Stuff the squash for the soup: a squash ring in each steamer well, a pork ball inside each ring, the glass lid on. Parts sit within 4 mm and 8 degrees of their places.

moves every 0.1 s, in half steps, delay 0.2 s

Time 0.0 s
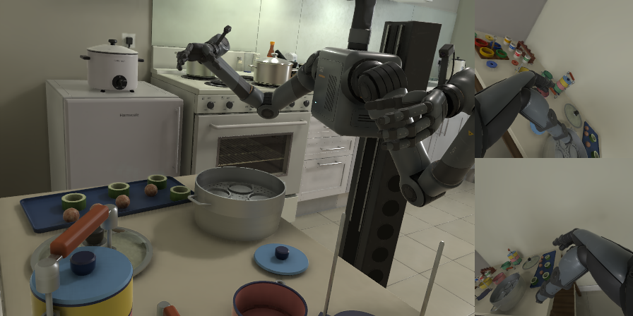C518 R470527579527541413408485464096t517487622i529606624m506607625r482607621e535570664 L565529431405528512508487599096t517513622i529394624m506393625r482393621e629586499

hold
Lm500502500
Lm500519499r501511502
Lm500544486r504542495
Li500501500m500555464r505563468
Lm500541457r504552450
Lr501524457
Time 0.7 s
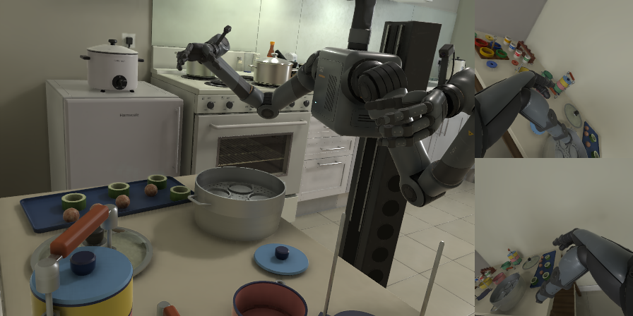C518 R470527579527541413408485464096t517487622i529606624m506607625r482607621e535570664 L565529431405528512508487599086t517513622i529394624m506427617r485422620e629586499

hold
Lm500502493r500501493
Lm500500495r500500495
L497498501r500499496
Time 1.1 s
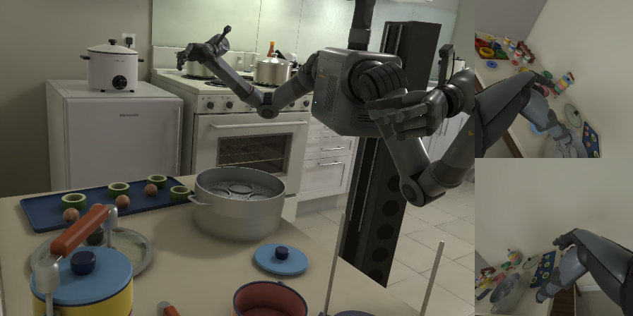C518 R470527579527541413408485464096t517487622i529606624m506607625r482607621e535570664 L565529431405528512508487599071t517513622i529395624m506456579r487461572e629586499

L492494503503502503500
L482488505507506510500e499500493
L471480511510510518500e498498490
L459470517513512524500e496498485
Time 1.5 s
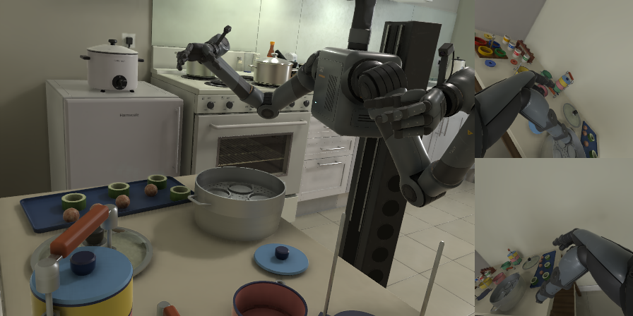C518 R470527579527541413408485464096t517487622i529606624m506607625r482607621e535570664 L564528432404526513509485598071t517513622i529395624m506456575r487460567e629586499

L448460522518516528500e493498477
L441452528525522531500e491496472
L436448534534526536500e487494470
L433444540542530539500e486494467
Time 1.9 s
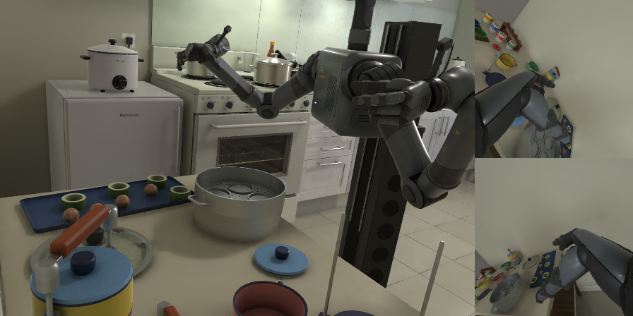C518 R470527579527541413408485464096t517487622i529606624m506607625r482607621e535570664 L554521436404507526524477594071t517513622i529395624m506456575r487460567e628586495

L433438544550536539500e486492463
L432436548560540537500e483490459
L432438548571544533500e479488460
L432442548580550528500e478486457
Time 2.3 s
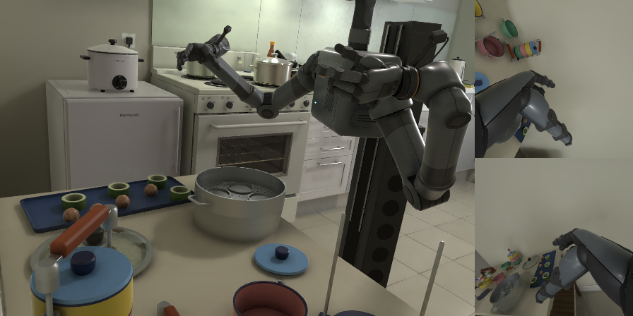C518 R470527579527541413408485464096t517487622i529606624m506607625r482607621e535570664 L540506446416469544554458573071t517513622i529395624m506456575r487460567e625584488

L431450545589556521500e479484455
L426460541599558510500e477482454
L420472536605560497500e477478454
L412488532610562487500e474474455
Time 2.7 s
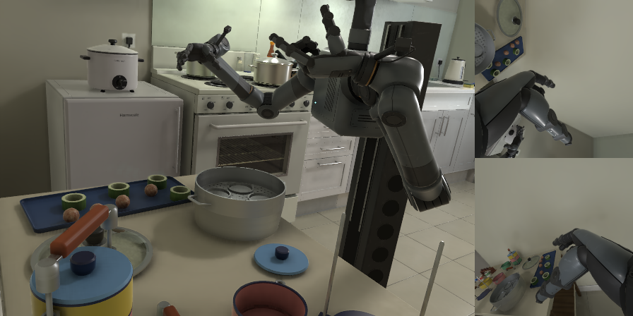C518 R470527579527541413408485464096t517487622i529606624m506607625r482607621e535570664 L526493457442428538581442512071t517513622i529395624m506456575r487460567e621581478

L404502533616564478500e473472454
L396506540622566470500e463468450
L387502549625568463500e451460444
L382502560626566455500e439450441
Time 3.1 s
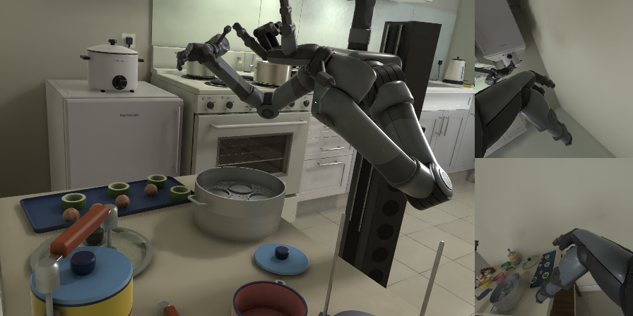C518 R470527579527541413408485464096t517487622i529606624m506607625r482607621e535570664 L506490463441419497559459431071t517513622i529395624m506456575r487460567e615575468

L382512565622556446500e434444443
L388524556613540442500e435442450
L400532535597522441500
L416540516581506445500
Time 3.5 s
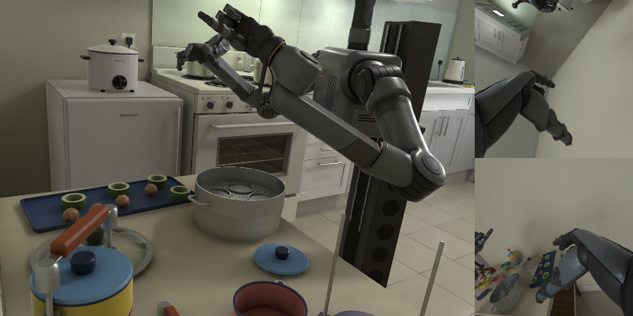C518 R469527579527541413408485464096t517487622i529606624m506607625r482607621e535570664 L480493474411464473517529406071t517513622i529395624m506456575r487460567e602565456

L432544504566494447500e446458479
L444552503556488446500e450462484
L457560507546486444500e456462486
L473566510539486443500e458460490
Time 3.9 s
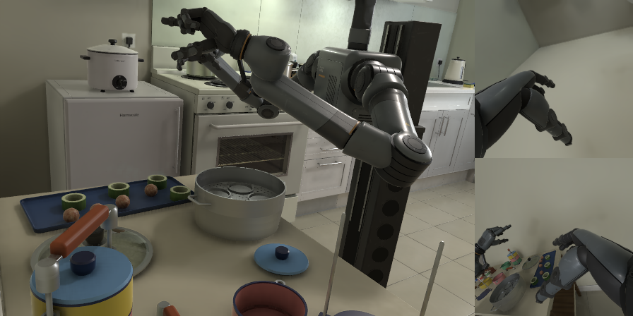C518 R470527579527541413408485464096t517487622i529606624m506607625r482607621e535570664 L461505477407521471535567435071t517513622i529395624m506456575r487460567e589555449

L487570514533484443500e466458489
L500570513526484444500e466462493
L511564509518484447500e469470497
L520558505512484450500e472474498
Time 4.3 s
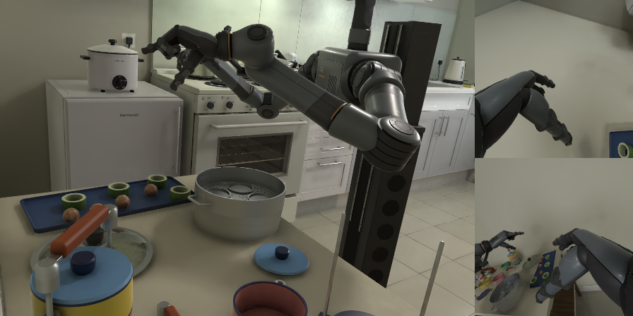C518 R470527579527541413408485464096t517487622i529606624m506607625r482607621e535570664 L457522480429565474569559459071t517513622i529395624m506456575r487460567e580547447

L524550500506486454500e477478498
L527542499501490459500e478486501
L528532497499494464500e479492503
L525524498496498470500e480498504
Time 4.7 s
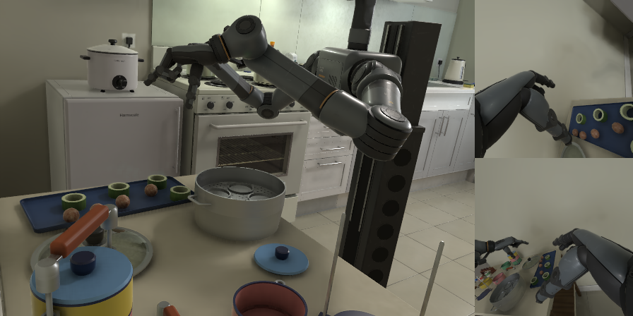C518 R470527579527541413408485464096t517487622i529606624m506607625r482607621e535570664 L462536480460588473590533472071t517513622i529395624m506456575r487460567e574541446

L522520499496500474500e482500505
L520516500497500479500e485500504
L518512499497502483500e487502505
L513506500497502488500
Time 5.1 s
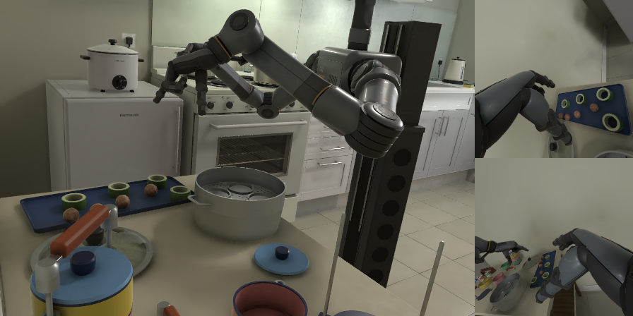C518 R470527579527541413408485464096t517487622i529606624m506607625r482607621e535570664 L468541480480594471596512473071t517513622i529395624m506456575r487460567e570541447

L507502499499500493500
L502502501500500496500
hold
L500500500
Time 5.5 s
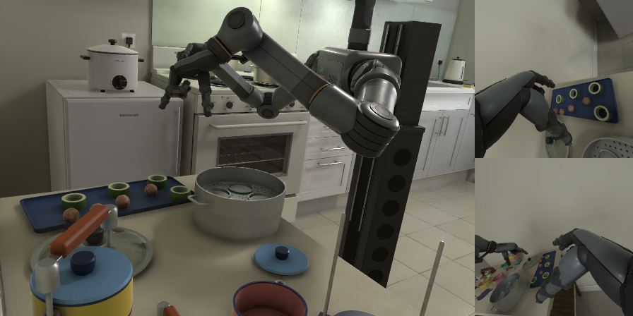C518 R470527579527541413408485464096t517487622i529606624m506607625r482607621e535570664 L470543480487594469596504472071t517513622i529395624m506456575r487460567e568540448

hold
Lt500499500i500503501
L500512500t500494502i499512502
L500534500500504500500t500488502i498516501
L502562501500508500500t500486501i499513500
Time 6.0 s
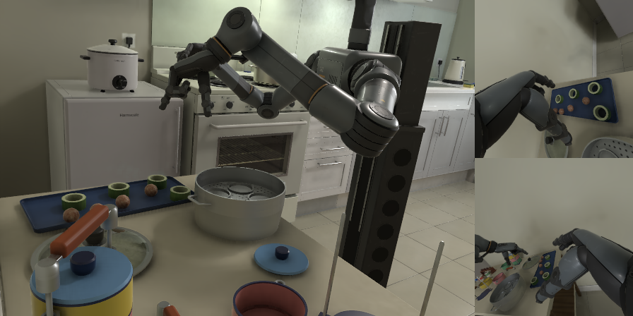C518 R470527579527541413408485464096t517487622i529606624m506607625r482607621e535570664 L470543480488594469596503472070t517513622i529397624m506456575r487460567e568540448

L503584499500514500500t500489500i499510500
L502596501500516500500t500491499i500505500
L502598501500516500500t500497500i500507500r500500499
L502596501500516500500i500501500
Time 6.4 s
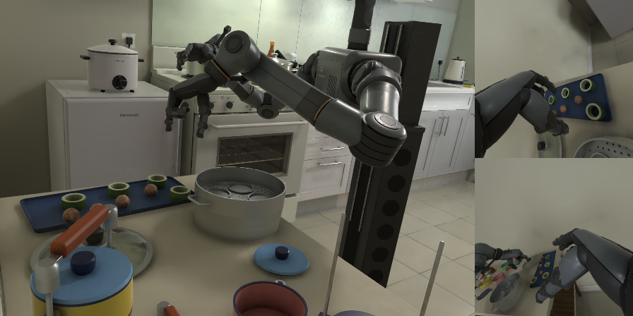C518 R470527579527541413408485464096t517487622i529606624m506607625r482607621e535570664 L470558480486594470594503465046t517497624i527414625m506456575r487460567e573545448

L502594501500516500500t500496500i500502500
L502574501499512502500t500497500i500498500
L502550501
L502526501500502500500
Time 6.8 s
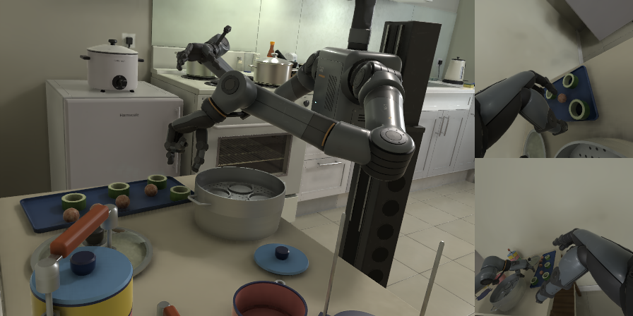C518 R470527579527541413408485464096t517487622i529606624m506607625r482607621e535570664 L470578480482594472589503454040t517493624i527417625m506456575r487460566e580552449

L500512500
hold
hold
hold
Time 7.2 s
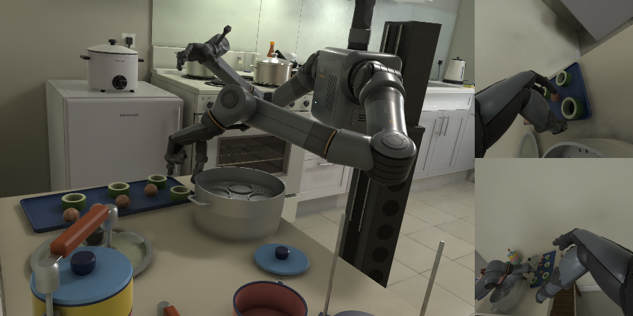C518 R470527579527541413408485464096t517487622i529606624m506607625r482607621e535570664 L470583480482594472588503453040t517492624i527416625m506456575r487460566e582555450

L500512500
L497526501
L498538499
L500540500
L500530500
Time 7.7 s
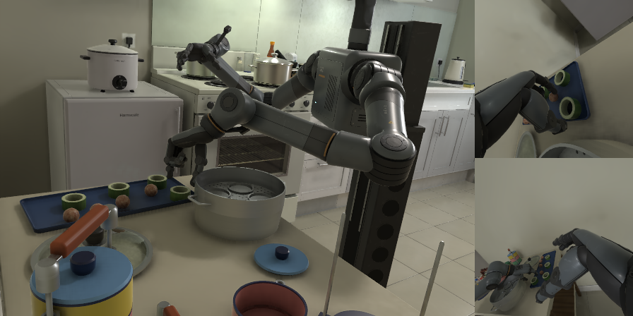C518 R470527579527541413408485464096t517487622i529606624m506607625r482607621e535570664 L470586480482594472588503453040t517492624i527416625m506456575r487460566e582556450

L500520500
hold
hold
hold
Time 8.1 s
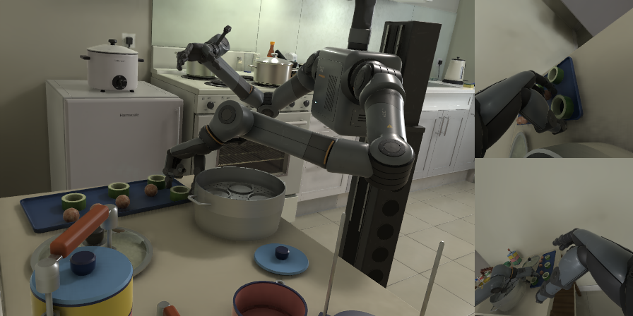C518 R470527579527541413408485464096t517487622i529606624m506607625r482607621e535570664 L470593480482594472588503453040t517492624i527416625m506456575r487460566e583558451

hold
Lt500499500i500503500
Lt499493500i499508500
Lt500490500i499512500
Lt500490500i500505500
Lt500497500
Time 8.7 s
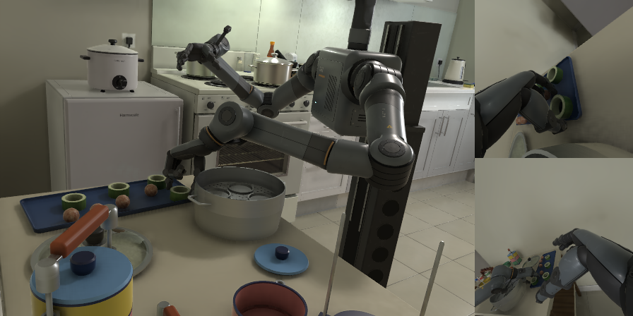C518 R470527579527541413408485464096t517487622i529606624m506607625r482607621e535570664 L470593480482594472588503453037t517491624i527419625m506456575r487460566e583559451

Lt501500500i500504499m500500499
Lt500499500i499508499m500500497r500500497
Lt501498500
Lt501493499i500507499m500500497r500500497
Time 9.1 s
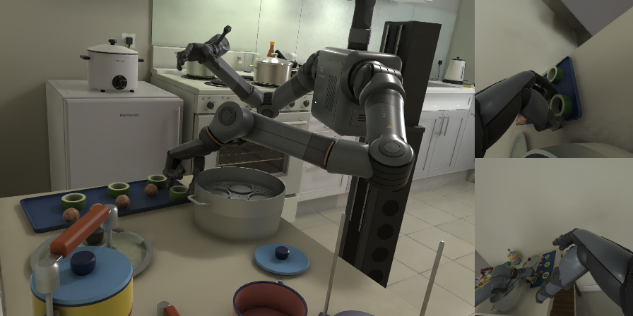C518 R470527579527541413408485464096t517487622i529606624m506607625r482607621e535570664 L470593480482594472588503453030t517486624i526423625m506456575r487460566e583559451

Lt501492499m500500497r500500497
Lm500500497r500500497
L500496500m500500497r500500497
L500476500i500507499m500500497
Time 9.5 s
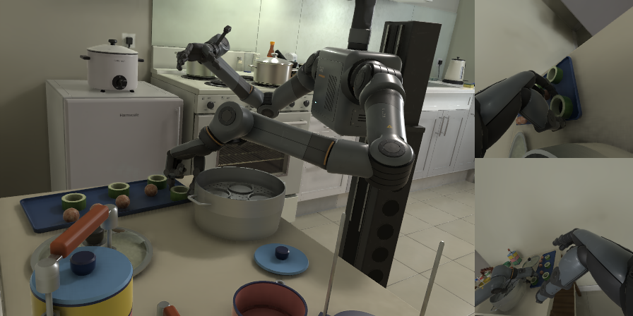C518 R470527579527541413408485464096t517487622i529606624m506607625r482607621e535570664 L470593480482594472588503453029t516487624i526426625m506456571r487460562e583559451

L500450500500504500500m500500497r500499498
L504426495502514501500
L512410488502526501500
L527412475500534500500e522446477
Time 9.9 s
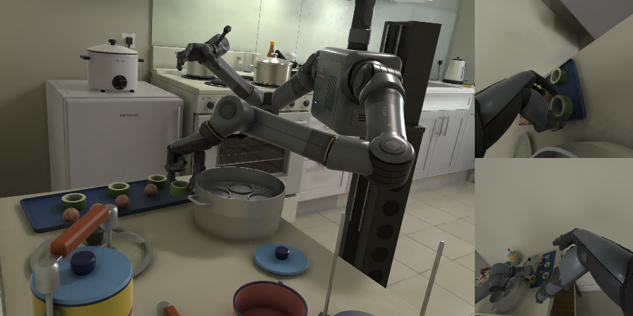C518 R469527579527541413408485464096t517487622i529606624m506607625r482607621e535570664 L470588480481594472588503452029t516486623i526426625m506456567r487460559e582556450

L543424465501538498500m500500499r500499499e535452481
L557444453503538499500e552464487
L567464445502538501500e559486496
L574486439500536500500e557508504
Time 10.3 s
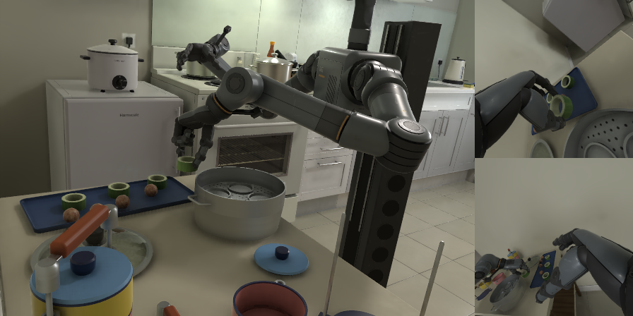C518 R469527579527541413408485464096t517487622i529606624m506607625r482607621e535570664 L475570475475594477574503433029t516486623i526426625m506456566r487459558e587545446

L571502440501532498500
L551516457501520498500
L527526475
L512522488
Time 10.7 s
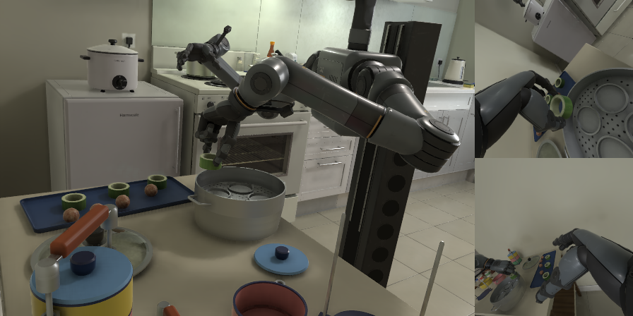C518 R470527579527541413408485464096t517487622i529606624m506607625r482607621e535570664 L490565463469594485554504416029t516486623i526426625m506456565r487458558e600546446

L504510495
hold
hold
hold
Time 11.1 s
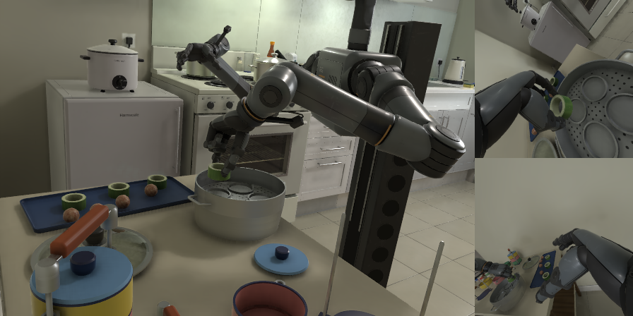C518 R469527579527541413408485464096t517487622i529606624m506607625r482607621e535570664 L493569460469594486551504414029t516486623i526426625m506456565r487458558e603548447

L501518498
L501534498
L501542498
L501542498
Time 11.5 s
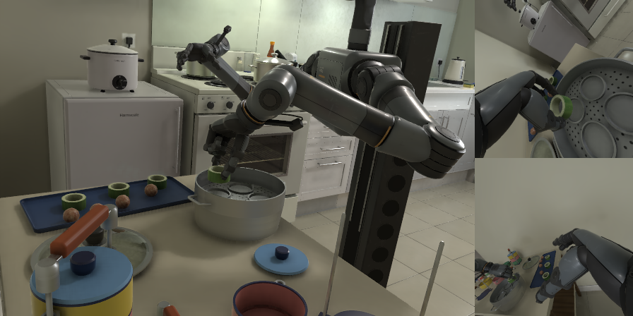C518 R470527579527541413408485464096t517487622i529606624m506607625r482607621e535570664 L493572460470594486551504414029t516486623i526426625m506456565r487458558e603549447

L501532498
L500518500
L501508503
L502504501
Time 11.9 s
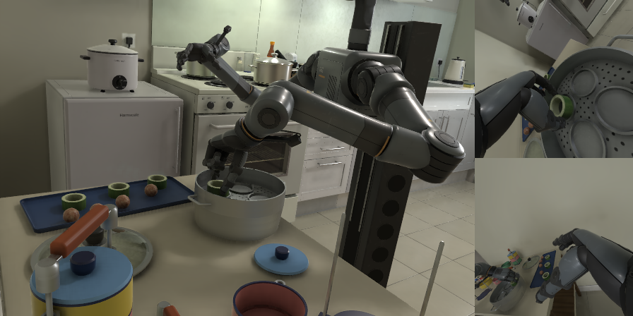C518 R470527579527541413408485464096t517487622i529606624m506607625r482607621e535570664 L493579459470594486551504414029t516486623i526426625m506456565r487458558e604551448

hold
L500500500
hold
hold
Lt501497500i500504500
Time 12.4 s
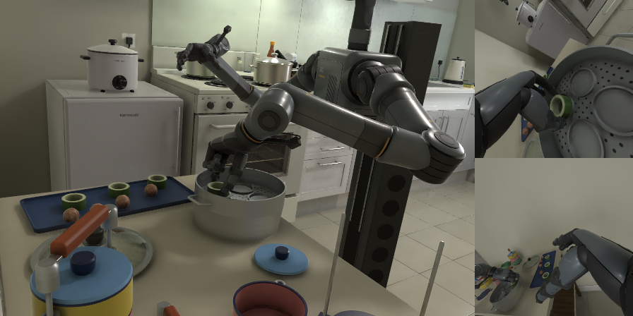C518 R470527579527541413408485464096t517487622i529606624m506607625r482607621e535570664 L493580460470594486551504414029t516486623i526426625m506456565r487458558e605552449

L500500500500502500500t500499500i500501500
Lt500501500i500499500
Lt500502500i500498500
Lt500502500i500498500
L500496500t500503500i500497500
L497478501t501505500i501493500m500500504r500501503
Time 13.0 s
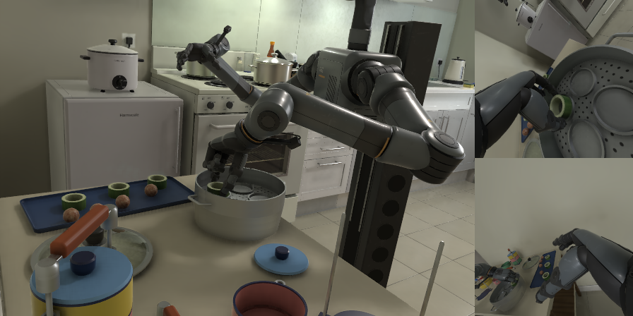C518 R470527579527541413408485464096t517487622i529606624m506607625r482607621e535570664 L493580460470594486551504414031t516488623i526424625m506456565r487458558e604552449

L493456506t501503500m500500506r500501505
L477442520500506500500m500500506r500502506
L462442535500514500500m500500505r500501505
L452464542500524500500i500499500m500500504r500500504
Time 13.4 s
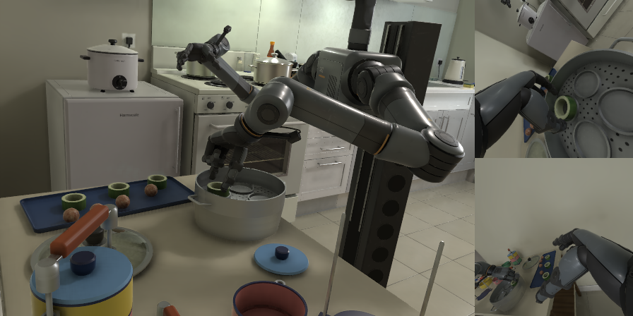C518 R470527579527541413408485464096t517487622i529606624m506607625r482607621e535570664 L493576460469594486551504414038t517492624i527418625m506456569r487459560e603550448

L450492545500532500500
L450510545502536501500
L451516544502536501500r500500501
L451520544500536500500
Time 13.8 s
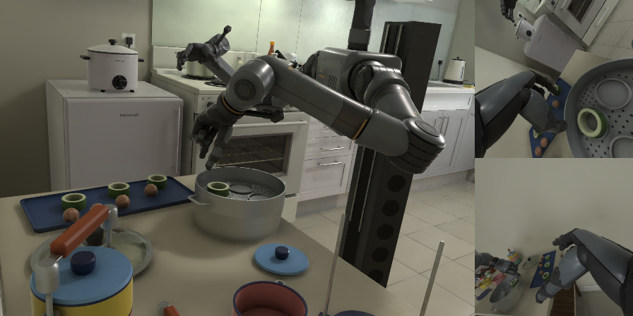C518 R470527579527541413408485464096t517487622i529606624m506607625r482607621e535570664 L483568469468594491536503407040t517492623i527416625m506456574r487460566e589546446

L452520546499536502500
L453520544501536503500
L453520544502536501500
L451520544500536500500
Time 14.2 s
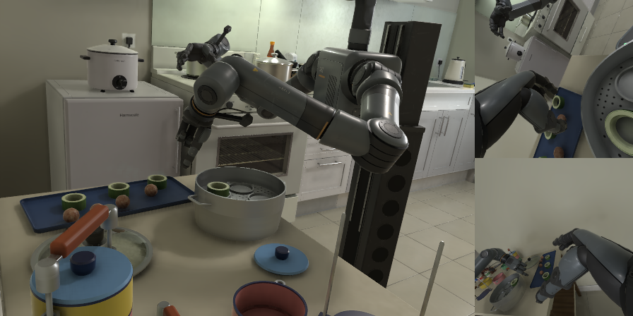C518 R470527579527541413408485464096t517487622i529606624m506607625r482607621e535570664 L473572479466594500509503400040t517492623i527416625m506456575r487460567e573549449

L451522544499534502500
L450526545499532502500
L453528544500528500500
L464528534500518500500
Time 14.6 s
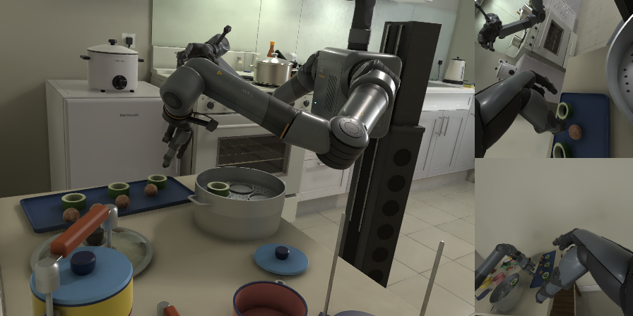C518 R469527579527541413408485464096t517487622i529606624m506607625r482607621e535570664 L462577489467594509482504402040t517492623i527416625m506456575r487460567e556551457

L477526522
L489516510
hold
L500500500
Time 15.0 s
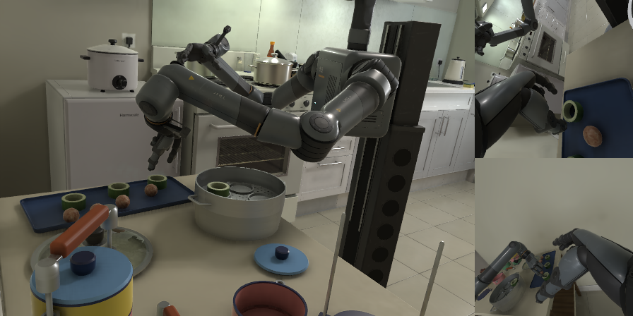C518 R469527579527541413408485464096t517487622i529606624m506607625r482607621e535570664 L454583496469594514468504405040t517492623i527416625m506456575r487460567e544551465

hold
hold
hold
L499512497
L497526497
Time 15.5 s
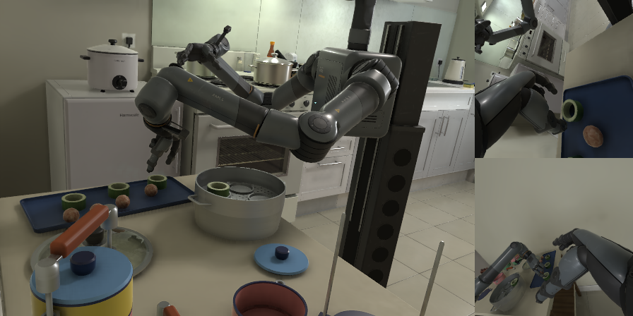C518 R469527579527541413408485464096t517487622i529606624m506607625r482607621e535570664 L454584497469594514468503405040t517492623i527416625m506456575r487460567e544551465

L495536496
L497538497
L501530498
L500518500
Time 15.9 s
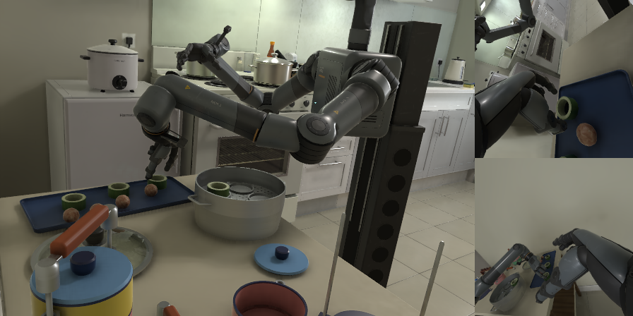C518 R469527579527541413408485464096t517487622i529606624m506607625r482607621e535570664 L453589496469594514468504405040t517492623i527416625m506456575r487460567e544553466

L500508500
hold
hold
hold
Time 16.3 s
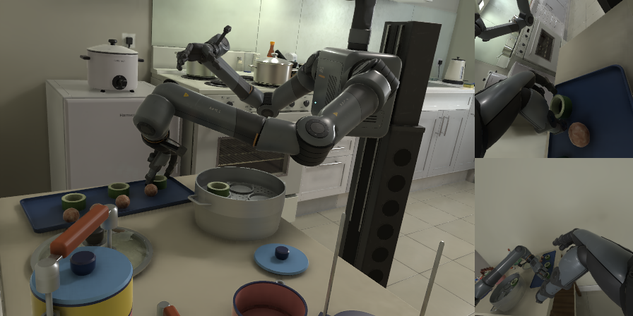C518 R470527579527541413408485464096t517487622i529606624m506607625r482607621e535570664 L453593496469594514468504405040t517492623i527416625m506456575r487460567e544554467

Lt500495500i499505500
Lt500490500i499511500
Lt500489500i499511500
Lt500499500i500501500
Lt501497500i500504499m500500498r500500498
Lt501496500i500505499m500500497r500500497
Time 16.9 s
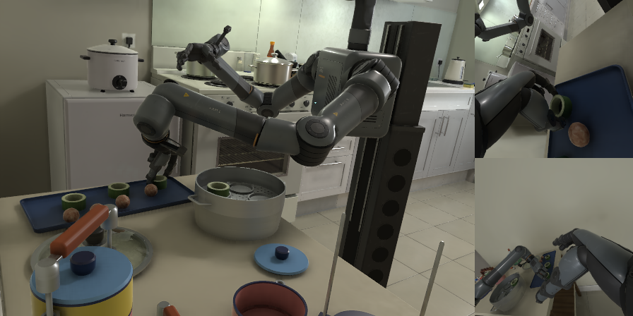C518 R470527579527541413408485464096t517487622i529606624m506607625r482607621e535570664 L453593496469594514469504405029t516486624i526423625m506456575r487460567e544554467

Lt501494499i500507499m500500497
Lt501493499m500500497r500500497
Li499507499m500500497r500500497
Lm500500497r500500497
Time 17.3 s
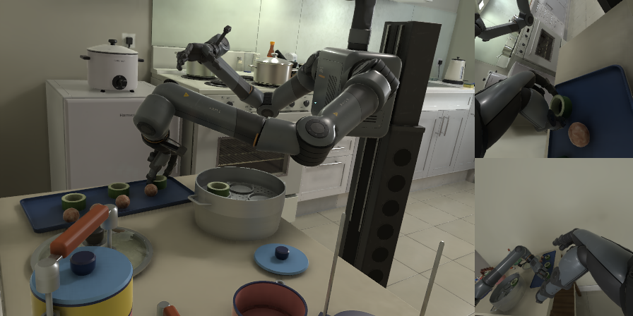C518 R470527579527541413408485464096t517487622i529606624m506607625r482607621e535570664 L453593496469594514469504405029t517486624i526424625m506456572r487459564e544554467

Lm500500497r500500497
L500486500m500500497r500500497
L500462500
L505434498500496500500e504476482
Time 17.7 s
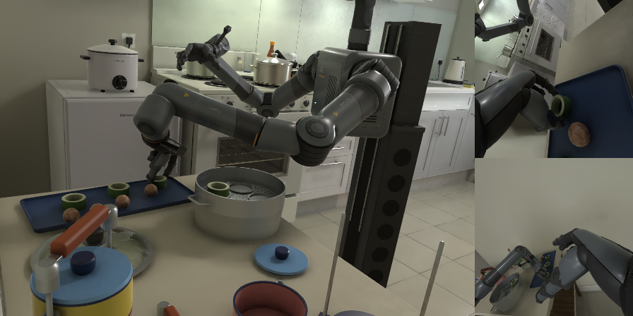C518 R470527579527541413408485464096t517487622i529606624m506607625r482607621e535570664 L453593496469594514469504405029t517485623i526424625m506456568r487459561e544554467

L514412493500488500500m500500499r500499499e516472470
L533408482500482500500
L556422469500476500500
L576446455500472500500
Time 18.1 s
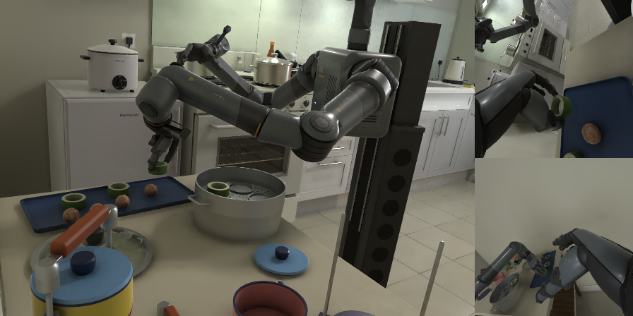C518 R469527579527541413408485464096t517487622i529606624m506607625r482607621e535570664 L454580495468594512472503404028t517485623i526424625m506456566r487459558e545550463

L590472449502472501500
L595490447503474499500
L595496447501474498500
L595498447501474498500
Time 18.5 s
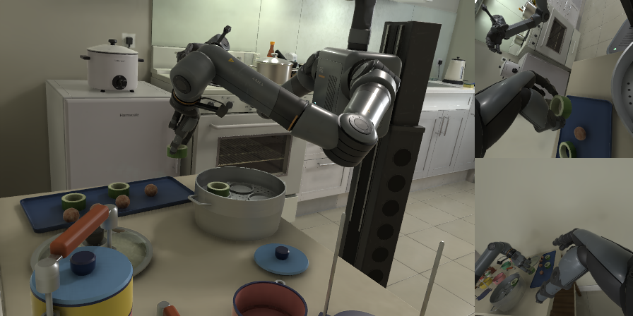C518 R469527579527541413408485464096t517487622i529606624m506607625r482607621e535570664 L469568486466594506492503400028t517485623i526424625m506456566r487458558e564548451

L597500448500472500500
L598500446500472500500
L598498446501474498500
L596500445501476498500
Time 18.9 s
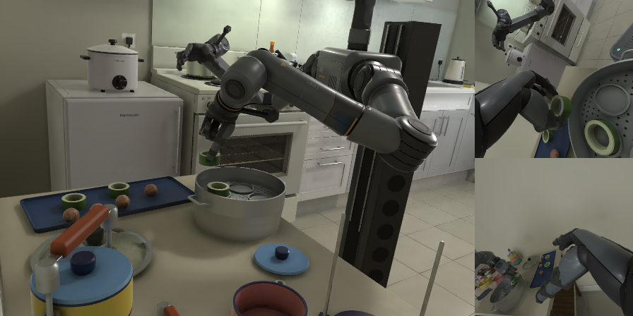C518 R469527579527541413408485464096t517487622i529606624m506607625r482607621e535570664 L490567475465594499512503401028t517485623i526424625m506456566r487458558e591546445

L594504444501478498500
L580508451501484498500
L553512465
L529514480
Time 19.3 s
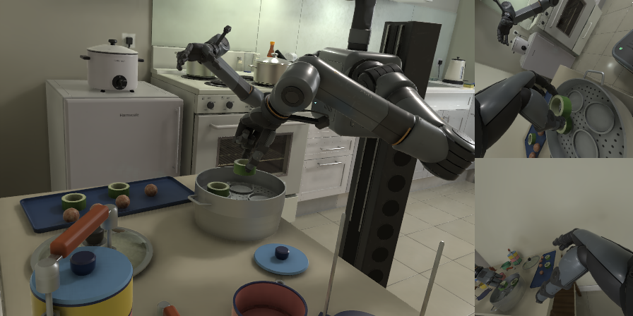C518 R470527579527541413408485464096t517487622i529606624m506607625r482607621e535570664 L511567463466594493530504405028t517485623i526424625m506456566r487458558e614550450

L511510490
L504504495
hold
hold
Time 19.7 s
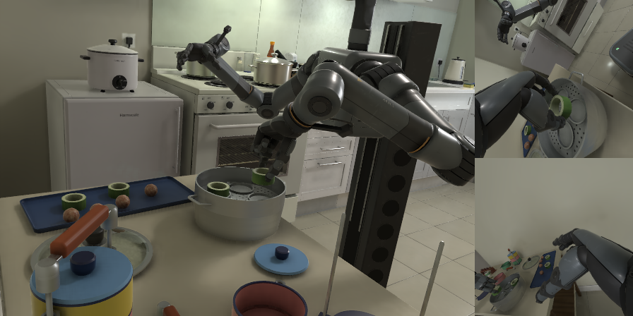C518 R469527579527541413408485464096t517487622i529606624m506607625r482607621e535570664 L518569458466594492532504405028t517485623i526424625m506456566r487458558e621554454

hold
L503516499
L503534499
L503542499
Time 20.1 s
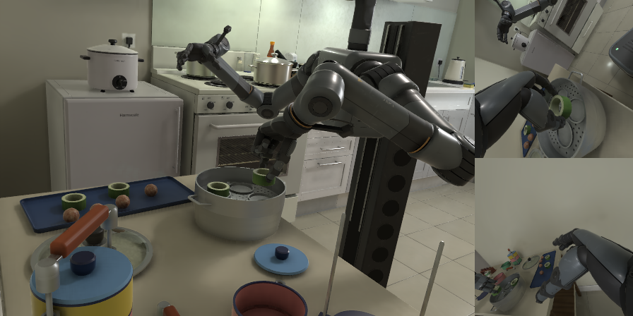C518 R470527579527541413408485464096t517487622i529606624m506607625r482607621e535570664 L519570458467594492532504405028t517485623i526424625m506456566r487458558e621554454

L503540499
L502530501
L500518500
L500510500t500493499r500499500
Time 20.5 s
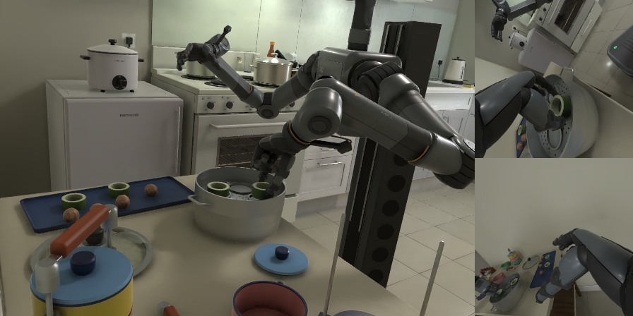C518 R470527579527541413408485464096t517487622i529606624m506607625r482607621e535570664 L519578458467594493532504406028t517485623i526424625m506456566r487458558e622556456

hold
hold
hold
hold
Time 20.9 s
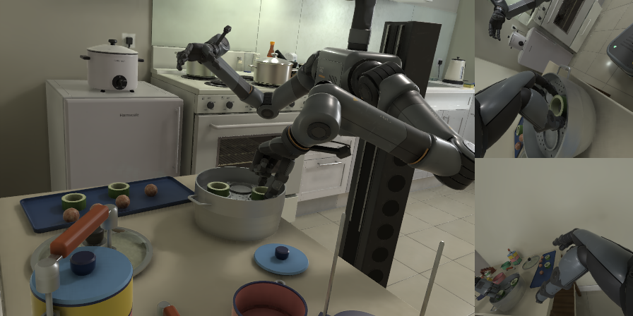C518 R470527579527541413408485464096t517487622i529606624m506607625r482607621e535570664 L519580458467594492533504406028t516485623i526424625m506456566r487458558e623557457

L500500500t501497500i500503500
L500500500500498500500t501500500i500501500
Lt500501500i500499500
Lt500502500i500498500
Lt499502500i500498500
L500496500t500503500i500497500
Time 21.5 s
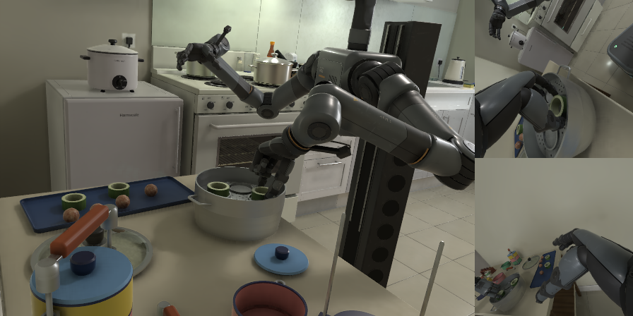C518 R470527579527541413408485464096t517487622i529606624m506607625r482607621e535570664 L519580458467594492533504406030t516486623i526423625m506456566r487458558e623557457

L497476501t500505500i500494500m500500503r500501503
L488454503t501504500m500500506r500501505
L456446509498496499500m500500507r500501505
L424450516498490499500m500500506r500501505e441464462
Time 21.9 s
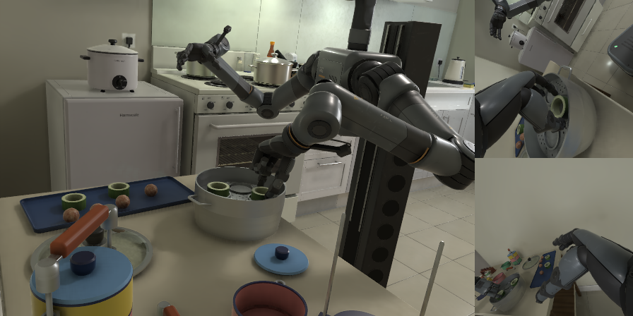C518 R470527579527541413408485464096t517487622i529606624m506607625r482607621e535570664 L519578458467594492534504406035t516489623i527420625m506456566r487458559e623556457

L405470520499478502500r500501504e440460463
L398492521499468502500
L398502521499464502500m500500501
L398504521499462502500
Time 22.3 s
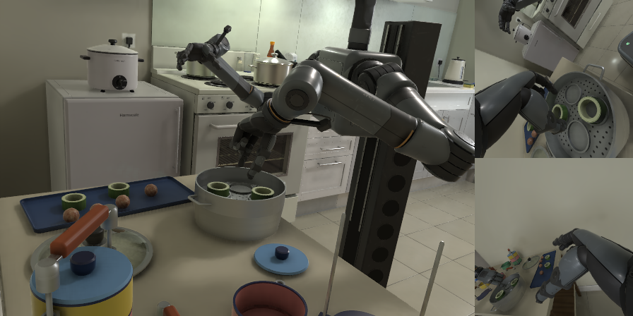C518 R469527579527541413408485464096t517487622i529606624m506607625r482607621e535570664 L505568461468594489541503409039t517492623i527416625m506456574r487460565e611549449

L399508524498462504500
L397508523498462504500
L397508523498462504500
L397508523498462504500e404524513
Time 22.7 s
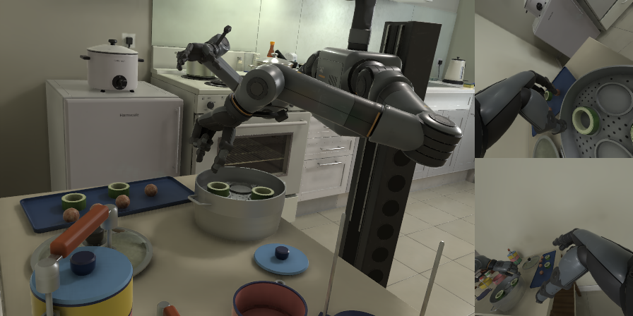C518 R470527579527541413408485464096t517487622i529606624m506607625r482607621e535570664 L483569465472594480564503423039t517492623i527416625m506456575r487460566e596541444

L398510526498462504500
L398510526498462504500
L396512525499464502500
L398516526499464502500
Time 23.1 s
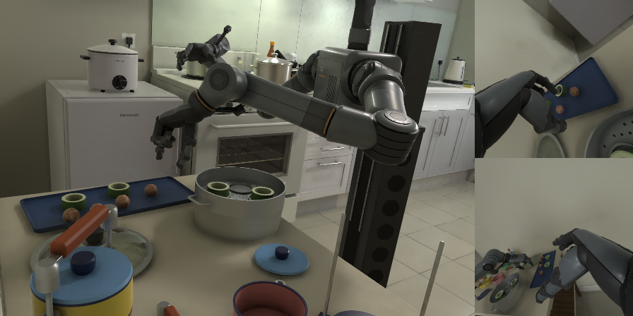C518 R470527579527541413408485464096t517487622i529606624m506607625r482607621e535570664 L461571470478594472583503445039t517492623i527416625m506456575r487460566e575544447

L406534527497468503500
L419550522497474503500
L449550514
L479542508499496502500
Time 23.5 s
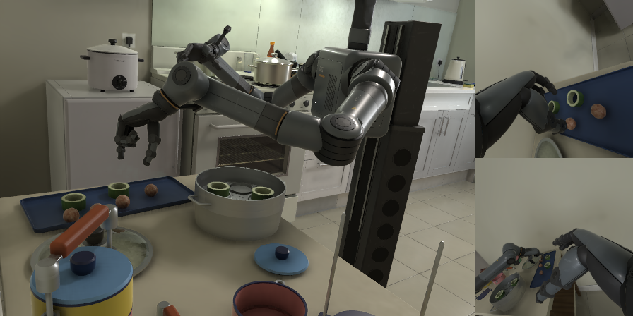C518 R469527579527541413408485464096t517487622i529606624m506607625r482607621e535570664 L440574474486594467595503468039t517492623i527416625m506456575r487460566e553550458

L497528503
L501514503
hold
hold
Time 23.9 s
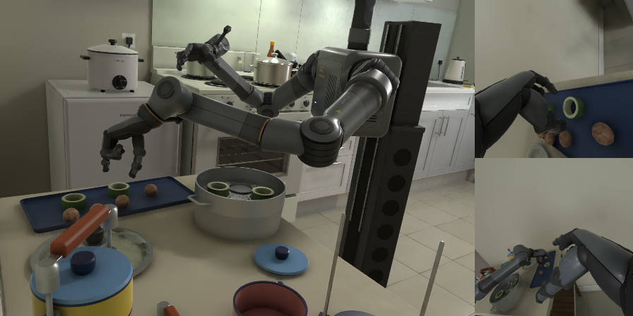C518 R470527579527541413408485464096t517487622i529606624m506607625r482607621e535570664 L433583476488593466597504475039t517492623i527416625m506456575r487460566e548553463

L500500500
hold
hold
L499512502
L497526503
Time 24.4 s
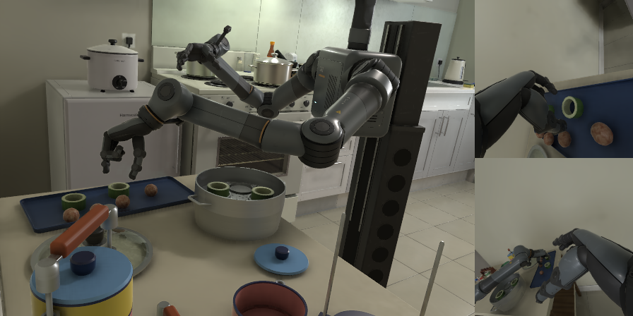C518 R470527579527541413408485464096t517487622i529606624m506607625r482607621e535570664 L433583476487593466597504474039t517492623i527416625m506456575r487460566e548554463

L497536501
L499538502
L502530501
L502520501
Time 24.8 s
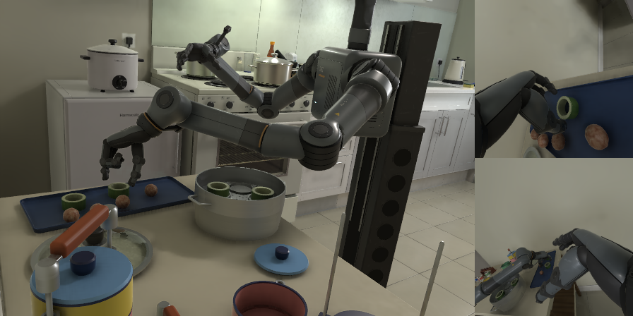C518 R469527579527541413408485464096t517487622i529606624m506607625r482607621e535570664 L433589477487593466597504474039t517492623i527416625m506456575r487460566e548555464

hold
hold
hold
hold
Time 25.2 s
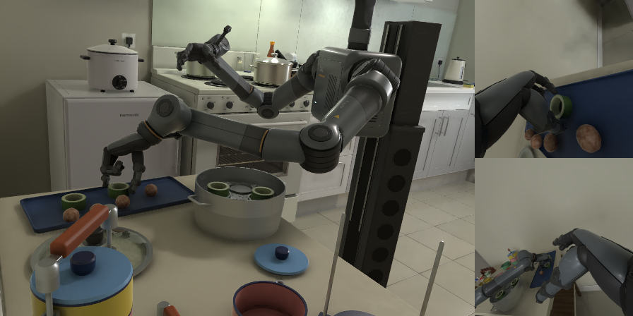C518 R470527579527541413408485464096t517487622i529606624m506607625r482607621e535570664 L433593477487593466597504474039t517492623i527416625m506456575r487460566e549557465

Lt500497500i500503500
L500500500t500491500i499508500
Lt500497500i499505500
Lt501496500i500504499m500500499r500500499
Lt500501500i500502500m500500501r500500501
Lt500497500i500505500m500500501
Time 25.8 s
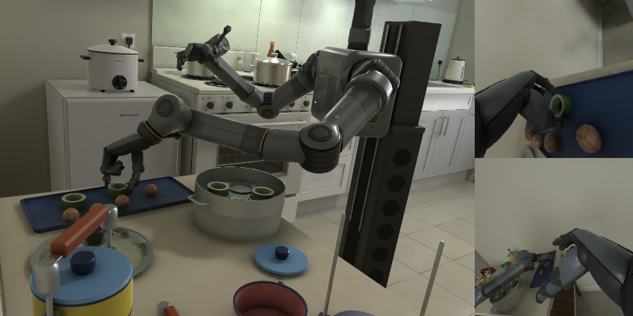C518 R470527579527541413408485464096t517487622i529606624m506607625r482607621e535570664 L433593477487593466597504474031t517487623i526423625m506456575r487460566e549557465

Lt500496500r500500501
Lt500500501i500501500
Lt501496500i500503499m500500498r500500499
Lt501493499i500506499m500501497r500500497
hold
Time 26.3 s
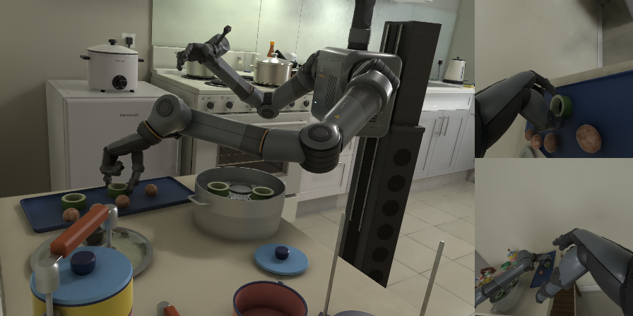C518 R470527579527541413408485464096t517487622i529606624m506607625r482607621e535570664 L433593477487593466597504474030t517487624i526424625m506456576r487460567e549557465

Lt500493499i499507499m500500497r500500497
Lm500500497r500500497
Lt501494500m500500497r500500497
Lm500500497r500500497
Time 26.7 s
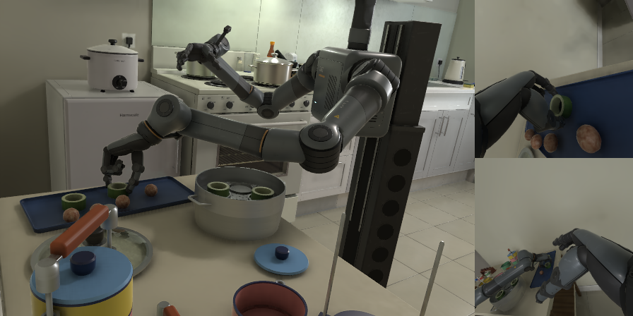C518 R470527579527541413408485464096t517487622i529606624m506607625r482607621e535570664 L433593477487593466597504474027t516485623i526425625m506457572r487460563e549557465

L500496500
L503476497m500500497r500499498
L511452494
L535436485500498500500
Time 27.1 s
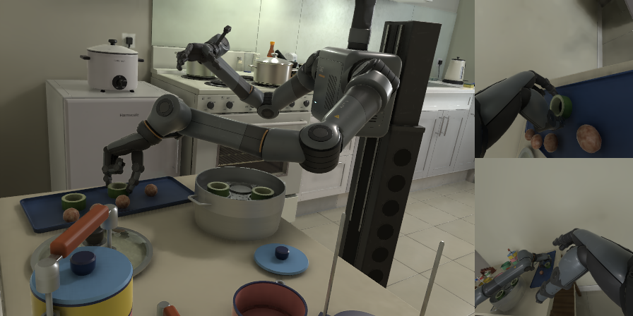C518 R469527579527541413408485464096t517487622i529606624m506607625r482607621e535570664 L433592477487593466597504474028t516485624i526425625m506457568r487460560e549557465

L560430475500496500500m500499498r500499499
L580442464500494500500
L592456459501494498500
L597466457501494498500
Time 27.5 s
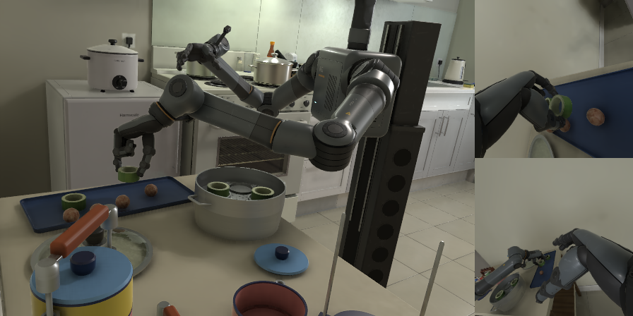C518 R469527579527541413408485464096t517487622i529606624m506607625r482607621e535570664 L442579473487593466597505476028t516485624i526425625m506456566r487458559e554554459

L599470457501492498500e593466455
L599472457501492498500
L599472457501494498500
L599472457501494498500
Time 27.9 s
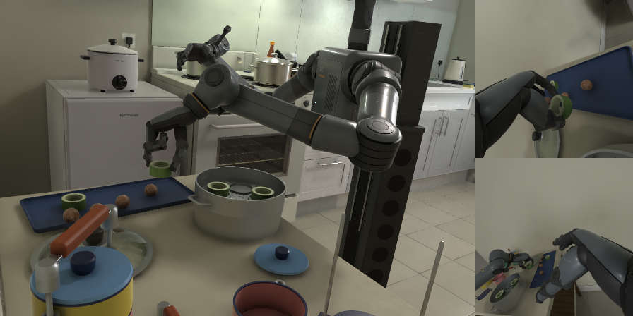C518 R469527579527541413408485464096t517487622i529606624m506607625r482607621e535570664 L463572464489593465598504481028t517485624i526425625m506456565r487458558e572548449

L599472457501492498500e601472491
L598474459e597498505
L598478459501494498500e592520516
L599494457499494497500
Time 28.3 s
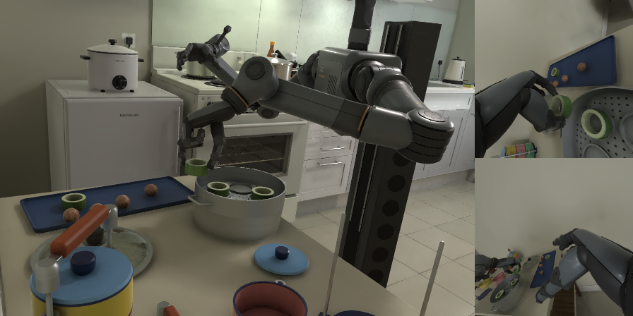C518 R470527579527541413408485464096t517487622i529606624m506607625r482607621e535570664 L484565455490593465599505485028t517485624i526425625m506456565r487458558e595541444

L591512460499494497500
L561526473
L528532487
L507524494
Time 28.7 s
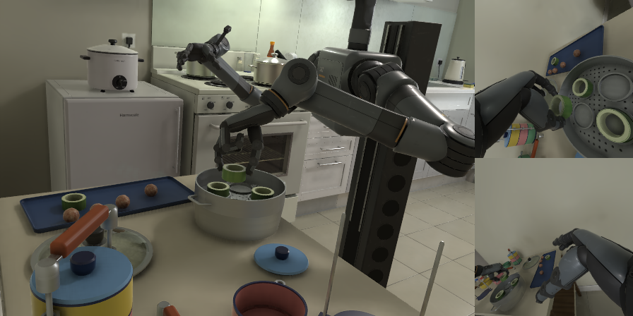C518 R470527579527541413408485464096t517487622i529606624m506607625r482607621e535570664 L503565447492593465599504488028t516485624i526425625m506456565r487458558e614548449

L501512498
hold
hold
hold
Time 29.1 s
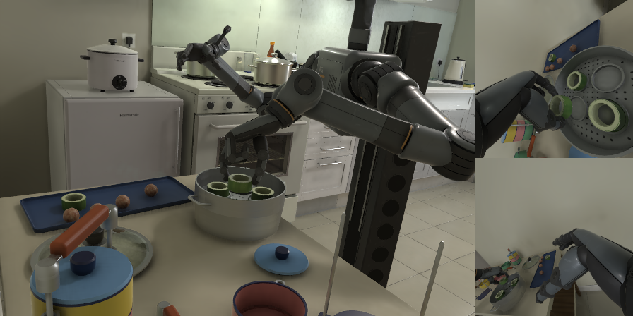C518 R469527579527541413408485464096t517487622i529606624m506607625r482607621e535570664 L505569446493593465599504489028t517485624i526425625m506456565r487458558e618550452

hold
L501516503
L501534503
L501542503
L499540502
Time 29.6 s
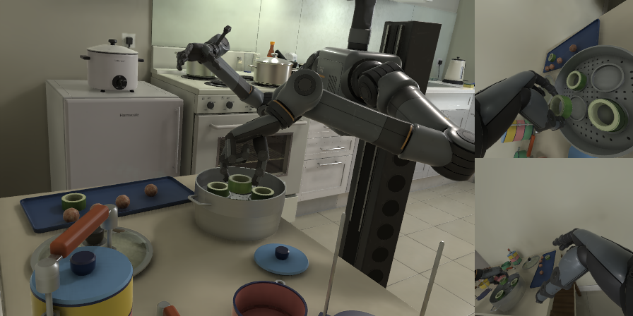C518 R470527579527541413408485464096t517487622i529606624m506607625r482607621e535570664 L505571446493593465599503489028t516485624i526425625m506456565r487458558e618550452

L500528500
L500518500
L500510500
L500504500
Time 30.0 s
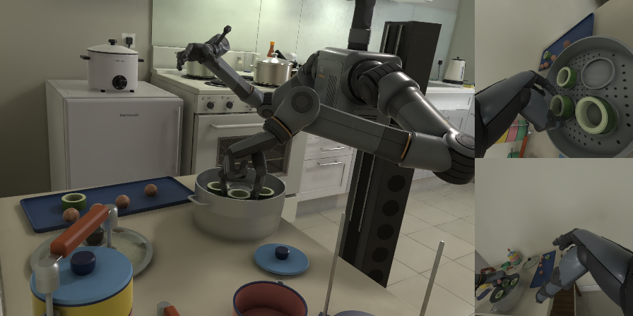C518 R470527579527541413408485464096t517487622i529606624m506607625r482607621e535570664 L505579446493593465599503489028t516485624i526425625m506456565r487458558e620553454

hold
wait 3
L498500499
hold
hold
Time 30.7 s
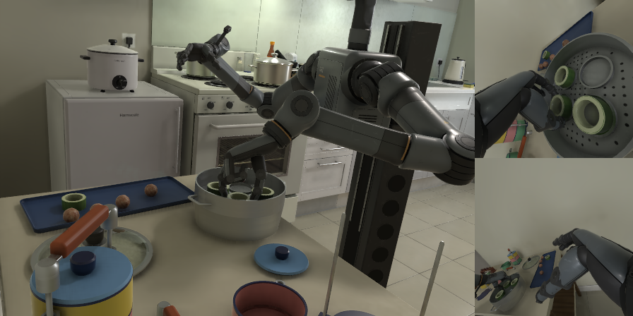C518 R470527579527541413408485464096t517487622i529606624m506607625r482607621e535570664 L505580446493593465599504489028t517485624i526425625m506456565r487458558e620553454

hold
Lt501496500i500503500
L500498500500498500500t500499500i500501500
Lt500501500i500499500
L500500500t500502500i500499500
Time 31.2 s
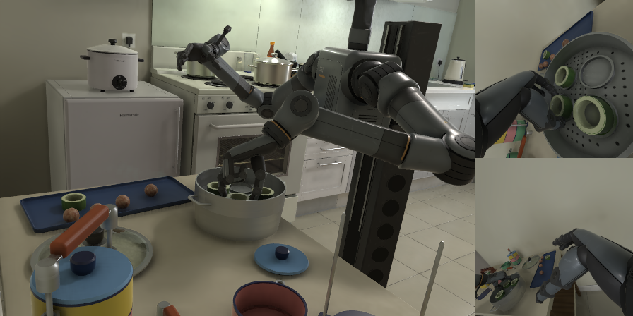C518 R470527579527541413408485464096t517487622i529606624m506607625r482607621e535570664 L505580446493593465599504489029t517485624i526425625m506456565r487458558e620553454

Lt500503500i500498500
L500496500t500503500i500497500
L497478501t500505500i501493500m500501504r500501503
L487456500m500500506r500501505
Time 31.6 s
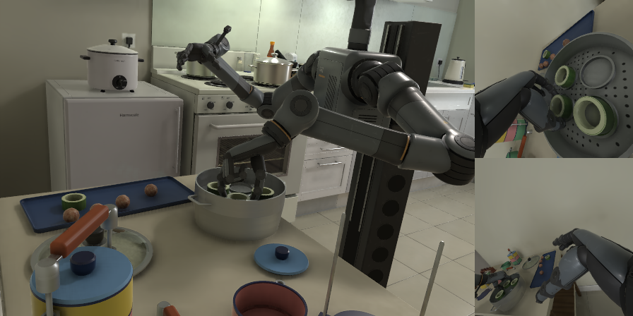C518 R470527579527541413408485464096t517487622i529606624m506607625r482607621e535570664 L505580446493593465599503490032t516488624i526423625m506456565r487458558e620553454

L458448505500502500500t500502500m500500506r500501506
L427452506m500500505r500501505
L406472508502500501500i500499500m500500504
L397492508
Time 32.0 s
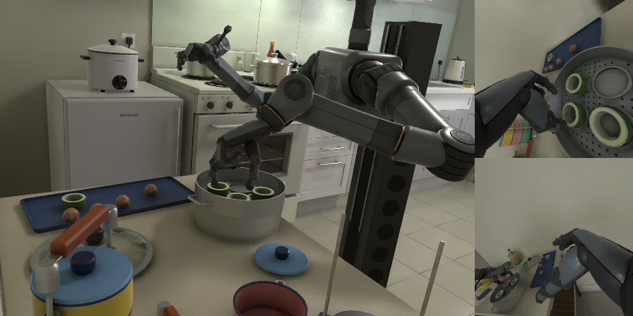C518 R470527579527541413408484464096t517487622i529606624m506607625r482607621e535570664 L499571447493593465599504489039t516492624i527417625m506456571r487459564e614550451

L395506509504500500500r500500501
L395510509m500500501
L394512511504500502500
L393512512504500502500
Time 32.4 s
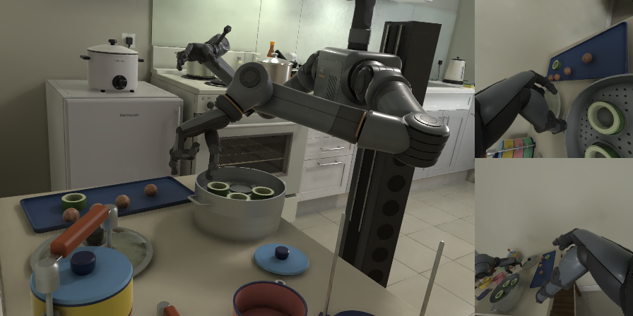C518 R470527579527541413408485464096t517487622i529606624m506607625r482607621e535570664 L477570448494594467599503490039t516492624i527416625m506456574r487460566e593543445

L393514512504500502500
L395514513504500502500
L394514515
L394514515502502501500
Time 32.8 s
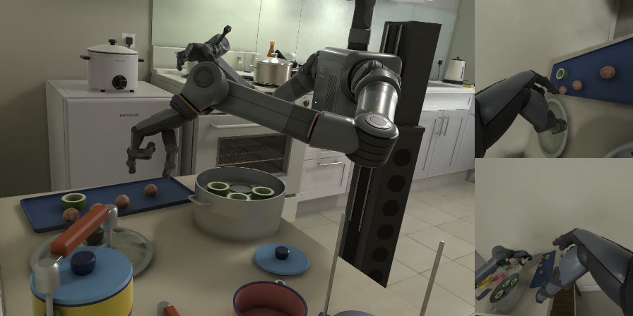C518 R470527579527541413408485464096t517487622i529606624m506607625r482607621e535570664 L454572450494595469600503491039t516492624i527416625m506456575r487460567e570546449

L394514515503502499500
L395518513
L399528513502500501500
L409536511
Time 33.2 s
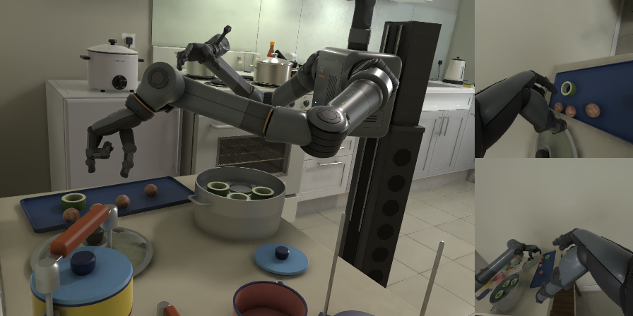C518 R470527579527541413408485464096t517487622i529606624m506607625r482607621e535570664 L431574452495596472600502490039t516492624i527416625m506456575r487460567e548547460

L440538510501502503500
L472536507
L492526503
L497512501
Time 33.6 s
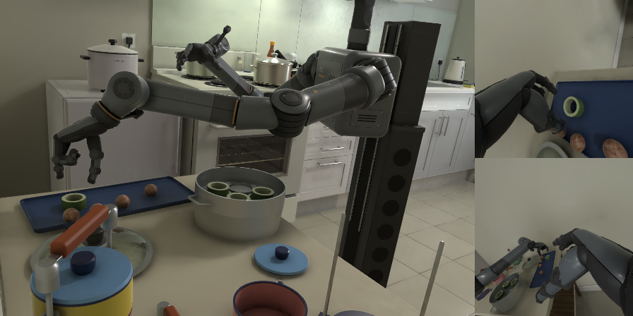C518 R469527579527541413408485464096t517487622i529606624m506607625r482607621e535570664 L415581454495596473600502490039t516492624i527416625m506456575r487460567e530541476

hold
hold
hold
hold
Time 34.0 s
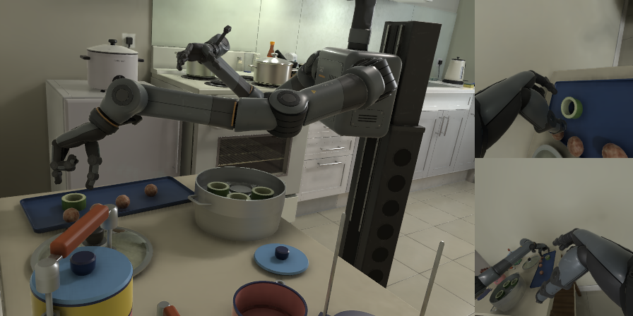C518 R470527579527541413408485464096t517487622i529606624m506607625r482607621e535570664 L414583454495596473599503490039t516492624i527416625m506456575r487460567e529542478

L498524504
L496544505
L497546503
L497532501
L500518500
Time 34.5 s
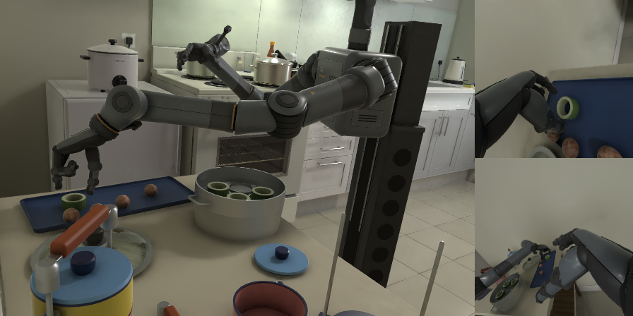C518 R470527579527541413408485464096t517487622i529606624m506607625r482607621e535570664 L414588455495596473599503490039t516492624i527416625m506456575r487460567e528543480

hold
hold
hold
Lt500496500i499506500
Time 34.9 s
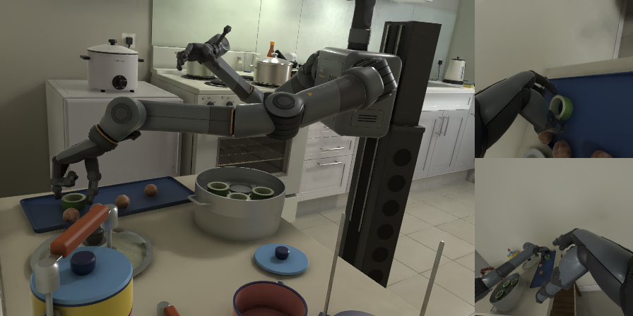C518 R470527579527541413408485464096t517487622i529606624m506607625r482607621e535570664 L414593455494596473599503490039t516492624i527416625m506456575r487460567e528544481

Lt501490500i499511500
L502500501t500490500i499511500
Lt500491500i499505500
Lt500502500
Lt501498500i499506499m500500498r500500498
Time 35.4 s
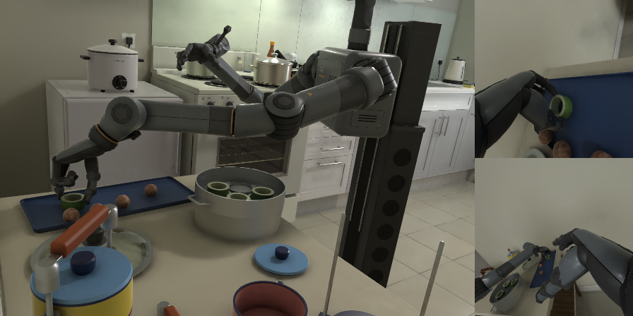C518 R470527579527541413408485464096t517487622i529606624m506607625r482607621e535570664 L414593455494596473599503490028t517485624i526424625m506456575r487460567e528545481

Lm500500497r500500497
Lt501493499i499508499m500500497
Lt501492499m500500497r500500497
Lm500500497r500500497
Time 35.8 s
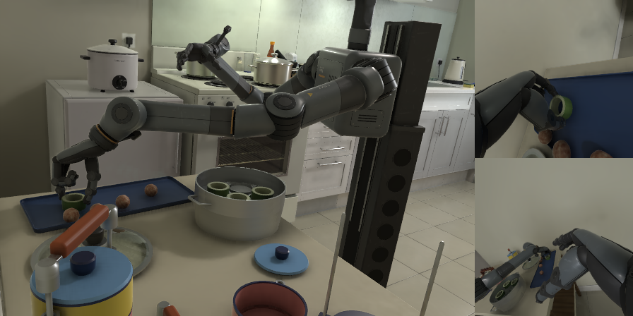C518 R470527579527541413408485464096t517487622i529606624m506607625r482607621e535570664 L414593455494596473599503490029t516486624i526426625m506456573r487460565e528545481

Lm500500497
L504488500m500500497r500500497
L511468501
L532454506500502500500m500500497r500499498
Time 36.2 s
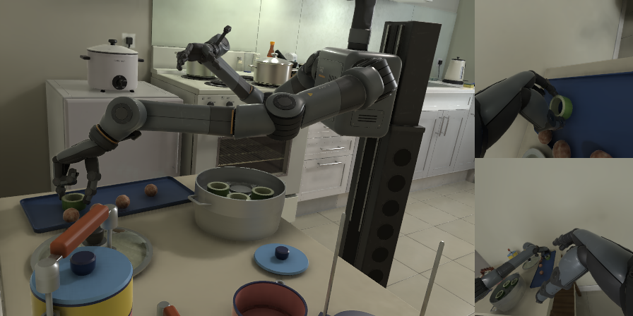C518 R470527579527541413408485464096t517487622i529606624m506607625r482607621e535570664 L414593455494596473599503490028t516486624i526426625m506456569r487460561e528545481

L563448511500504500500e565536435
L586450513500506500500e581538429
L599458515501510498500
L604466517501512498500
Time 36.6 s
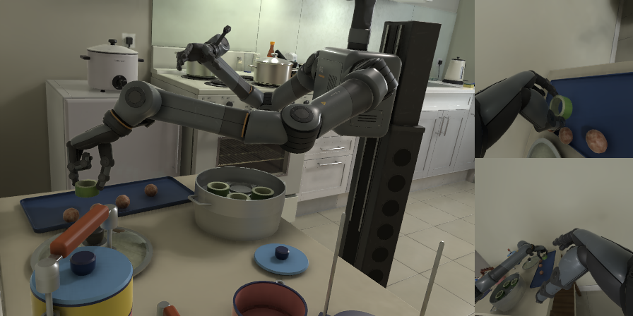C518 R469527579527541413408485464096t517487622i529606624m506607625r482607621e535570664 L423583457493596473599503488028t516485624i526426625m506456566r487459559e536549471

L606470518503512499500
L608472519503512499500
L608472519501512498500
L606472518501514498500
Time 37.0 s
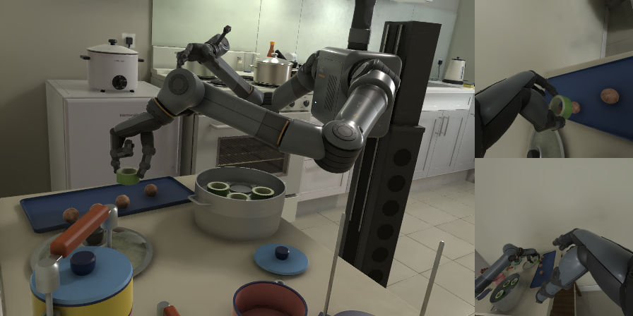C518 R469527579527541413408485464096t517487622i529606624m506607625r482607621e535570664 L446575460491596473598504480028t516485624i526426625m506456566r487459559e557553457

L606472518502514496500
L606472518502512496500
L606472518501512498500
L606472518501512498500
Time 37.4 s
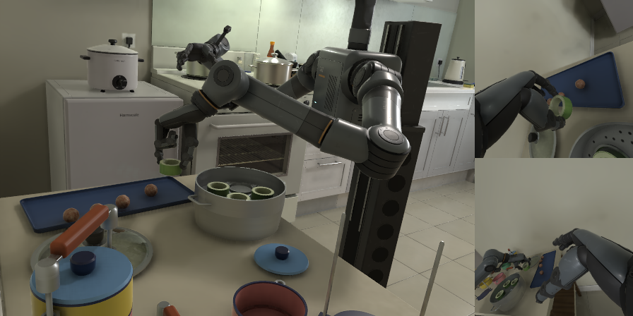C518 R470527579527541413408485464096t517487622i529606624m506607625r482607621e535570664 L469569464488596474595504470028t516485624i526426625m506456566r487459559e577552449

L606474518502512496500
L606482518503512497500
L603500516503510499500e594524526
L584516510e599482515
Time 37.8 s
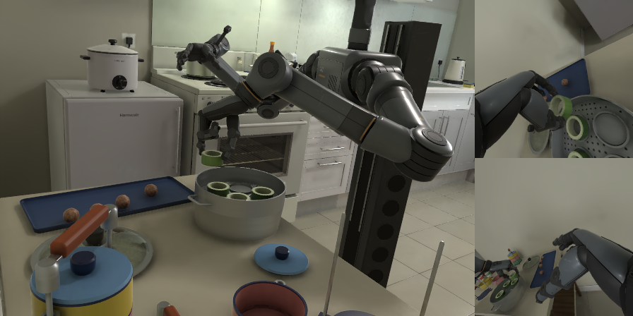C518 R470527579527541413408485464096t517487622i529606624m506607625r482607621e535570664 L492564468486596475592503461028t516485624i526426625m506456566r487459559e598551448

L550530501499502497500e588394490
L519530502e558364480
L505518504e520414489
L501508503e505472498
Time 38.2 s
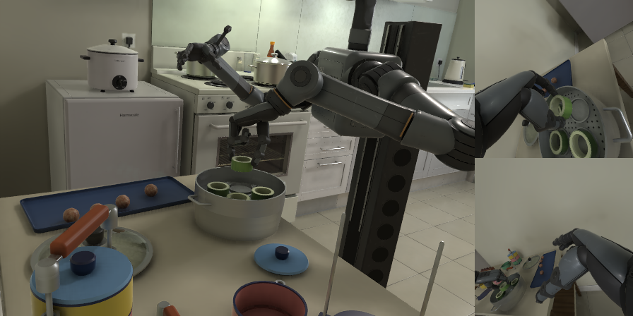C518 R470527579527541413408484464096t517487622i529606624m506607625r482607621e535570664 L507568470486596476591503458028t516485624i526426625m506456566r487459559e618544450

L500502500e503490499
Le498494499
hold
hold
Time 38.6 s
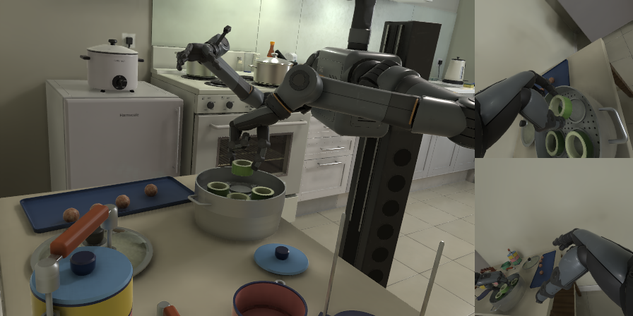C518 R470527579527541413408485464096t517487622i529606624m506607625r482607621e535570664 L507569471486596476591503458028t516485624i526426625m506456566r487459559e621532448

hold
L502516501e502494501
L504534502e508492502
L502542501
L502540501
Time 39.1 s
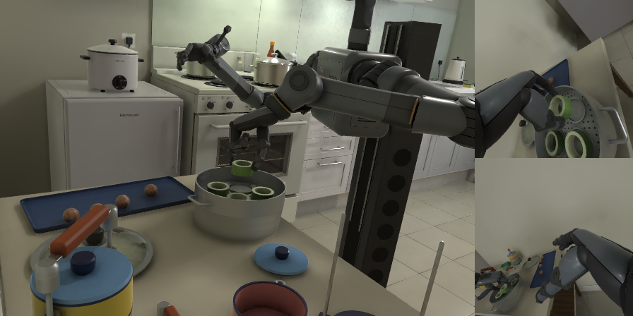C518 R470527579527541413408485464096t517487622i529606624m506607625r482607621e535570664 L507571471486596476591502458028t516485624i526426625m506456566r487459559e621532448

L499530502t502493500i499508499m500499499r500499499
L500518500
L500508500
L502504501
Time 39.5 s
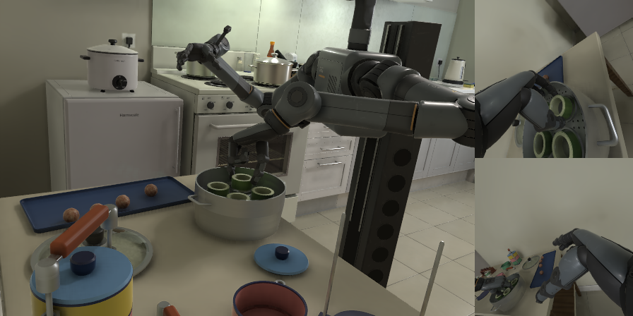C518 R470527579527541413408485464096t517487622i529606624m506607625r482607621e535570664 L507579471486596476591503458028t516485624i526426625m506456565r487458559e621531448

hold
hold
L500500500
hold
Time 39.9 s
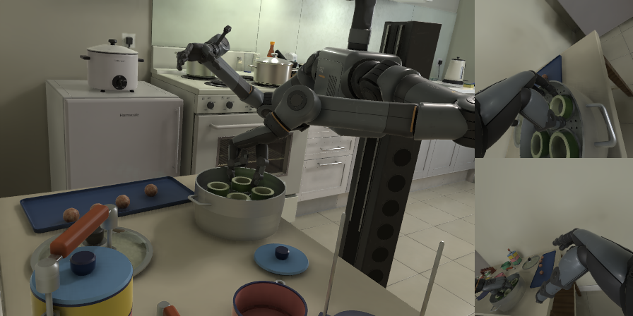C518 R470527579527541413408485464096t517487622i529606624m506607625r482607621e535570664 L507580471486596476591503458029t517486624i526426625m506455565r487458558e622532448

hold
L497500501
L496500500
hold
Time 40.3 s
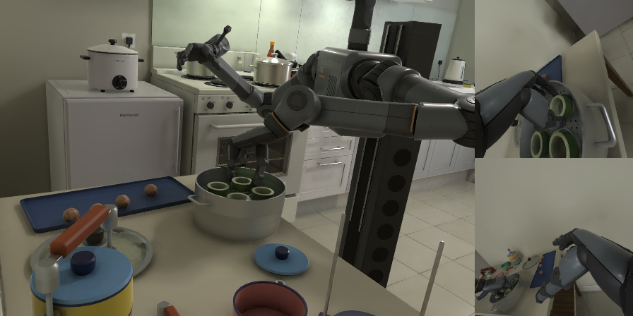C518 R470527579527541413408485464096t517487622i529606624m506607625r482607621e535570664 L507580471486596476591503458029t517486624i526426625m506455565r487458558e622532448

hold
hold
Le499512502
Le504536506
Le502554510
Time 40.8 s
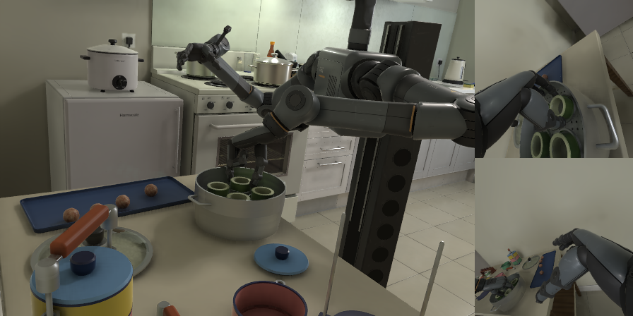C518 R470527579527541413408485464096t517487622i529606624m506607625r482607621e535570664 L506580471486596476591503458029t517486624i526426625m506455565r487458558e621531448

Le501556512
hold
hold
hold
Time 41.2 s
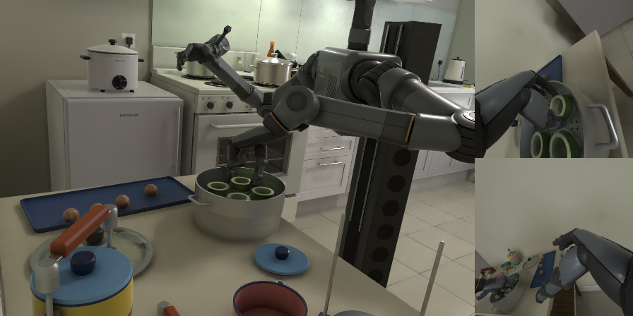C518 R470527579527541413408485464096t517487622i529606624m506607625r482607621e535570664 L506580471486596476591503458029t517486624i526426625m506455565r487458558e621541450

Le498514504
Le498538510
Le497554516
L501500503e493558521
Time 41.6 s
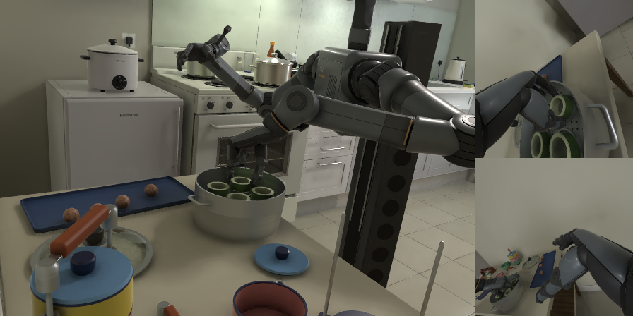C518 R470527579527541413408485464096t517487622i529606624m506607625r482607621e535570664 L506580471486596476591503458029t517486624i526426625m506455565r487458558e621543450

Le492546518
hold
hold
Lt500494499i499506499
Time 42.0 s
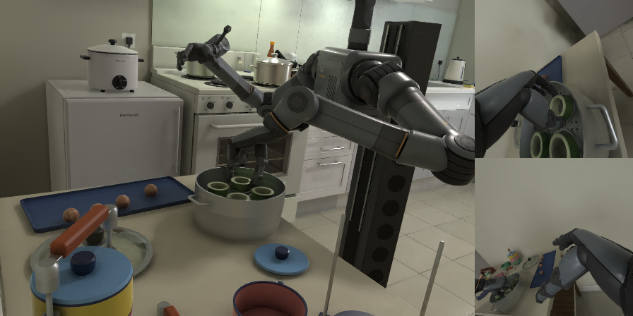C518 R470527579527541413408485464096t517487622i529606624m506607625r482607621e535570664 L506580471486596476591503458029t517486624i526426625m506455565r487458558e620554454

Lt500497500i500503500
Lt500501500i500499500
hold
L500500500500498500500t500502500i500498500
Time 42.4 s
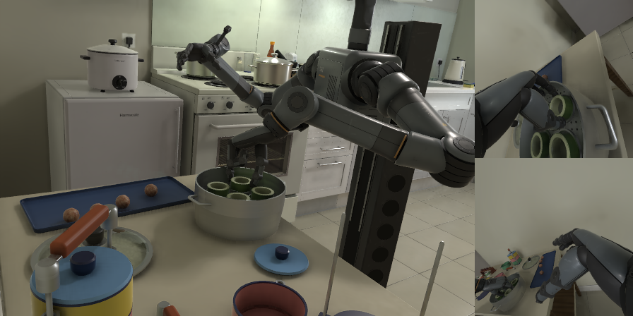C518 R470527579527541413408485464096t517487622i529606624m506607625r482607621e535570664 L506580471486596476591503458029t516486624i526426625m506455565r487458558e620555454

L498498499t500502500i500498500
L496478500t500504500i500496500
L487456499502502501500t501506500i501491500m500501504r500501504
L458446492503502499500t501503500m500501507r500502506
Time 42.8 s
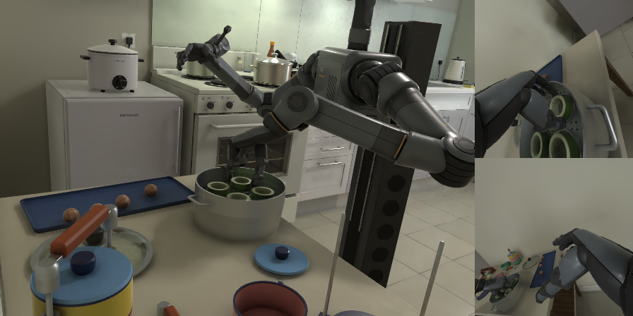C518 R470527579527541413408485464096t517487622i529606624m506607625r482607621e535570664 L506580471486596476591503459032t516488624i526424625m506455565r487458558e619555454

L425448485503500497500t500501500i500496500m500501507r500502506
L404470480507496494500m500500506r500501505
L394492478511494496500
L391502479512494497500
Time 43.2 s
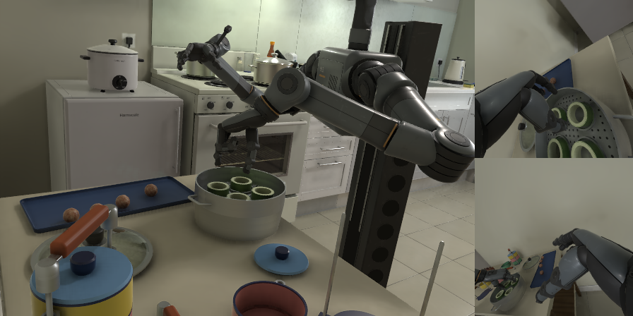C518 R470527579527541413408484464096t517487622i529606624m506607625r482607621e535570664 L498570470487597478591503458040t517492624i527416626m506456571r487460563e608550449

L393506479513494495500m500500501
L394508478511494494500
L393512479511494496500i500500499
L392516481512494497500
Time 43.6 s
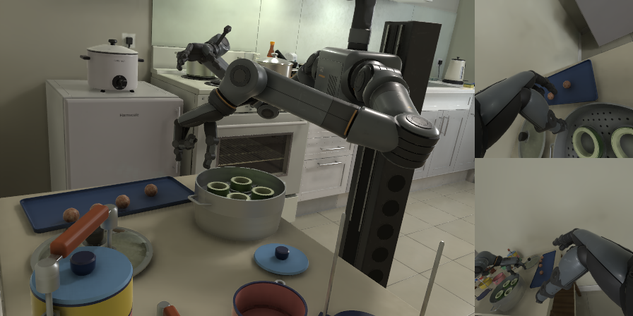C518 R470527579527541413408485464096t517487622i529606624m506607625r482607621e535570664 L475569465493599486593502462040t517492624i527416626m506456574r487460566e585544445

L394520482513494495500
L404536484511494496500
L420552487506496496500
L451554493503498499500
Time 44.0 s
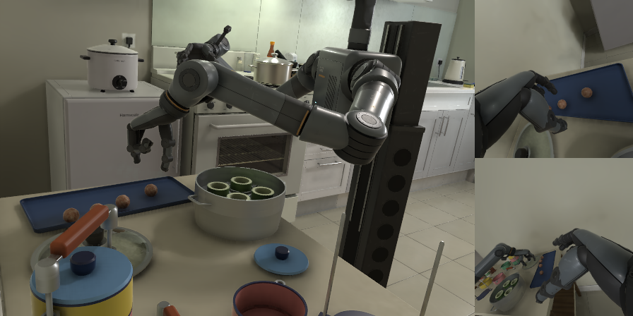C518 R470527579527541413408485464096t517487622i529606624m506607625r482607621e535570664 L452571461498600495594500467039t517492624i527416625m506456575r487460566e562546452

L478544499
L496530500
L500514500
hold
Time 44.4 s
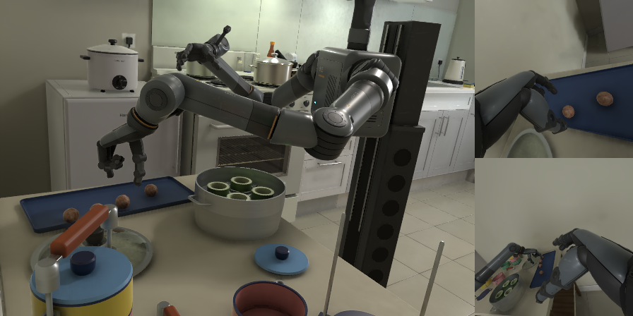C518 R469527579527541413408485464096t517487622i529606624m506607625r482607621e535570664 L440581459500600499595500469039t517492624i527416625m506456575r487460566e550548459

hold
hold
hold
L500522500t500497499i499506500
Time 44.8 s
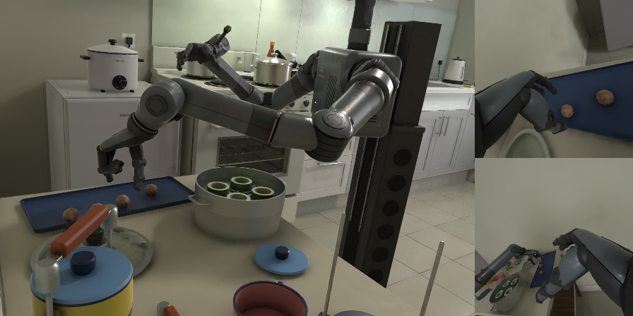C518 R469527579527541413408485464096t517487622i529606624m506607625r482607621e535570664 L440583459499600498595500469039t517492624i527416625m506456575r487460566e550548459

L497544501t500492499
L497548501t500491500
L500534500t500497500i500505500
L502518501t500498500
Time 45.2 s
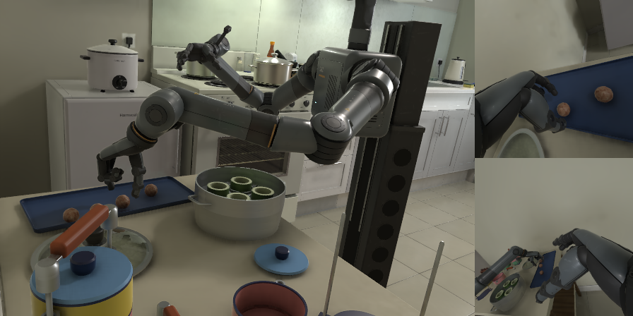C518 R470527579527541413408485464096t517487622i529606624m506607625r482607621e535570664 L439589459499600498595500469032t517487623i526421625m506456575r487460566e550550460

Lt500498500
L500500500t500499500
Lt500495500i499505500m500500498r500500499
Lt500496500i500503500m500500501r500500501
Lt500491500i499507500m500500501
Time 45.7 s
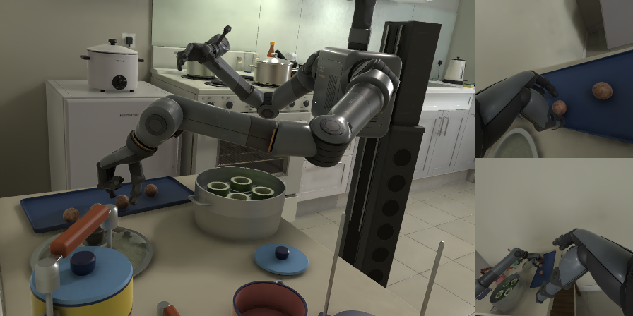C518 R470527579527541413408485464096t517487622i529606624m506607625r482607621e535570664 L439592459499600498595500469026t517483624i526425625m506456575r487460566e550552460

Lt500489500i499511500r500500501
Lt500489500
Lt500498499i500502499m500500499r500500499
Lt501499499i500501499m500500497r500500497
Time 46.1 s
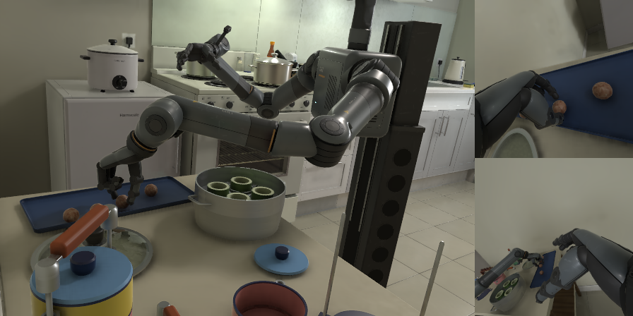C518 R470527579527541413408485464096t517487622i529606624m506607625r482607621e535570664 L439592459499600498595500469014t517475624i525433625m506456575r487460567e550552460

Lt501496499i500504499
Lt501494499i500506499m500500497r500500497
Lm500500497
Lm500500497r500499498
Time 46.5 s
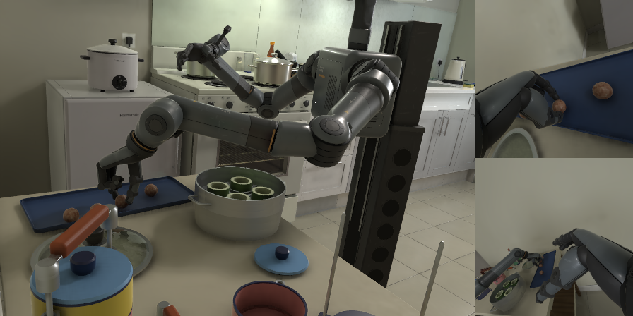C518 R469527579527541413408485464096t517487622i529606624m506607625r482607621e535570664 L439592459499600498595500469012t517474623i525434625m506456573r487460565e550552460

hold
L502496501
L511480501
L525462498500498500500
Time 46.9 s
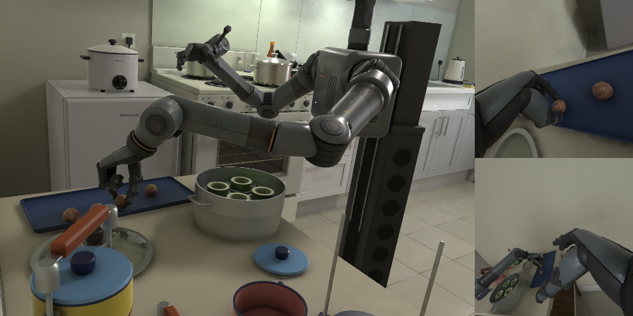C518 R470527579527541413408485464096t517487622i529606624m506607625r482607621e535570664 L440592459499600498595500469011t516473623i525435625m506456569r487459562e550552460

L551448499500494500500
L576444498500488500500
L589444497500482500500
L593448499501480498500
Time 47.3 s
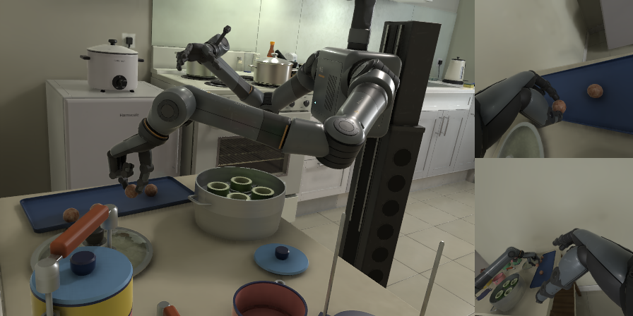C518 R469527579527541413408485464096t517487622i529606624m506607625r482607621e535570664 L447584459499600498596500472011t516473623i525435625m506456569r487459562e556551456

L595450500503480499500
L595450500503480499500
L595450500501480498500
L595454500501480498500
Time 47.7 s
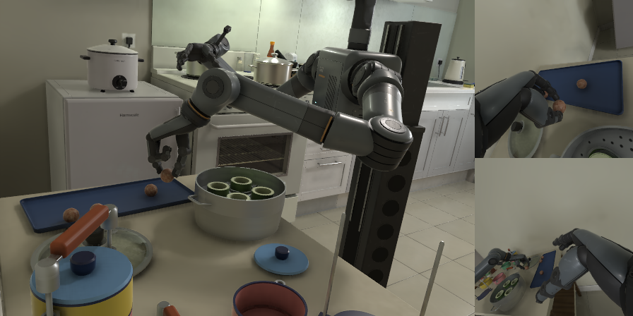C518 R469527579527541413408485464096t517487622i529606624m506607625r482607621e535570664 L468573459499600498599501486011t516473623i525435625m506456569r487459562e576547447

L596472498501482498500
L591490498501486498500
L560512499501492498500
L527526499
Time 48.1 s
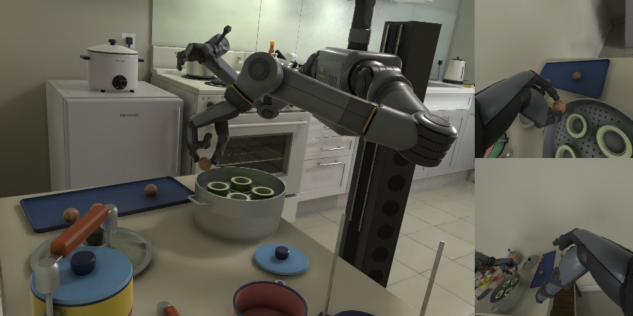C518 R470527579527541413408485464096t517487622i529606624m506607625r482607621e535570664 L488565459499600498600501500011t516473623i525435625m506456569r487459562e596542445

L507522499
L503512499
hold
hold
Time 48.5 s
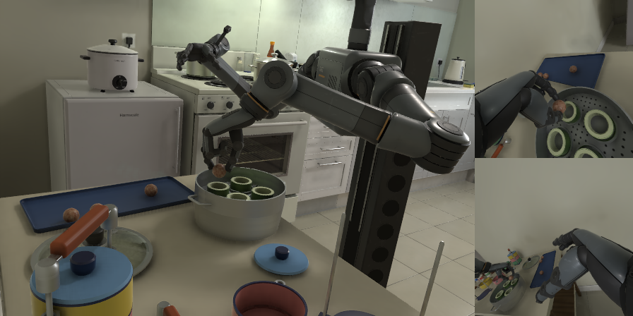C518 R469527579527541413408485464096t517487622i529606624m506607625r482607621e535570664 L494569458499600498600501502011t516473623i525435625m506456569r487459562e604546447

hold
hold
L499518502
L501536503
L502538501
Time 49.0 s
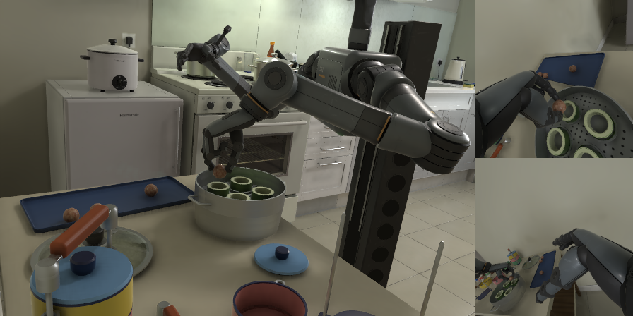C518 R470527579527541413408485464096t517487622i529606624m506607625r482607621e535570664 L494569458500600498600500502011t516473623i525435625m506456569r487459562e605546447

L502528501
L502516501
hold
hold
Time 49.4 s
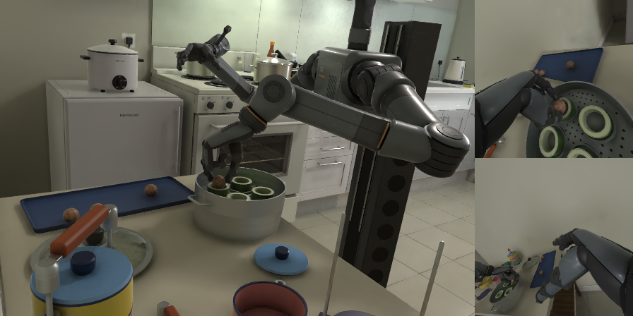C518 R470527579527541413408485464096t517487622i529606624m506607625r482607621e535570664 L494576459500600498600500502011t516473623i525435625m506456569r487459562e606548448

hold
Lt501498500i500503500
Lt500501500i500501500
Li500499500
Lt500501500i500498500
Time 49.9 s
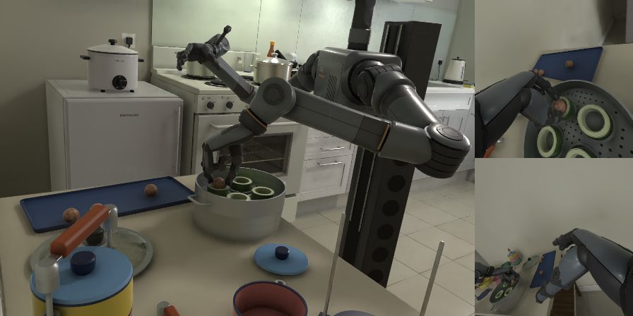C518 R470527579527541413408485464096t517487622i529606624m506607625r482607621e535570664 L494577459500600498600500502012t516474624i525435625m506456569r487459562e606548448

L500498500500502500500t500502500i500497500
L497496501t500503500i500497500
L489482506500500500500t500507500i501493500m500500502r500500502
L474468512500498500500m500500504r500501503
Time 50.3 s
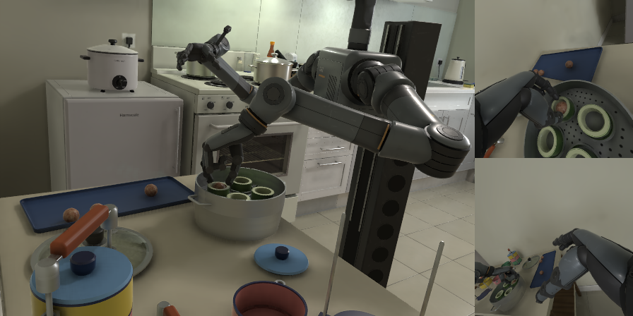C518 R470527579527541413408485464096t517487622i529606624m506607625r482607621e535570664 L494576459500600498600500501015t516476624i525432625m506456569r487459562e606548448

L444470525500500500500m500500504r500501504
L419480538500504500500m500500503
L406492542500506500500m500500502
L402500545500506500500
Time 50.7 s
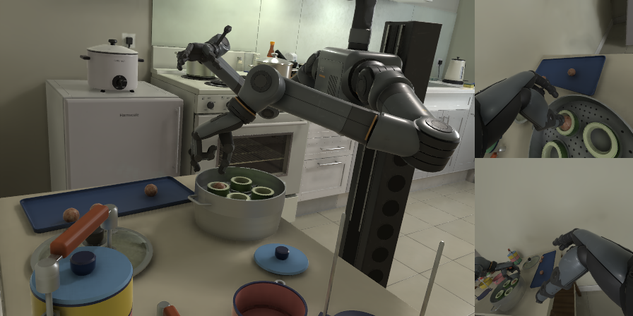C518 R470527579527541413408484464096t517487622i529606624m506607625r482607621e535570664 L486571463500600498600500501024t516482624i526426625m506456573r487460565e599545446

L402508545499506502500
L406516547501506503500
L414534544501506503500
L426548536499506502500
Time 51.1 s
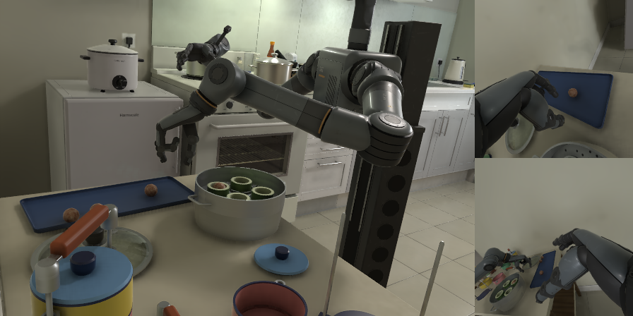C518 R470527579527541413408485464096t517487622i529606624m506607625r482607621e535570664 L465572472500600498600500497024t516482624i526426625m506457574r487460566e576545447

L454550523
L482540510
L498526504
hold
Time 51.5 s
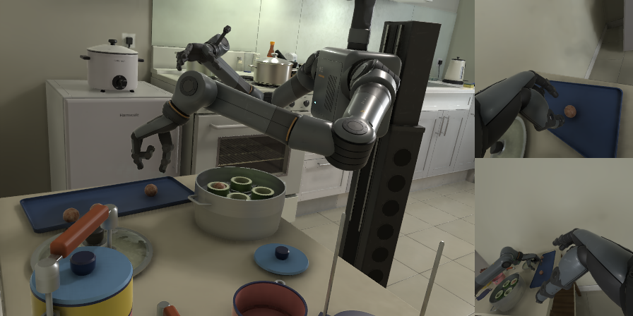C518 R469527579527541413408485464096t517487622i529606624m506607625r482607621e535570664 L452581478500600498600499494024t516482624i526426625m506457575r487460566e562550453

L500504500
hold
hold
hold
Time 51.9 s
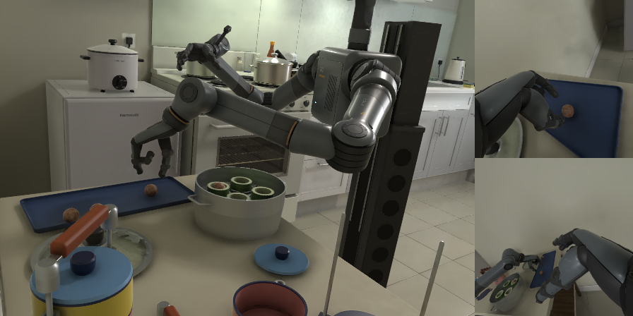C518 R470527579527541413408485464096t517487622i529606624m506607625r482607621e535570664 L452583478500600498600500494024t516482624i526426625m506457575r487460566e562552454

L501522503
L501544503
L499546502
L500534500
L502518501
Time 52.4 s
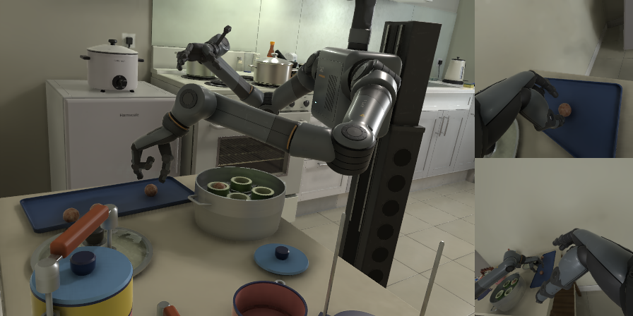C518 R470527579527541413408485464096t517487622i529606624m506607625r482607621e535570664 L452588479500600498600500494024t516482624i526426625m506457575r487460566e562554455

hold
hold
hold
Lt501497500i500504500
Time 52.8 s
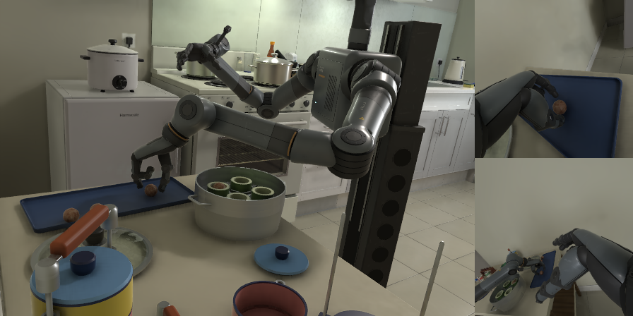C518 R470527579527541413408485464096t517487622i529606624m506607625r482607621e535570664 L452592479500600498600500494024t516482624i526426625m506457575r487460566e563556455

Lt500491500i499510500
Lt501488500i499513500
Lt500489500i499507499
Lt500501500
Lt501498499i500506498m500500499r500500499
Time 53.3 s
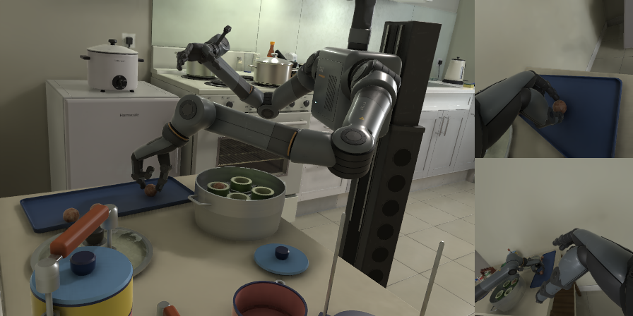C518 R470527579527541413408485464096t517487622i529606624m506607625r482607621e535570664 L452592479500600498600500494012t517474624i525435626m506457575r487460566e563556455

Lm500500497r500500498
Lt501496499r500500497
L500500500m500500497r500500497
Lm500500497
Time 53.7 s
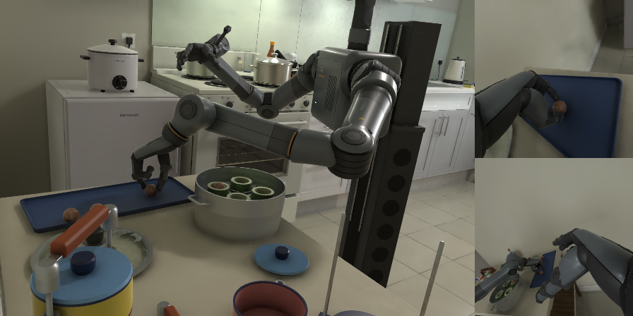C518 R470527579527541413408485464096t517487622i529606624m506607625r482607621e535570664 L452592479500600498600500494012t517475624i525436625m506456573r487460565e563556455

Lr500499498
L500496500
L500476500
L503452497
L516426490500496500500
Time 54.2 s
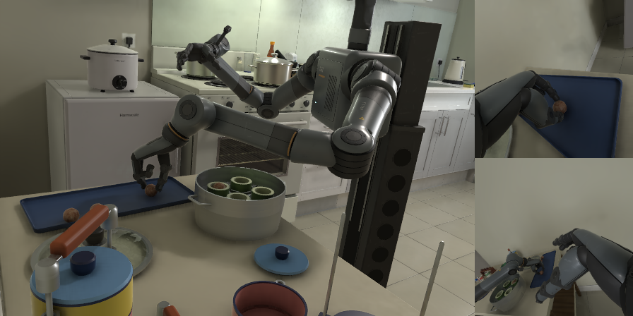C518 R470527579527541413408485464096t517487622i529606624m506607625r482607621e535570664 L452592479500600498600500494012t517475624i525436625m506456569r487459562e563555455

L533414480500490500500
L553422465500486500500
L572440454501486498500
L582460445501484498500
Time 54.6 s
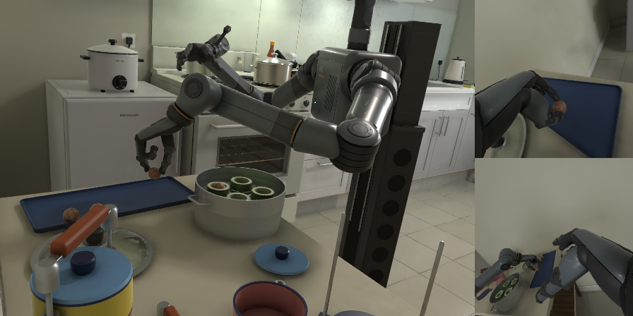C518 R469527579527541413408485464096t517487622i529606624m506607625r482607621e535570664 L455578477499600498600501497012t517475624i525436625m506456569r487459561e565550452

L588476442501484498500
L590484442501484498500
L592484443500484500500e598486492
L592484443500482500500e593504503
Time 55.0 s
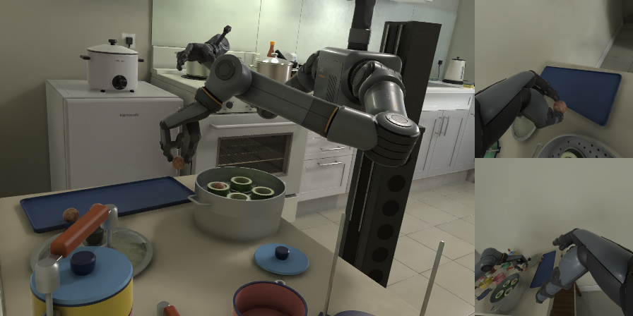C518 R470527579527541413408485464096t517487622i529606624m506607625r482607621e535570664 L472568465500600498600501509012t517475624i525436625m506456569r487459561e582543445

L591488441501484498500e585518512
L590496442499486497500
L584506446499488497500
L560518461
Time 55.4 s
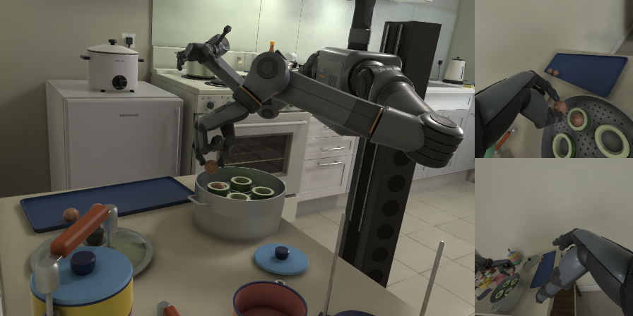C518 R470527579527541413408485464096t517487622i529606624m506607625r482607621e535570664 L492565453499600499598501521012t517475624i525436625m506456569r487459561e602543446

L532524477
L513520491501498498500
L503510497
hold
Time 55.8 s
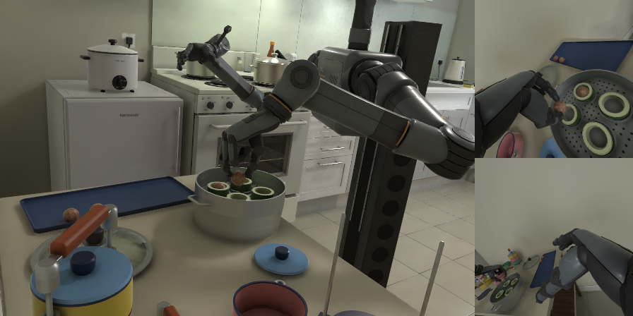C518 R470527579527541413408485464096t517487622i529606624m506607625r482607621e535570664 L504568445500600498597501526012t517475624i525436625m506456569r487459561e614549450

hold
hold
L500520500
L499538502
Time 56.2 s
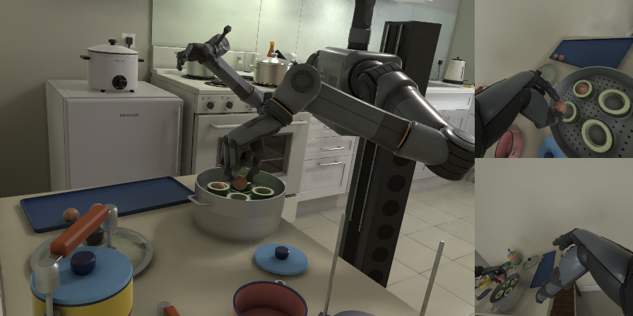C518 R470527579527541413408485464096t517487622i529606624m506607625r482607621e535570664 L505569445500600499596500526012t517475624i525436625m506456569r487459561e614550450

L501538503
L502528501
L500514500
L500504500
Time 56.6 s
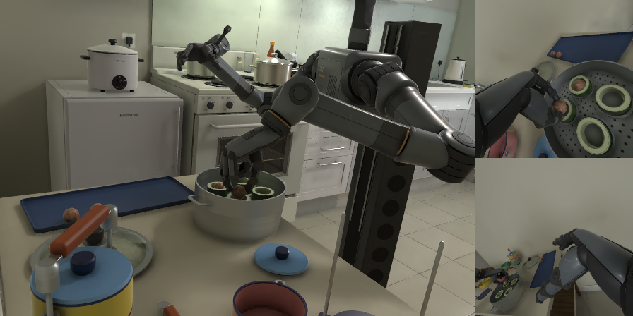C518 R470527579527541413408485464096t517487622i529606624m506607625r482607621e535570664 L505575445500600499596500526012t517475624i525436625m506456569r487459561e615551451

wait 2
Lt500498500i500502500
Lt499500500i500501500
Lt500501500i500499500
L500500500500498500500t500502500i500498500
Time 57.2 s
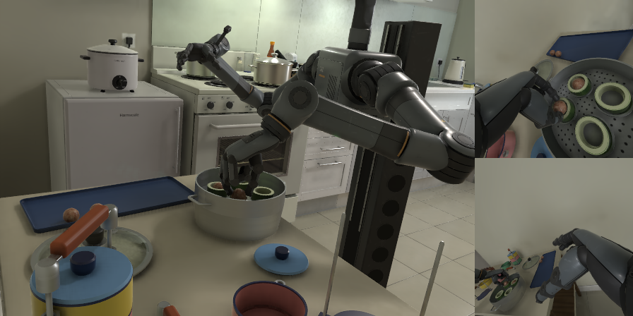C518 R470527579527541413408485464096t517487622i529606624m506607625r482607621e535570664 L505577445500600499596500526012t516475624i525436625m506456569r487459561e616552452

Lt500502500i500497500
L497496501t500503500i500495500m500500501r500500501
L487480500t501507500i501491500m500500503r500501503
L470466499500502500500t501505500m500500504r500501504
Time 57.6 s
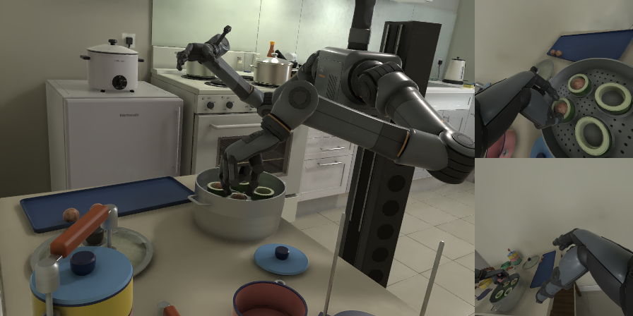C518 R470527579527541413408485464096t517487622i529606624m506607625r482607621e535570664 L505577445500600499596500527015t516477624i525434625m506456569r487459561e616552452

L436468499m500500504
L405480500500498500500r500500502
L391492498498496499500
L389498497497496501500r500500501
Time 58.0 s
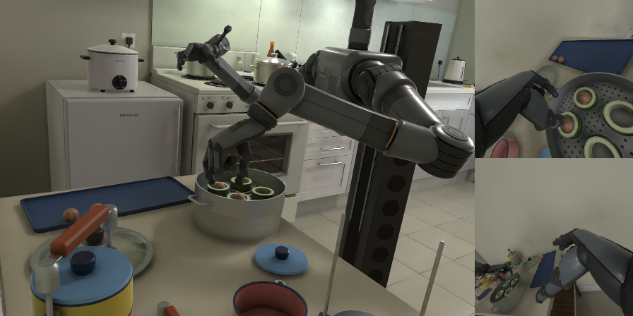C518 R470527579527541413408484464096t517487622i529606624m506607625r482607621e535570664 L495571445500600499596500527025t517482624i526425625m506457574r487460565e608548448

L389502497499496502500m500500501
L388504499501496503500
L387506501499496502500
L386506503499496502500
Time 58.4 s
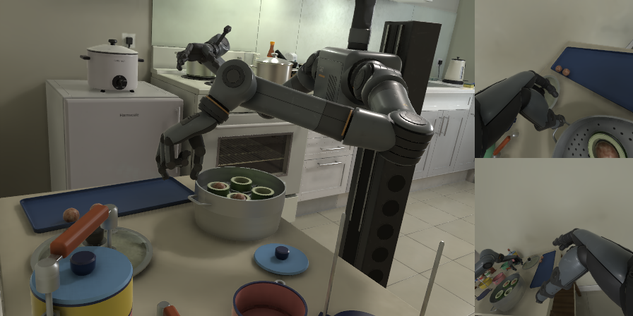C518 R470527579527541413408485464096t517487622i529606624m506607625r482607621e535570664 L471570444501600499595499530025t517483624i526425625m506457575r487460566e585542445

L386508503499496502500
L388514504499496502500
L397530503
L412546504497498503500
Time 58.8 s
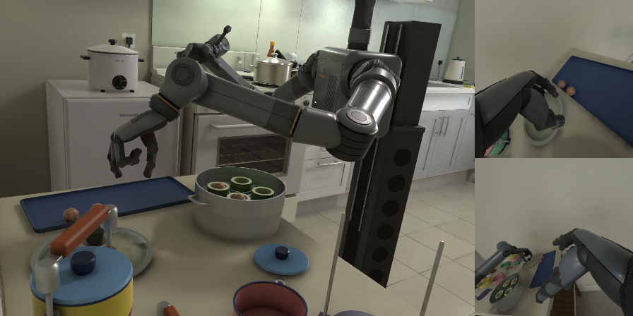C518 R470527579527541413408485464096t517487622i529606624m506607625r482607621e535570664 L447572444502600499594499533025t517483624i526425625m506457575r487460566e560545452

L446550504
L477544503
L496528500
L499514502
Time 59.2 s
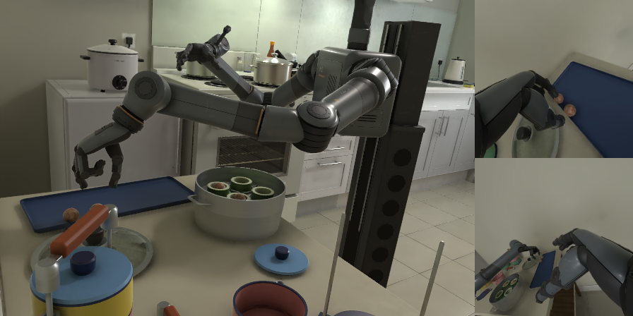C518 R469527579527541413408485464096t517487622i529606624m506607625r482607621e535570664 L431580445501600498594499534025t517483624i526425625m506457575r487460566e543545463

hold
hold
hold
hold
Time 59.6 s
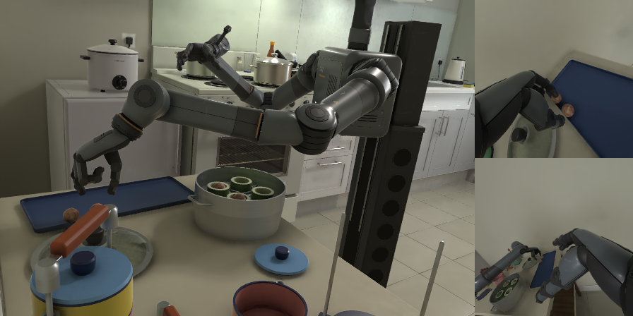C518 R470527579527541413408485464096t517487622i529606624m506607625r482607621e535570664 L431583445500600498594500534025t517483624i526425625m506457575r487460566e543547464

L500522500
L497544501
L497546503
L499534502
L502518501
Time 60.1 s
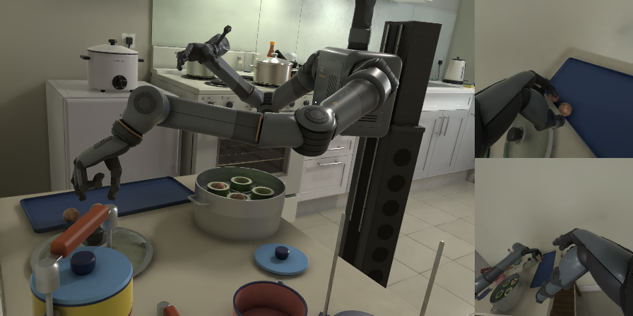C518 R470527579527541413408485464096t517487622i529606624m506607625r482607621e535570664 L431588445500600498594500534025t517483624i526425625m506457575r487460566e543548465

hold
hold
hold
Lt500497500i500504500
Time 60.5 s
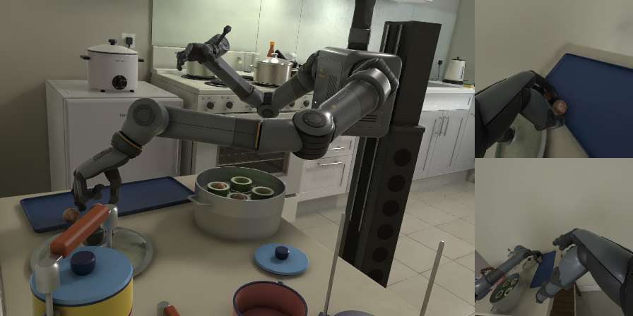C518 R470527579527541413408485464096t517487622i529606624m506607625r482607621e535570664 L430592445500600498594500534025t517483624i526425625m506457575r487460566e543550466

Lt500491500i499509500
Lt500488500i499513500
Lt500488500i500507500
Lt500499500i500504500
Lt501498499i500506498m500500499r500500499
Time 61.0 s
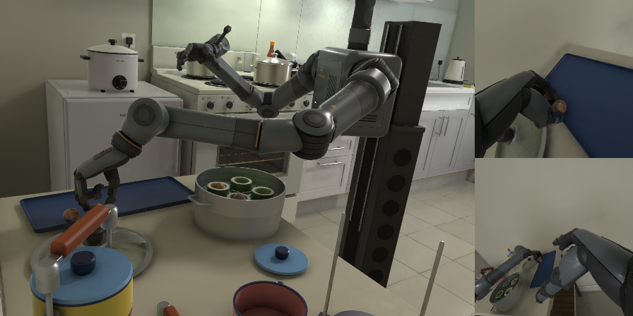C518 R470527579527541413408485464096t517487622i529606624m506607625r482607621e535570664 L430592445500600498594500534013t517474624i525434626m506457575r487460566e543550466

Lm500500497r500500498
Lt501494498i499508498r500500497
Lt501492499i500506499m500500497r500500497
Lt501493499m500500497
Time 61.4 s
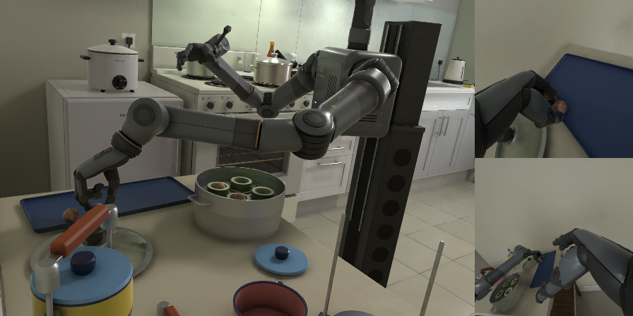C518 R469527579527541413408485464096t517487622i529606624m506607625r482607621e535570664 L430592445500600498594500534013t517475624i525436625m506456573r487460565e543550466

hold
L500496500m500500498r500499499
L505478503
L519456507
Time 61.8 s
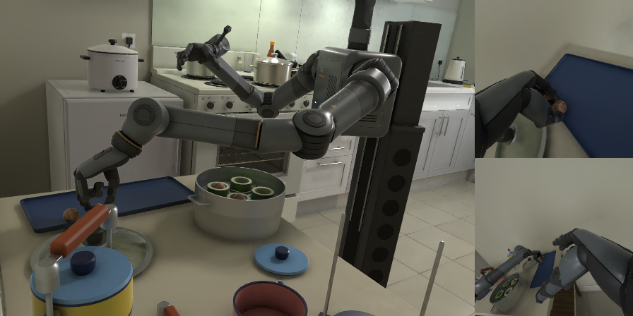C518 R470527579527541413408485464096t517487622i529606624m506607625r482607621e535570664 L430592445500600498594500534012t517474624i525436626m506456570r487460563e543550466

L546444515502508501500e549492456
L572444524503516499500e572490443
L589450528501520498500
L596460531501524498500
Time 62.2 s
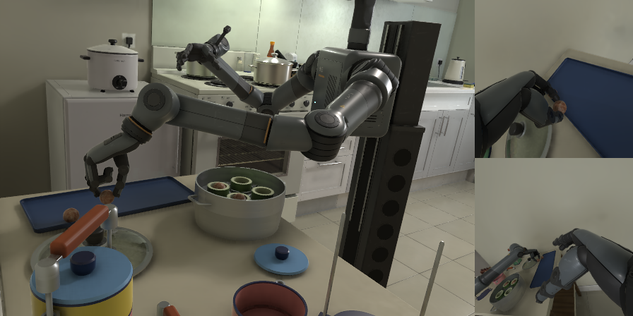C518 R469527579527541413408485464096t517487622i529606624m506607625r482607621e535570664 L437583447500600498595501531012t517474624i525436626m506456569r487459562e548549461

L599466534501526498500
L599466534503528499500
L600466533503528499500
L600468533503526499500
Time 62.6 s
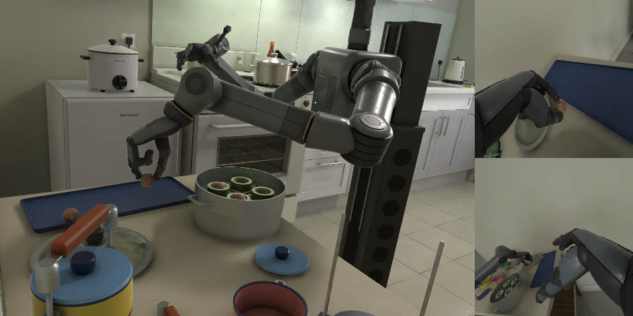C518 R469527579527541413408485464096t517487622i529606624m506607625r482607621e535570664 L458574454500600498599501514012t517474624i525436626m506456569r487459562e568547449

L599468534501526498500
L599466534501528498500
L599468534501528498500e582500503
L600472533503526499500
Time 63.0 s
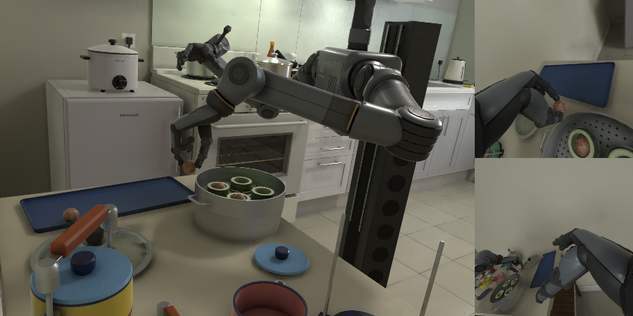C518 R470527579527541413408485464096t517487622i529606624m506607625r482607621e535570664 L479567461499600497600501494012t517474624i525436626m506456569r487459562e588540444

L598488532503522497500
L590508528502518496500
L560524519501512498500
L527530508
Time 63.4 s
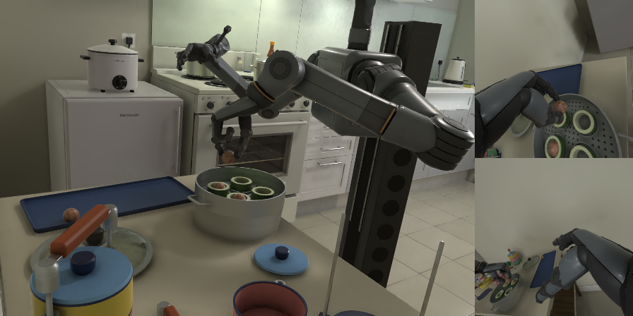C518 R470527579527541413408485464096t517487622i529606624m506607625r482607621e535570664 L500563469499600498597501476012t517474624i525436626m506456569r487459562e606544446

L508524502
L502512501
hold
L500500500
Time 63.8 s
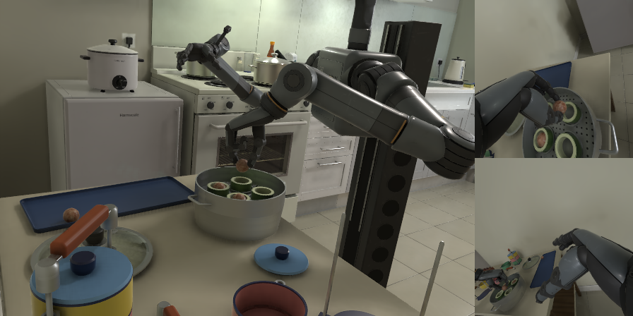C518 R469527579527541413408485464096t517487622i529606624m506607625r482607621e535570664 L506569470499600499596501473012t517474624i525436626m506456569r487459562e614549450

hold
hold
hold
L502520501
L502538501
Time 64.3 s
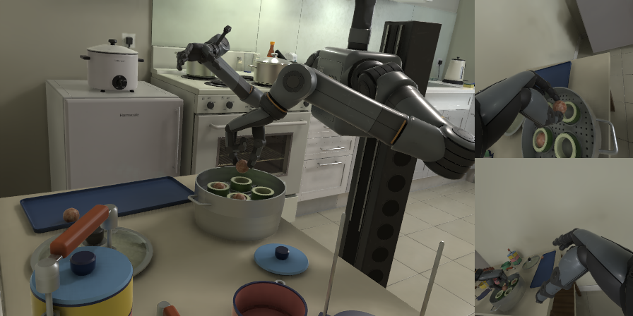C518 R470527579527541413408485464096t517487622i529606624m506607625r482607621e535570664 L506569470499600499596500473012t517474624i525436626m506456569r487459562e614549450

L502538501
L502530501
L500516500
L500504500
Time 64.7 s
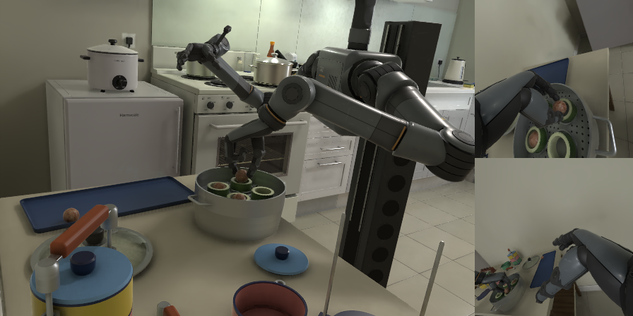C518 R470527579527541413408485464096t517487622i529606624m506607625r482607621e535570664 L506575471499600499596500473012t517474624i525436626m506456569r487459562e615550451

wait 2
Lt501496499i500505499
Lt500499500i500502500
L500500500500498500500t500501500i500499500
Lt500501500
Lt500502500i500498500
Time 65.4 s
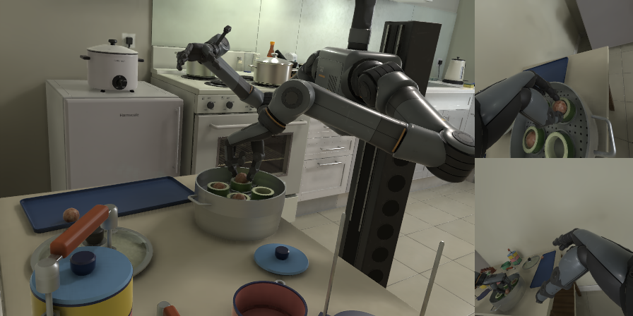C518 R470527579527541413408485464096t517487622i529606624m506607625r482607621e535570664 L506577471499600499596500473012t516475624i525436626m506456569r487459562e616551451

L498496499t500502500i500497500
L489482495t500505500i500493500m500500501r500500501
L476466491t500508499i501491499m500500503r500501503
L446468478498492499500t501505499m500500504r500501504
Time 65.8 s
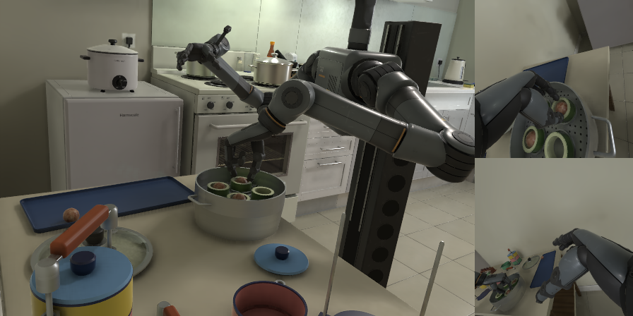C518 R470527579527541413408485464096t517487622i529606624m506607625r482607621e535570664 L506577470499600499596500474015t516477624i525433626m506456569r487459562e616551451

L418478467500484500500t500502500m500500504
L403490462500476500500i500499500r500500502
L401498461500472500500
L400502459499470502500t500499500m500500501
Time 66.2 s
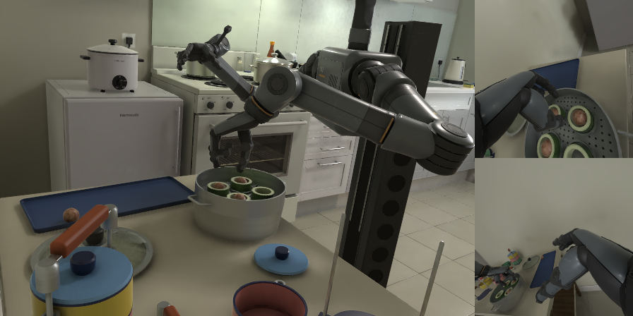C518 R470527579527541413408484464096t517487622i529606624m506607625r482607621e535570664 L495571466500600499598500479026t517483623i526425625m506457573r487460566e605546447

L402502459499470502500
L401504461497470501500
L400506463497470501500
L400506463498470504500
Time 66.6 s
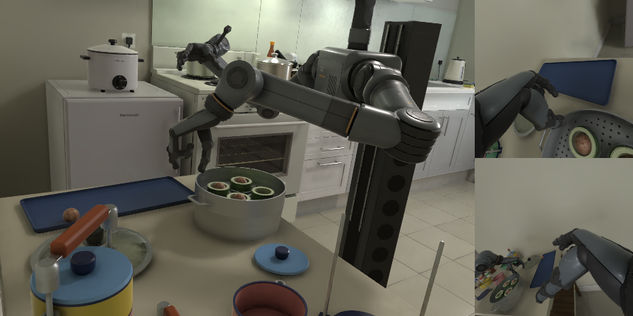C518 R470527579527541413408485464096t517487622i529606624m506607625r482607621e535570664 L474570457501600499600499500025t516482624i526425625m506457575r487460566e585541444

L400504463498470504500
L400504463497470501500
L400506463497470501500
L400510463499468502500
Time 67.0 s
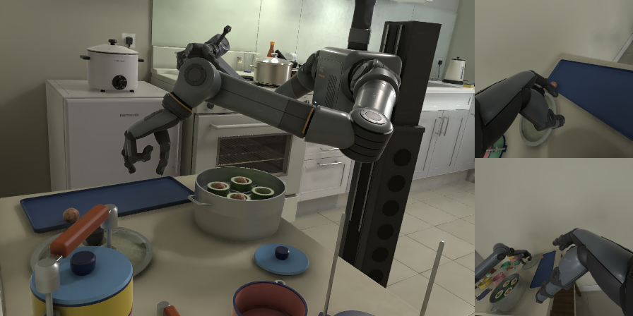C518 R470527579527541413408485464096t517487622i529606624m506607625r482607621e535570664 L453571449501600499597500523025t517482624i526425625m506457575r487460566e564544450

L404514465499470502500
L420524472497478501500
L437534480497484501500
L453540483497490503500
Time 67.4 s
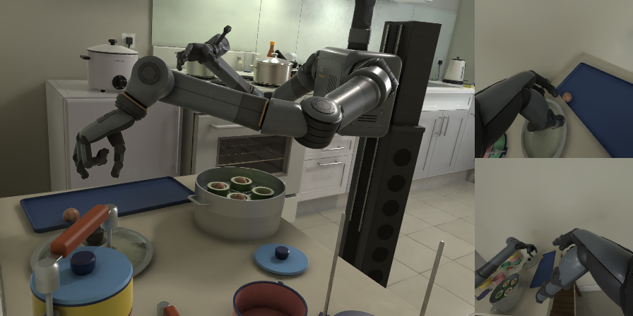C518 R469527579527541413408485464096t517487622i529606624m506607625r482607621e535570664 L431573440501600500590499544025t517482624i526425625m506457575r487460566e541541463

L472538489497494503500
L489534495
L496524498
L497510501
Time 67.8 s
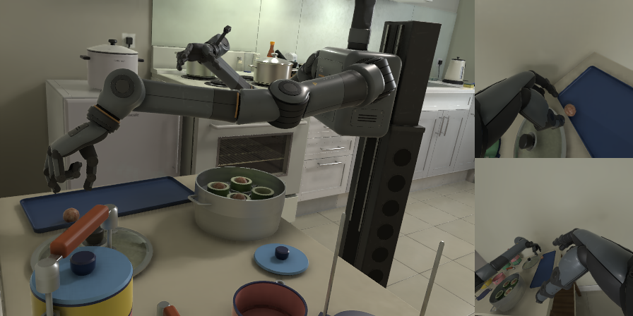C518 R469527579527541413408485464096t517487622i529606624m506607625r482607621e535570664 L421580437501600499586500552025t517482624i526425625m506457575r487460566e527536477

hold
hold
hold
L498514499
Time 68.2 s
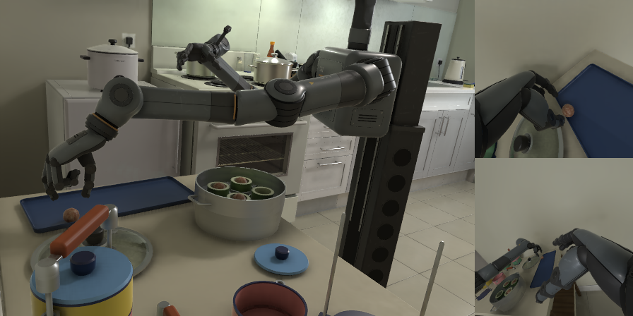C518 R470527579527541413408485464096t517487622i529606624m506607625r482607621e535570664 L420583436500600499586500552025t517482624i526425625m506457575r487460566e526536480

L497528501
L496536505e486498525
L497538503e481490531
L497526501e489488524
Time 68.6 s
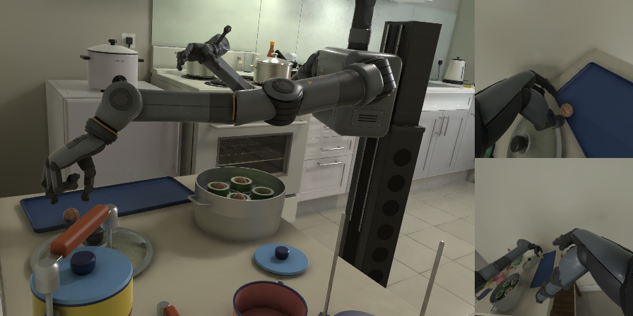C518 R470527579527541413408485464096t517487622i529606624m506607625r482607621e535570664 L420586436500600499586500552025t517482624i526425625m506457575r487460566e525536482

L500512496e498492504
L502506496e503498497
Le503500499
hold
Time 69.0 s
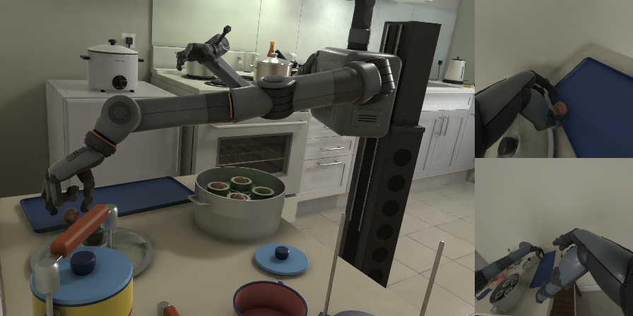C518 R469527579527541413408485464096t517487622i529606624m506607625r482607621e535570664 L419592437501600499586500552025t517482624i526425625m506457575r487460566e522534486

hold
Lt500497500i500503500
Lt500492500i499509500
Lt500488500i499512500
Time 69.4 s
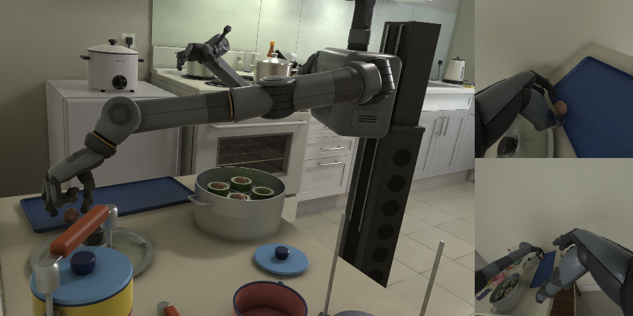C518 R469527579527541413408485464096t517487622i529606624m506607625r482607621e535570664 L419592437501600499586500552025t517482624i526425625m506457575r487460566e523534485

Lt500489500i499511500
Lt501497499i500504499m500500499
Lt501498499i500503498m500500497r500500498
Lt501495499i500505498r500500497
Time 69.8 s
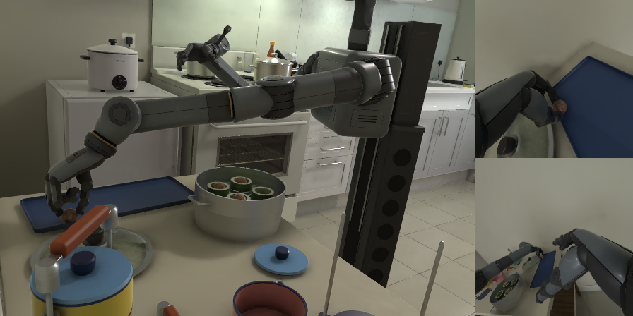C518 R470527579527541413408485464096t517487622i529606624m506607625r482607621e535571664 L419592437501600499586500552010t516473624i525435626m506457575r487460566e523534485

Lm500500497
Lm500500497r500500497
hold
hold
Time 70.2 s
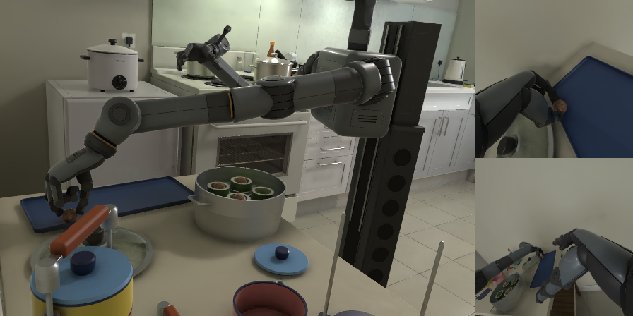C518 R470527579527541413408485464096t517487622i529606624m506607625r482607621e535571664 L419593437501600499586500552010t516473624i525436625m506457571r487460564e523534485

L497496512500502500500e502508501
L499488513e504518502
L508482497e505520494
L509480491e509516484
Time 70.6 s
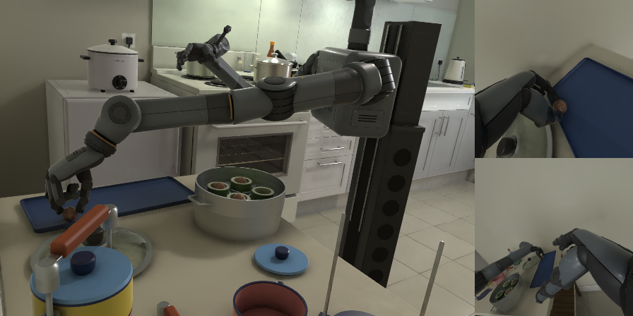C518 R469527579527541413408485464096t517487622i529606624m506607625r482607621e535570664 L419592438500600499586500551010t516472624i525435625m506457569r487460562e523535486

L505478494500498500500e512510479
L511476501500500500500e526522463
L526468505500502500500
L541462508500504500500
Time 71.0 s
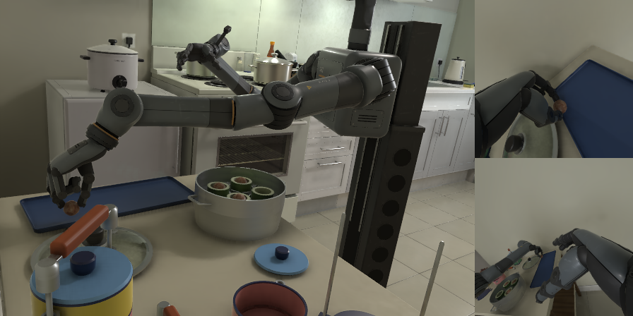C518 R470527579527541413408485464096t517487622i529606624m506607625r482607621e535570664 L420587437501600499586500552010t516472624i525435625m506457569r487460562e525539483

L547460508500506500500
L565464512501512498500
L588468519503516499500
L602472523503518499500
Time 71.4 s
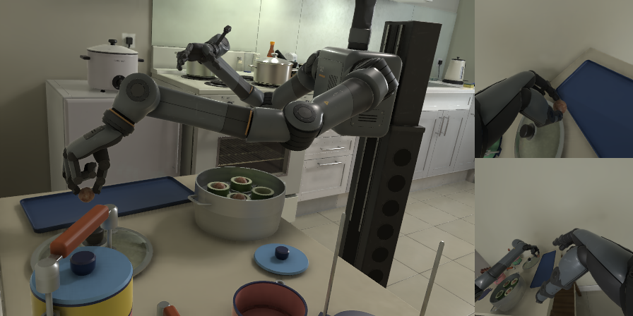C518 R470527579527541413408485464096t517487622i529606624m506607625r482607621e535570664 L429579439500600498588501548010t516472624i525435625m506457569r487460562e536547471

L605474522503518499500
L605478522503520499500
L602480523502520496500e597510461
L602480523502518496500
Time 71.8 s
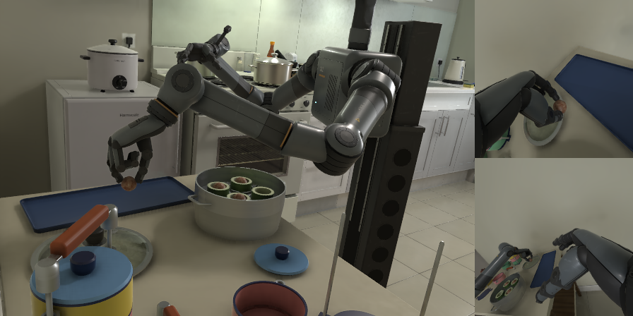C518 R470527579527541413408485464096t517487622i529606624m506607625r482607621e535570664 L451573443499600498593502537010t516472624i525436625m506457569r487460562e557555459

L603478521503518499500
L605478522503520499500
L605478522503520497500
L605478522503518497500
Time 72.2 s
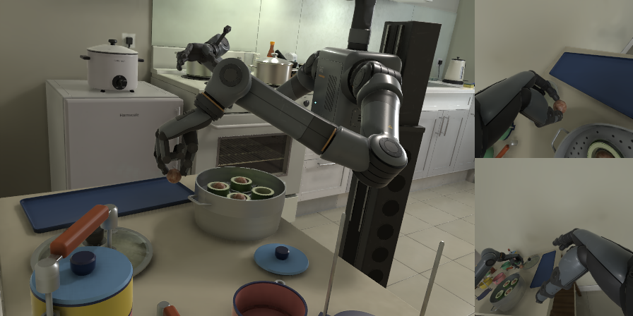C518 R469527579527541413408485464096t517487622i529606624m506607625r482607621e535570664 L474568447499600497597502524010t516472624i525436625m506457569r487460562e578558452

L603478521503518497500
L603480521502518496500
L602484523501518498500
L600500522503516499500
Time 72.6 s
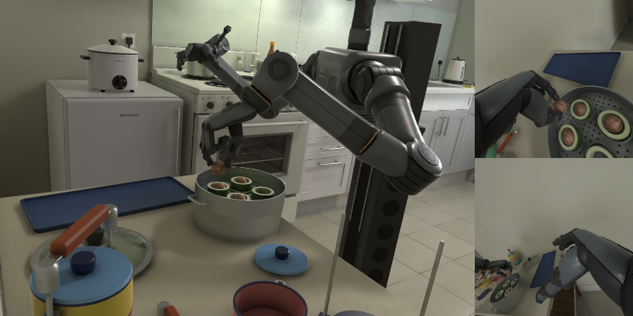C518 R470527579527541413408485464096t517487622i529606624m506607625r482607621e535570664 L496563452499600498599501510010t516472624i525436625m506457569r487460562e597560452

L593518518503512499500
L563530511503508497500
L528534506
L505526503
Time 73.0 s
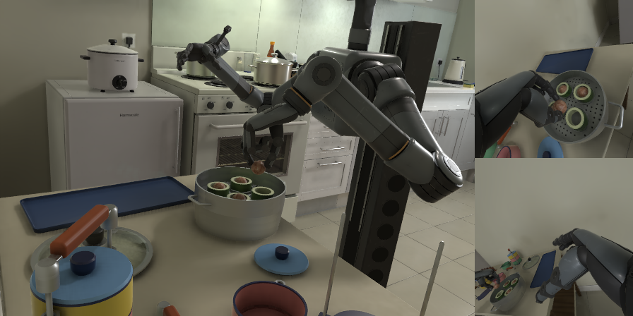C518 R470527579527541413408485464096t517487622i529606624m506607625r482607621e535570664 L517564456499600497600501500010t516472624i525436625m506457569r487460562e613566459

L500514500
hold
hold
hold
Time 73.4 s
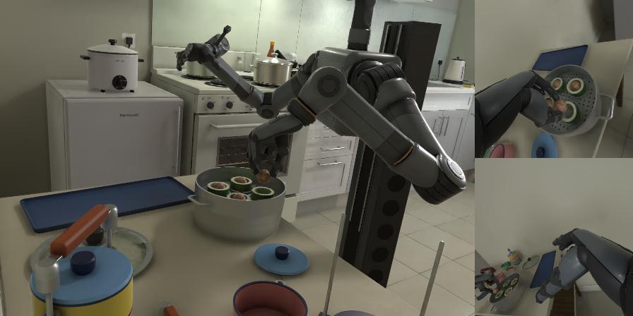C518 R469527579527541413408485464096t517487622i529606624m506607625r482607621e535570664 L519569456500600498600500499010t516472624i525436625m506457569r487460562e618569463

hold
L500520500
L502538501
L502538501
L502528501
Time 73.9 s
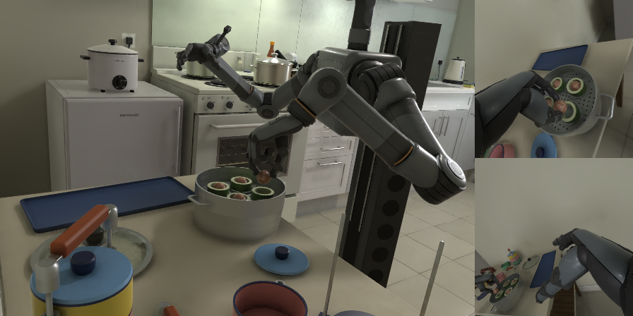C518 R469527579527541413408485464096t517487622i529606624m506607625r482607621e535570664 L519570456500600499600500499010t516472624i525436625m506457569r487460562e618569464

L500516500
hold
hold
hold
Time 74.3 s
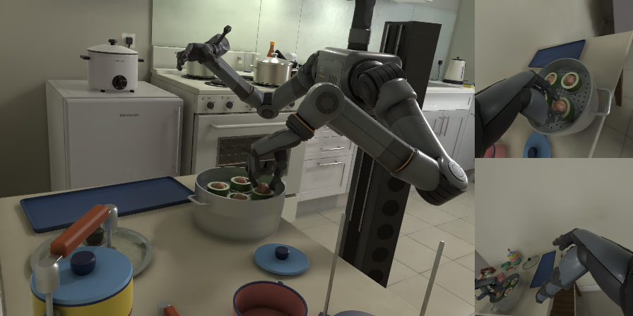C518 R470527579527541413408485464096t517487622i529606624m506607625r482607621e535570664 L519577456500600499600500499010t516472624i525436625m506457569r487460562e621571466

L497500501
hold
L498500499
hold
hold
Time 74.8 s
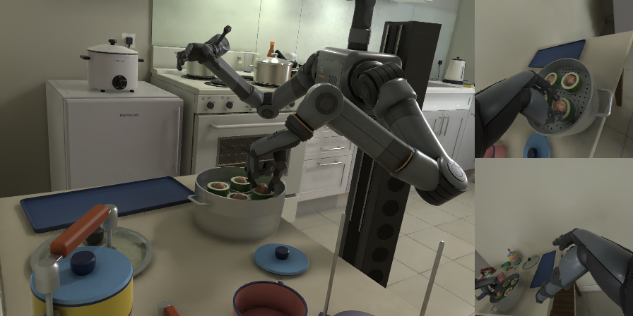C518 R470527579527541413408485464096t517487622i529606624m506607625r482607621e535570664 L518577456500600499600500499010t516472624i525436625m506457569r487460562e621571466

hold
Lt501497500i500502500
L500500500500498500500t500499500i500501500
Lt500501500i500499500
Lt500502500i500498500
Lt500503500i500498500
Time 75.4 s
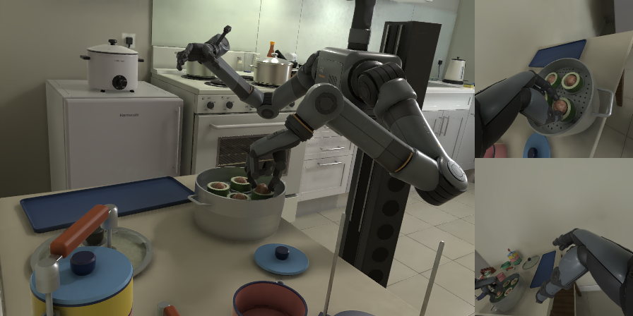C518 R470527579527541413408485464096t517487622i529606624m506607625r482607621e535570664 L518577456500600499600500500011t516473624i525435625m506457569r487460562e621571466

L498496499t500503500i500497500
L490480493t500508500i501492500m500500503r500500502
L474464484497500501500t501509500i501491500m500500504r500500503
L445466466495500502500m500500504r500500504
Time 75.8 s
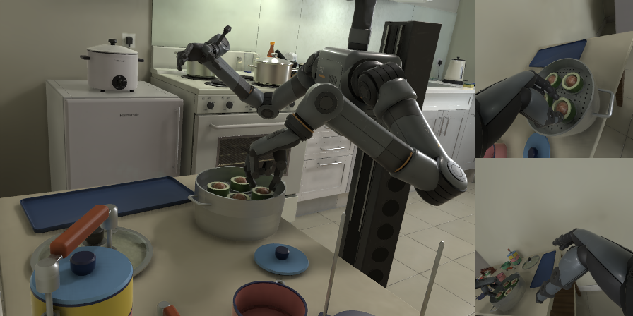C518 R470527579527541413408485464096t517487622i529606624m506607625r482607621e535570664 L518576456500600499600500500015t516476624i525432625m506457569r487460562e621571466

L420478450491498505500
L408490442489496506500m500500502r500500502
L406498441486494507500i500499500
L408500442485494509500
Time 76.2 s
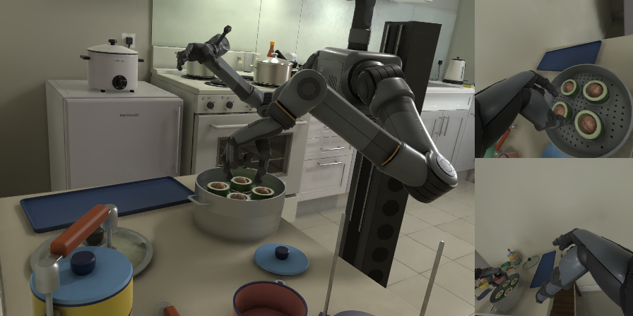C518 R470527579527541413408485464096t517487622i529606624m506607625r482607621e535570664 L505570448498600494600502501027t517484624i526424625m506457574r487460566e610566458

L408502442485496509500
L406502441485496509500
L406502441485494509500
L406502441485494509500
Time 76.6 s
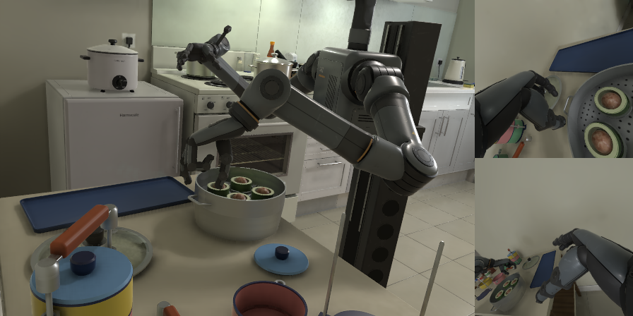C518 R470527579527541413408485464096t517487622i529606624m506607625r482607621e535570664 L484570435494599484600507504028t517485624i526423625m506457575r487460567e594561452

L406504441484496510500
L405504443484496510500
L405506443485496509500
L407514444488496508500
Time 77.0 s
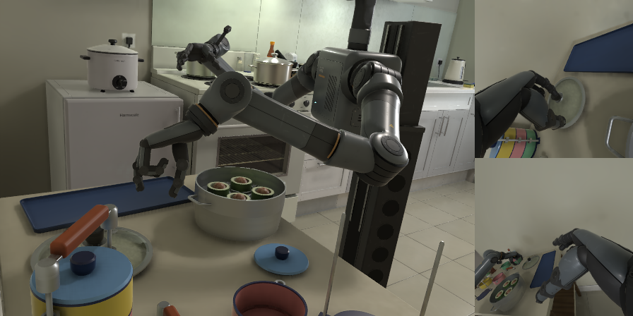C518 R470527579527541413408485464096t517487622i529606624m506607625r482607621e535570664 L464570422489596474599513507028t517485624i526423625m506457575r487460567e578557451

L415524450489496506500
L443532467
L470534484497500503500
L489524495
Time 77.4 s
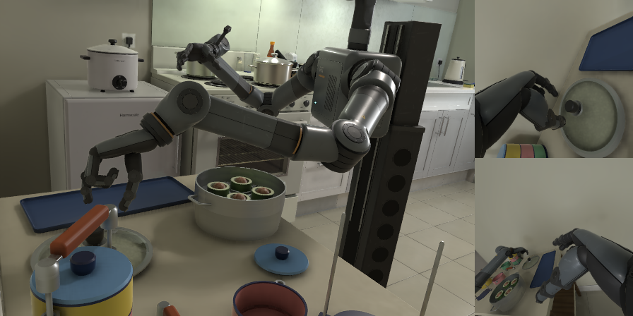C518 R469527579527541413408485464096t517487622i529606624m506607625r482607621e535570664 L445573410487593467598517509028t517485624i526423625m506457575r487460567e559552456

L498512499
L500504500
hold
hold
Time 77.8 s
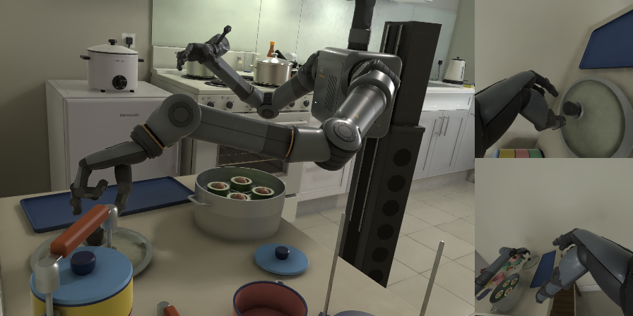C518 R470527579527541413408485464096t517487622i529606624m506607625r482607621e535570664 L443577408486593466598518509028t517485624i526423625m506457575r487460567e555552458

L497512501
L497526501
L497536501
L497538501
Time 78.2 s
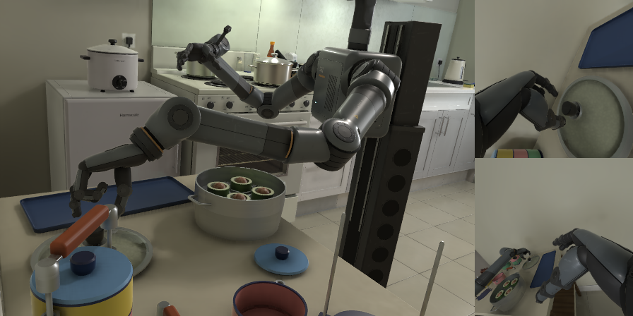C518 R470527579527541413408485464096t517487622i529606624m506607625r482607621e535570664 L442579408486593466598518509028t517485624i526423625m506457575r487460567e554553458

L499530502
L502520501
L500510500
hold
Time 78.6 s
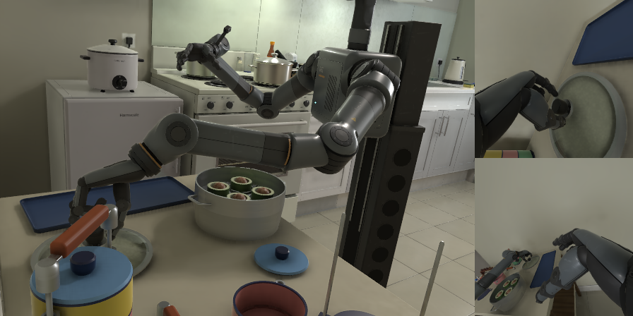C518 R469527579527541413408485464096t517487622i529606624m506607625r482607621e535570664 L442586409486593466598518509028t517485624i526423625m506457575r487460567e554555460

hold
hold
Lt500494500i500506500
Lt500488500i499511500
Lt500487500i499512500
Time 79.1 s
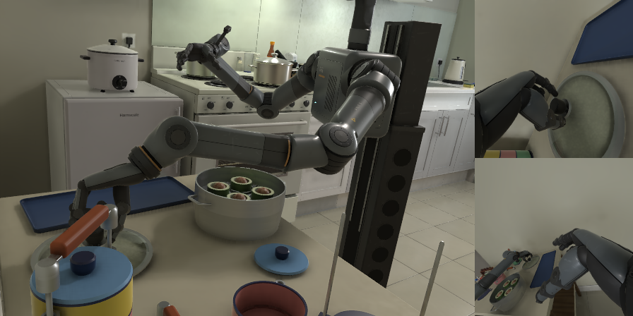C518 R470527579527541413408485464096t517487622i529606624m506607625r482607621e535570664 L442587409486593466598518509028t517484624i526423625m506457575r487460567e554556460

Lt500497499i500504499
Lt500496498i499504498m500500499r500500499
Lt501489496i499511496m500500497r500500497
Lt502483495i499516495
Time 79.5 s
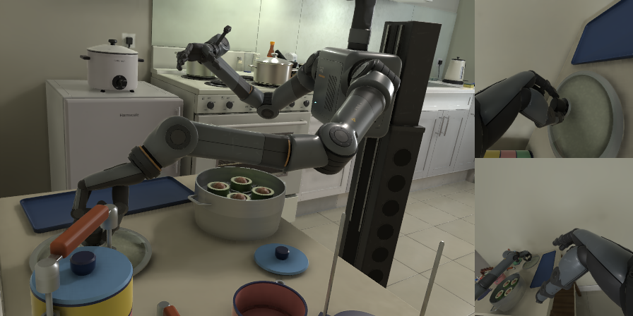C518 R470527579527541413408485464096t517487622i529606624m506607625r482607621e535570664 L442587409486593466598518509016t517477624i525431625m506457575r487460567e554556460

Lm500500497r500500497
Lt502483496i498516495m500500497r500500497
Lm500500497r500500497
Lt503484496m500500497r500500497
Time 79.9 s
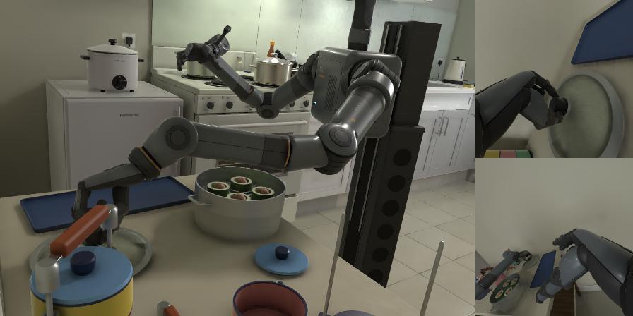C518 R469527579527541413408485464096t517487622i529606624m506607625r482607621e535570664 L442587409486593466598518509014t516475623i525433624m506457571r487460563e554556460

Lm500500497r500500497
L502498501
Lm500500497r500499498
hold
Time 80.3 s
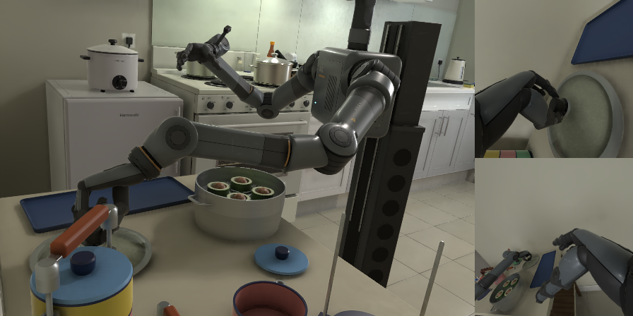C518 R469527579527541413408485464096t517487622i529606624m506607625r482607621e535570664 L442587409486593466598518509014t515475623i525433624m506457568r487460559e554556460

hold
Lt504484496m500499498r500499499
L500496500
hold
hold
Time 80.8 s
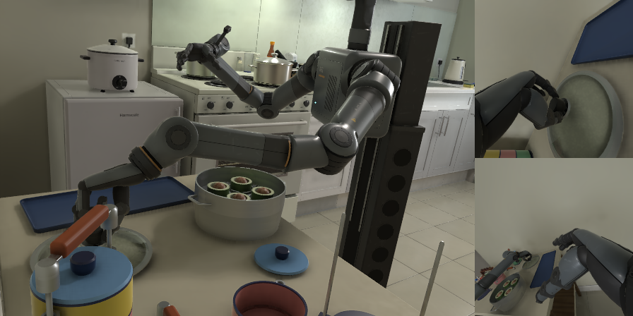C518 R469527579527541413408485464096t517487622i529606624m506607625r482607621e535570664 L442587409486593466598518509014t516475623i525433624m506456565r487459558e554556460

hold
L502480501
L501460503
L505436504
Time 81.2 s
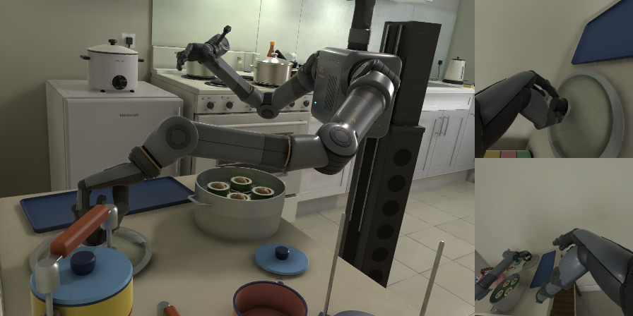C518 R469527579527541413408485464096t517487622i529606624m506607625r482607621e535570664 L442587408486593466598518509014t516475623i525433624m506456564r487458557e554556460

L513422510
L529418522
L546428534500502500500
L561446545500510500500
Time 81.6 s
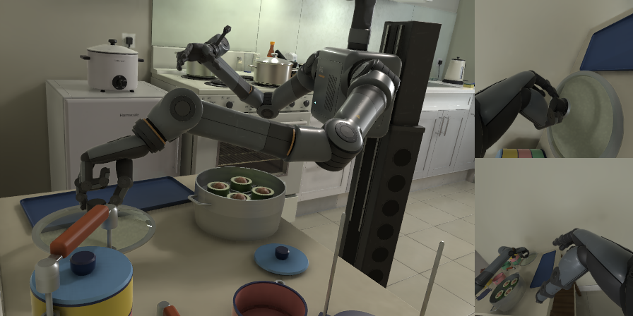C518 R469527579527541413408485464096t517487622i529606624m506607625r482607621e535570664 L444572410485593466598519509014t516475623i525433624m506456564r487458557e555553458

L569464551500518500500
L573480556502524501500
L577488557503528499500
L579492558501528498500
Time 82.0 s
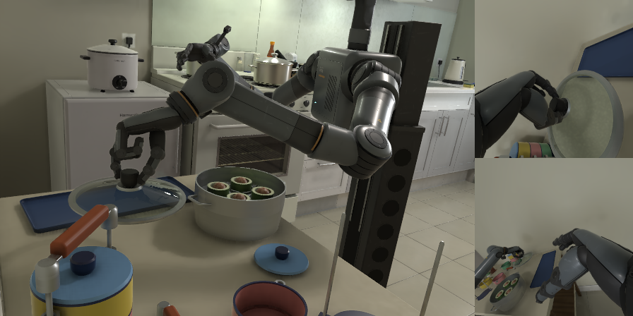C518 R469527579527541413408485464096t517487622i529606624m506607625r482607621e535570664 L457562420482592466598519500014t516475623i525433624m506456564r487458557e569554452

L577492557501528498500
L577492557503530499500
L577490557503530499500
L577490557503530499500
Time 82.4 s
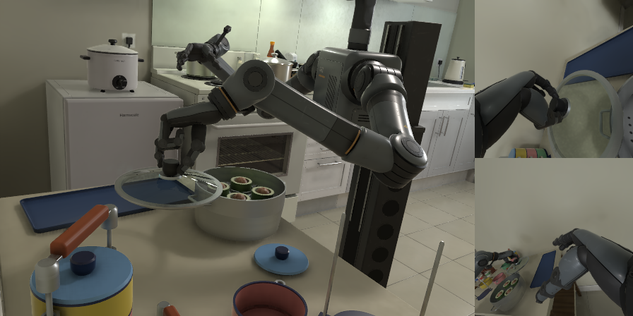C518 R470527579527541413408485464096t517487622i529606624m506607625r482607621e535570664 L473560433475592471596519479014t516475623i525433624m506456564r487458557e587556450

L577490557501528498500
L577492557501528498500
L577494557503528499500
L572496553503522499500
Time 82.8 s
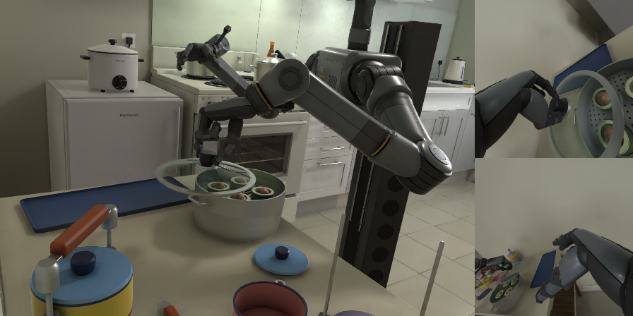C518 R470527579527541413408485464096t517487622i529606624m506607625r482607621e535570664 L490558446470592476589519459014t516475623i525433624m506456564r487458557e602559452

L562498546503514499500
L542504533501508498500t505483496r500499499
L525508518
L512508508
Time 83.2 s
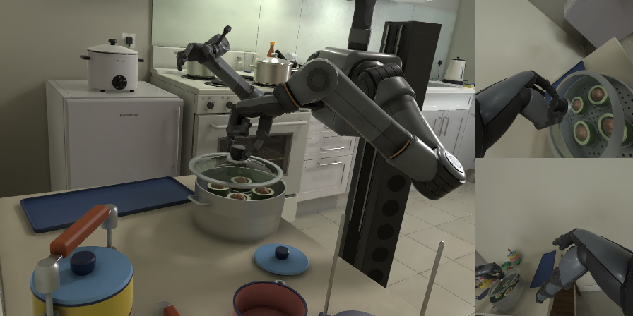C518 R470527579527541413408485464096t517487622i529606624m506607625r482607621e535570664 L504558456467592481583519447014t516475623i525433624m506456564r487458557e613564457

L505504503
L502500501
hold
hold
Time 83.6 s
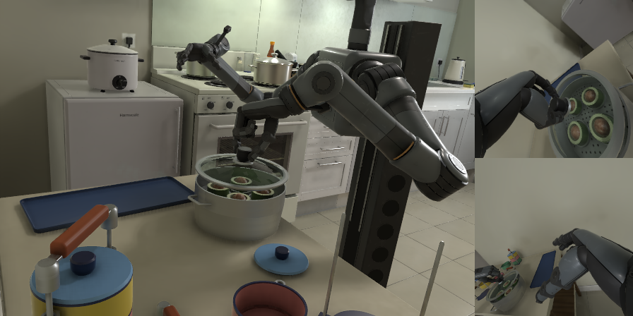C518 R470527579527541413408485464096t517487622i529606624m506607625r482607621e535570664 L507559458467593481583518447014t518475623i525433624m506456564r486457556e616565459

L500512500498500499500
L500524500496500498500
L500526500495500497500t502483496
L502520501
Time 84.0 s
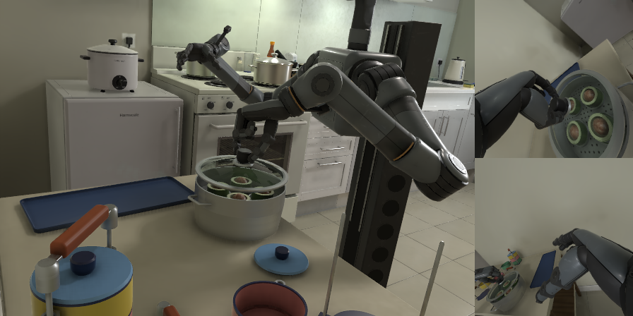C518 R470527579527541413408485464096t517487622i529606624m506607625r482607621e535570664 L507561458468593481583517447014t518475623i525433624m506456564r486457556e616565460

L502514501
L502512501
L500506500498500499500
L500502500
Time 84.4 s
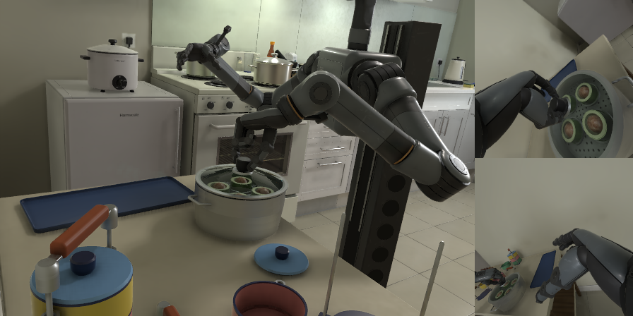C518 R470527579527541413408485464096t517487622i529606624m506607625r482607621e535570664 L507565458469593479583516446014t517475623i525433624m506456564r486457556e618566461

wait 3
L500502500t501492498i499508498
Lt500501500i500501500
L500500500500498500500i500499500
Lt500501500i500498500
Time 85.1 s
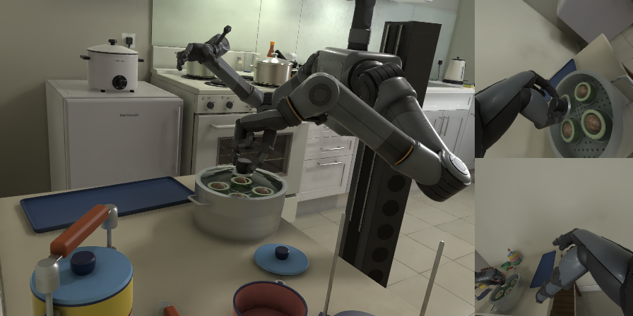C518 R470527579527541413408485464096t517487622i529606624m506607625r482607621e535570664 L507566458469593478583515446015t516475623i525433624m506456564r486457556e618566461

Lt500501500i500498500
L500498500t500502500i500497500
L500476500t501510500i501491500m500501504r500501504
L501452498500502500500t501510500i501491500m500500506r500503506
L516432485m500499507r500502507
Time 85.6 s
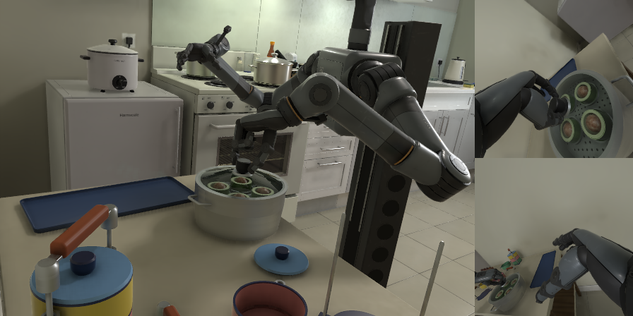C518 R470527579527541413408485464096t517487622i529606624m506607625r482607621e535570664 L507566458469593478583515447019t516478623i526430624m506456564r486457556e618566461

L535424468t500503500m500500506r500501506
L556436451m500500505r500500504
L566458442r500500503
L555478453i500499501m500500502
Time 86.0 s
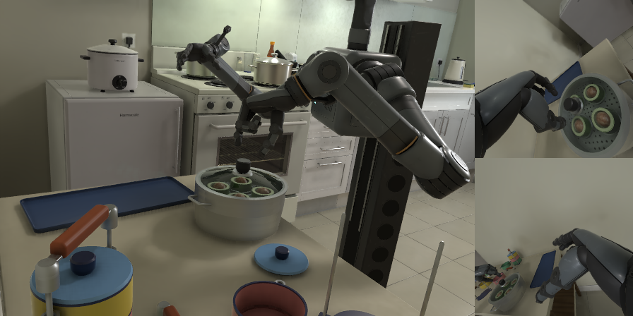C518 R469527579527541413408485464096t517487622i529606624m506607625r482607621e535570664 L510553455469592478583515446032t517487623i526421624m506456571r487460564e616563458

L537488468
L519494482
hold
L501500498500500500500
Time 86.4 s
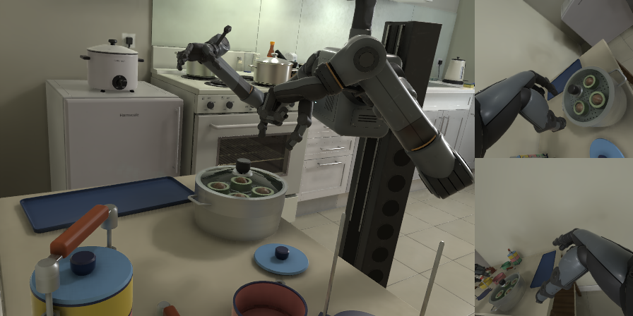C518 R470527579527541413408485464096t517487622i529606624m506607625r482607621e535570664 L522546445469592478583515446033t517488623i527420625m506456575r487460566e619563459

hold
hold
hold
hold
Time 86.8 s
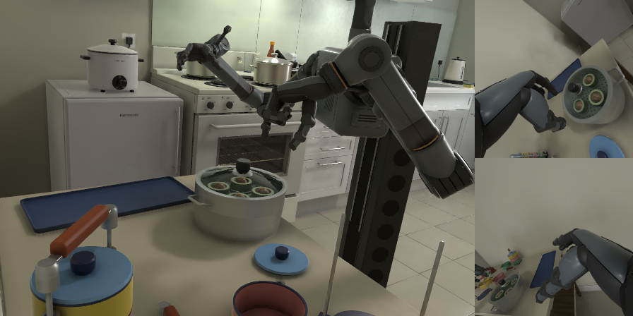C518 R470527579527541413408485464096t517487622i529606624m506607625r482607621e535570664 L522546444469592478583515446033t517488623i527420625m506456575r487460566e619563459

hold
L500502500
hold
hold
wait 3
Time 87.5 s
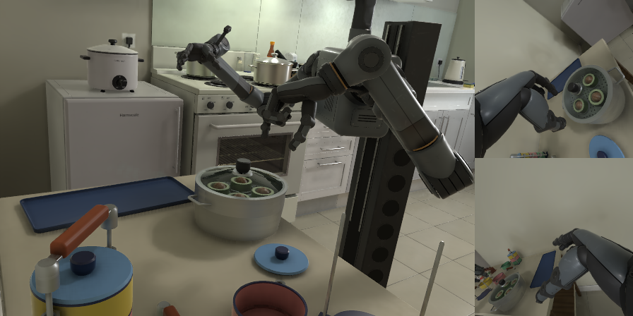C518 R470527579527541413408485464096t517487622i529606624m506607625r482607621e535570664 L522546444469592478583515446033t517488623i527420625m506456575r487460566e619564459

hold
hold
hold
hold
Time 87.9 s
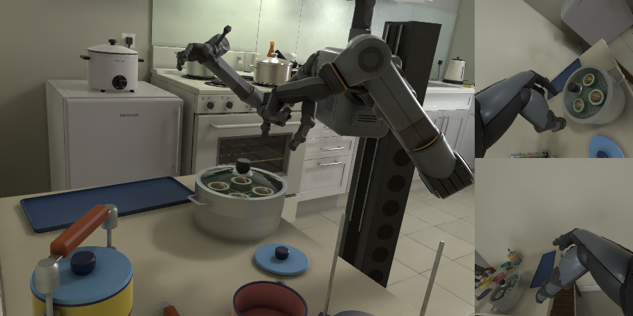C518 R470527579527541413408485464096t517487622i529606624m506607625r482607621e535570664 L522546444469592478583515446033t517488623i527420625m506456575r487460566e619564459

hold
hold
hold
hold
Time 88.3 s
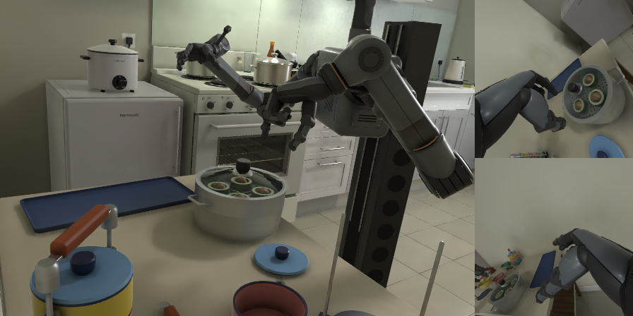C518 R470527579527541413408485464096t517487622i529606624m506607625r482607621e535570664 L522546444469592478583515446033t517488623i527420625m506456575r487460566e619564459

done
